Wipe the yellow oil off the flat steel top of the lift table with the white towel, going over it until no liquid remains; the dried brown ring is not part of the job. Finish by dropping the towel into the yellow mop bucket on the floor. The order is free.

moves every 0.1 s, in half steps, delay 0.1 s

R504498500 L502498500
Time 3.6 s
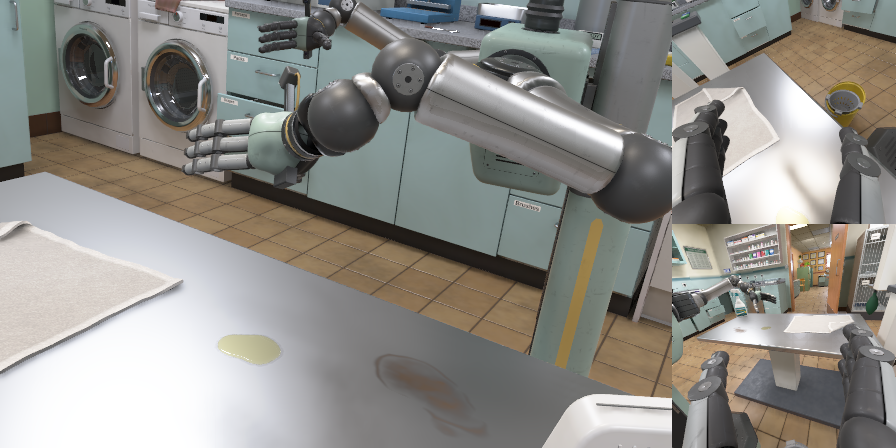C522 R479545639478507403403503522126t500425645i523574647m500574647r477574647e569560700 L474566470448550570586529543126t500576645i523426647m500426647r477426647e587546430

Li500498499r500498499
Li500490495r500490495
Li500486493r500486493
Li500480489r500480489
Li500485491r500485491
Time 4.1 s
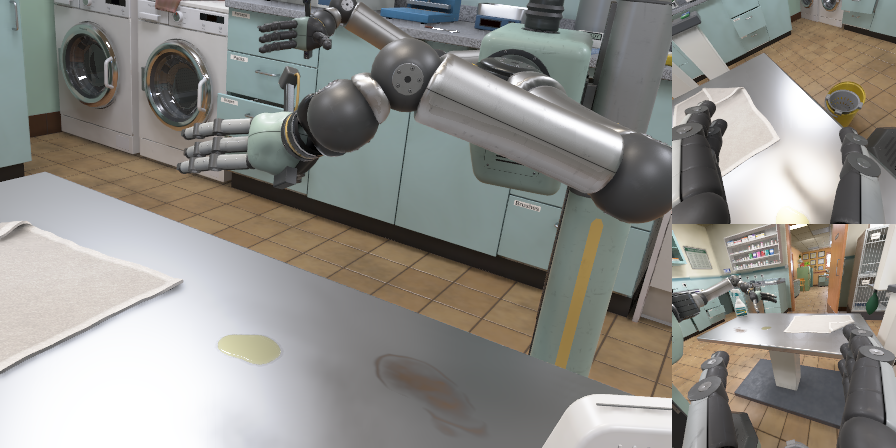C522 R479545639478507403403503522126t500425645i523574647m500574647r477574647e569560700 L474566469449550570586529543126t500576645i523416642m500426647r477416642e587546430

Li500487491r500487491
Li500491492r500491492
hold
hold
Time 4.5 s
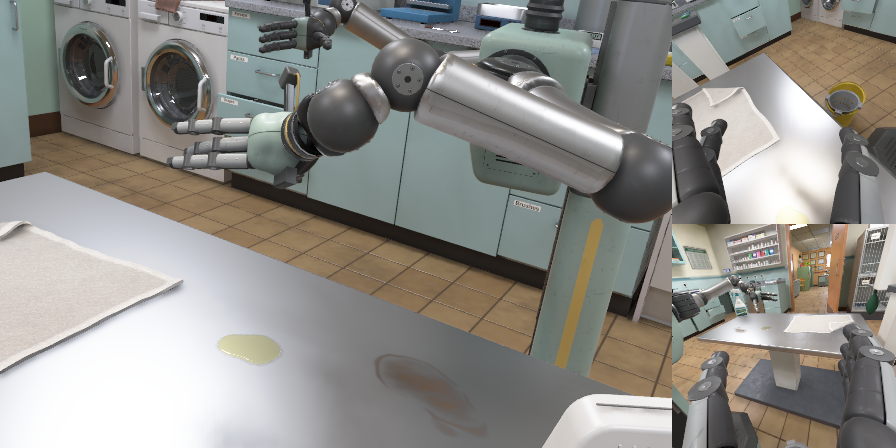C522 R479545639478507403403503522126t500425645i523574647m500574647r477574647e569560700 L474566470449550570586529543126t500576645i523400631m500426647r477400631e587546430

L504496500498500500500t500496500m500504500
L504494500494500497500t500493500m500508500
L504492498485502494500t500490500m500510500
L504490496477504491500t500489500m500510500
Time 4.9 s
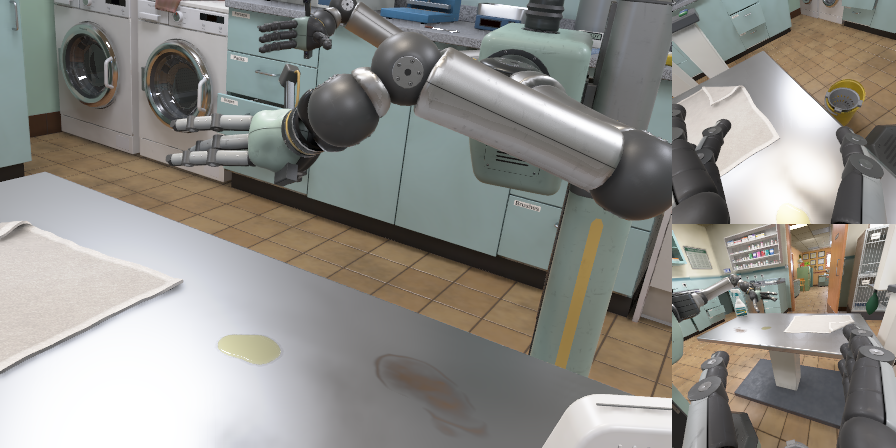C522 R479545639478507403403503522126t500425645i523574647m500574647r477574647e569560700 L475565469450555567587529541118t500569645i523398629m500434647r477398629e586543430

R502500502 L504488496471504489500t500491500m500510500
L504488496469504487500t500492500m500511500
L502488496467506486500t500494500m500511500e462430502
L500490496465506488500t500494500m500511500e467412510
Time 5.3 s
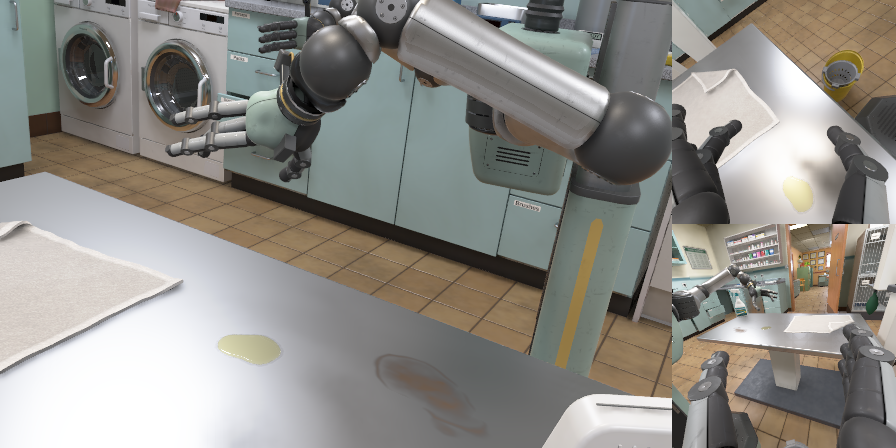C522 R479545639478507403403503522126t500425645i523574647m500574647r477574647e569560700 L475563468458573554591529530095t500559646i523398629m500446647r477398629e578531429

L498492498465508488500t500494499m500511500e468406517
L496494500467508488500t500493499m500511500e465408522
L494496499467510488500t500492499m500510500e462406530
L492498499467512488500t500491500m500505500e462404538
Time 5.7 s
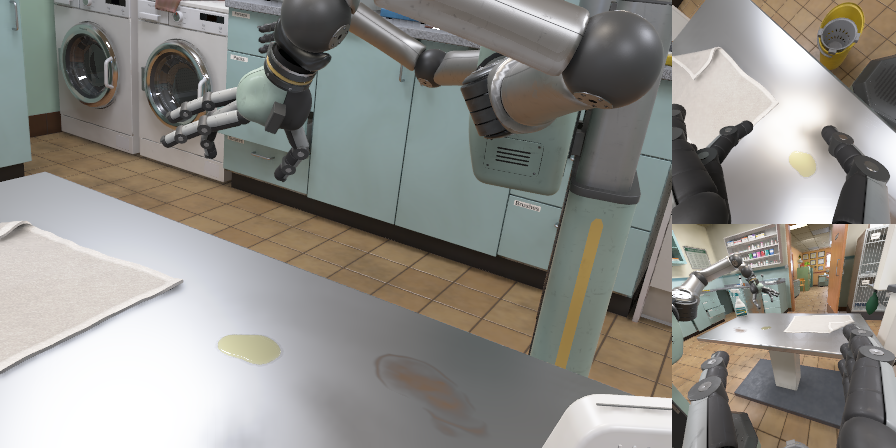C522 R479545639478507403403503522126t500425645i523574647m500574647r477574647e569560700 L474562466469588535595527517075t500552645i523398629m500459647r477398629e571510434

L490502501467512488500t500491500m500504500e455416541
L488504503467512490500t500491500e447434538
L481508504469514490500t500491500
L477512504469516490500t500495500i500501501m500514498r500501501
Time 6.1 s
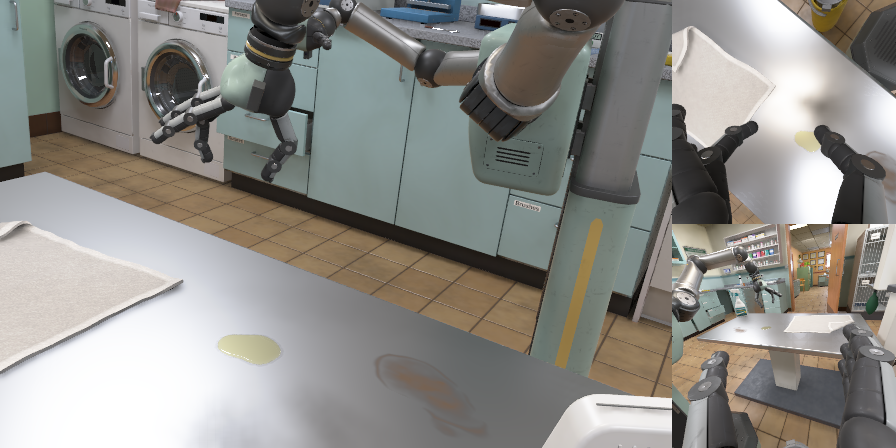C522 R479545639478507403403503522126t500425645i523574647m500574647r477574647e569560700 L471563466478596517597522503064t500544645i523398629m500462647r477398629e564497441

L475516505469518490500t500500499i500500501m500501500r500500501
L471520507471518493500t500498500m500498500
L465526508472520495500
L459532509472522495500
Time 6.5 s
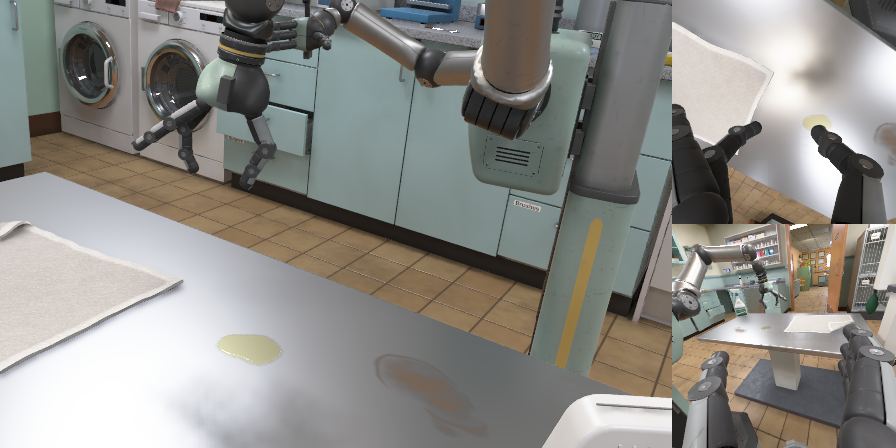C522 R479545639478507403403503522126t500425645i523574647m500574647r477574647e569560700 L464568467485599497598514485058t500541645i523397629m500465647r477397629e550487450

L453538511474524495500e420490547
L446548512476526495500
L438558513478528498500
L434566515480528500500
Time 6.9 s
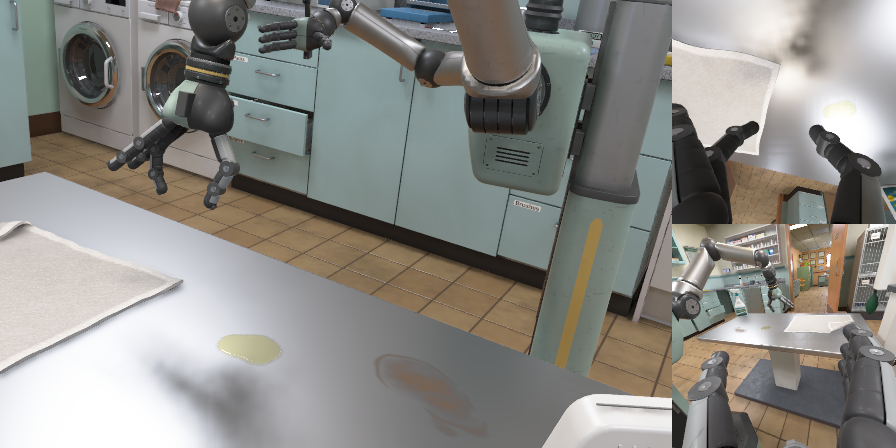C522 R479545639478507403403503522126t500425645i523574647m500574647r477574647e569560700 L453578469487597480593505464058t500539645i523398629m500463647r477398629e533485461

L434574513486526502500e423542524
L437578507489524505500e432552513
L446580500493520505500
L456578497495516506500
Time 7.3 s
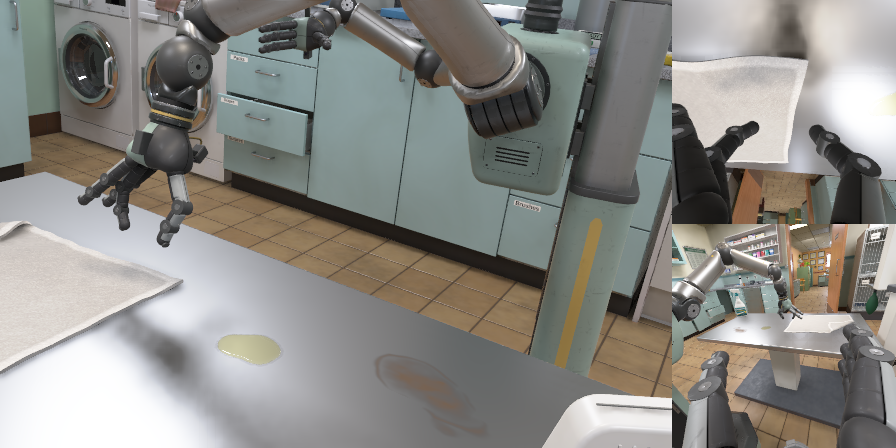C522 R479545639478507403403503522126t500425645i523574647m500574647r477574647e569561700 L438595472482594473585501447058t500539645i523398629m500463647r477398629e516492468

L471560493497510506500
L485540492
L494518495
L500504498
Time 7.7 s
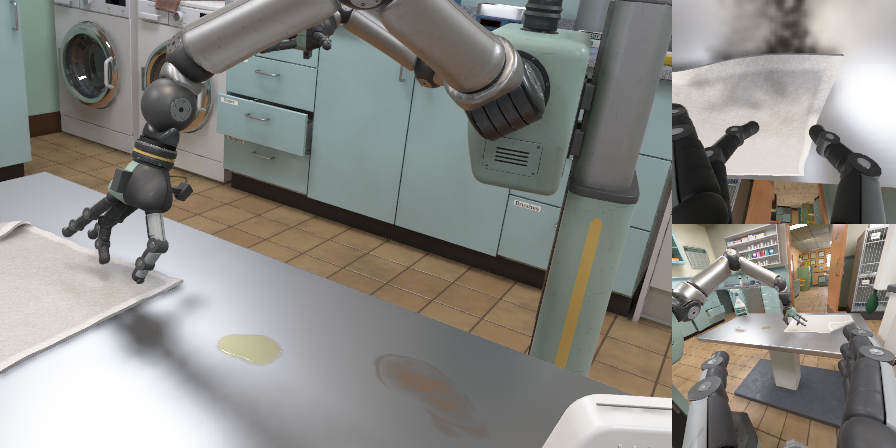C522 R479545639478507403403503522126t500425645i523574647m500574647r477574647e569561700 L432607470478594472581501442058t500539645i523398630m500463647r477398630e508499470

L502498500
hold
hold
hold
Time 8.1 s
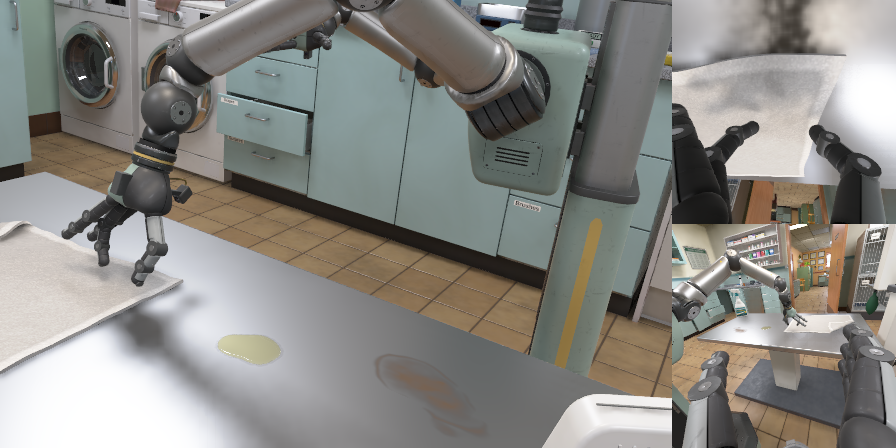C522 R479545639478507403403503522126t500425645i523574647m500574647r477574647e569561700 L432607470478593472581502442058t500539645i523398630m500463647r477398630e508500470

hold
L504496500
hold
L504496498
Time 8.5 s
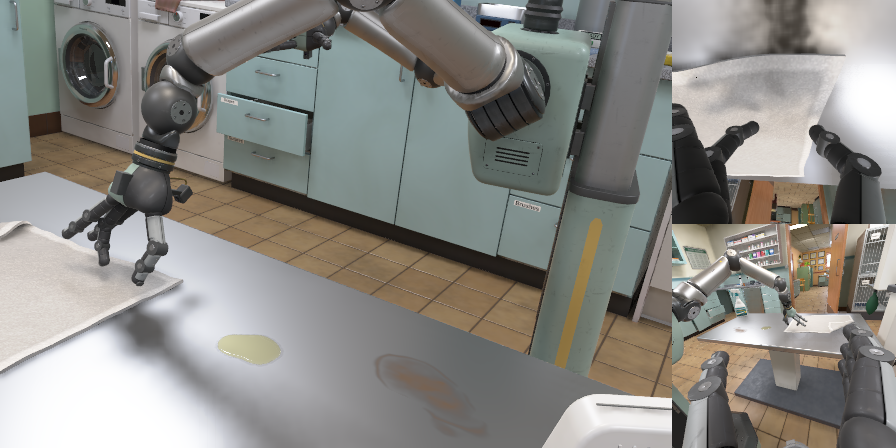C522 R479545639478507403403503522126t500425645i523574647m500574647r477574647e569561700 L432607471478593472581502442058t500539645i523398630m500463647r477398630e508499470

hold
L502498500
hold
L500502500
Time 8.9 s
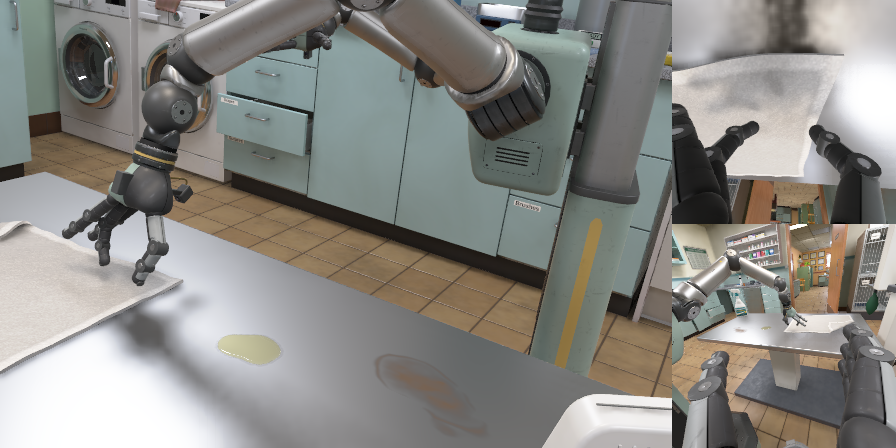C522 R479545639478507403403503522126t500425645i523574647m500574647r477574647e569561700 L432607470478593472581502442058t500539645i523398630m500463647r477398630e509499470

L500506498
L500508496
L500508496
L500510496
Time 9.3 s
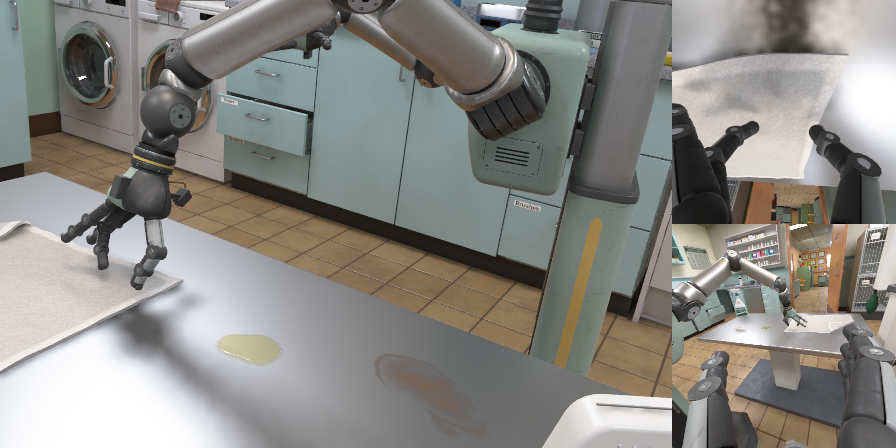C522 R479545639478507403403503522126t500425645i523574647m500574647r477574647e569561700 L431609470478593472581502442058t500539645i523398630m500463647r477398630e508501470

L500510498
L500508498
L498506496
L498508496
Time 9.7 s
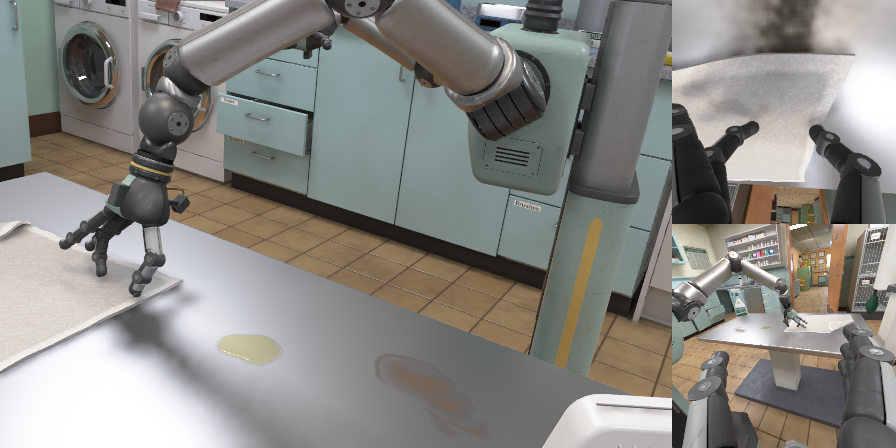C522 R479545639478507403403503522126t500425645i523574647m500574647r477574647e569561700 L431611469478593472581502442058t500539645i523398630m500463647r477398630e507502470

L500508498
L500508498
L500508498
L500510496
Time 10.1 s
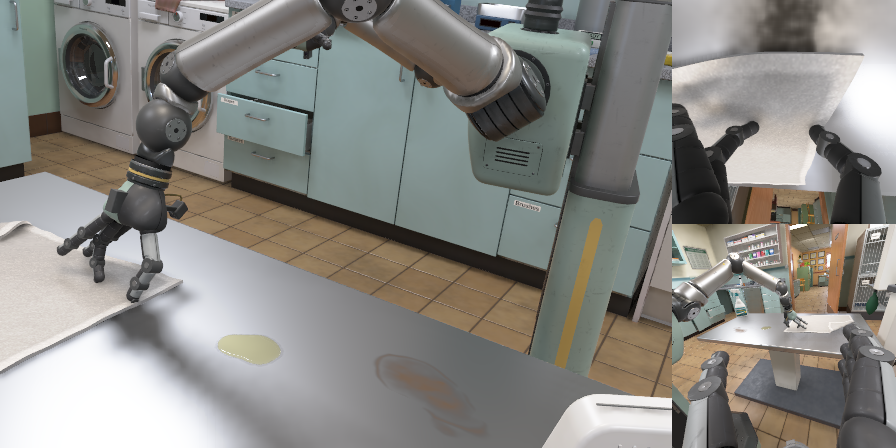C522 R479545639478507403403503522126t500425645i523574647m500574647r477574647e569561700 L430613468478593472581502442058t500539645i523398630m500463647r477398630e506503470

L502498500
hold
hold
Lt500499500
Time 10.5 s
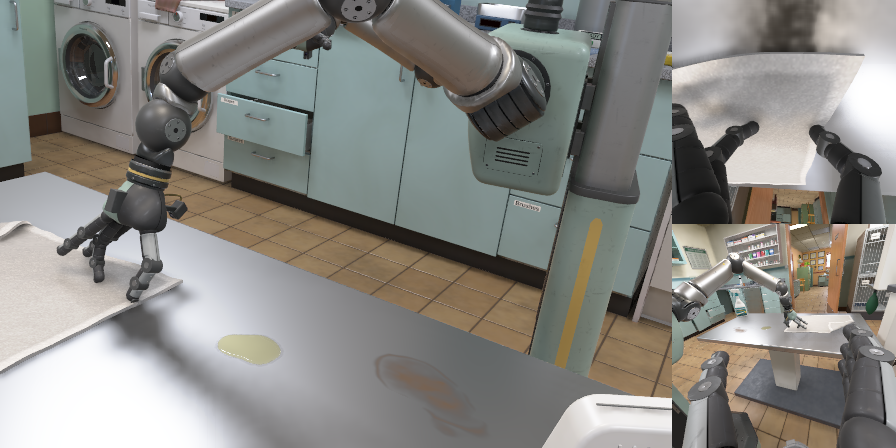C522 R479545639478507403403503522126t500425645i523574647m500574647r477574647e569561700 L430613469478593472581502442058t500539645i523398630m500463647r477398630e506503470

hold
hold
L502500498t500498500m500502500
L502502498t500495500m500505500
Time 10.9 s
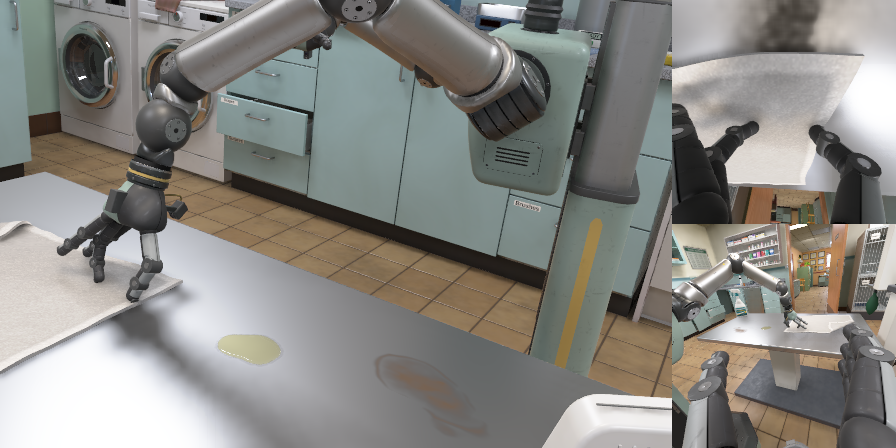C522 R479545639478507403403503522126t500425645i523574647m500574647r477574647e569561700 L430613468478593472581502442057t500538645i523398630m500463647r477398630e506503470

hold
Lt500495500m500505500
Lt500495500m500505500
Lt500495500m500505500
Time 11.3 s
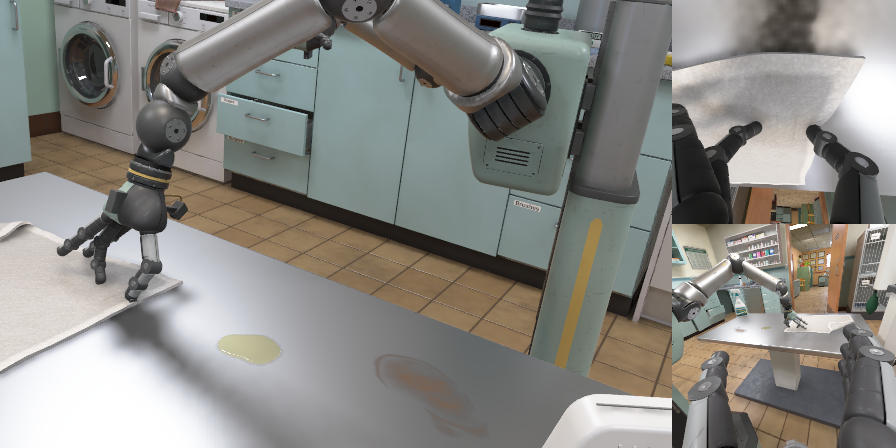C522 R479545639478507403403503522126t500425645i523574647m500574647r477574647e569561700 L430613468478593472581502442050t500535645i523398630m500467647r477398630e506503470

Lt500495500m500505500
Lt500495500m500505500
Lt500495500m500505500
Lt500495500m500505500
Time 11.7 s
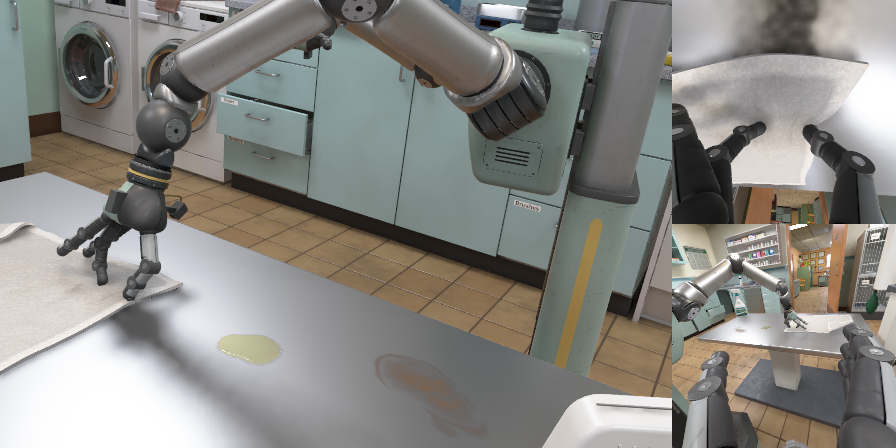C522 R479545640478507403403503522126t500425645i523574647m500574647r477574647e569561700 L430613468478593472581502442040t500530645i523398630m500472647r477398630e506503470

Lt500495500m500505500
Lt500495500m500505500
Lt500495500m500506500
Lt500495500m500506500
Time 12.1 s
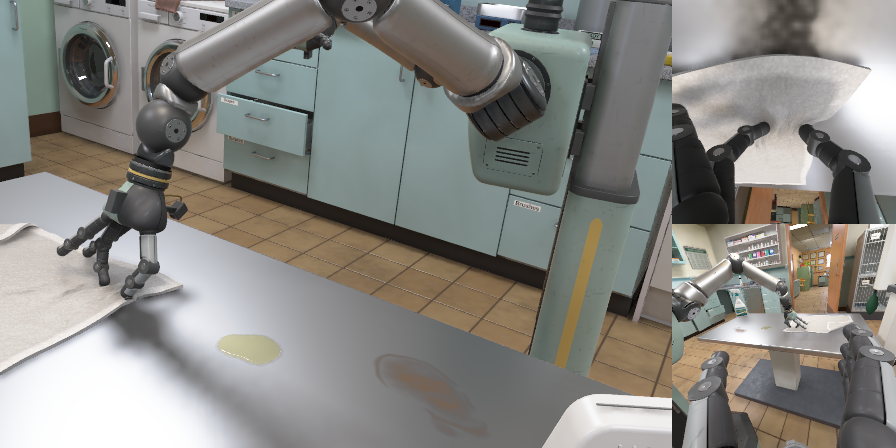C522 R479545640478507403403503522126t500425645i523574647m500574647r477574647e569561700 L430613468478593472581502442031t500526645i523398630m500477647r477398630e506503470

Lt500495500m500506500
Lt500495500m500506499
Lt500496500m500506499
Lt500496500m500506500
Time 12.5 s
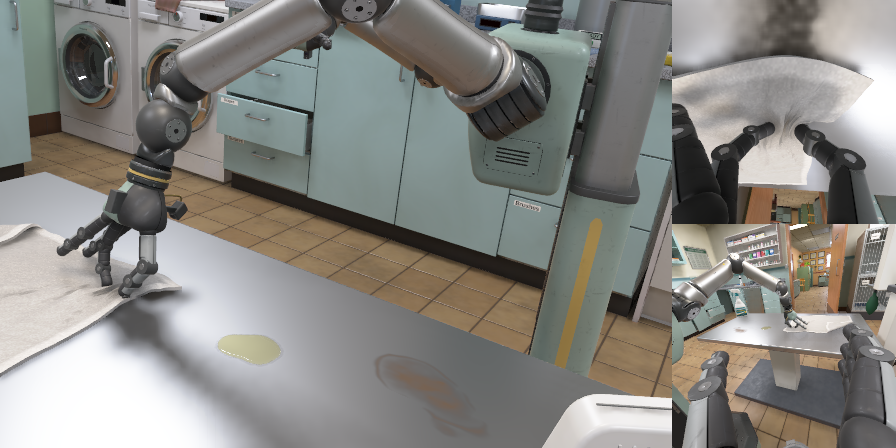C522 R479545639478507403403503522126t500425645i523574647m500574647r477574647e569561700 L430614468478593472581502442019t500520645i523398630m500483647r477398630e506503470

Lt500496500
Lt500496500m500505500
Lt500496500m500506499
Lt500496500m500506499
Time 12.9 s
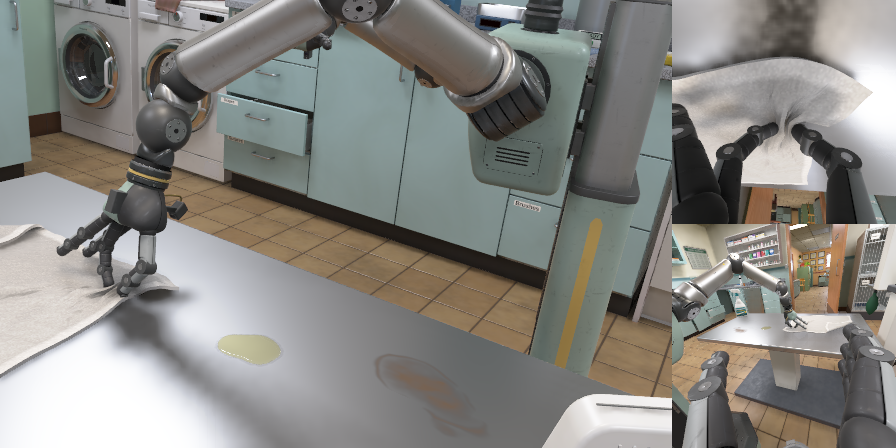C522 R479545640478507403403503522126t500425645i523574647m500574647r477574647e569561700 L430613468478593472581502442012t500517645i523398630m500487647r477398630e506503470

Lt500495500m500506499
Lm500506500
Lt500495500
Lt500496499m500506498
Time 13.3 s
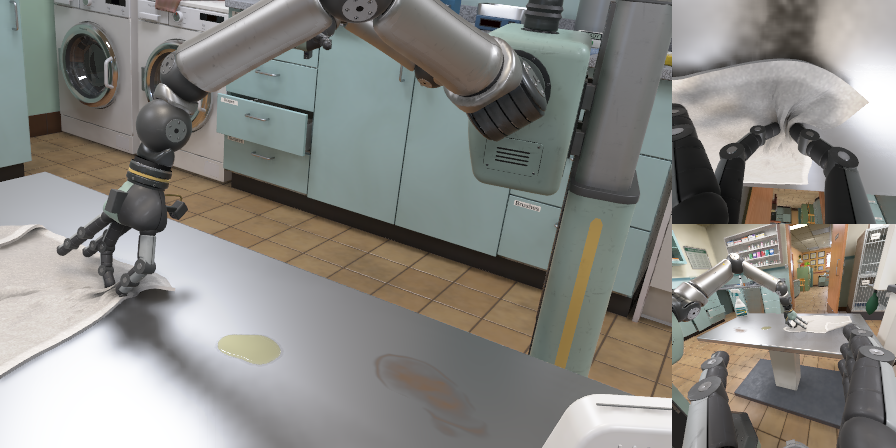C522 R479545640478507403403503522126t500425645i523574647m500574647r477574647e569561700 L430613468478593472581502442009t500515645i523398630m500489648r477398630e506503470

Lt500489496i500502502m500517492r500502502
Lt500483492i500505505m500526486r500505505
Lt500481491i500508506m500528484r500508506
Li500507506m500527485r500507506
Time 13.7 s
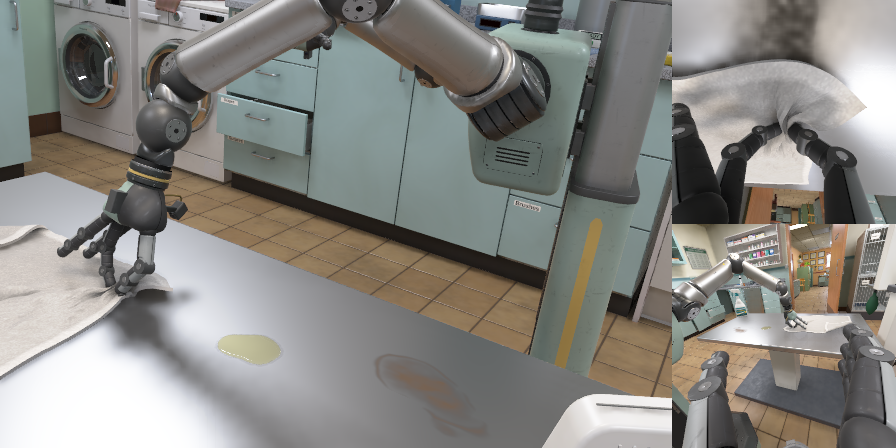C522 R479545640478507403403503522126t500425645i523574647m500574647r477574647e569561700 L430613468478593472581502442004t500513645i523401632m500491647r477401632e506503470

Lt500483492i500506505r500506505
L504500498i500507504r500507504
L508492497
L519480492
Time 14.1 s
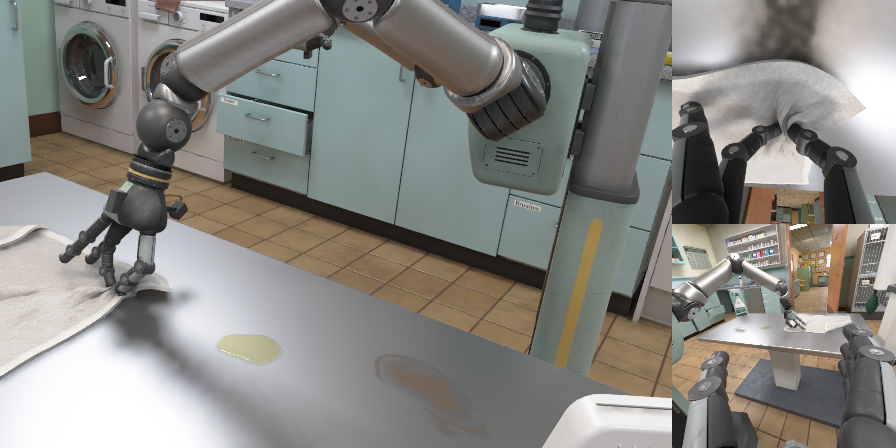C522 R479545639478507403403503522126t500425645i523574647m500574647r477574647e569561700 L431613468478593472581502442004t500513645i523412641m500491647r477412641e507503469

L536460484502500498500
L553444474
L568444467502500498500
L577450462502498498500
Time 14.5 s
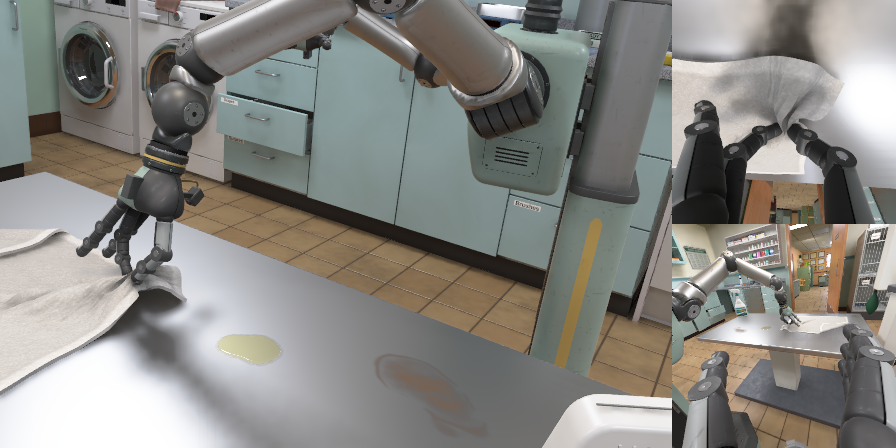C522 R479545639478507403403503522126t500425645i523574647m500574647r477574647e569561700 L441603463479594474581502441004t500513645i523416643m500491647r477416643e518498460

L581460461502498498500e578484452
L583466459504498498500e583486457
L583474457e585488461
L585478457504498500500e588488468
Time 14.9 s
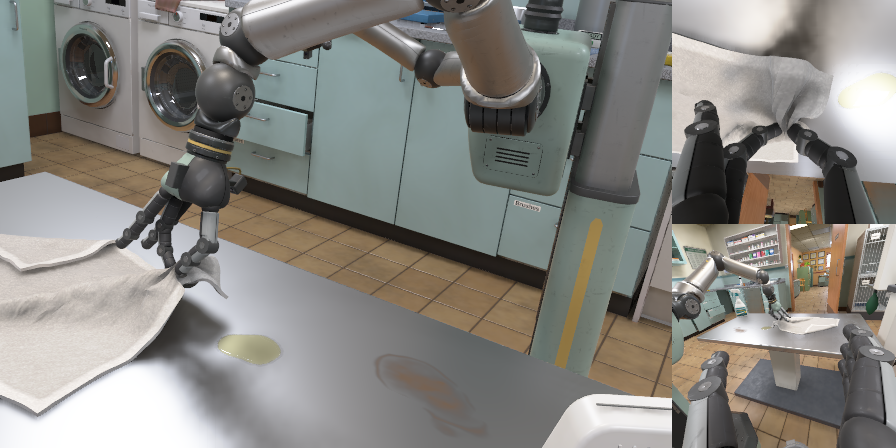C522 R479545639478507403403503522126t500425645i523574647m500574647r477574647e569561700 L457597455479595476582503442004t500513645i523416643m500491647r477416643e533496451

L587482457504498500500e589482478
L587486455504498498500e588480490
L587490455e587482496
L587494455504498500500e587484500
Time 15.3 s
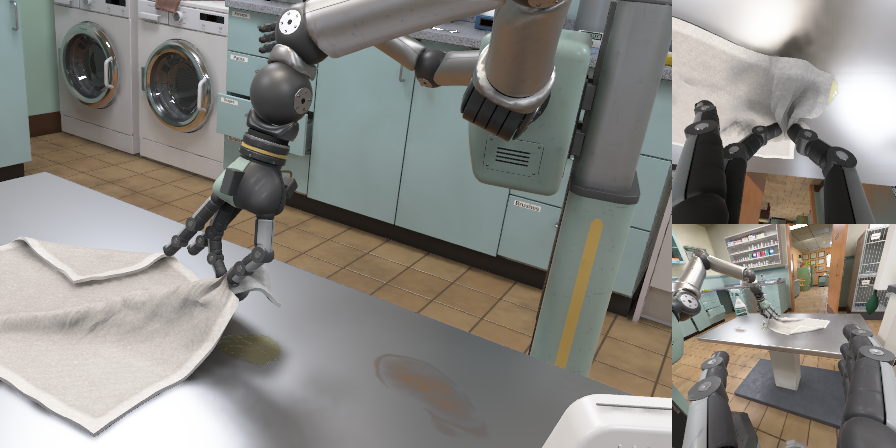C522 R479545639478507403403503522126t500425645i523574647m500574647r477574647e569561700 L478593444479596479582505443004t500513645i523416643m500491647r477416643e559491445

L586504455504498500500
L584516455504498498500
L579532459
L570546464502500500500
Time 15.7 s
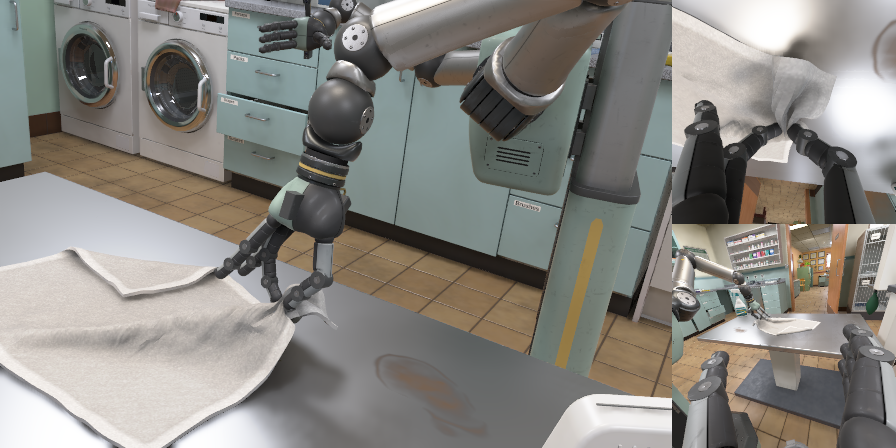C522 R479545639478507403403503522126t500425645i523574647m500574647r477574647e569560700 L496597434480596482583507444004t500513645i523416643m500491647r477416643e576490445

L558558470502500500500
L545564479502498500500
L528552487
L517534494500500500500
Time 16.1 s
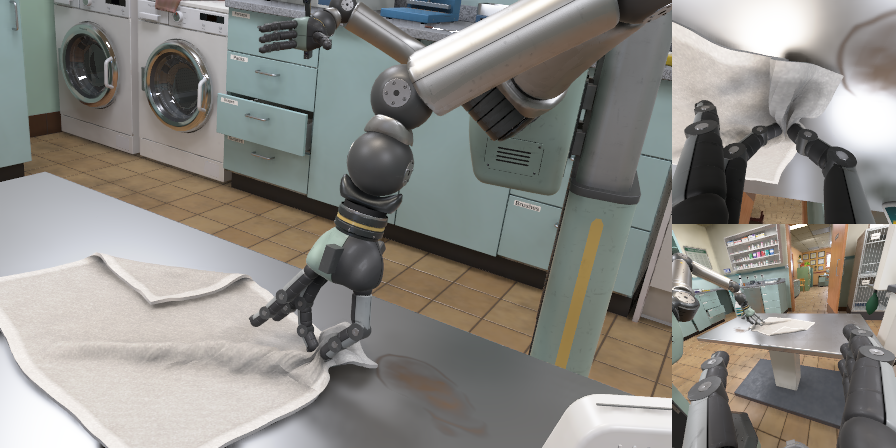C522 R479545639478507403403503522126t500425645i523574647m500574647r477574647e569560700 L506610429480596483583508445004t500513645i523416643m500491647r477416643e580495443

L508512497
hold
L502498500
hold
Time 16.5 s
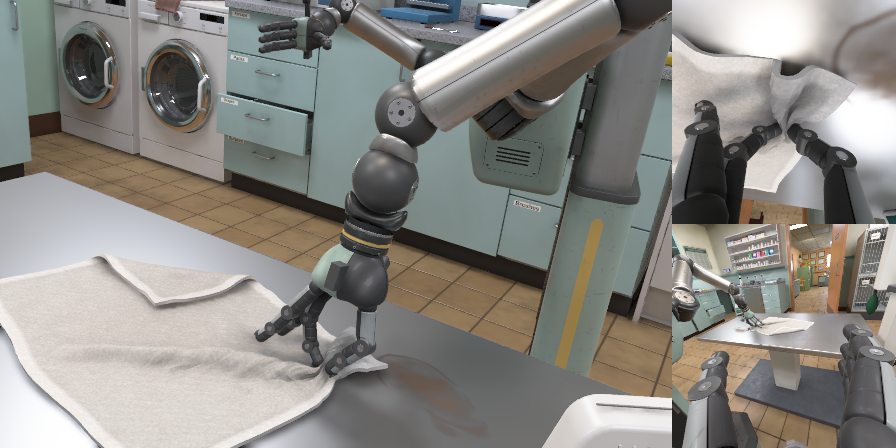C522 R479545639478507403403503522126t500425645i523574647m500574647r477574647e569560700 L507612429480596483583508445004t500513645i523416643m500491647r477416643e580495443

hold
hold
hold
hold
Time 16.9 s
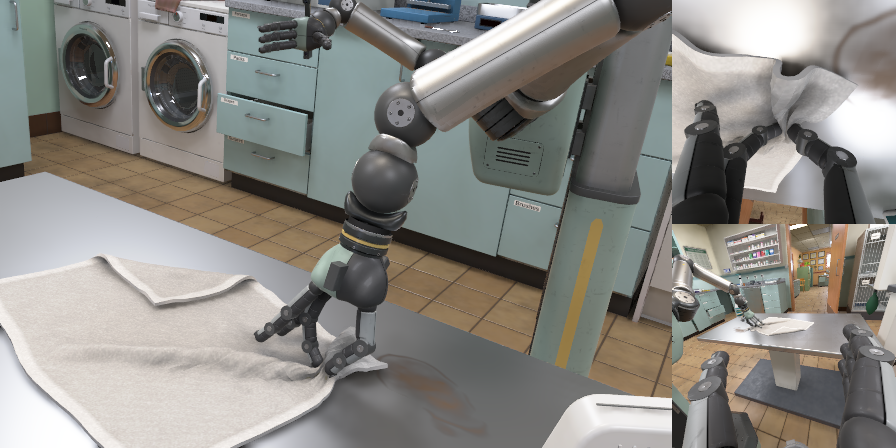C522 R479545639478507403403503522126t500425645i523574647m500574647r477574647e569560700 L507612429480596483583508445004t500513645i523416643m500491647r477416643e580495442

hold
hold
hold
hold
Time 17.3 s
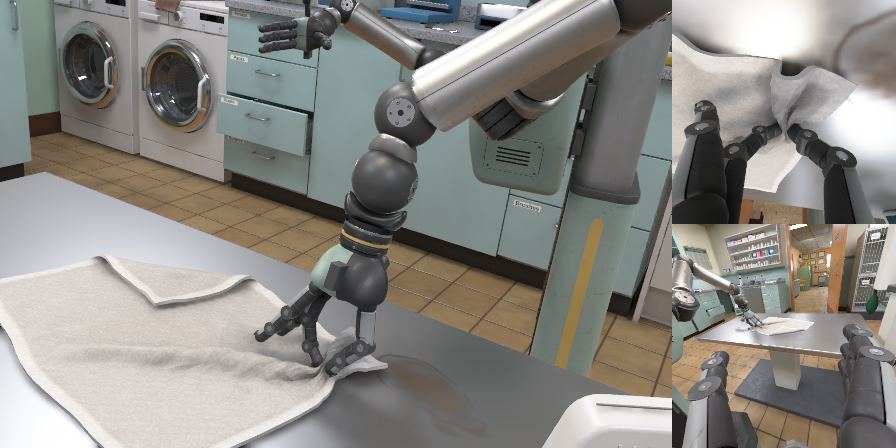C522 R479545639478507403403503522126t500425645i523574647m500574647r477574647e569560700 L507612429480596483583508445004t500513645i523416643m500491647r477416643e580495443

hold
hold
hold
hold
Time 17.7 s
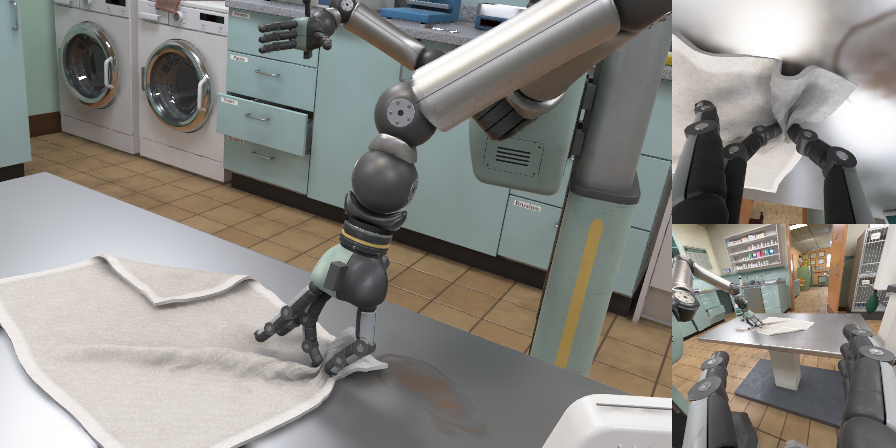C522 R479545639478507403403503522126t500425645i523574647m500574647r477574647e569560700 L507612429480596483583508445004t500513645i523416643m500491647r477416643e580495442

hold
hold
hold
hold
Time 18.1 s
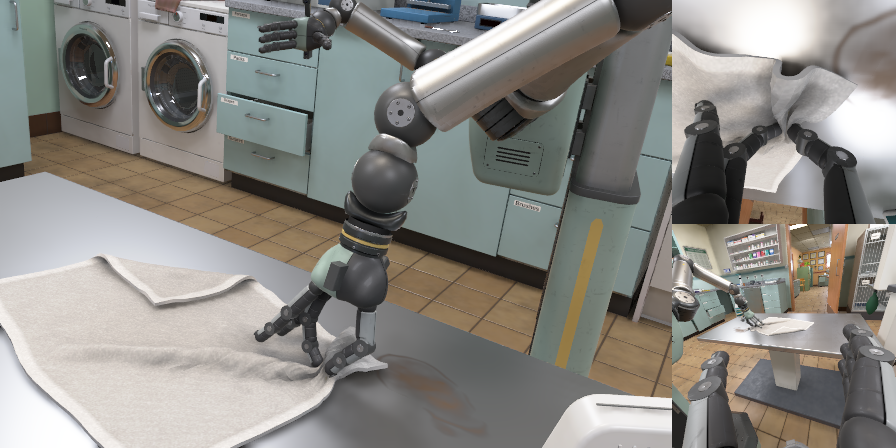C522 R479545639478507403403503522126t500425645i523574647m500574647r477574647e569560700 L507612429480596483583508445004t500513645i523416643m500491647r477416643e580495442

hold
hold
hold
hold
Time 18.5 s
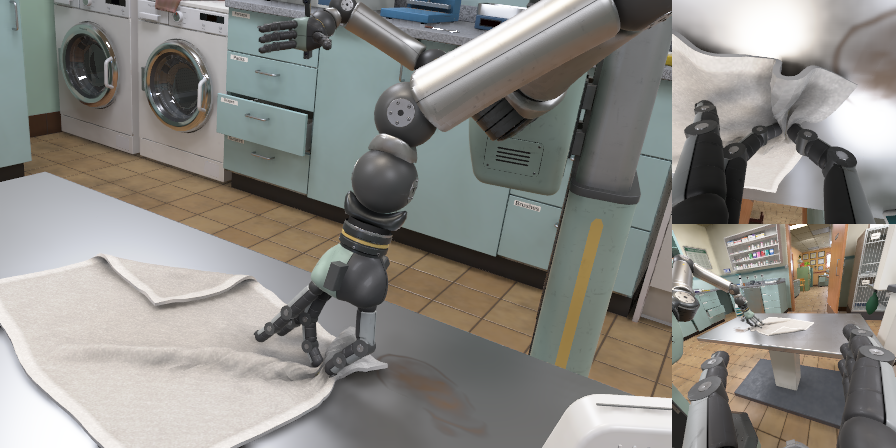C522 R479545639478507403403503522126t500425645i523574647m500574647r477574647e569560700 L507612429480596483583508445004t500513645i523416643m500491647r477416643e580495442

hold
hold
hold
hold
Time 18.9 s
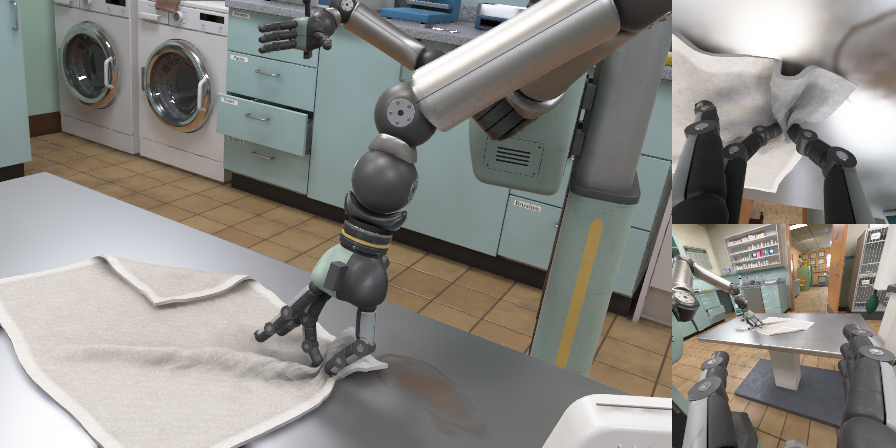C522 R479545639478507403403503522126t500425645i523574647m500574647r477574647e569560700 L507612429480596483583508445004t500513645i523416643m500491647r477416643e580495442

hold
hold
hold
hold
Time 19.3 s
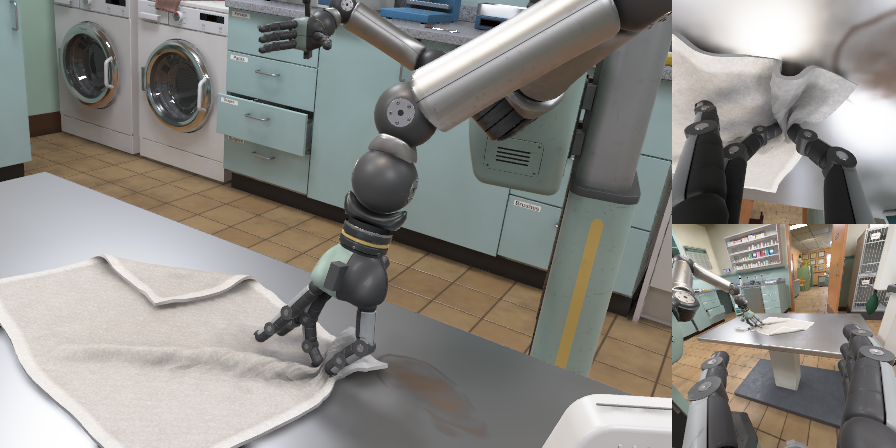C522 R479545639478507403403503522126t500425645i523574647m500574647r477574647e569560700 L507612429480596483583508445004t500513645i523416643m500491647r477416643e580495442

hold
hold
hold
hold
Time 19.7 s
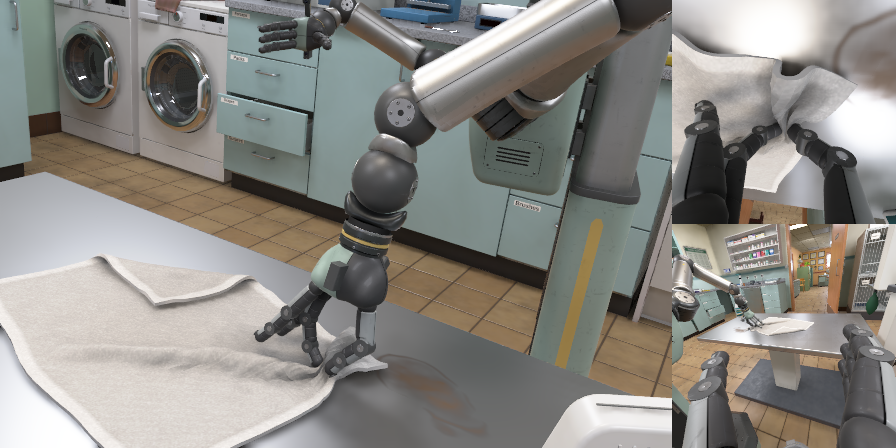C522 R479545639478507403403503522126t500425645i523574647m500574647r477574647e569560700 L507612429480596483583508445004t500513645i523416643m500491647r477416643e580495442

hold
L509506513
L515512528
L517508544500500502500
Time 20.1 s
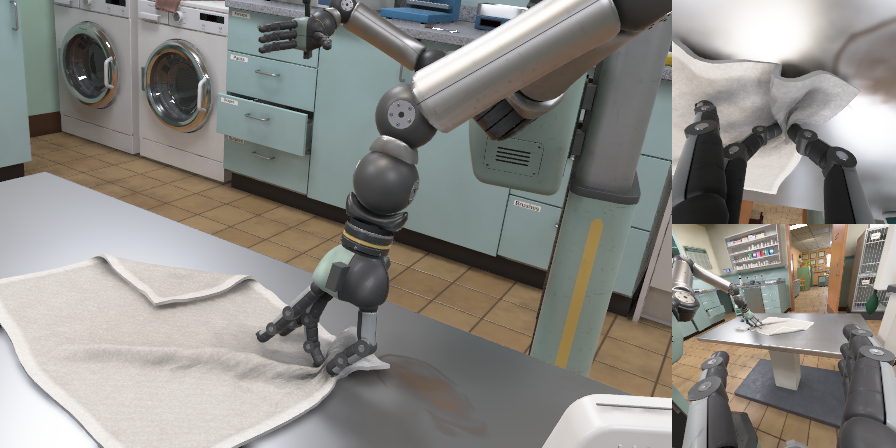C522 R479545639478507403403503522126t500425645i523574647m500574647r477574647e569560700 L507613430480596483583508445004t500513644i523416643m500491647r477416643e580496442

L516506552502500502500
L495506526
L473506491502500502500
L459506451
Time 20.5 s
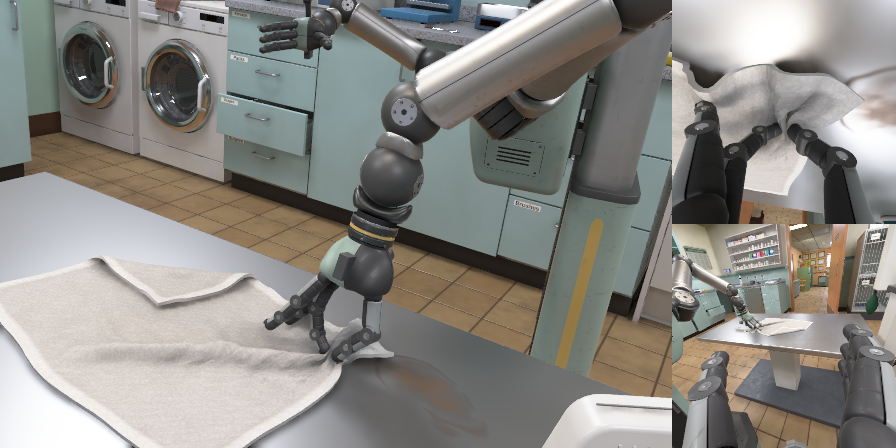C522 R479545640478507403403503522126t500425645i523574647m500574647r477574647e569560700 L508613437478596483583509445003t500513644i523416643m500491647r477416643e581495443

L454506426502502502500
L453506418504502504500
L455506431
L457506469
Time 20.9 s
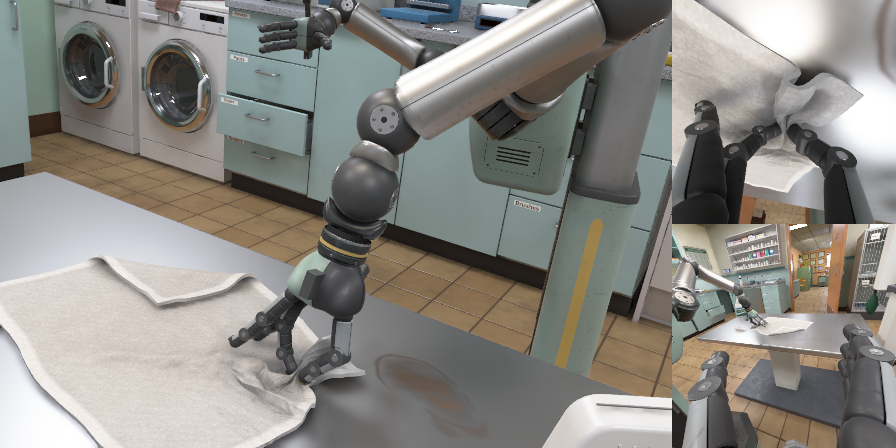C522 R479545640478507403403503522126t500425645i523574647m500574647r477574647e569560700 L498613423476596485582512444003t500512644i523416643m500491647r477416643e576499440

L462506512
L490506549500500502500
L522506575
L541506585
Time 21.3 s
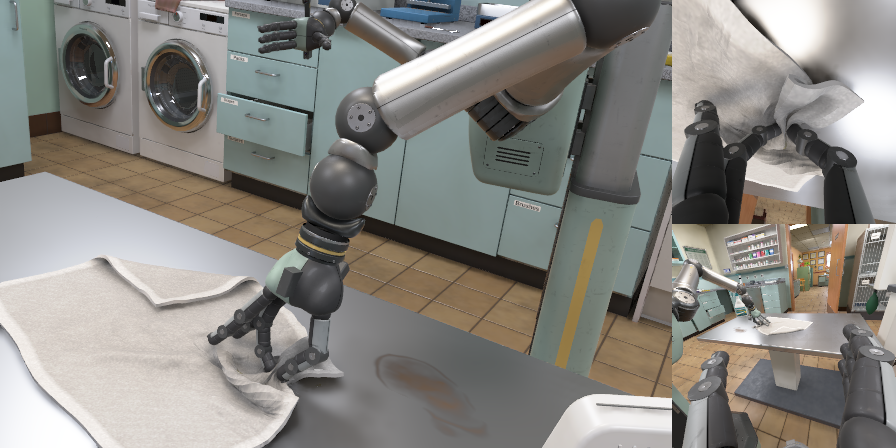C522 R479545639478507403403503522126t500425645i523574647m500574647r477574647e569560700 L493613427476596484582512445003t500512644i523416643m500491647r477416643e572501439

L545506587
L545506587
L537506583
L507506561
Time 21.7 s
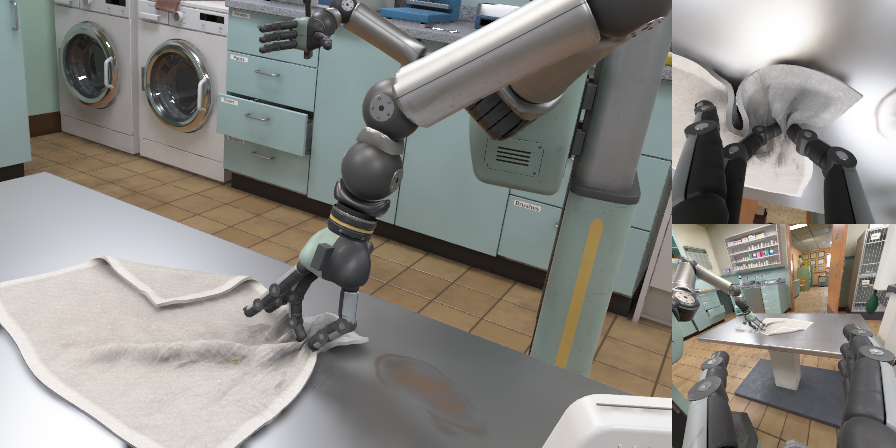C522 R479545640478507403403503522126t500425645i523574647m500574647r477574647e569560700 L502613445475596484582512444003t500512644i523416643m500491647r477416643e576498441

L476506536
L459506489
L453506450
L454506424
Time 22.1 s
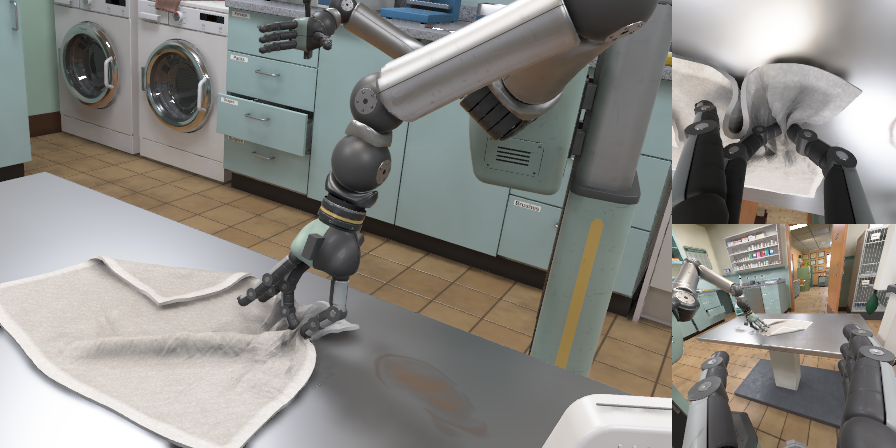C522 R479545640478507403403503522126t500425645i523574647m500574647r477574647e569560700 L497613448475596484582512444003t500512644i523416643m500491647r477416643e571499440

L457504415
L455506413
L455506416
L453504432
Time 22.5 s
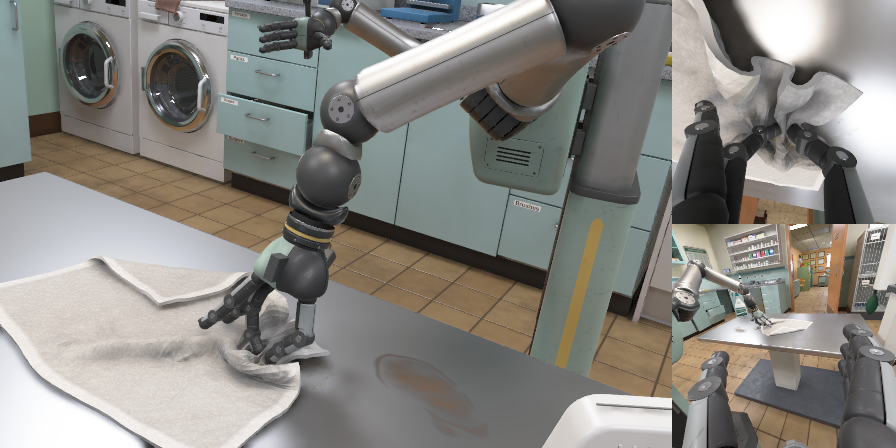C522 R479545640478507403403503522126t500425645i523574647m500574647r477574647e569560700 L487613431476596485582512445003t500512644i523416643m500491647r477416643e567502438

L453506454
L466504498
L484504538
L511506568
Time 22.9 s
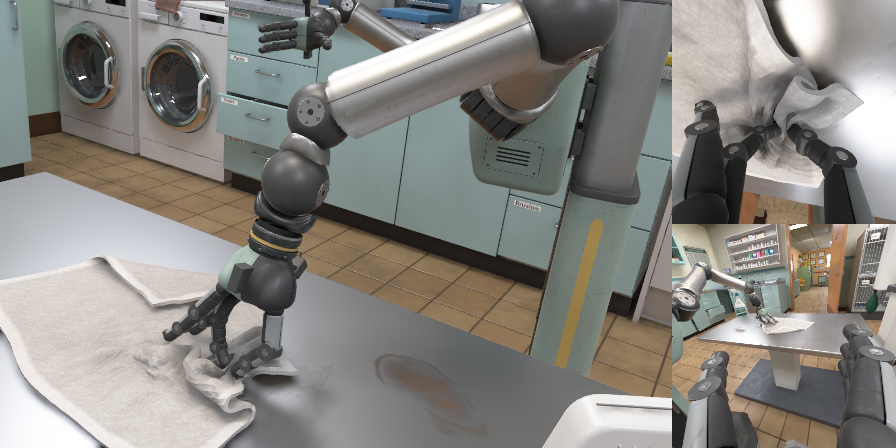C522 R479545639478507403403503522126t500425645i523574647m500574647r477574647e569560700 L478613427476596485582512445003t500512644i523416643m500491647r477416643e560506437

L535506582
L547504588
L549504588
L545506586
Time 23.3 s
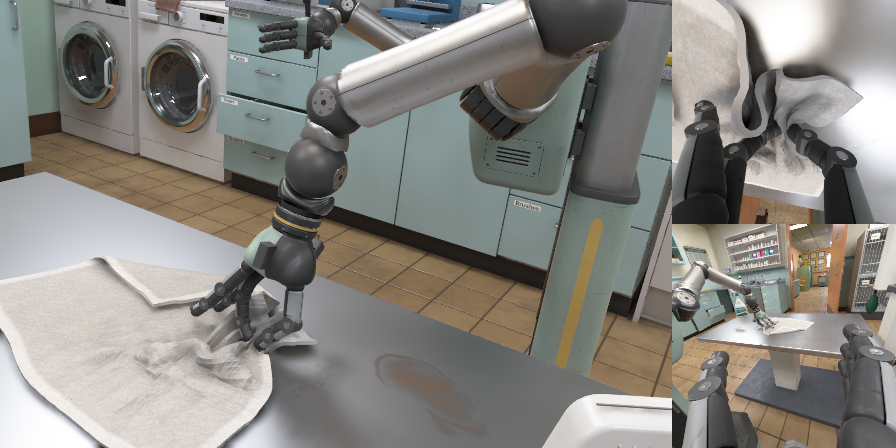C522 R479545639478507403403503522126t500425645i523574647m500574647r477574647e569560700 L485613443475596484582512444003t500512644i523416643m500491647r477416643e563504437

L537506583
L509504563
L479504540
L460506496
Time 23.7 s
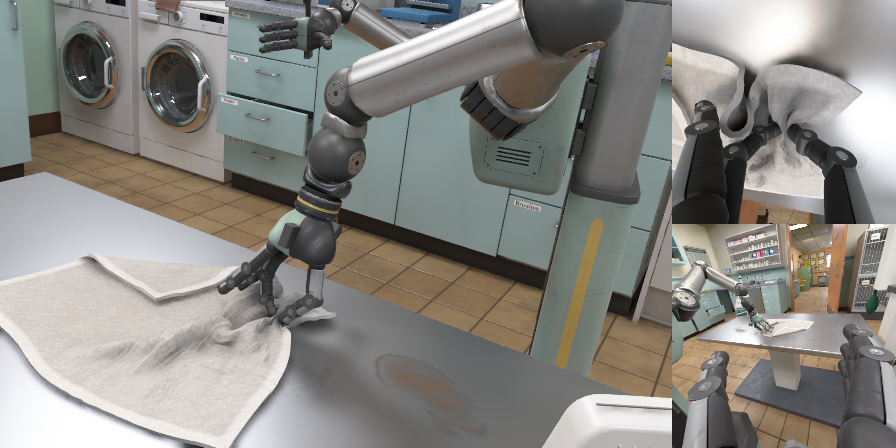C522 R479545640478507403403503522126t500425645i523574647m500574647r477574647e569560700 L489613458475596484582512444003t500512644i523416643m500491647r477416643e562504437

L455506455
L454504426
L455504414
L455506413
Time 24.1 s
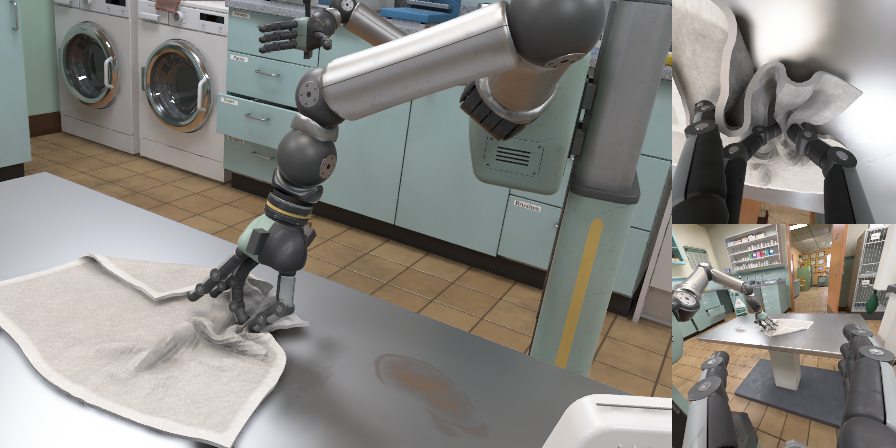C522 R479545640478507403403503522126t500425645i523574647m500574647r477574647e569560700 L478613445476596485582512445003t500512644i523416643m500491647r477416643e557507436

L457504419
L454504441
L453504469
L471504511
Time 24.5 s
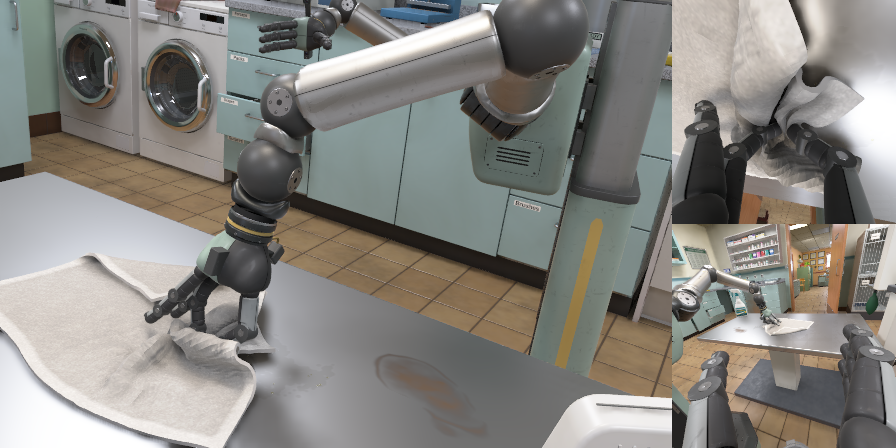C522 R479545639478507403403503522126t500425645i523574647m500574647r477574647e569560700 L468613433476596485582512445003t500512644i523416643m500491647r477416643e552511436

L495504548
L520504573
L539504585
L547504588
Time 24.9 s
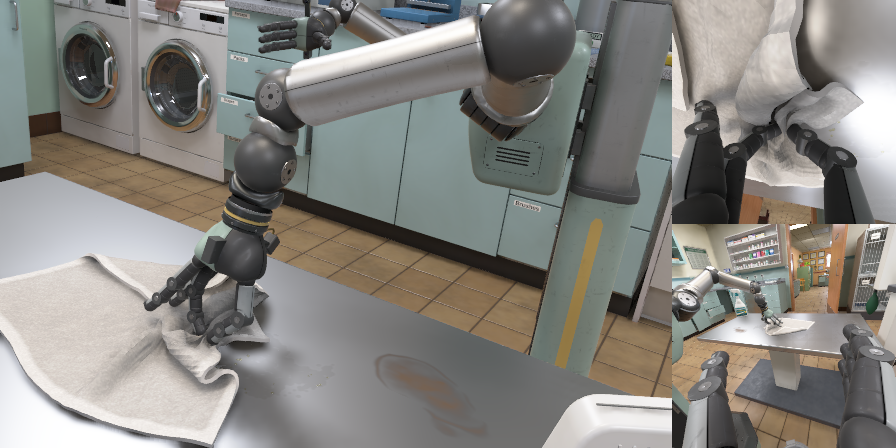C522 R479545639478507403403503522126t500425645i523574647m500574647r477574647e569560700 L469613444475596484582512444003t500512644i523416643m500491647r477416643e551512435

L545504584
L537504567
L527504549
L515504528
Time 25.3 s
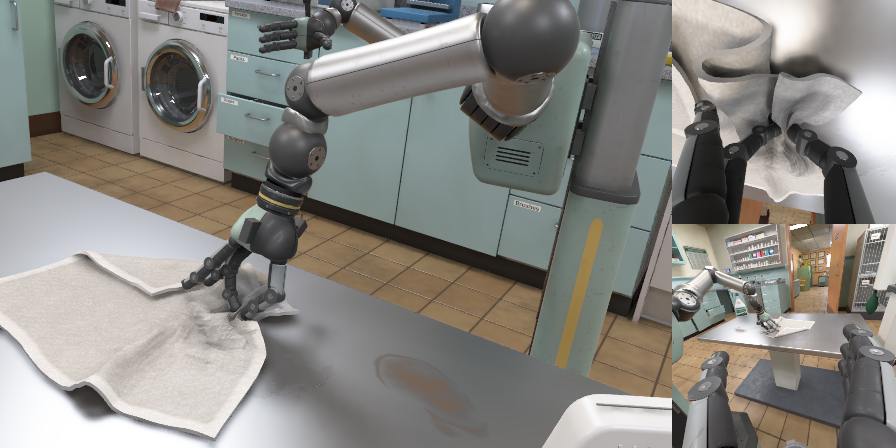C522 R479545640478507403403503522126t500425645i523574647m500574647r477574647e569560700 L478613460475596484582512444003t500512644i523416643m500491647r477416643e552511436

hold
L504504502
hold
L506504501
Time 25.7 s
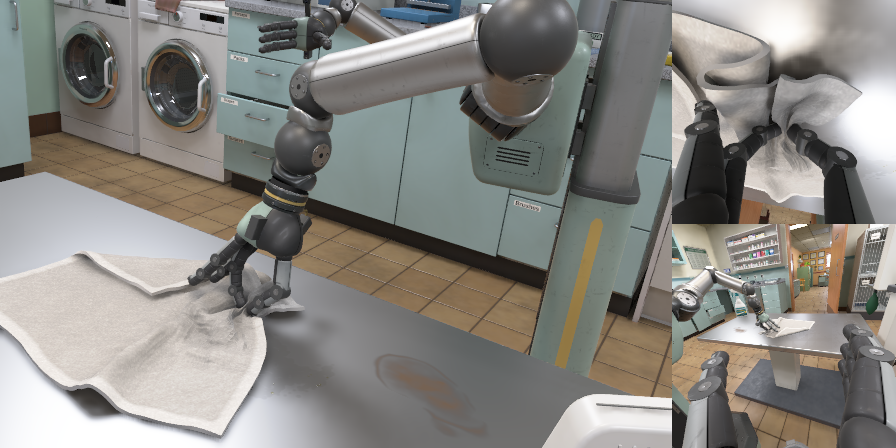C522 R479545639478507403403503522126t500425645i523574647m500574647r477574647e569560700 L479613461475596484582512444003t500512644i523416643m500491647r477416643e551512436

L519504492
L534504482
L554504470
L569506461
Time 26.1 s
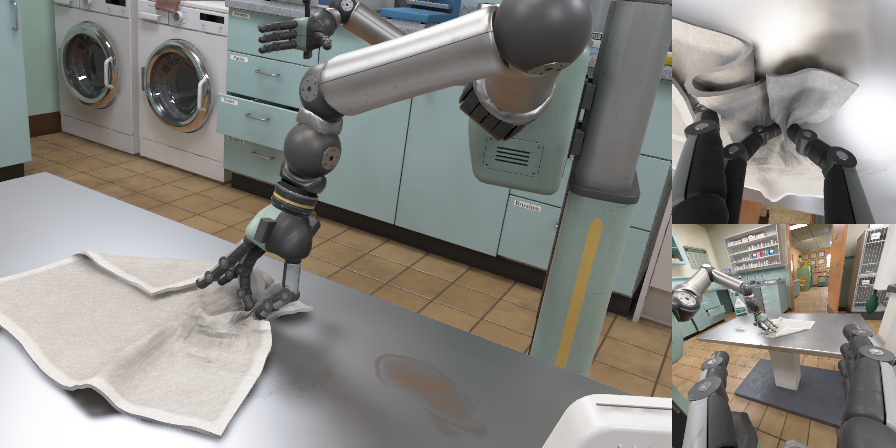C522 R479545640478507403403503522126t500425645i523574647m500574647r477574647e569560700 L483613459475596485582512444003t500512644i523416643m500491647r477416643e555509436

L577506458
L577504456
L573506456
L570506451
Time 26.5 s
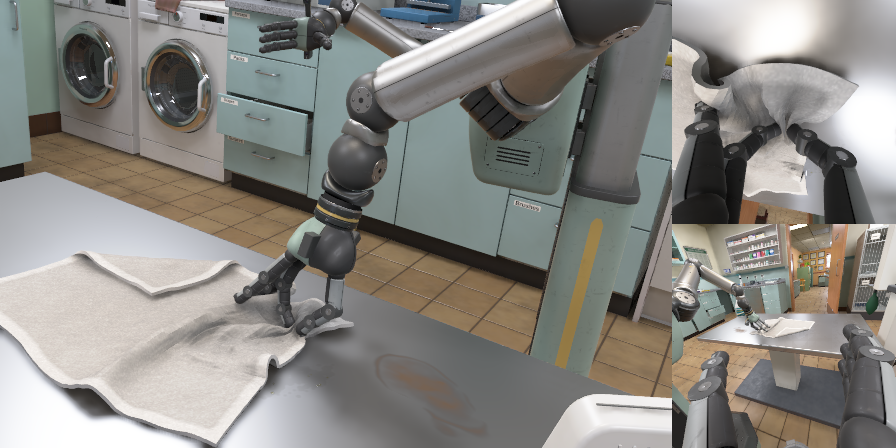C522 R479545640478507403403503522126t500425645i523574647m500574647r477574647e569560700 L498613450475596485582513444003t500512644i523416643m500491647r477416643e570500439

L551506439
L528506427
L501506420
L483506420
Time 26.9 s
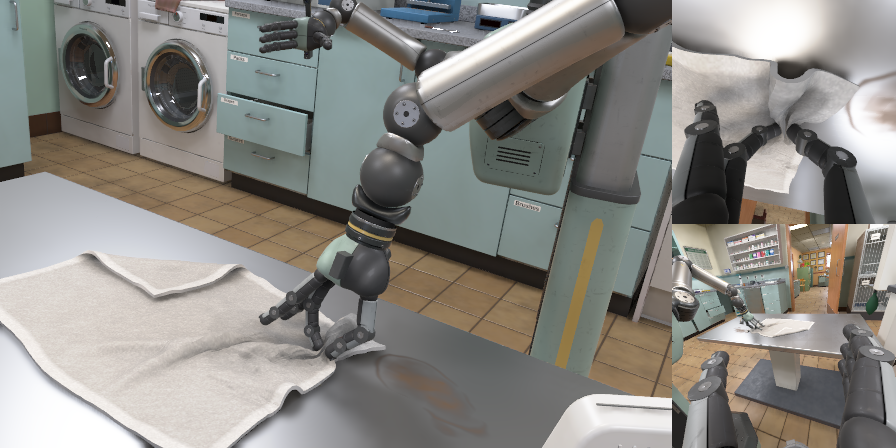C522 R479545640478507403403503522126t500425645i523574647m500574647r477574647e569560700 L506613435475596485582513444003t500512644i523416643m500491647r477416643e582497442

L473506420
L470506430
L462506464
L455506503
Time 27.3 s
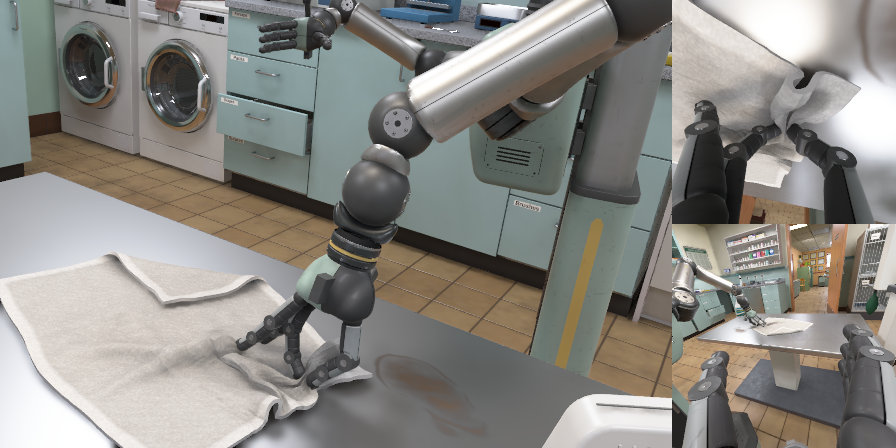C522 R479545640478507403403503522126t500425645i523574647m500574647r477574647e569560700 L500613422476596485582512445003t500512644i523416643m500491647r477416643e579498440

L452506537
L451506557
L447506562
L439506558
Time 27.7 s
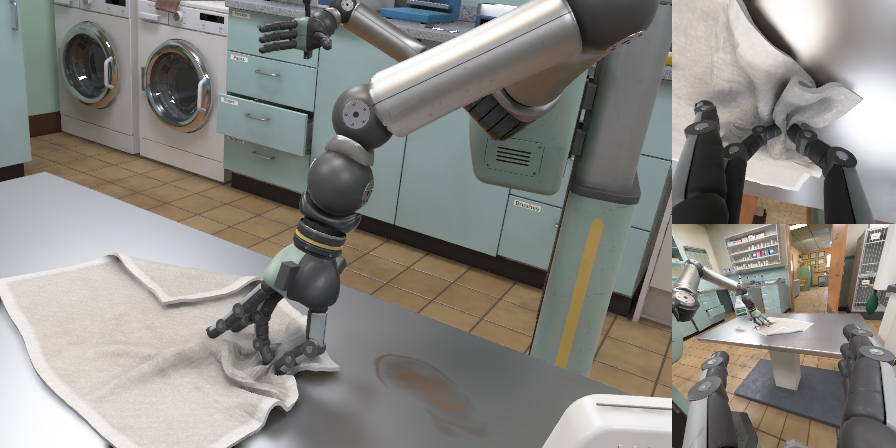C522 R479545640478507403403503522126t500425645i523574647m500574647r477574647e569560700 L488613431476596484582512445003t500512644i523416643m500491647r477416643e568502438

L434506553
L430506547
L429506544
L431506545
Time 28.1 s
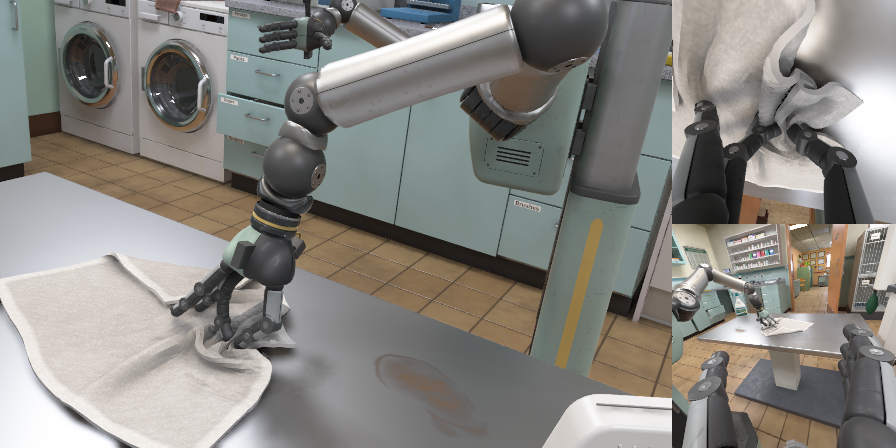C522 R479545640478507403403503522126t500425645i523574647m500574647r477574647e569560700 L473613442476596484582512444003t500512644i523416643m500491647r477416643e555510435

L431504545
L433504545
L444506536
L461506526
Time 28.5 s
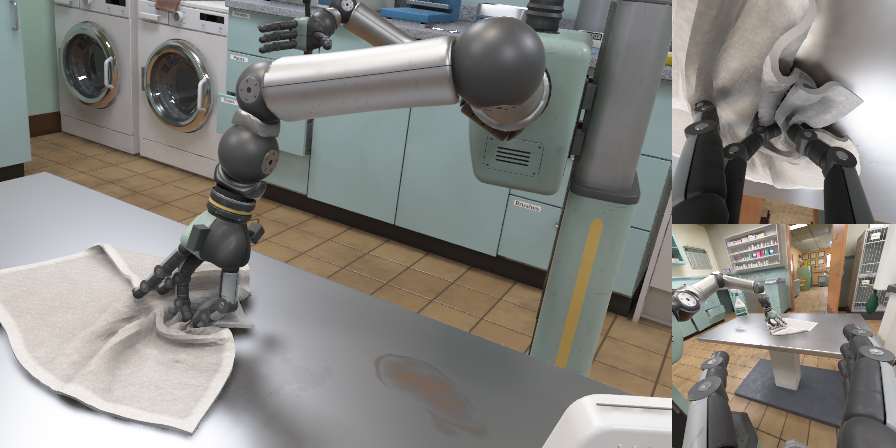C522 R479545639478507403403503522126t500425645i523574647m500574647r477574647e569560700 L459613451476596485582512444003t500512644i523416643m500491647r477416643e542523435

L480504514
hold
hold
hold
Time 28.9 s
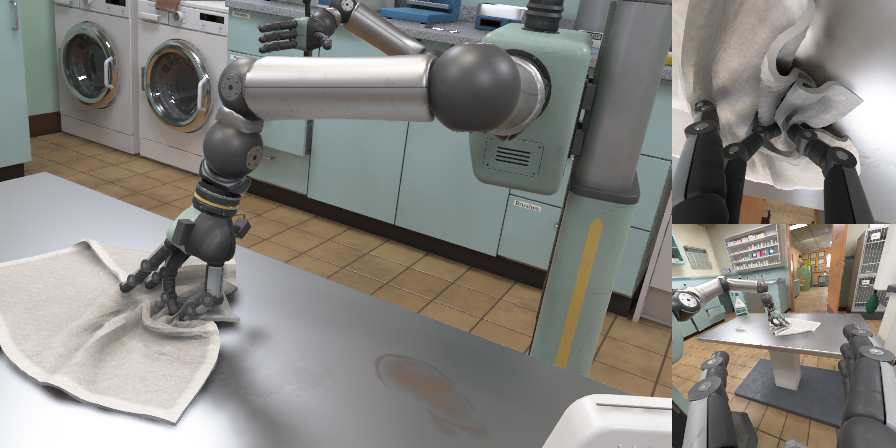C522 R479545639478507403403503522126t500425645i523574647m500574647r477574647e569560700 L457613452476596485582512444003t500512644i523416643m500491647r477416643e539526435

hold
L516504498
L535504494
L557506490
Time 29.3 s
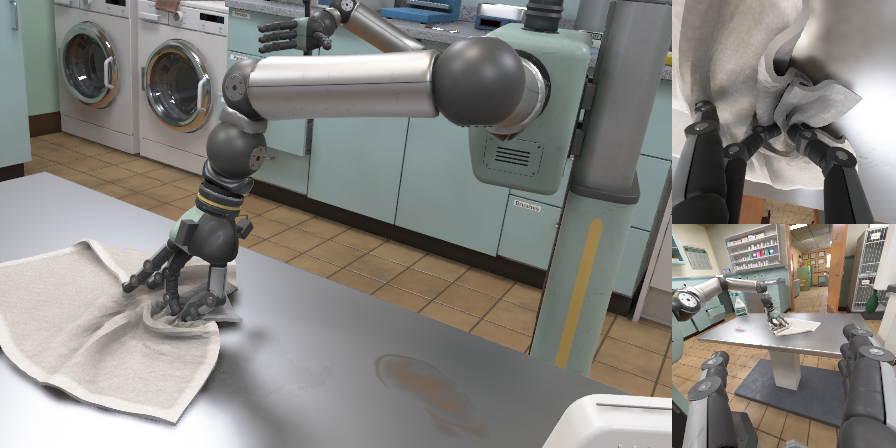C522 R479545639478507403403503522126t500425645i523574647m500574647r477574647e569560700 L459613452475596485582512444003t500512644i523416643m500491647r477416643e540525435

L572506488
L578506487
L576506484
L561506477
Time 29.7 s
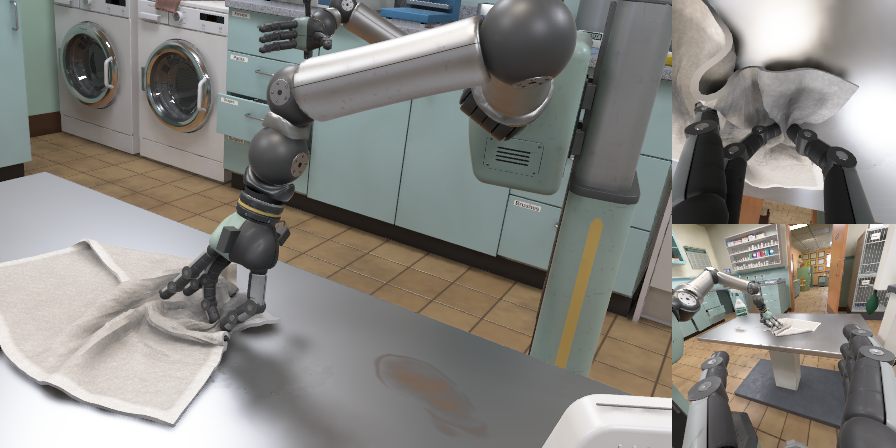C522 R479545640478507403403503522126t500425645i523574647m500574647r477574647e569560700 L475613449475596484582513444003t500512644i523416643m500491647r477416643e554510436

L542506464
L510506447
L487506434
L480506429
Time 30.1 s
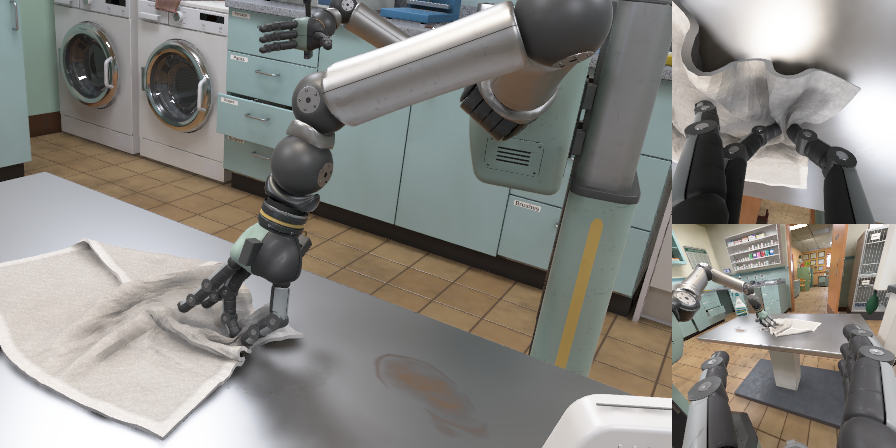C522 R479545640478507403403503522126t500425645i523574647m500574647r477574647e569560700 L479613440475596485582512444003t500512644i523416643m500491647r477416643e559507436

L486506430
L513506441
L541506456
L562506465
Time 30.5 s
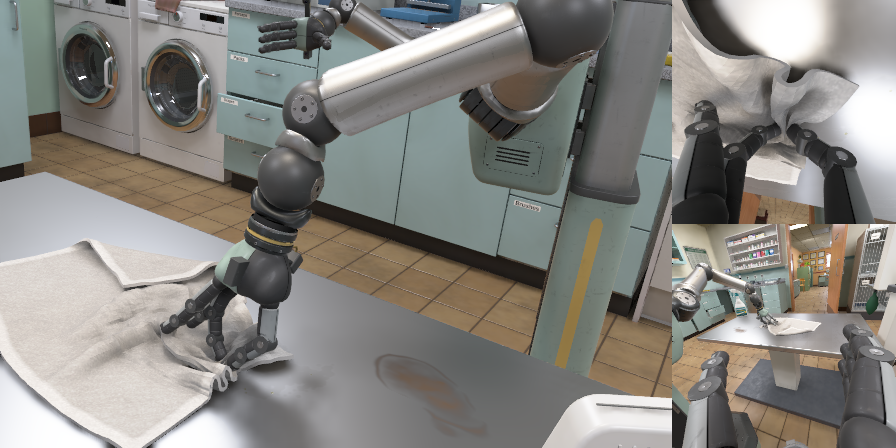C522 R479545639478507403403503522126t500425645i523574647m500574647r477574647e569560700 L478613427475596485582512444003t500512644i523416643m500491647r477416643e560506436

L568508469
L558508470
L538508470
L500508478
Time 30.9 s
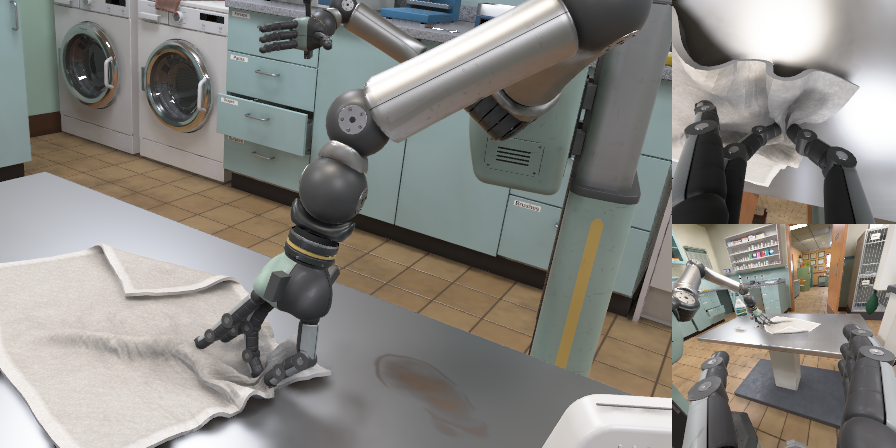C522 R479545640478507403403503522126t500425645i523574647m500574647r477574647e569560700 L490613421475596485582513444003t500512644i523416643m500491647r477416643e569502438

L462506494
L439506509
L432508519
L431506524
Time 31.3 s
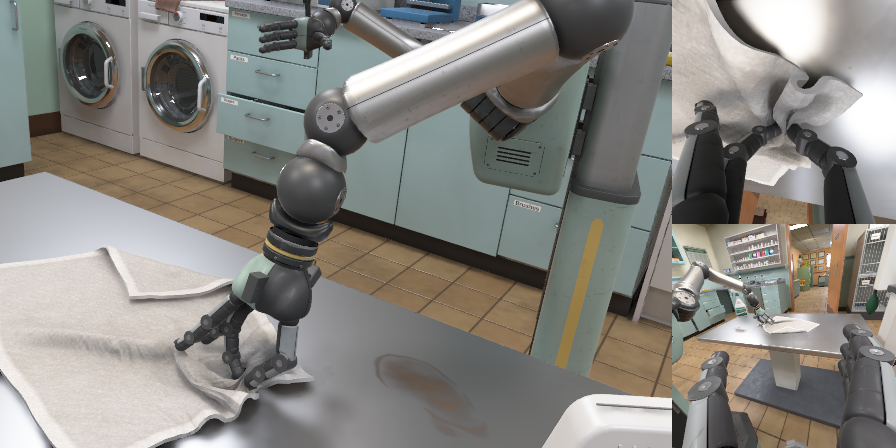C522 R479545639478507403403503522126t500425645i523574647m500574647r477574647e569560700 L481613420476596485582512445003t500512644i523416643m500491647r477416643e564504437

L428506528
L432506533
L437506537
L439506543
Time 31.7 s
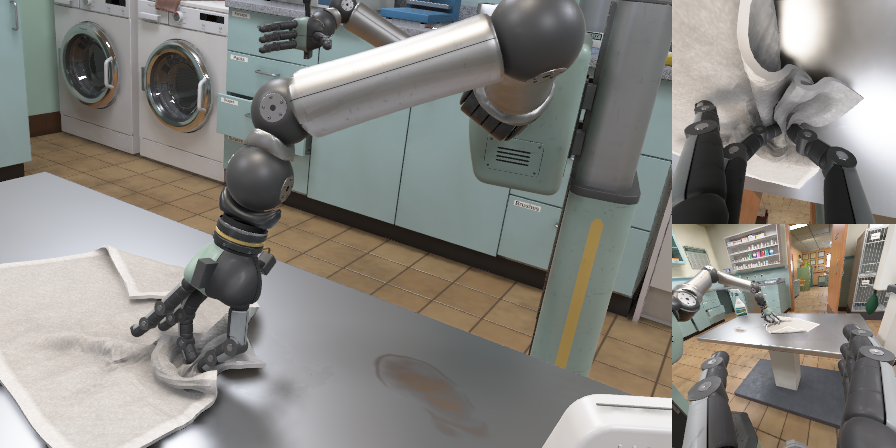C522 R479545639478507403403503522126t500425645i523574647m500574647r477574647e569560700 L465613428476596485582512444003t500512644i523416643m500491647r477416643e550513435

L441506546
L440506548
L438504547
L441504546
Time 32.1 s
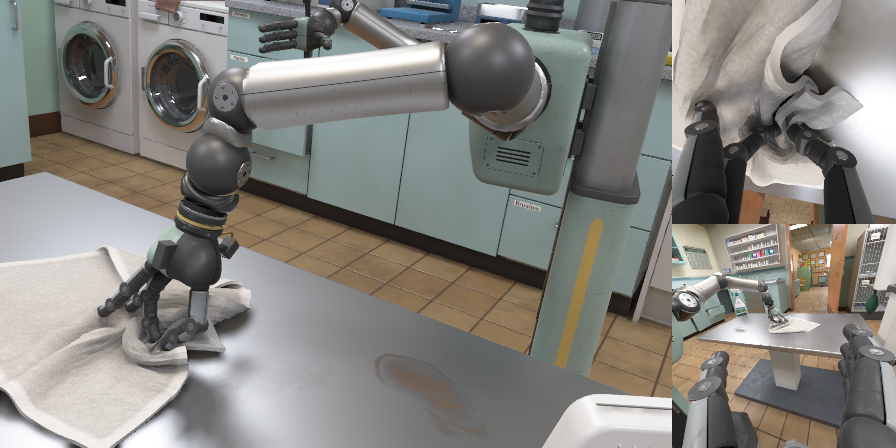C522 R479545639478507403403503522126t500425645i523574647m500574647r477574647e569560700 L453613436476596485582512444003t500512644i523416643m500491647r477416643e542521435

L447506542
L467506528
Re498500500 L484506516e475554511
L489506513e479524510
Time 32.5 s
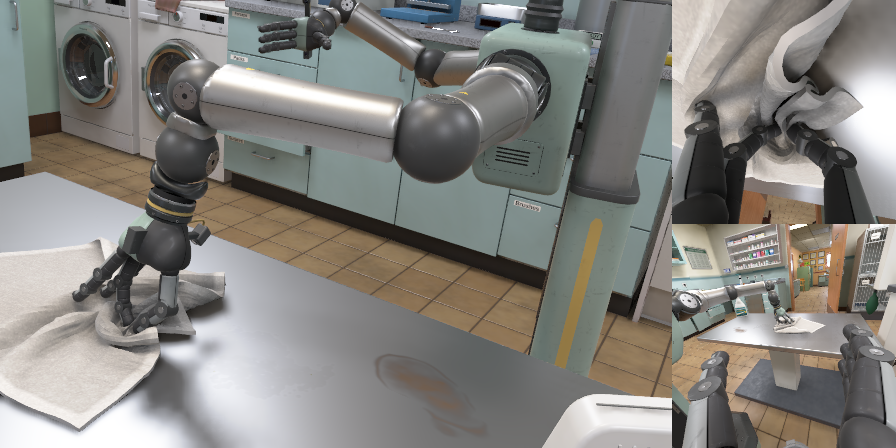C522 R479545639478507403403503522126t500425645i523574647m500574647r477574647e569560700 L444613444476596485582512444003t500512644i523416643m500491647r477416643e531542437

Re498494502 L486506515e479512512
Re498496502 L486506515e481504510
L491504509e485504506
L495504506e492504503
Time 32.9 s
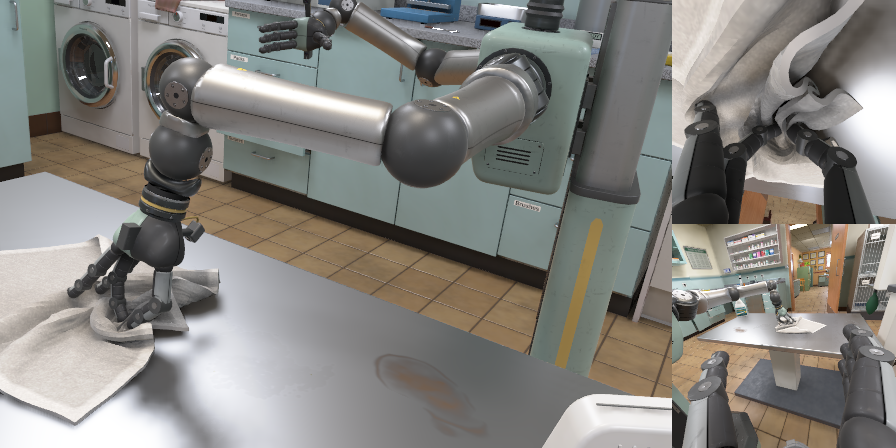C522 R479545640478507403403503522126t500425645i523574647m500574647r477574647e569560700 L441613446475596485582512444003t500512644i523416643m500491647r477416643e528544438

Le496504502
hold
hold
L515504492
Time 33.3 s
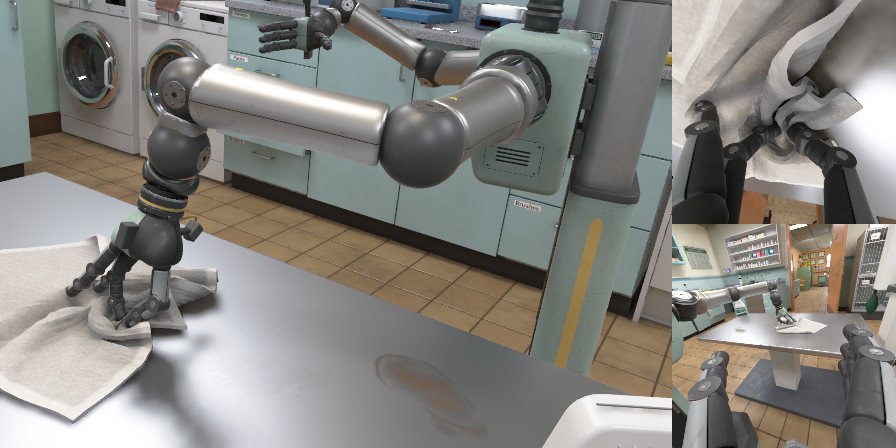C522 R479545639478507403403503522126t500425645i523574647m500574647r477574647e569560700 L441613446475596485582512444003t500512644i523416643m500491647r477416643e528544439

L532504481
L552504468
L565504459e561466473
L569504455
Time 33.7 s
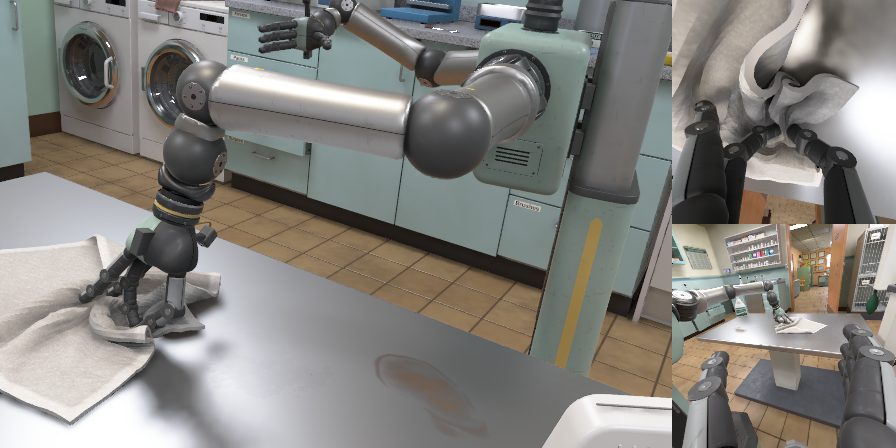C522 R479545639478507403403503522126t500425645i523574647m500574647r477574647e569560700 L448613441475596484582512444003t500512644i523416643m500491647r477416643e534540435

L569504457
L571504460
L573504460
L574504466
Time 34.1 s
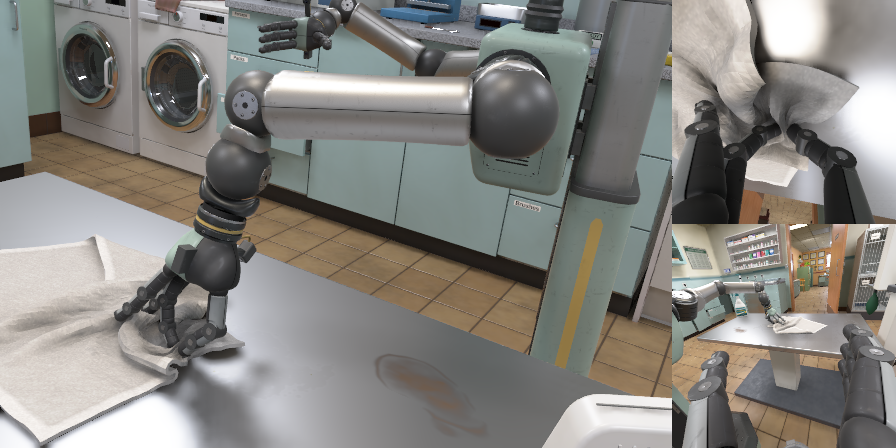C522 R479545639478507403403503522126t500425645i523574647m500574647r477574647e569560700 L464613431475596485582513444003t500512644i523416643m500491647r477416643e553529431

L578506472
L572506486
L564504503
L540504535
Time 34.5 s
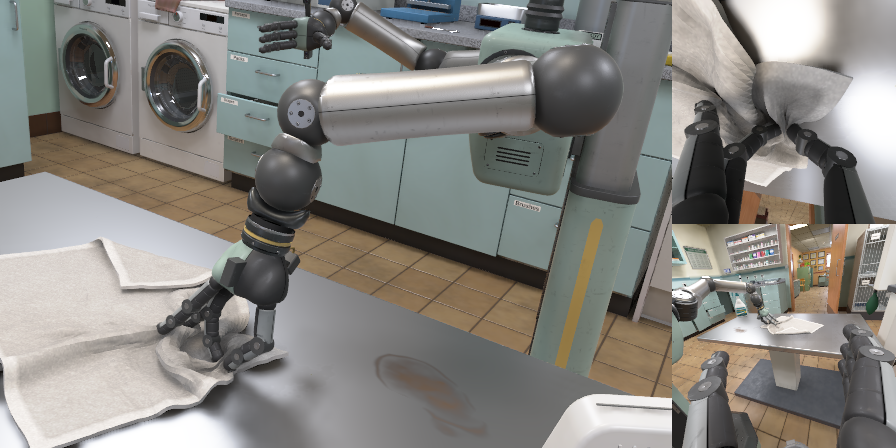C522 R479545639478507403403503522126t500425645i523574647m500574647r477574647e569560700 L479613428475596485582513444003t500512644i523416643m500491647r477416643e567523430

L517504562e500508498
L500504576
L483504577
L464504566
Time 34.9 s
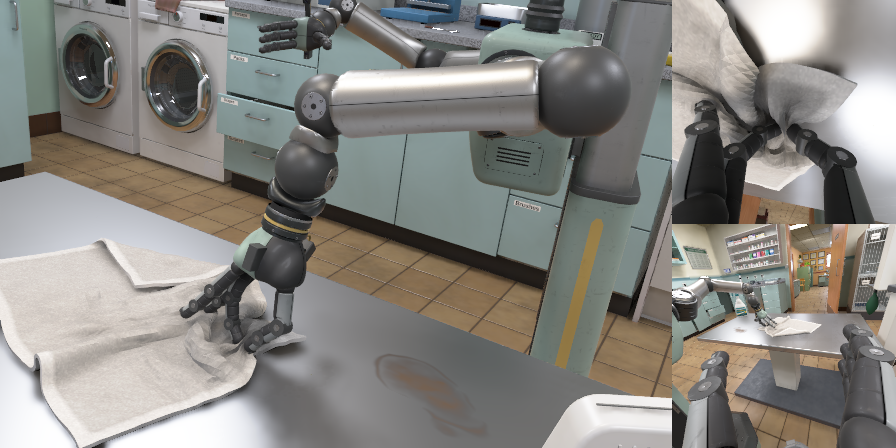C522 R479545639478507403403503522126t500425645i523574647m500574647r477574647e569560700 L480613441475596485582512445003t500512644i523416643m500491647r477416643e566524430

L448504555
L438504547
L433504545e414528515
L433504543e420528517
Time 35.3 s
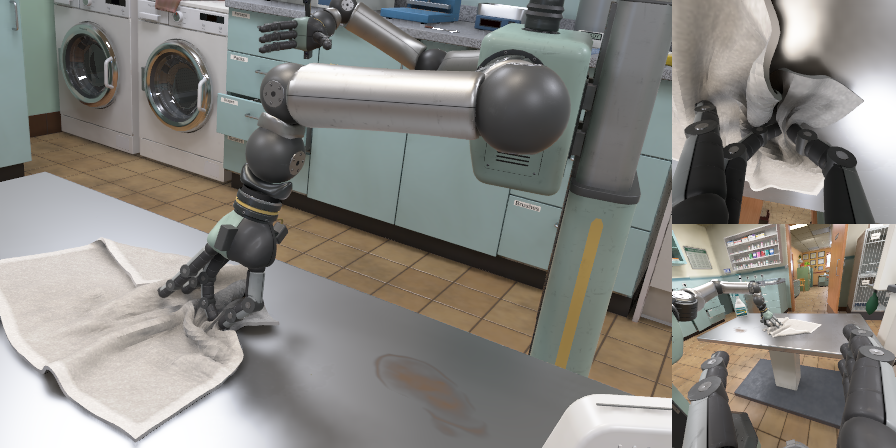C522 R479545639478507403403503522126t500425645i523574647m500574647r477574647e569560700 L466613453475596485582512444003t500512644i523416643m500491647r477416643e547531432

L439504539
L454504531
L472504519
L481502512
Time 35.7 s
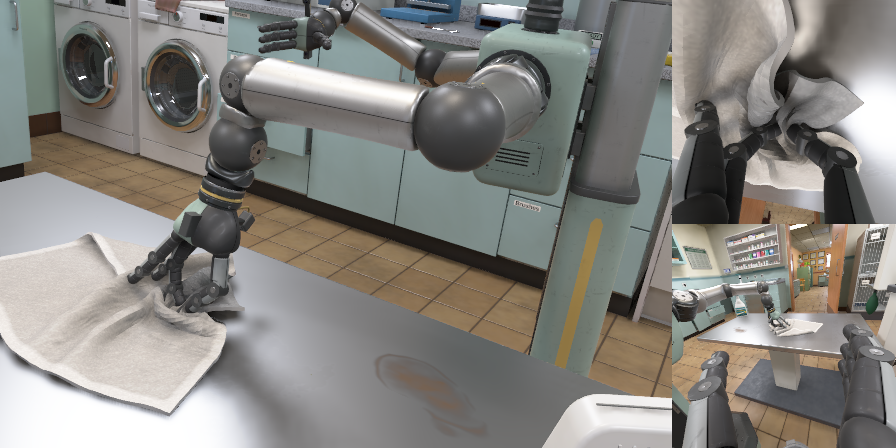C522 R479545639478507403403503522126t500425645i523574647m500574647r477574647e569560700 L457613459476596485582512444003t500512644i523416643m500491647r477416643e537537434

L485504510e481512508
Le489506505
L498504504
hold
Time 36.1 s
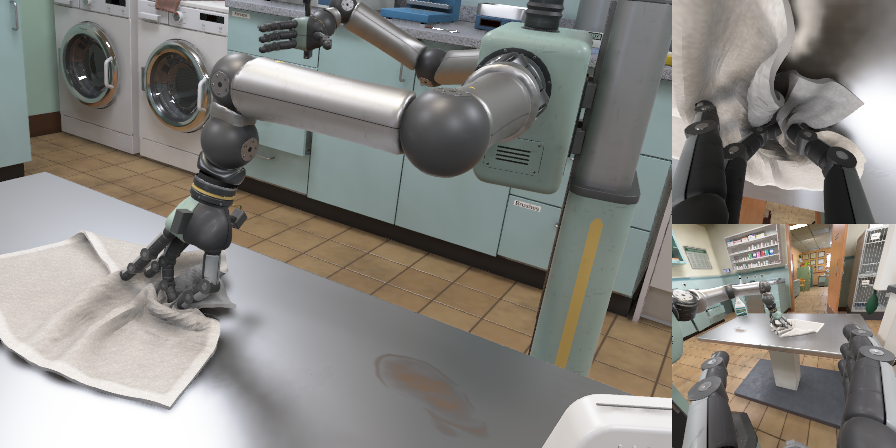C522 R479545639478507403403503522126t500425645i523574647m500574647r477574647e569560700 L454613461476596485582512444003t500512644i523416643m500491647r477416643e533540436

hold
hold
R507496507 L503498512504502502500
R513490513 L507492527508504505500
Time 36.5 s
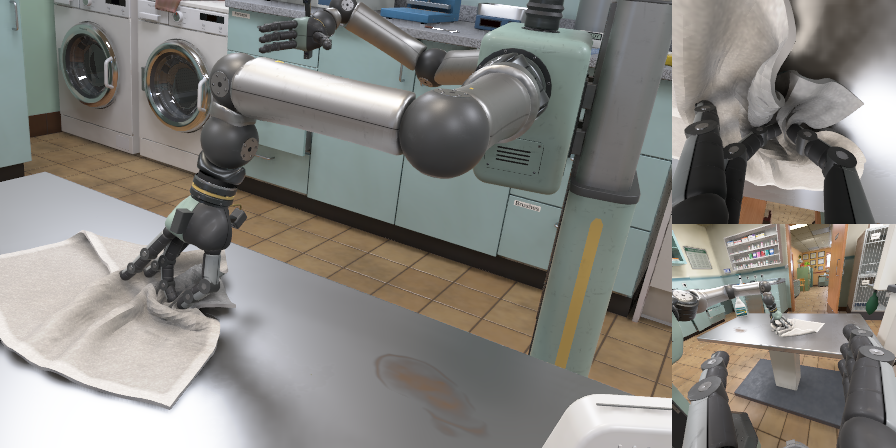C522 R479545640478507403403503522126t500425645i523574647m500574647r477574647e570560701 L454613462475596486582513444003t500512644i523416643m500491647r477416643e534539436

R519484524e517482514 L515482550515508510500e523468493
R528478535e526472521 L518470570521512514500
R535474546e528470519 L521464585523514515500
R538472553e532464522 L518464595523514515500
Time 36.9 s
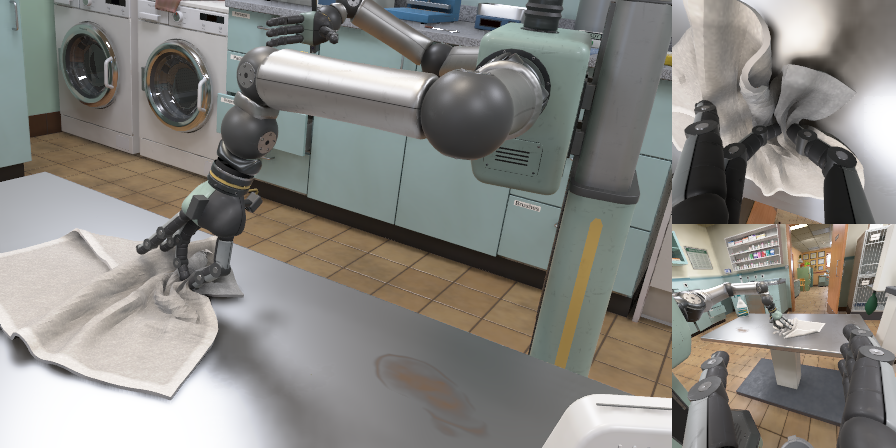C522 R485540647478507403403503522126t500425645i523574647m500574647r477574647e575555704 L457608477466594501575528441003t500512644i523416643m500491647r477416643e541531434

R538472555e536460520 L513470598523512513500
R538468557e534454518 L511470600523510513500
R538468555e534450518 L509474600521510512500
R538470553e533450514 L507476601521510510500
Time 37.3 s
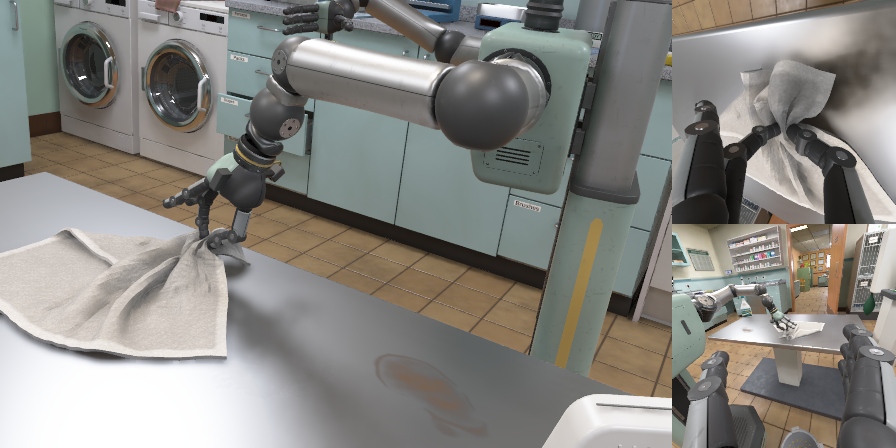C522 R492535658478507403403503522126t500425645i523574647m500574647r477574647e582549708 L459602496459590516568542440003t500512644i523416643m500490647r477416643e542530433

R535474546e529456509 L507480601519508508500
R528478537e526458505 L505484601517506506500
R521484527 L503488603516506504500
R514488516 L500488605516506504500
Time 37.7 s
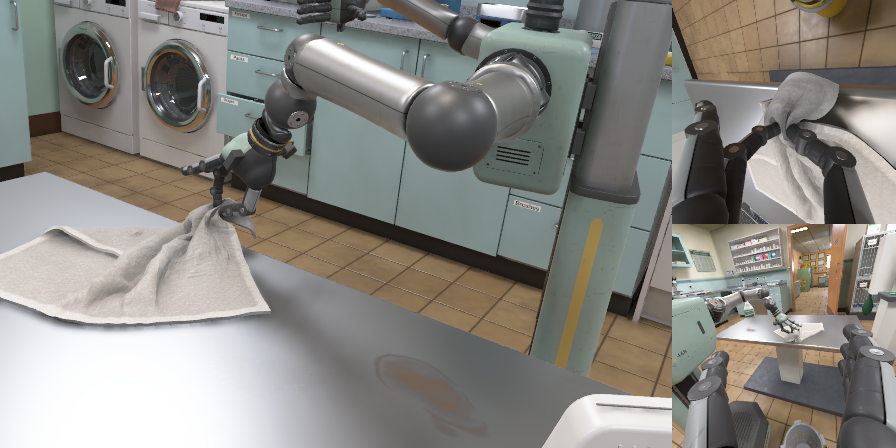C522 R499529668478507403403503522126t500425645i523574647m500574647r477574647e590537710 L460598522456584532562555444003t500511644i523416643m500490648r477416643e531541437

R507494507 L501490603514504504500
L501492603514504502500
L501494603512504499500e422554564
L500496605510502499500e422530570
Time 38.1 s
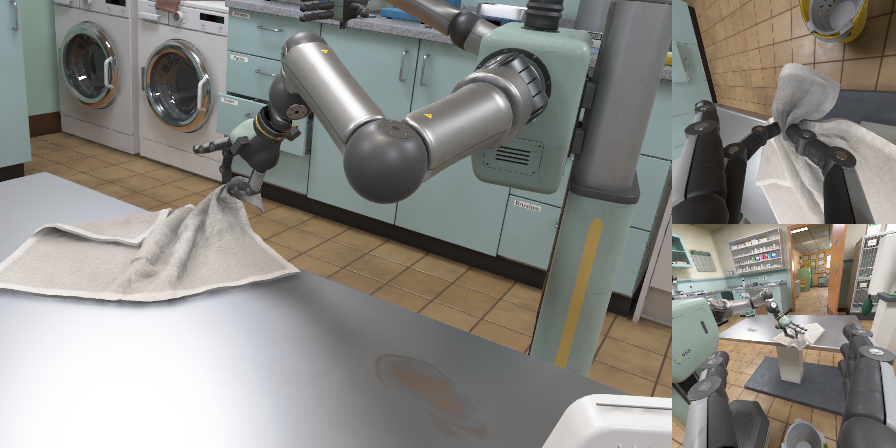C522 R499528669478507403403503522126t500425645i523574647m500574647r477574647e590536710 L460597542456580541560560447003t500511644i523416643m500490648r477416643e519552445

L502496605508502499500e426508570
L505496603508504499500e434494571
L505498603508504497500e437484575
L505500603506502497500e439484580
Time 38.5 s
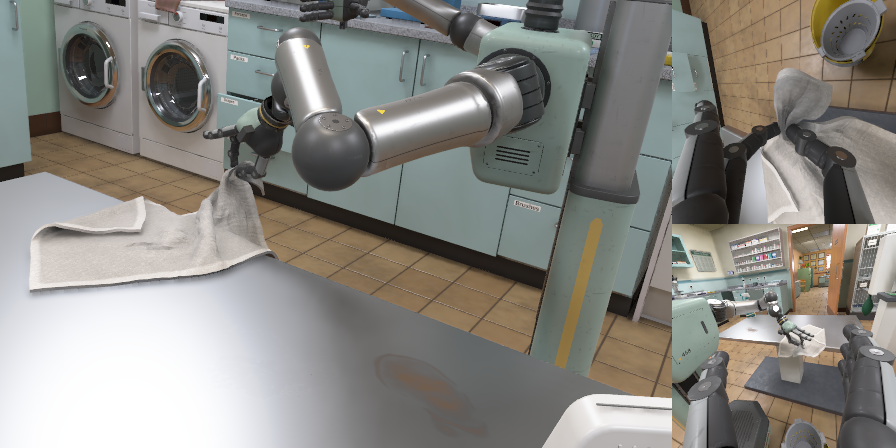C522 R500528669478507403403503522126t500425645i523574647m500574647r477574647e590536710 L461597569459578547560562450003t500511644i523416643m500490648r477416643e499554464

L505498603506502497500e446494589
L507500601507504495500e454492585
L511502602505504494500e458490590
L513500602504504496500e465498599
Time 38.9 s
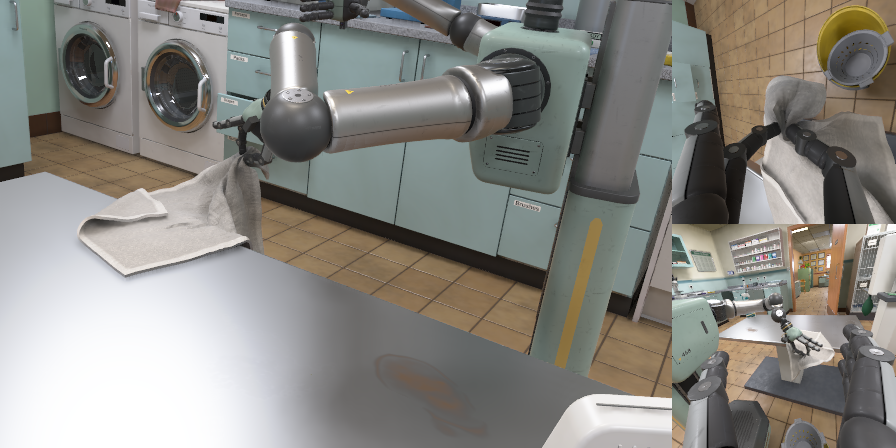C522 R499529670478507403403503522126t500425645i523574647m500574647r477574647e590536710 L462597592463578551562561451003t500511644i523416643m500490648r477416643e488552484

L515498604504504496500e471504599
L515502600502504496500e477506596
L517500601502506496500e485500601
L519498601502506496500
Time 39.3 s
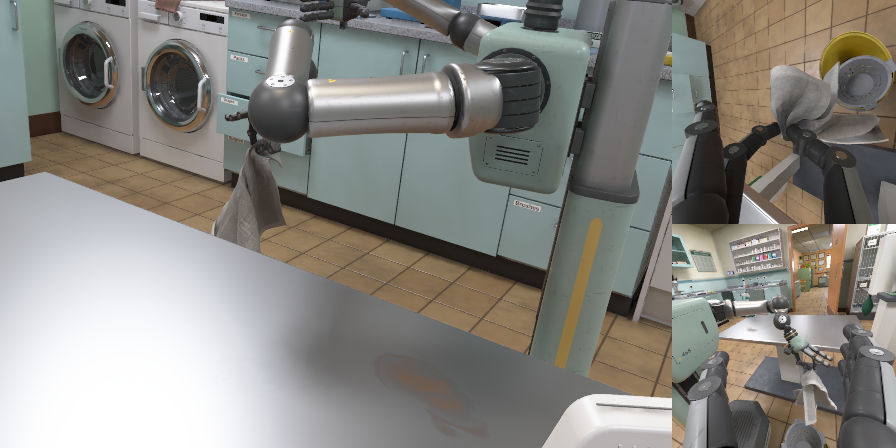C522 R500528670478507403403503522126t500425645i523574647m500574647r477574647e590536710 L465598616467578553562560450003t500511644i523416643m500490648r477416643e483552506

L523498599500506498500
L527498600500506498500
L529498598500506498500
L532496596500506500500
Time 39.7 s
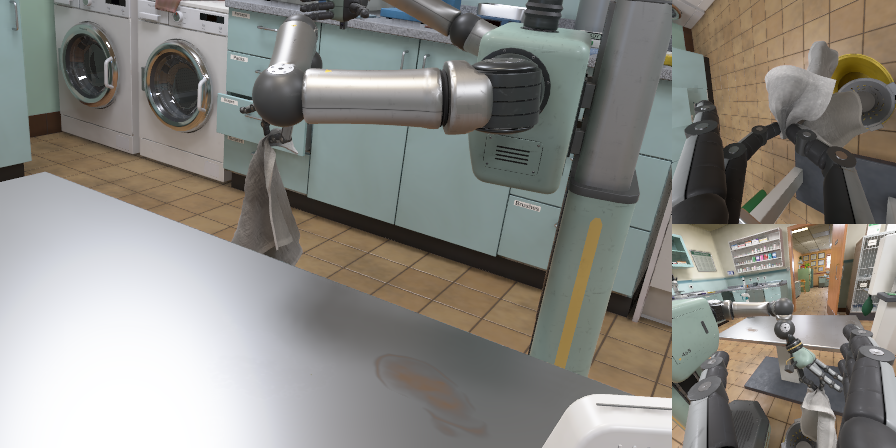C522 R500528670478507403403503522126t500425645i523574647m500574647r477574647e590536710 L470598636471579554561559447003t500511644i523416643m500490648r477416643e483551523

L534496596500508500500e521484599
L536496595500508502500e526480593
L537494587500508502500
L536494576500508502500
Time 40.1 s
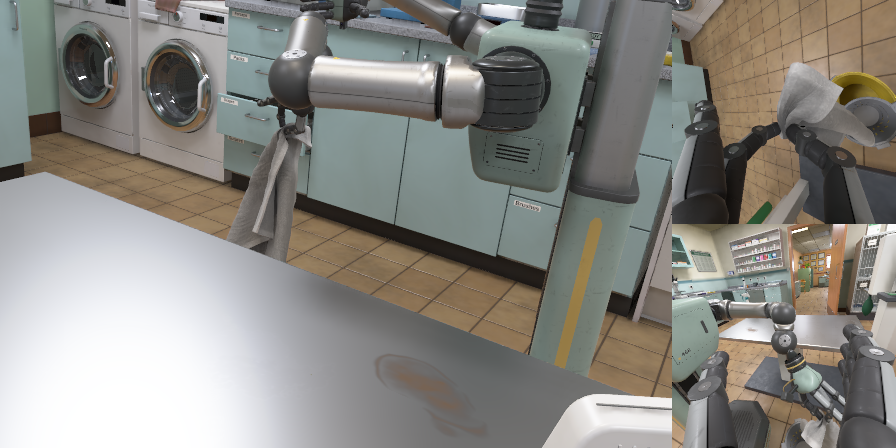C522 R500528670478507403403503522126t500425645i523574647m500574647r477574647e590536710 L477598658474580554558558443003t500511644i523416643m500490648r477416643e487548544

L528494555500506502500
L517494532
L507496513
hold
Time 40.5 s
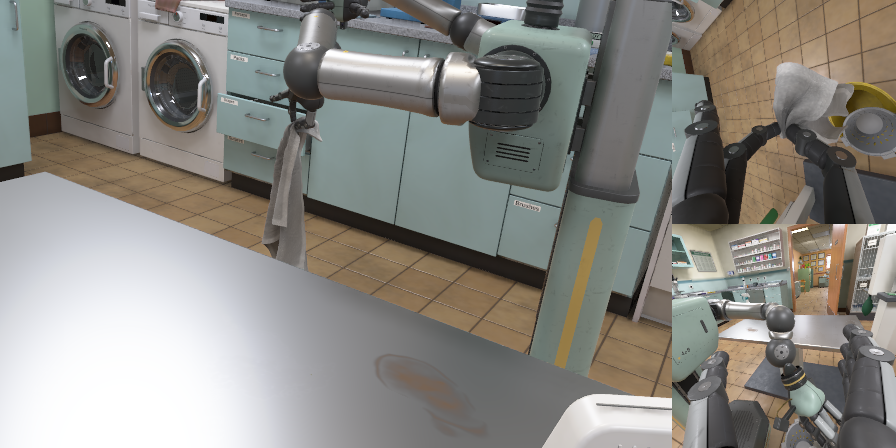C522 R500528670478507403403503522126t500425645i523574647m500574647r477574647e591536710 L482597669475580555556558441003t500511644i523416643m500490648r477416643e493546557

hold
L502498496
hold
hold
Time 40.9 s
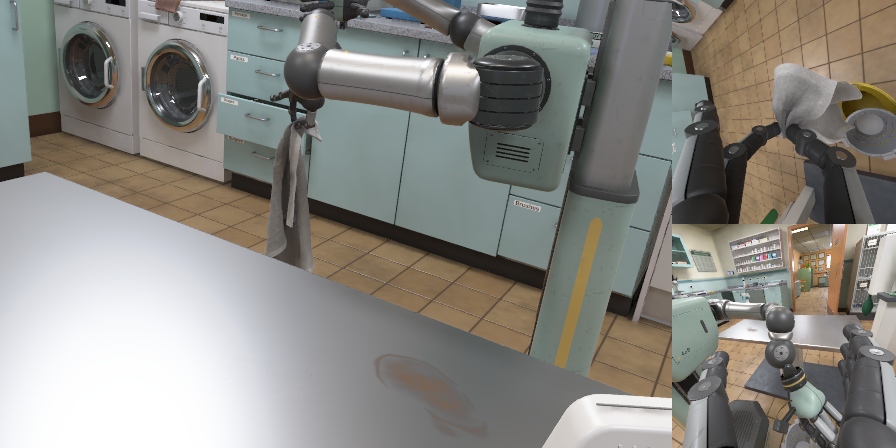C522 R500528670478507403403503522126t500425645i523574647m500574647r477574647e591536710 L482597669475580555556558441003t500511644i523416643m500490648r477416643e492546556

R503498494 L500498496
R505498491 L501498494
hold
R503498494
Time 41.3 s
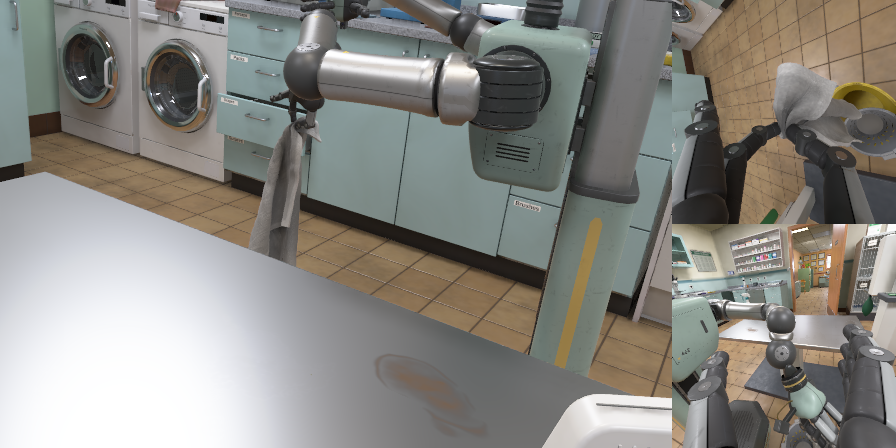C522 R500528669478507403403503522126t500425645i523574647m500574647r477574647e591537711 L482597669475580555556558441003t500511644i523416643m500490648r477416643e492546556

hold
hold
hold
hold
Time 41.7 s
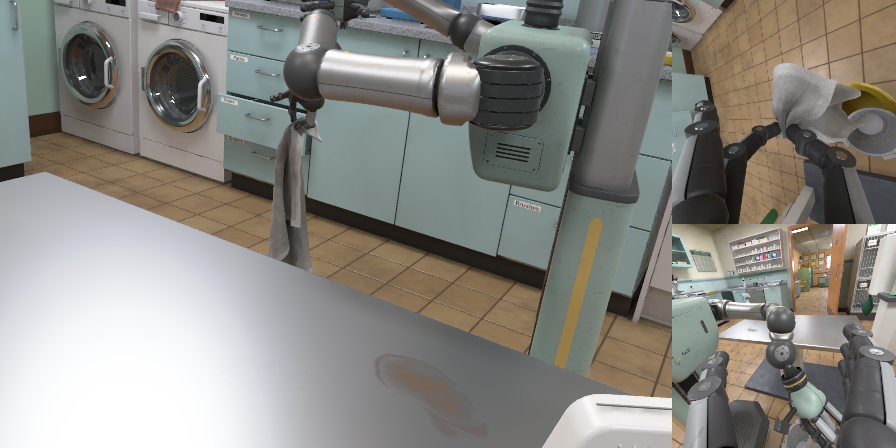C522 R500528669478507403403503522126t500425645i523574647m500574647r477574647e591536710 L482597669475580555556558441003t500511644i523416643m500490648r477416643e492546556

hold
hold
hold
hold
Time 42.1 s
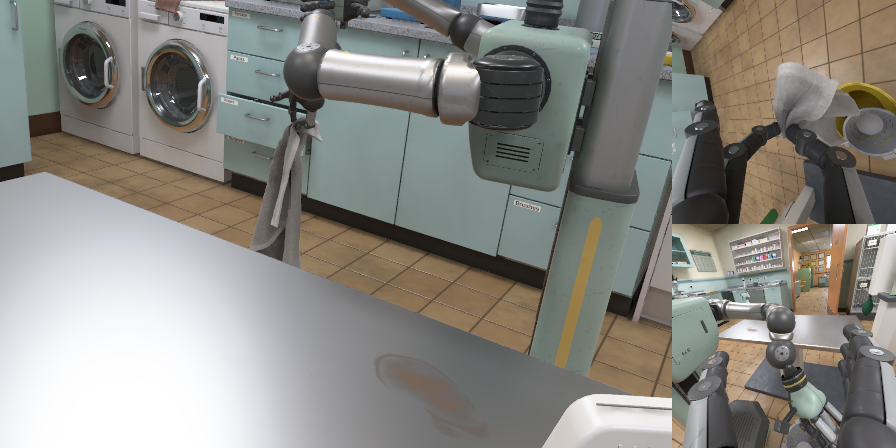C522 R500528669478507403403503522126t500425645i523574647m500574647r477574647e591536710 L482597669475580555556558441003t500511644i523416643m500490648r477416643e492546556

hold
hold
hold
hold
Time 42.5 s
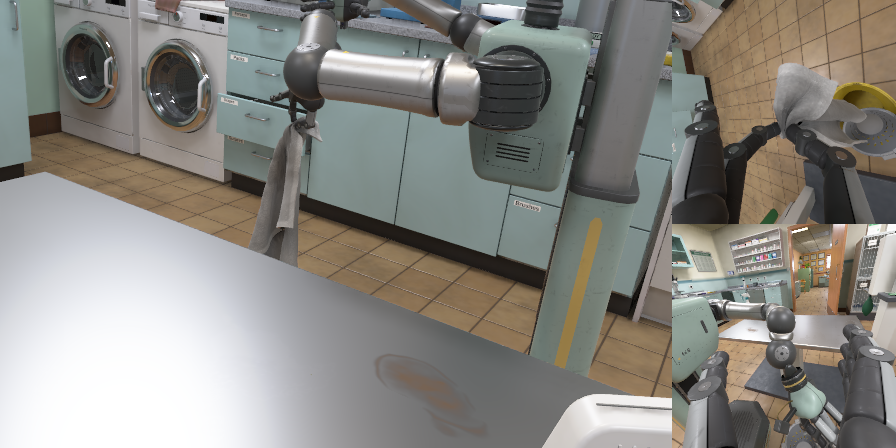C522 R500528669478507403403503522126t500425645i523574647m500574647r477574647e591536710 L482597669475580555556558441003t500511644i523416643m500490648r477416643e492546556

hold
hold
hold
hold
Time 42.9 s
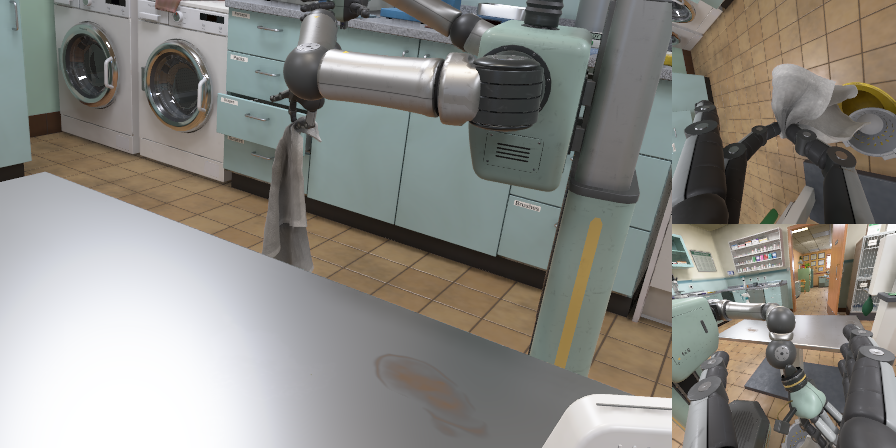C522 R500528669478507403403503522126t500425645i523574647m500574647r477574647e591536710 L482597669475580555556558441003t500511644i523416643m500490648r477416643e492546556

hold
hold
hold
hold
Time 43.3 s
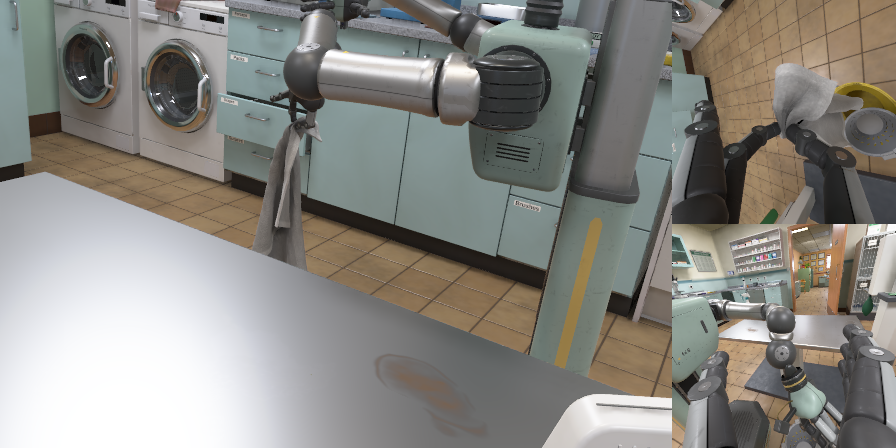C522 R500528669478507403403503522126t500425645i523574647m500574647r477574647e591536710 L482597669475580555556558441003t500511644i523416643m500490648r477416643e492546556

hold
hold
hold
hold
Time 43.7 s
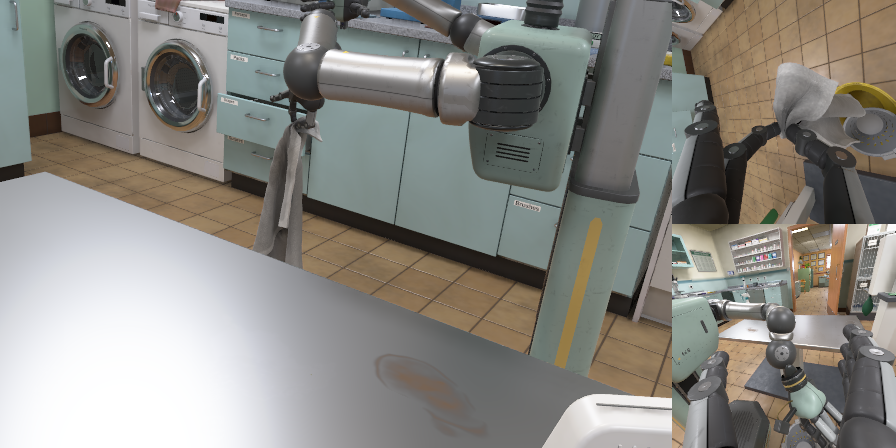C522 R500528669478507403403503522126t500425645i523574647m500574647r477574647e591536710 L482597669475580555556558441003t500511644i523416643m500490648r477416643e492546556

hold
hold
hold
hold
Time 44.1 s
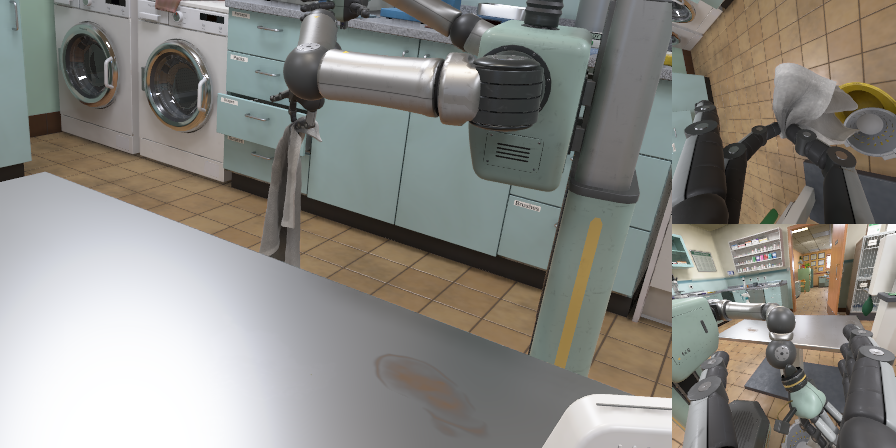C522 R500528669478507403403503522126t500425645i523574647m500574647r477574647e591536710 L482597669475580555556558441003t500511644i523416643m500490648r477416643e492546556

hold
hold
hold
hold
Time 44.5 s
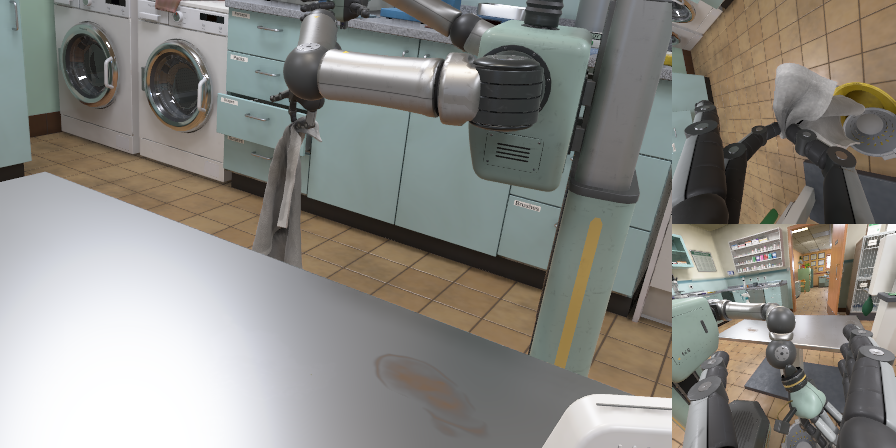C522 R500528669478507403403503522126t500425645i523574647m500574647r477574647e591536710 L482597669475580555556558441003t500511644i523416643m500490648r477416643e492546556

hold
hold
hold
hold
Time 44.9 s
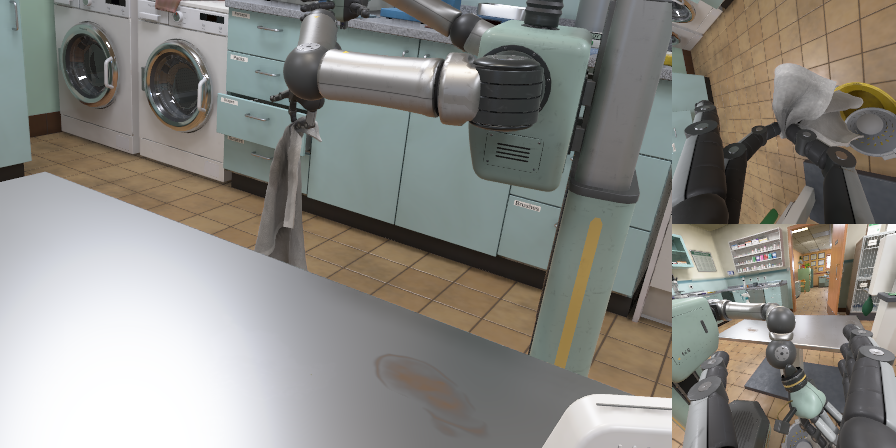C522 R500528669478507403403503522126t500425645i523574647m500574647r477574647e591536710 L482597669475580555556558441003t500511644i523416643m500490648r477416643e492546556

hold
hold
hold
hold
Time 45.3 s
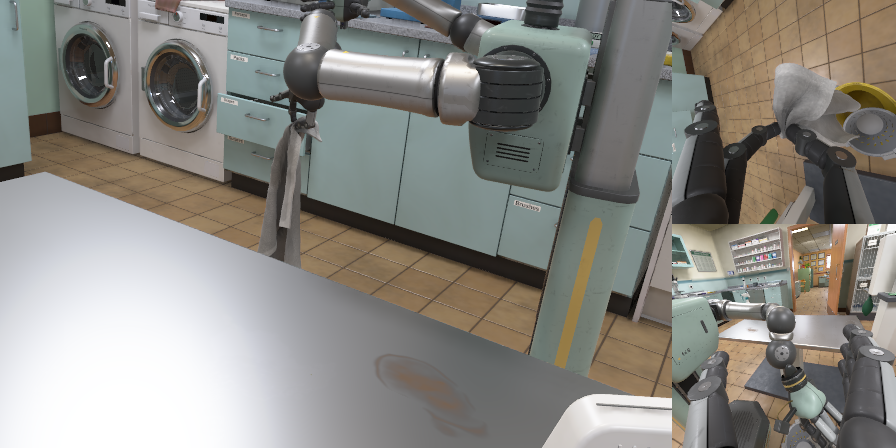C522 R500528669478507403403503522126t500425645i523574647m500574647r477574647e591536710 L482597669475580555556558441003t500511644i523416643m500490648r477416643e492546556

hold
hold
hold
hold
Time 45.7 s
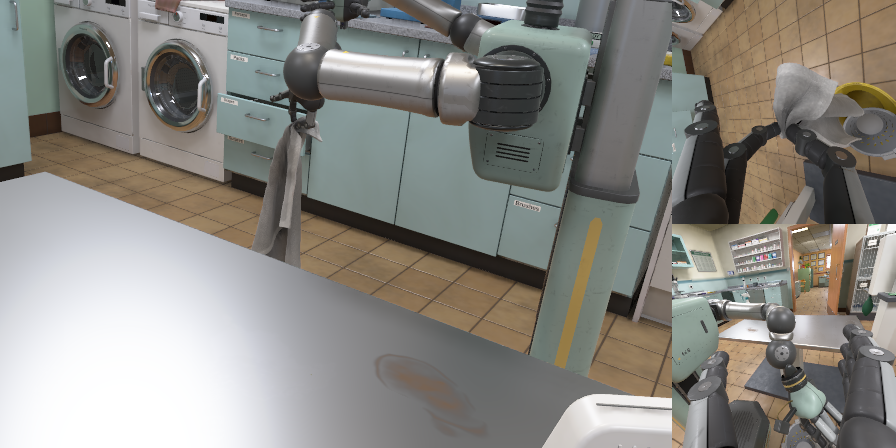C522 R500528669478507403403503522126t500425645i523574647m500574647r477574647e591536710 L482597669475580555556558441003t500511644i523416643m500490648r477416643e492546556

hold
hold
hold
hold
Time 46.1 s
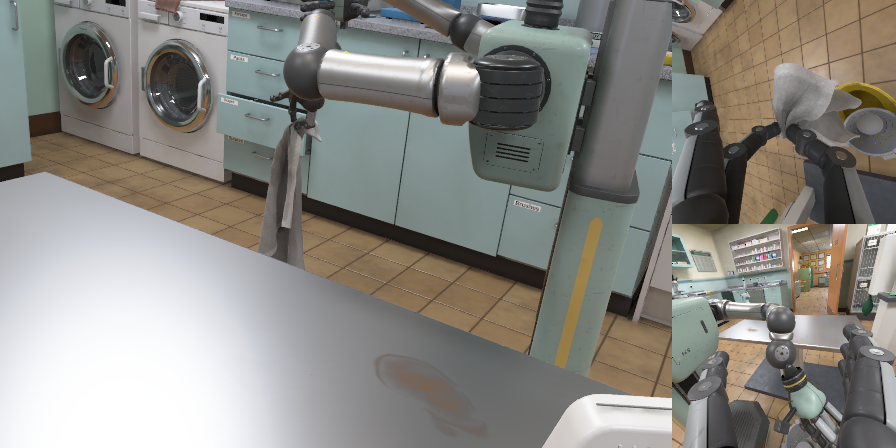C522 R500528669478507403403503522126t500425645i523574647m500574647r477574647e591536710 L482597669475580555556558441003t500511644i523416643m500490648r477416643e492546556

hold
hold
hold
hold
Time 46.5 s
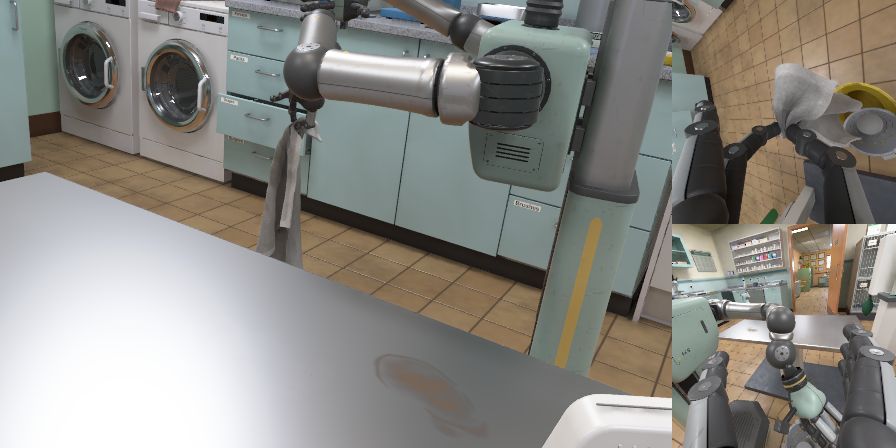C522 R500528669478507403403503522126t500425645i523574647m500574647r477574647e591536710 L482597669475580555556558441003t500511644i523416643m500490648r477416643e492546556

hold
hold
hold
hold
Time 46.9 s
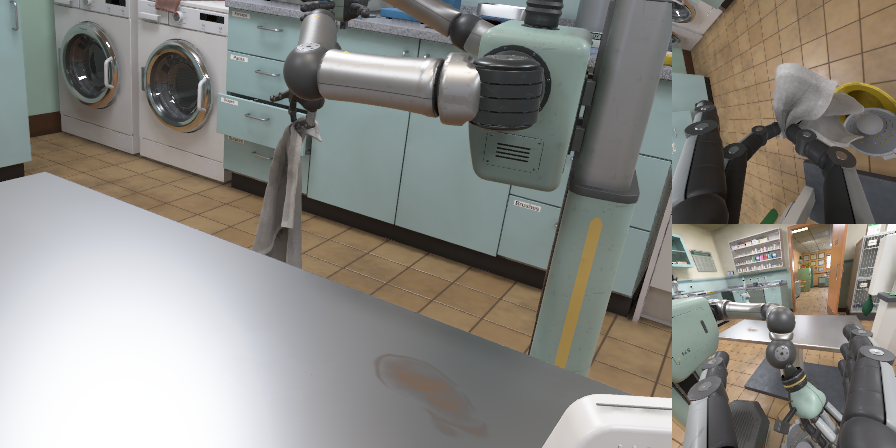C522 R500528669478507403403503522126t500425645i523574647m500574647r477574647e591536710 L482597669475580555556558441003t500511644i523416643m500490648r477416643e492546556

hold
hold
hold
hold
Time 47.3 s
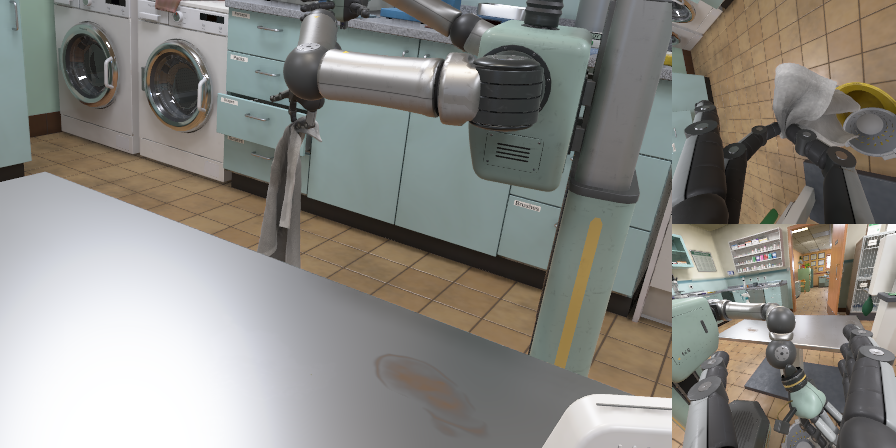C522 R500528669478507403403503522126t500425645i523574647m500574647r477574647e591536710 L482597669475580555556558441003t500511644i523416643m500490648r477416643e492546556

hold
hold
hold
hold
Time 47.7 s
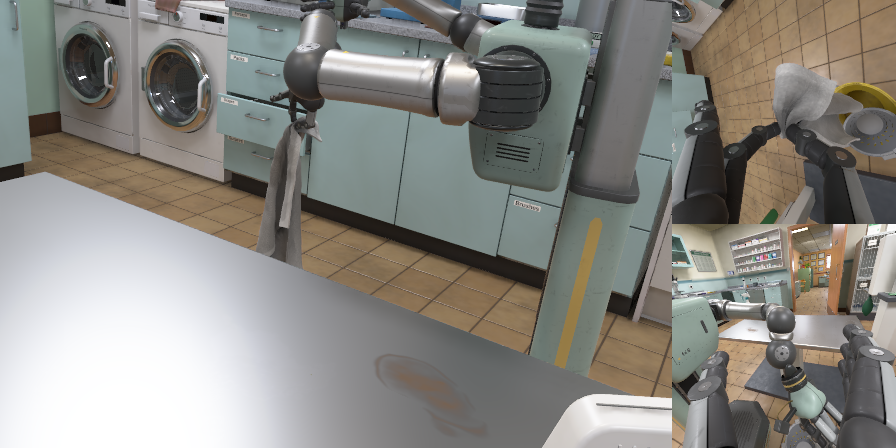C522 R500528669478507403403503522126t500425645i523574647m500574647r477574647e591536710 L482597669475580555556558441003t500511644i523416643m500490648r477416643e492546556

hold
hold
hold
hold
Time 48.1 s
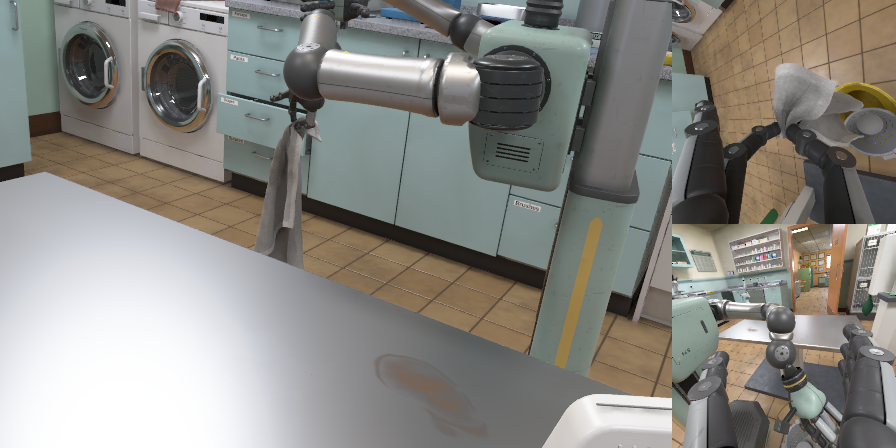C522 R500528669478507403403503522126t500425645i523574647m500574647r477574647e591536710 L482597669475580555556558441003t500511644i523416643m500490648r477416643e492546556

hold
hold
hold
hold
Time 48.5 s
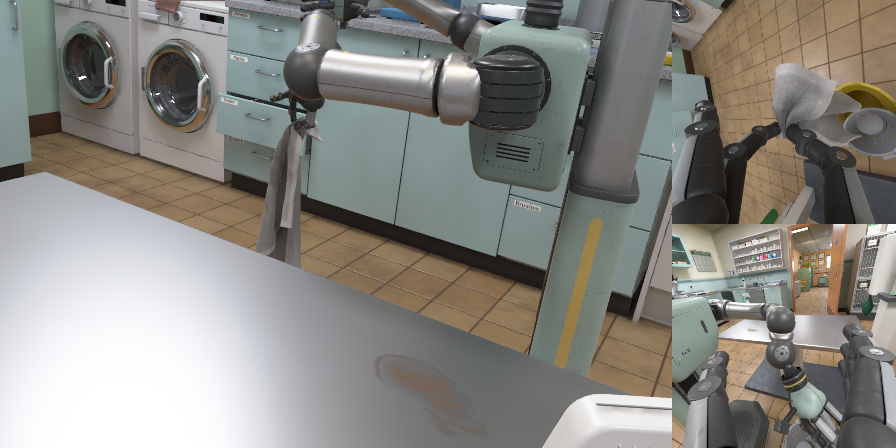C522 R500528669478507403403503522126t500425645i523574647m500574647r477574647e591536710 L482597669475580555556558441003t500511644i523416643m500490648r477416643e492546556

hold
hold
hold
L509498493
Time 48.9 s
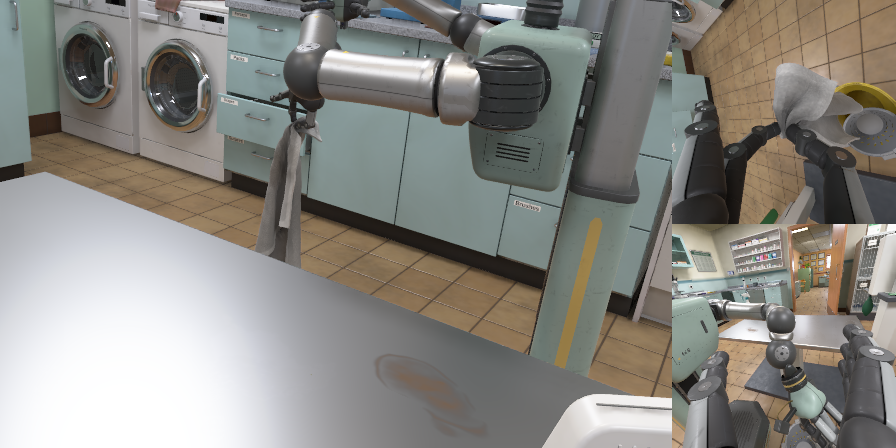C522 R500528669478507403403503522126t500425645i523574647m500574647r477574647e591536710 L482597669475580555556558441003t500511644i523416643m500490648r477416643e492546556

L515498490
L519500490
L523502491
L521506490
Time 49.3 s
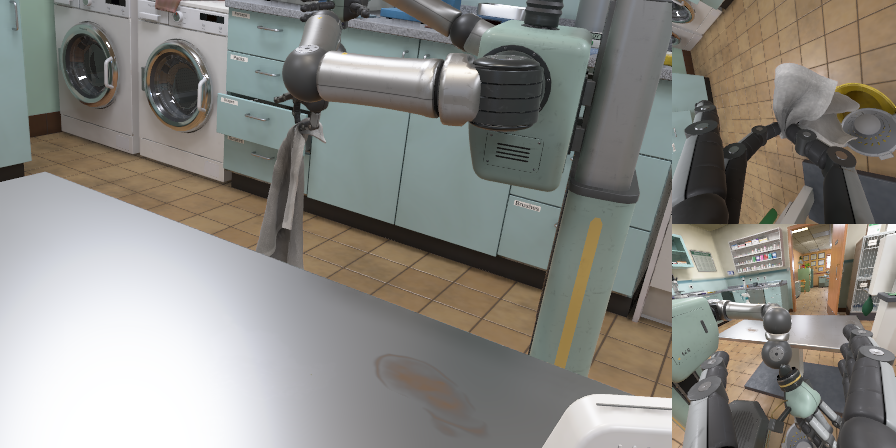C522 R500528669478507403403503522126t500425645i523574647m500574647r477574647e591536710 L486598667475580555556558441003t500511644i523416643m500490648r477416643e492547555

L519510490
L515518492
L513526495
L506540497502498500500
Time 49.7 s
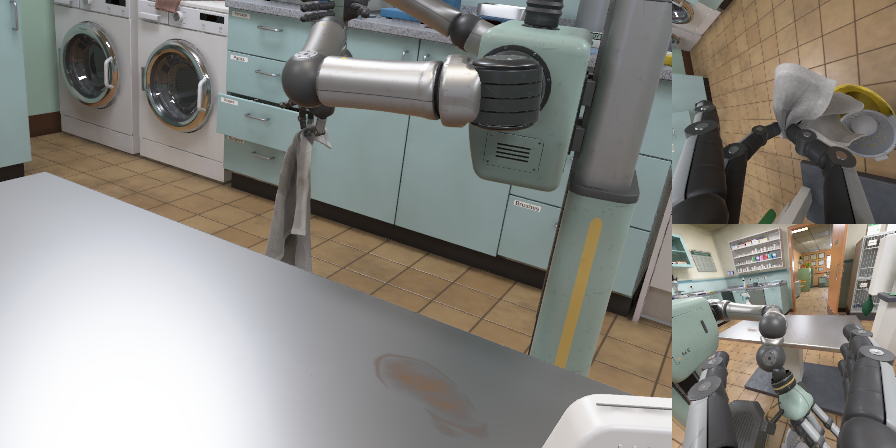C522 R500528669478507403403503522126t500425645i523574647m500574647r477574647e591536710 L489601666475580555556558441003t500511644i523416643m500490648r477416643e492549555

L502556498504494498500
L500570500505490494500
L498578500505488492500e507548493
L498580500507484491500e509548493
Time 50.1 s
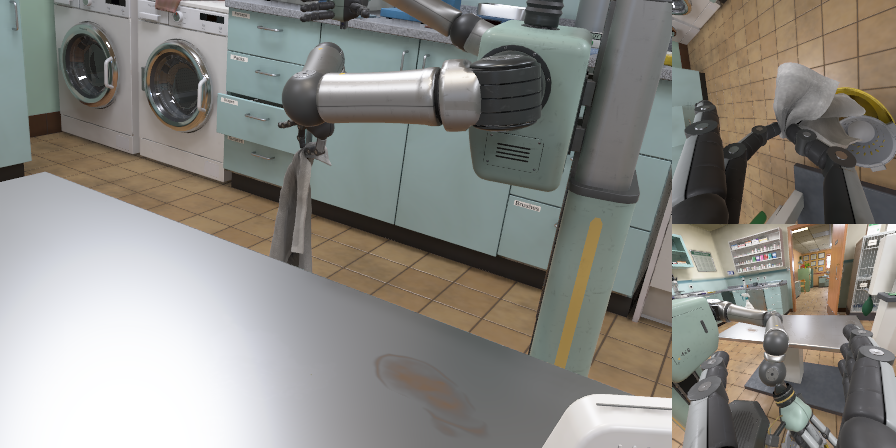C522 R500528669478507403403503522126t500425645i523574647m500574647r477574647e591536710 L489615666474579555561558446003t500511644i523416643m500490648r477416643e493558553

L500582500509482489500e513552493
L500582500509482489500e515552494
L500582500509482489500
L500582502509482489500
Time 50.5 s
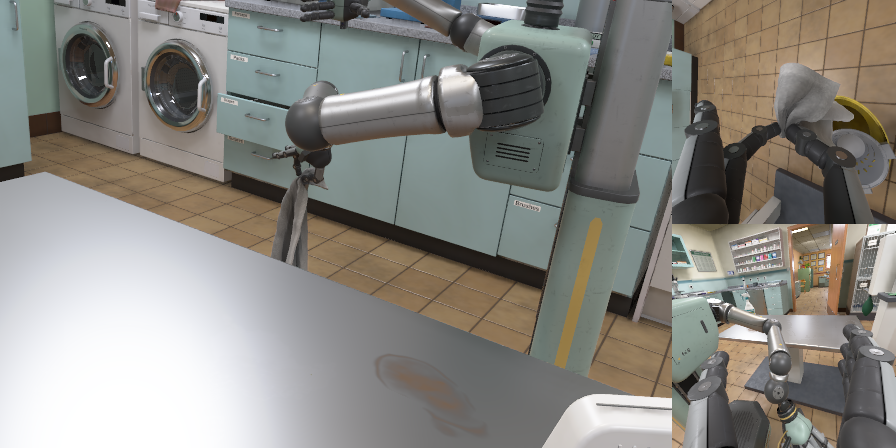C522 R500528669478507403403503522126t500425645i523574647m500574647r477574647e591536710 L489634667473578556572555457003t500511644i523416643m500490648r477416643e495569552

L500584502507484491500
L500582500507488493500e522540504
L500580500507492495500e521532506
L500582500504496498500e527534511
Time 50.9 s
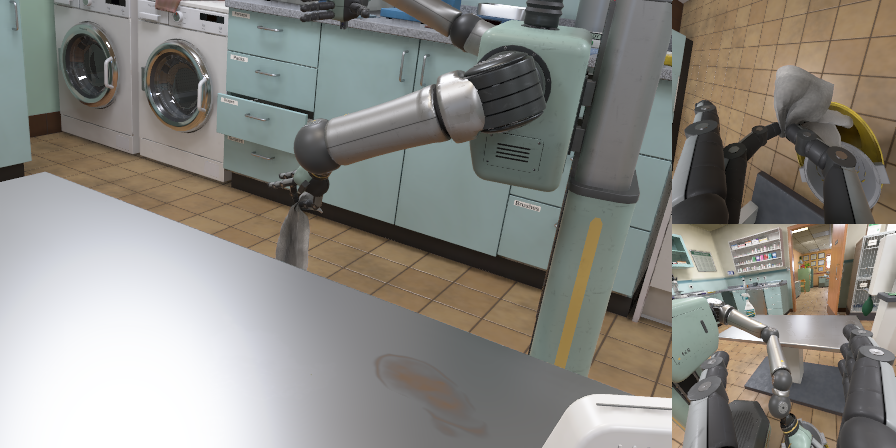C522 R500528669478507403403503522126t500425645i523574647m500574647r477574647e591536710 L488655668472577557580551469003t500511644i523416643m500490648r477416643e501581551

L502580502e530534515
L502582502502498502500e534532520
L498580500504498502500e536532524
L500578500e541530527
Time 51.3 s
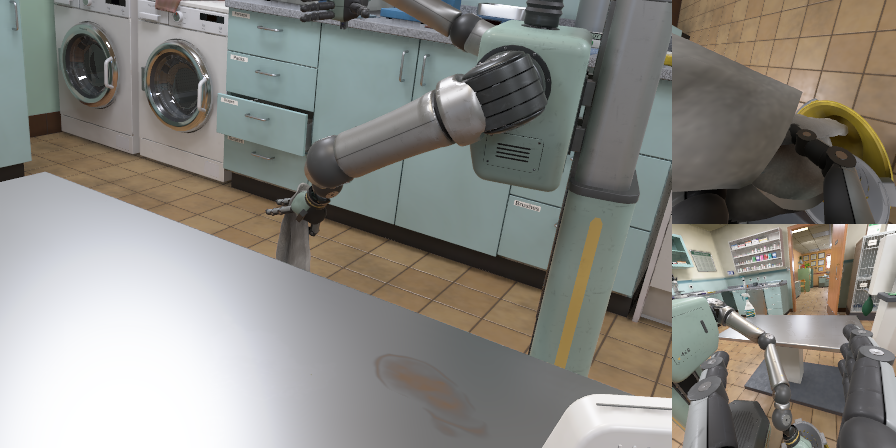C522 R500528669478507403403503522126t500425645i523574647m500574647r477574647e591536710 L489672668471577557580552470003t500511644i523416643m500490648r477416643e506587554

L500572500
L500554500
L500530498
L502514498
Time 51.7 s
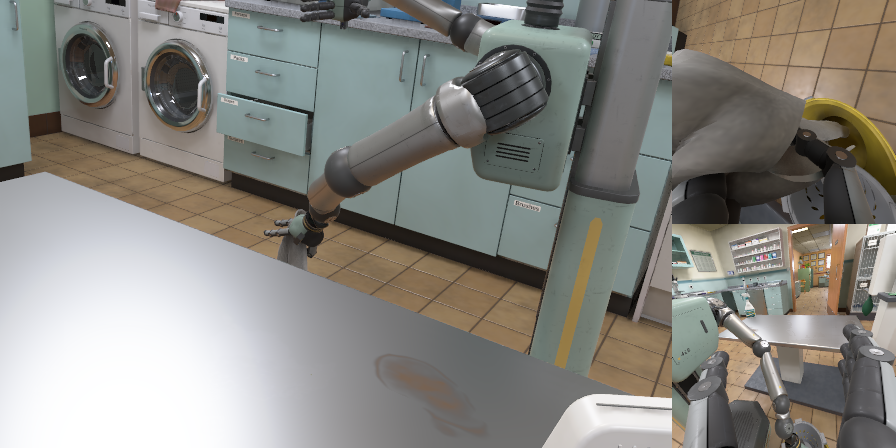C522 R500528669478507403403503522126t500425645i523574647m500574647r477574647e591536710 L488686669471576558580553471003t500511644i523416643m500490648r477416643e515593559

hold
hold
hold
hold
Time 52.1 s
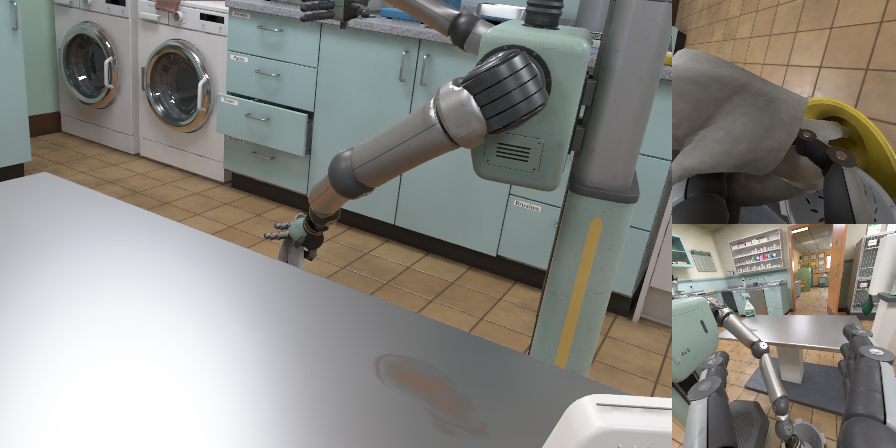C522 R500528669478507403403503522126t500425645i523574647m500574647r477574647e591536710 L488688669471576558580553471003t500511644i523416643m500490648r477416643e516593560

L500496498
hold
L500496498
L500496498
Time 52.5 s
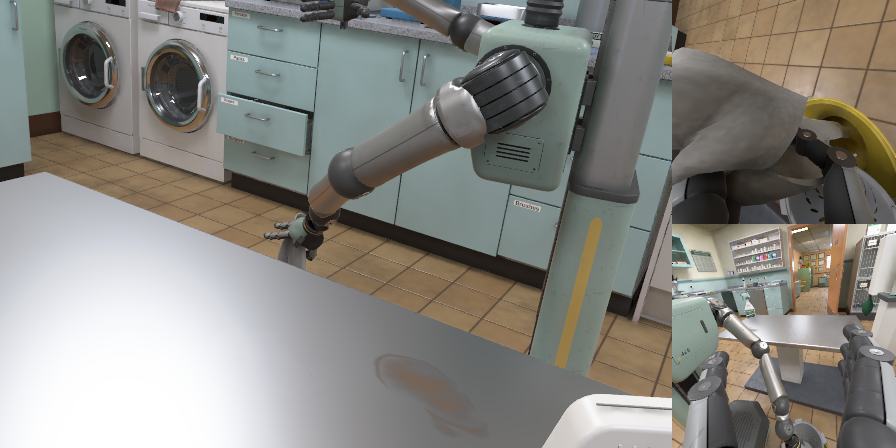C522 R500528669478507403403503522126t500425645i523574647m500574647r477574647e591536710 L488687669471576558580553471003t500511644i523416643m500490648r477416643e516593560

hold
hold
hold
hold
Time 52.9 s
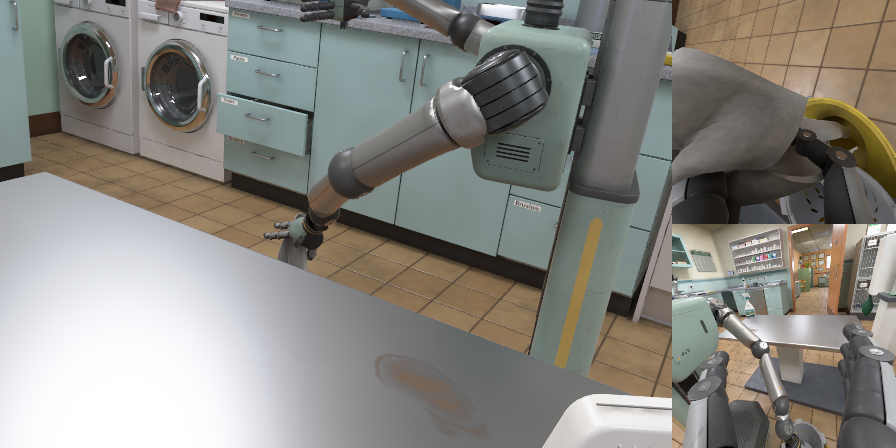C522 R500528669478507403403503522126t500425645i523574647m500574647r477574647e591536710 L488687669471576558580553471003t500511644i523416643m500490648r477416643e516593560

hold
hold
hold
hold
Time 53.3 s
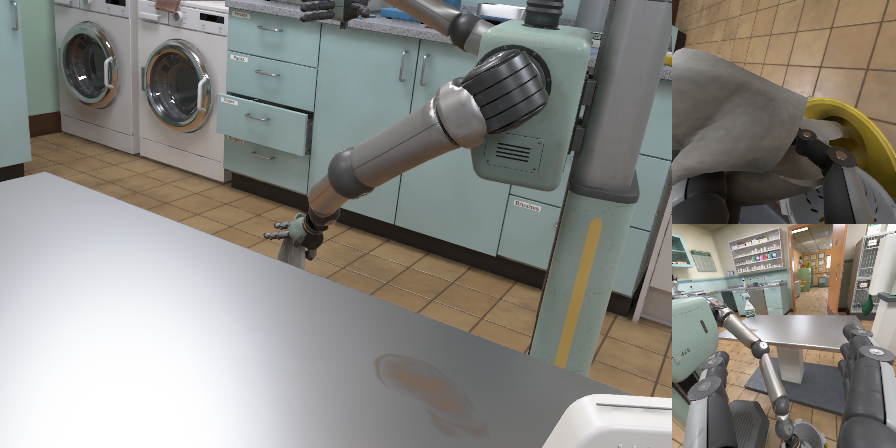C522 R500528669478507403403503522126t500425645i523574647m500574647r477574647e591536710 L488687669471576558580553471003t500511644i523416643m500490648r477416643e516593560

hold
hold
hold
Li500493495m500527485r500495497
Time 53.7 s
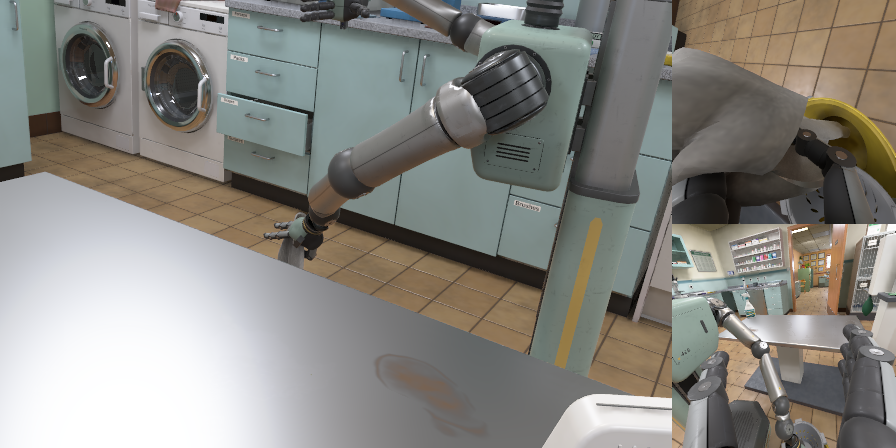C522 R500528669478507403403503522126t500425645i523574647m500574647r477574647e591536710 L488687669471576558580553471003t500511644i523416643m500490648r477416643e516593560

Lt500491496m500519490
Lt500502499i500486491m500502496r500490493
Lt500510501i500481486m500491499r500487490
Lt500511501m500489499
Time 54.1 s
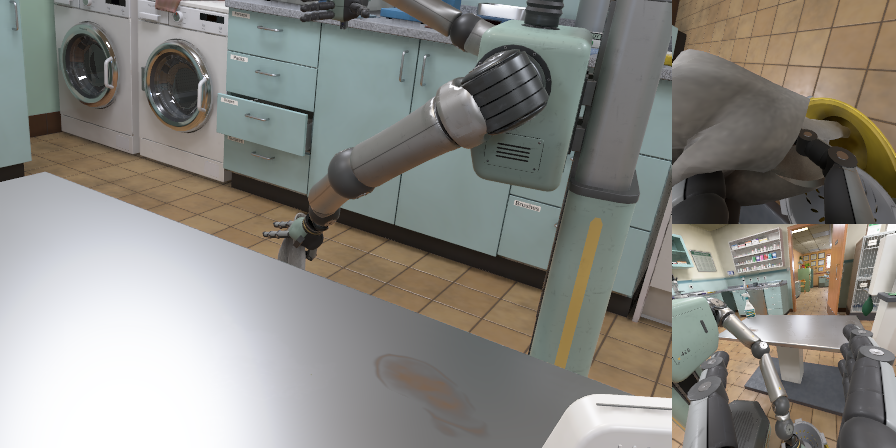C522 R500528669478507403403503522126t500425645i523574647m500574647r477574647e591536710 L488687669471576558580553471008t500514644i523407637m500488646r477410639e516593560

Lt500510501i500490492m500488500
Lt500505501m500494501r500493494
Lm500499500r500494495
hold
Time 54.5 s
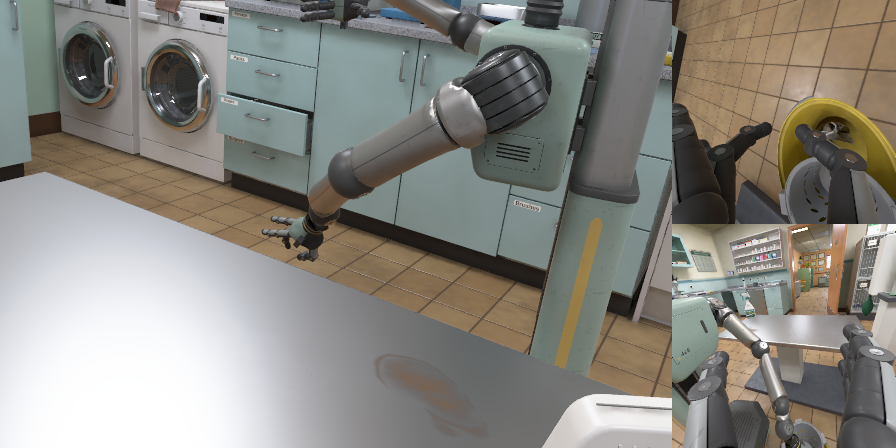C522 R500528669478507403403503522126t500425645i523574647m500574647r477574647e591536710 L488687669471576558580553471027t500523645i523398630m500478647r477406636e516593560

Lt500499500m500501500
Lr500496497
hold
Lr500496497
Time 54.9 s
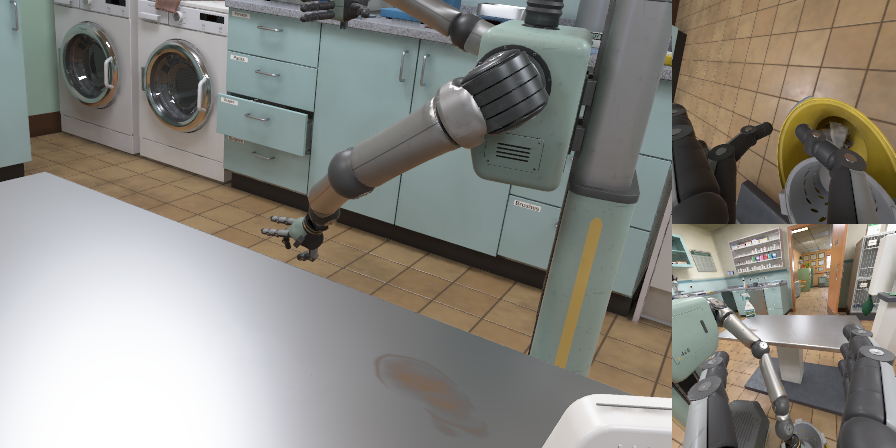C522 R500528669478507403403503522126t500425645i523574647m500574647r477574647e591536710 L488687669471576558580553471025t500522645i523398629m500479647r477404635e516593560

Lr500496496
Lr500496496
hold
L500494498t500503500m500498500r500498498
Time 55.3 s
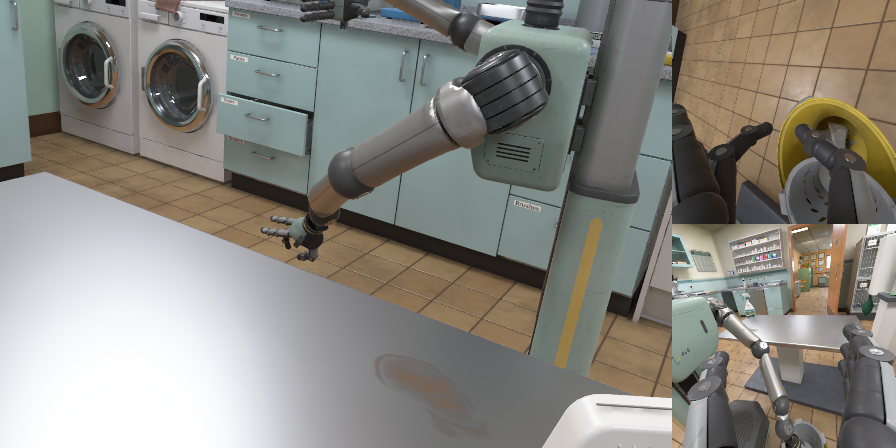C522 R500528669478507403403503522126t500425645i523574647m500574647r477574647e591536710 L488687669471576558580553471025t500522645i523398629m500479647r477402633e516593560

L503484494500502502500t500506500m500494500
L503466488t500509500m500491500
L506444481498504504500t500511500m500489500r500494495e455478467
L507428477498508504500t500512500m500488500e448468462
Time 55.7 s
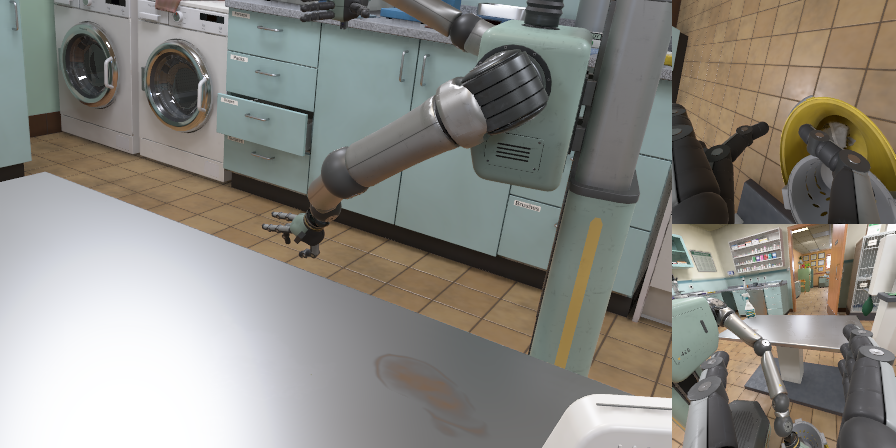C522 R500528669478507403403503522126t500425645i523574647m500574647r477574647e591536710 L489680667471576558578554469040t500530645i523398629m500471647r477403634e510591555

L509424475496508504500t500513500m500488500r500494494e452466462
L507432477496506504500r500497497e463472472
L506452485498504504500e478480483
L503472490498504502500r500497497
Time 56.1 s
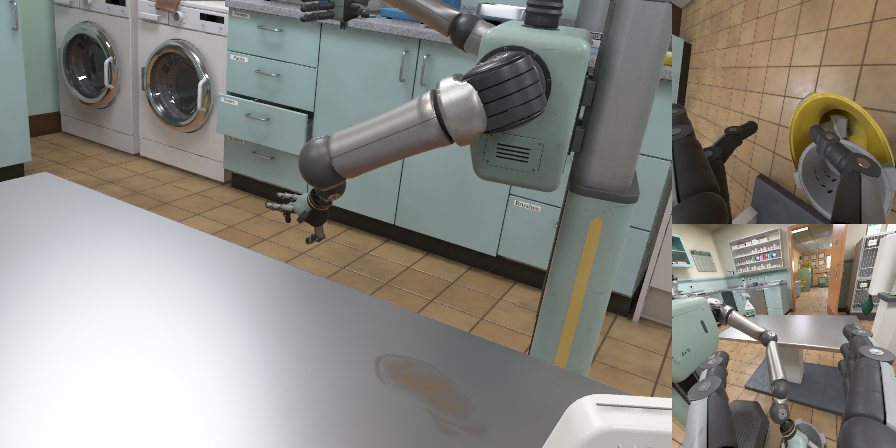C522 R500528669478507403403503522126t500425645i523574647m500574647r477574647e591536710 L490667662471577558575555464063t500541645i523397629m500460647r477400631e501585548

L502486496
hold
hold
hold
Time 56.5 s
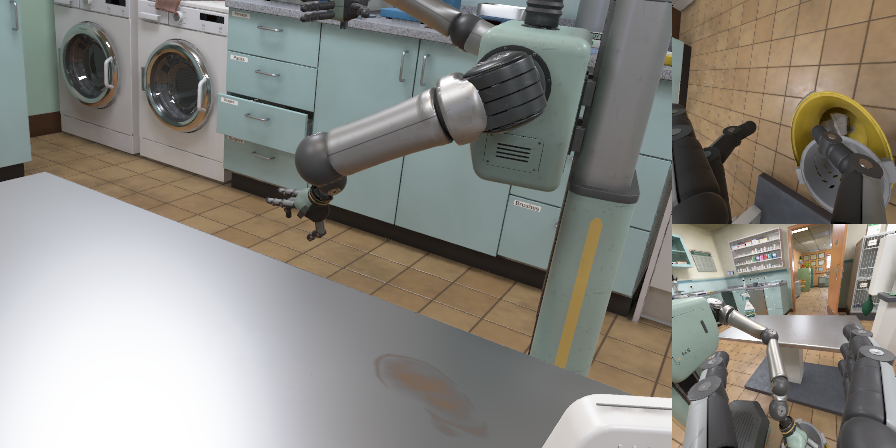C522 R500528669478507403403503522126t500425645i523574647m500574647r477574647e591536710 L490665662472577557575555463064t500542645i523397629m500460647r477400631e501584548

hold
hold
hold
hold
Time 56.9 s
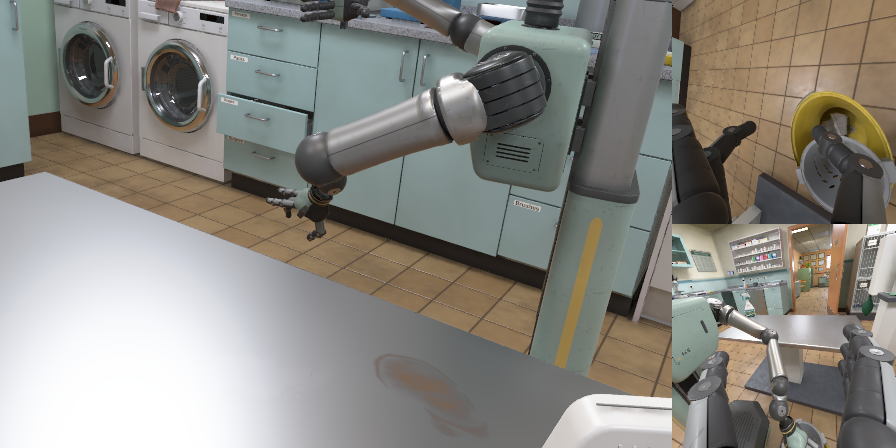C522 R500528669478507403403503522126t500425645i523574647m500574647r477574647e591536710 L490665662472577557575555463064t500542645i523397629m500460647r477400631e501584548

hold
hold
hold
hold
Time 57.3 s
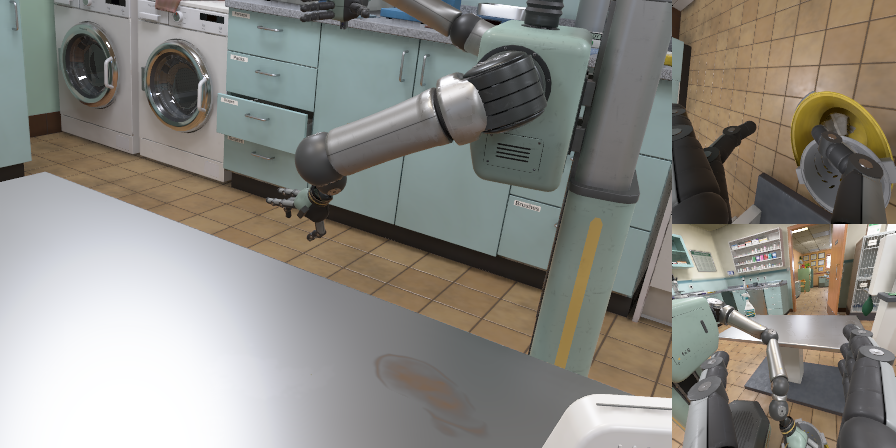C522 R500528669478507403403503522126t500425645i523574647m500574647r477574647e591536710 L490665662472577557575555463064t500542645i523397629m500460647r477400631e501584548

hold
hold
hold
hold
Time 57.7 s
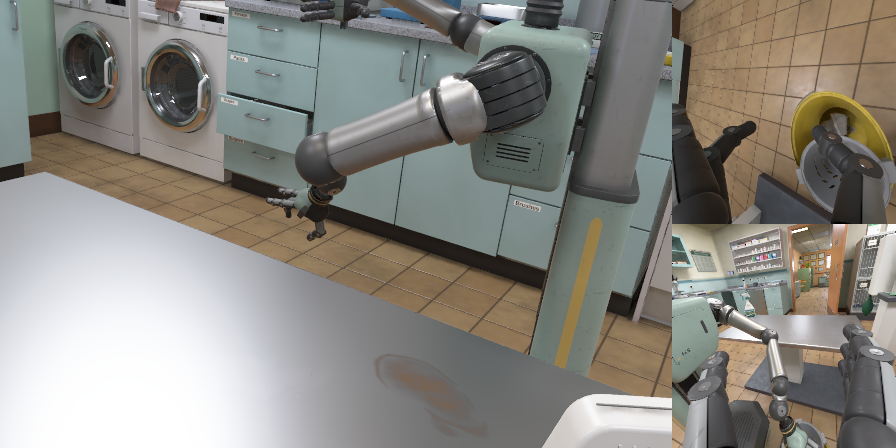C522 R500528669478507403403503522126t500425645i523574647m500574647r477574647e591536710 L490665662472577557575555463064t500542645i523397629m500460647r477400631e501584548

hold
hold
hold
hold
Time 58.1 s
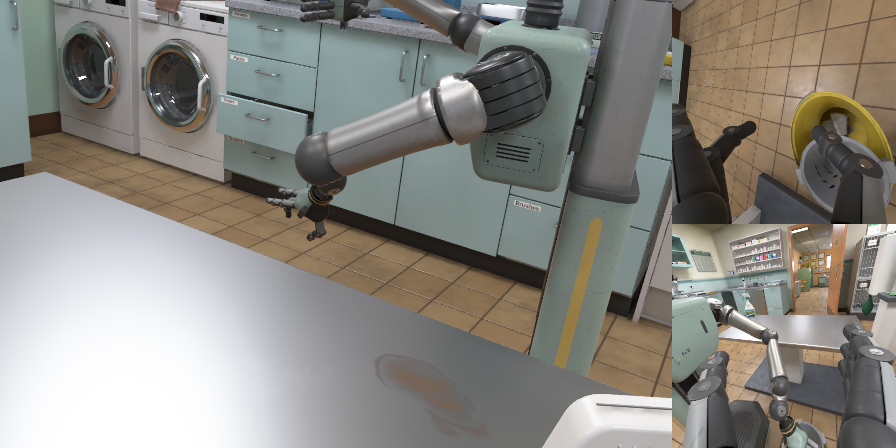C522 R500528669478507403403503522126t500425645i523574647m500574647r477574647e591536710 L490665662472577557575555463064t500542645i523397629m500460647r477400631e501584548

done
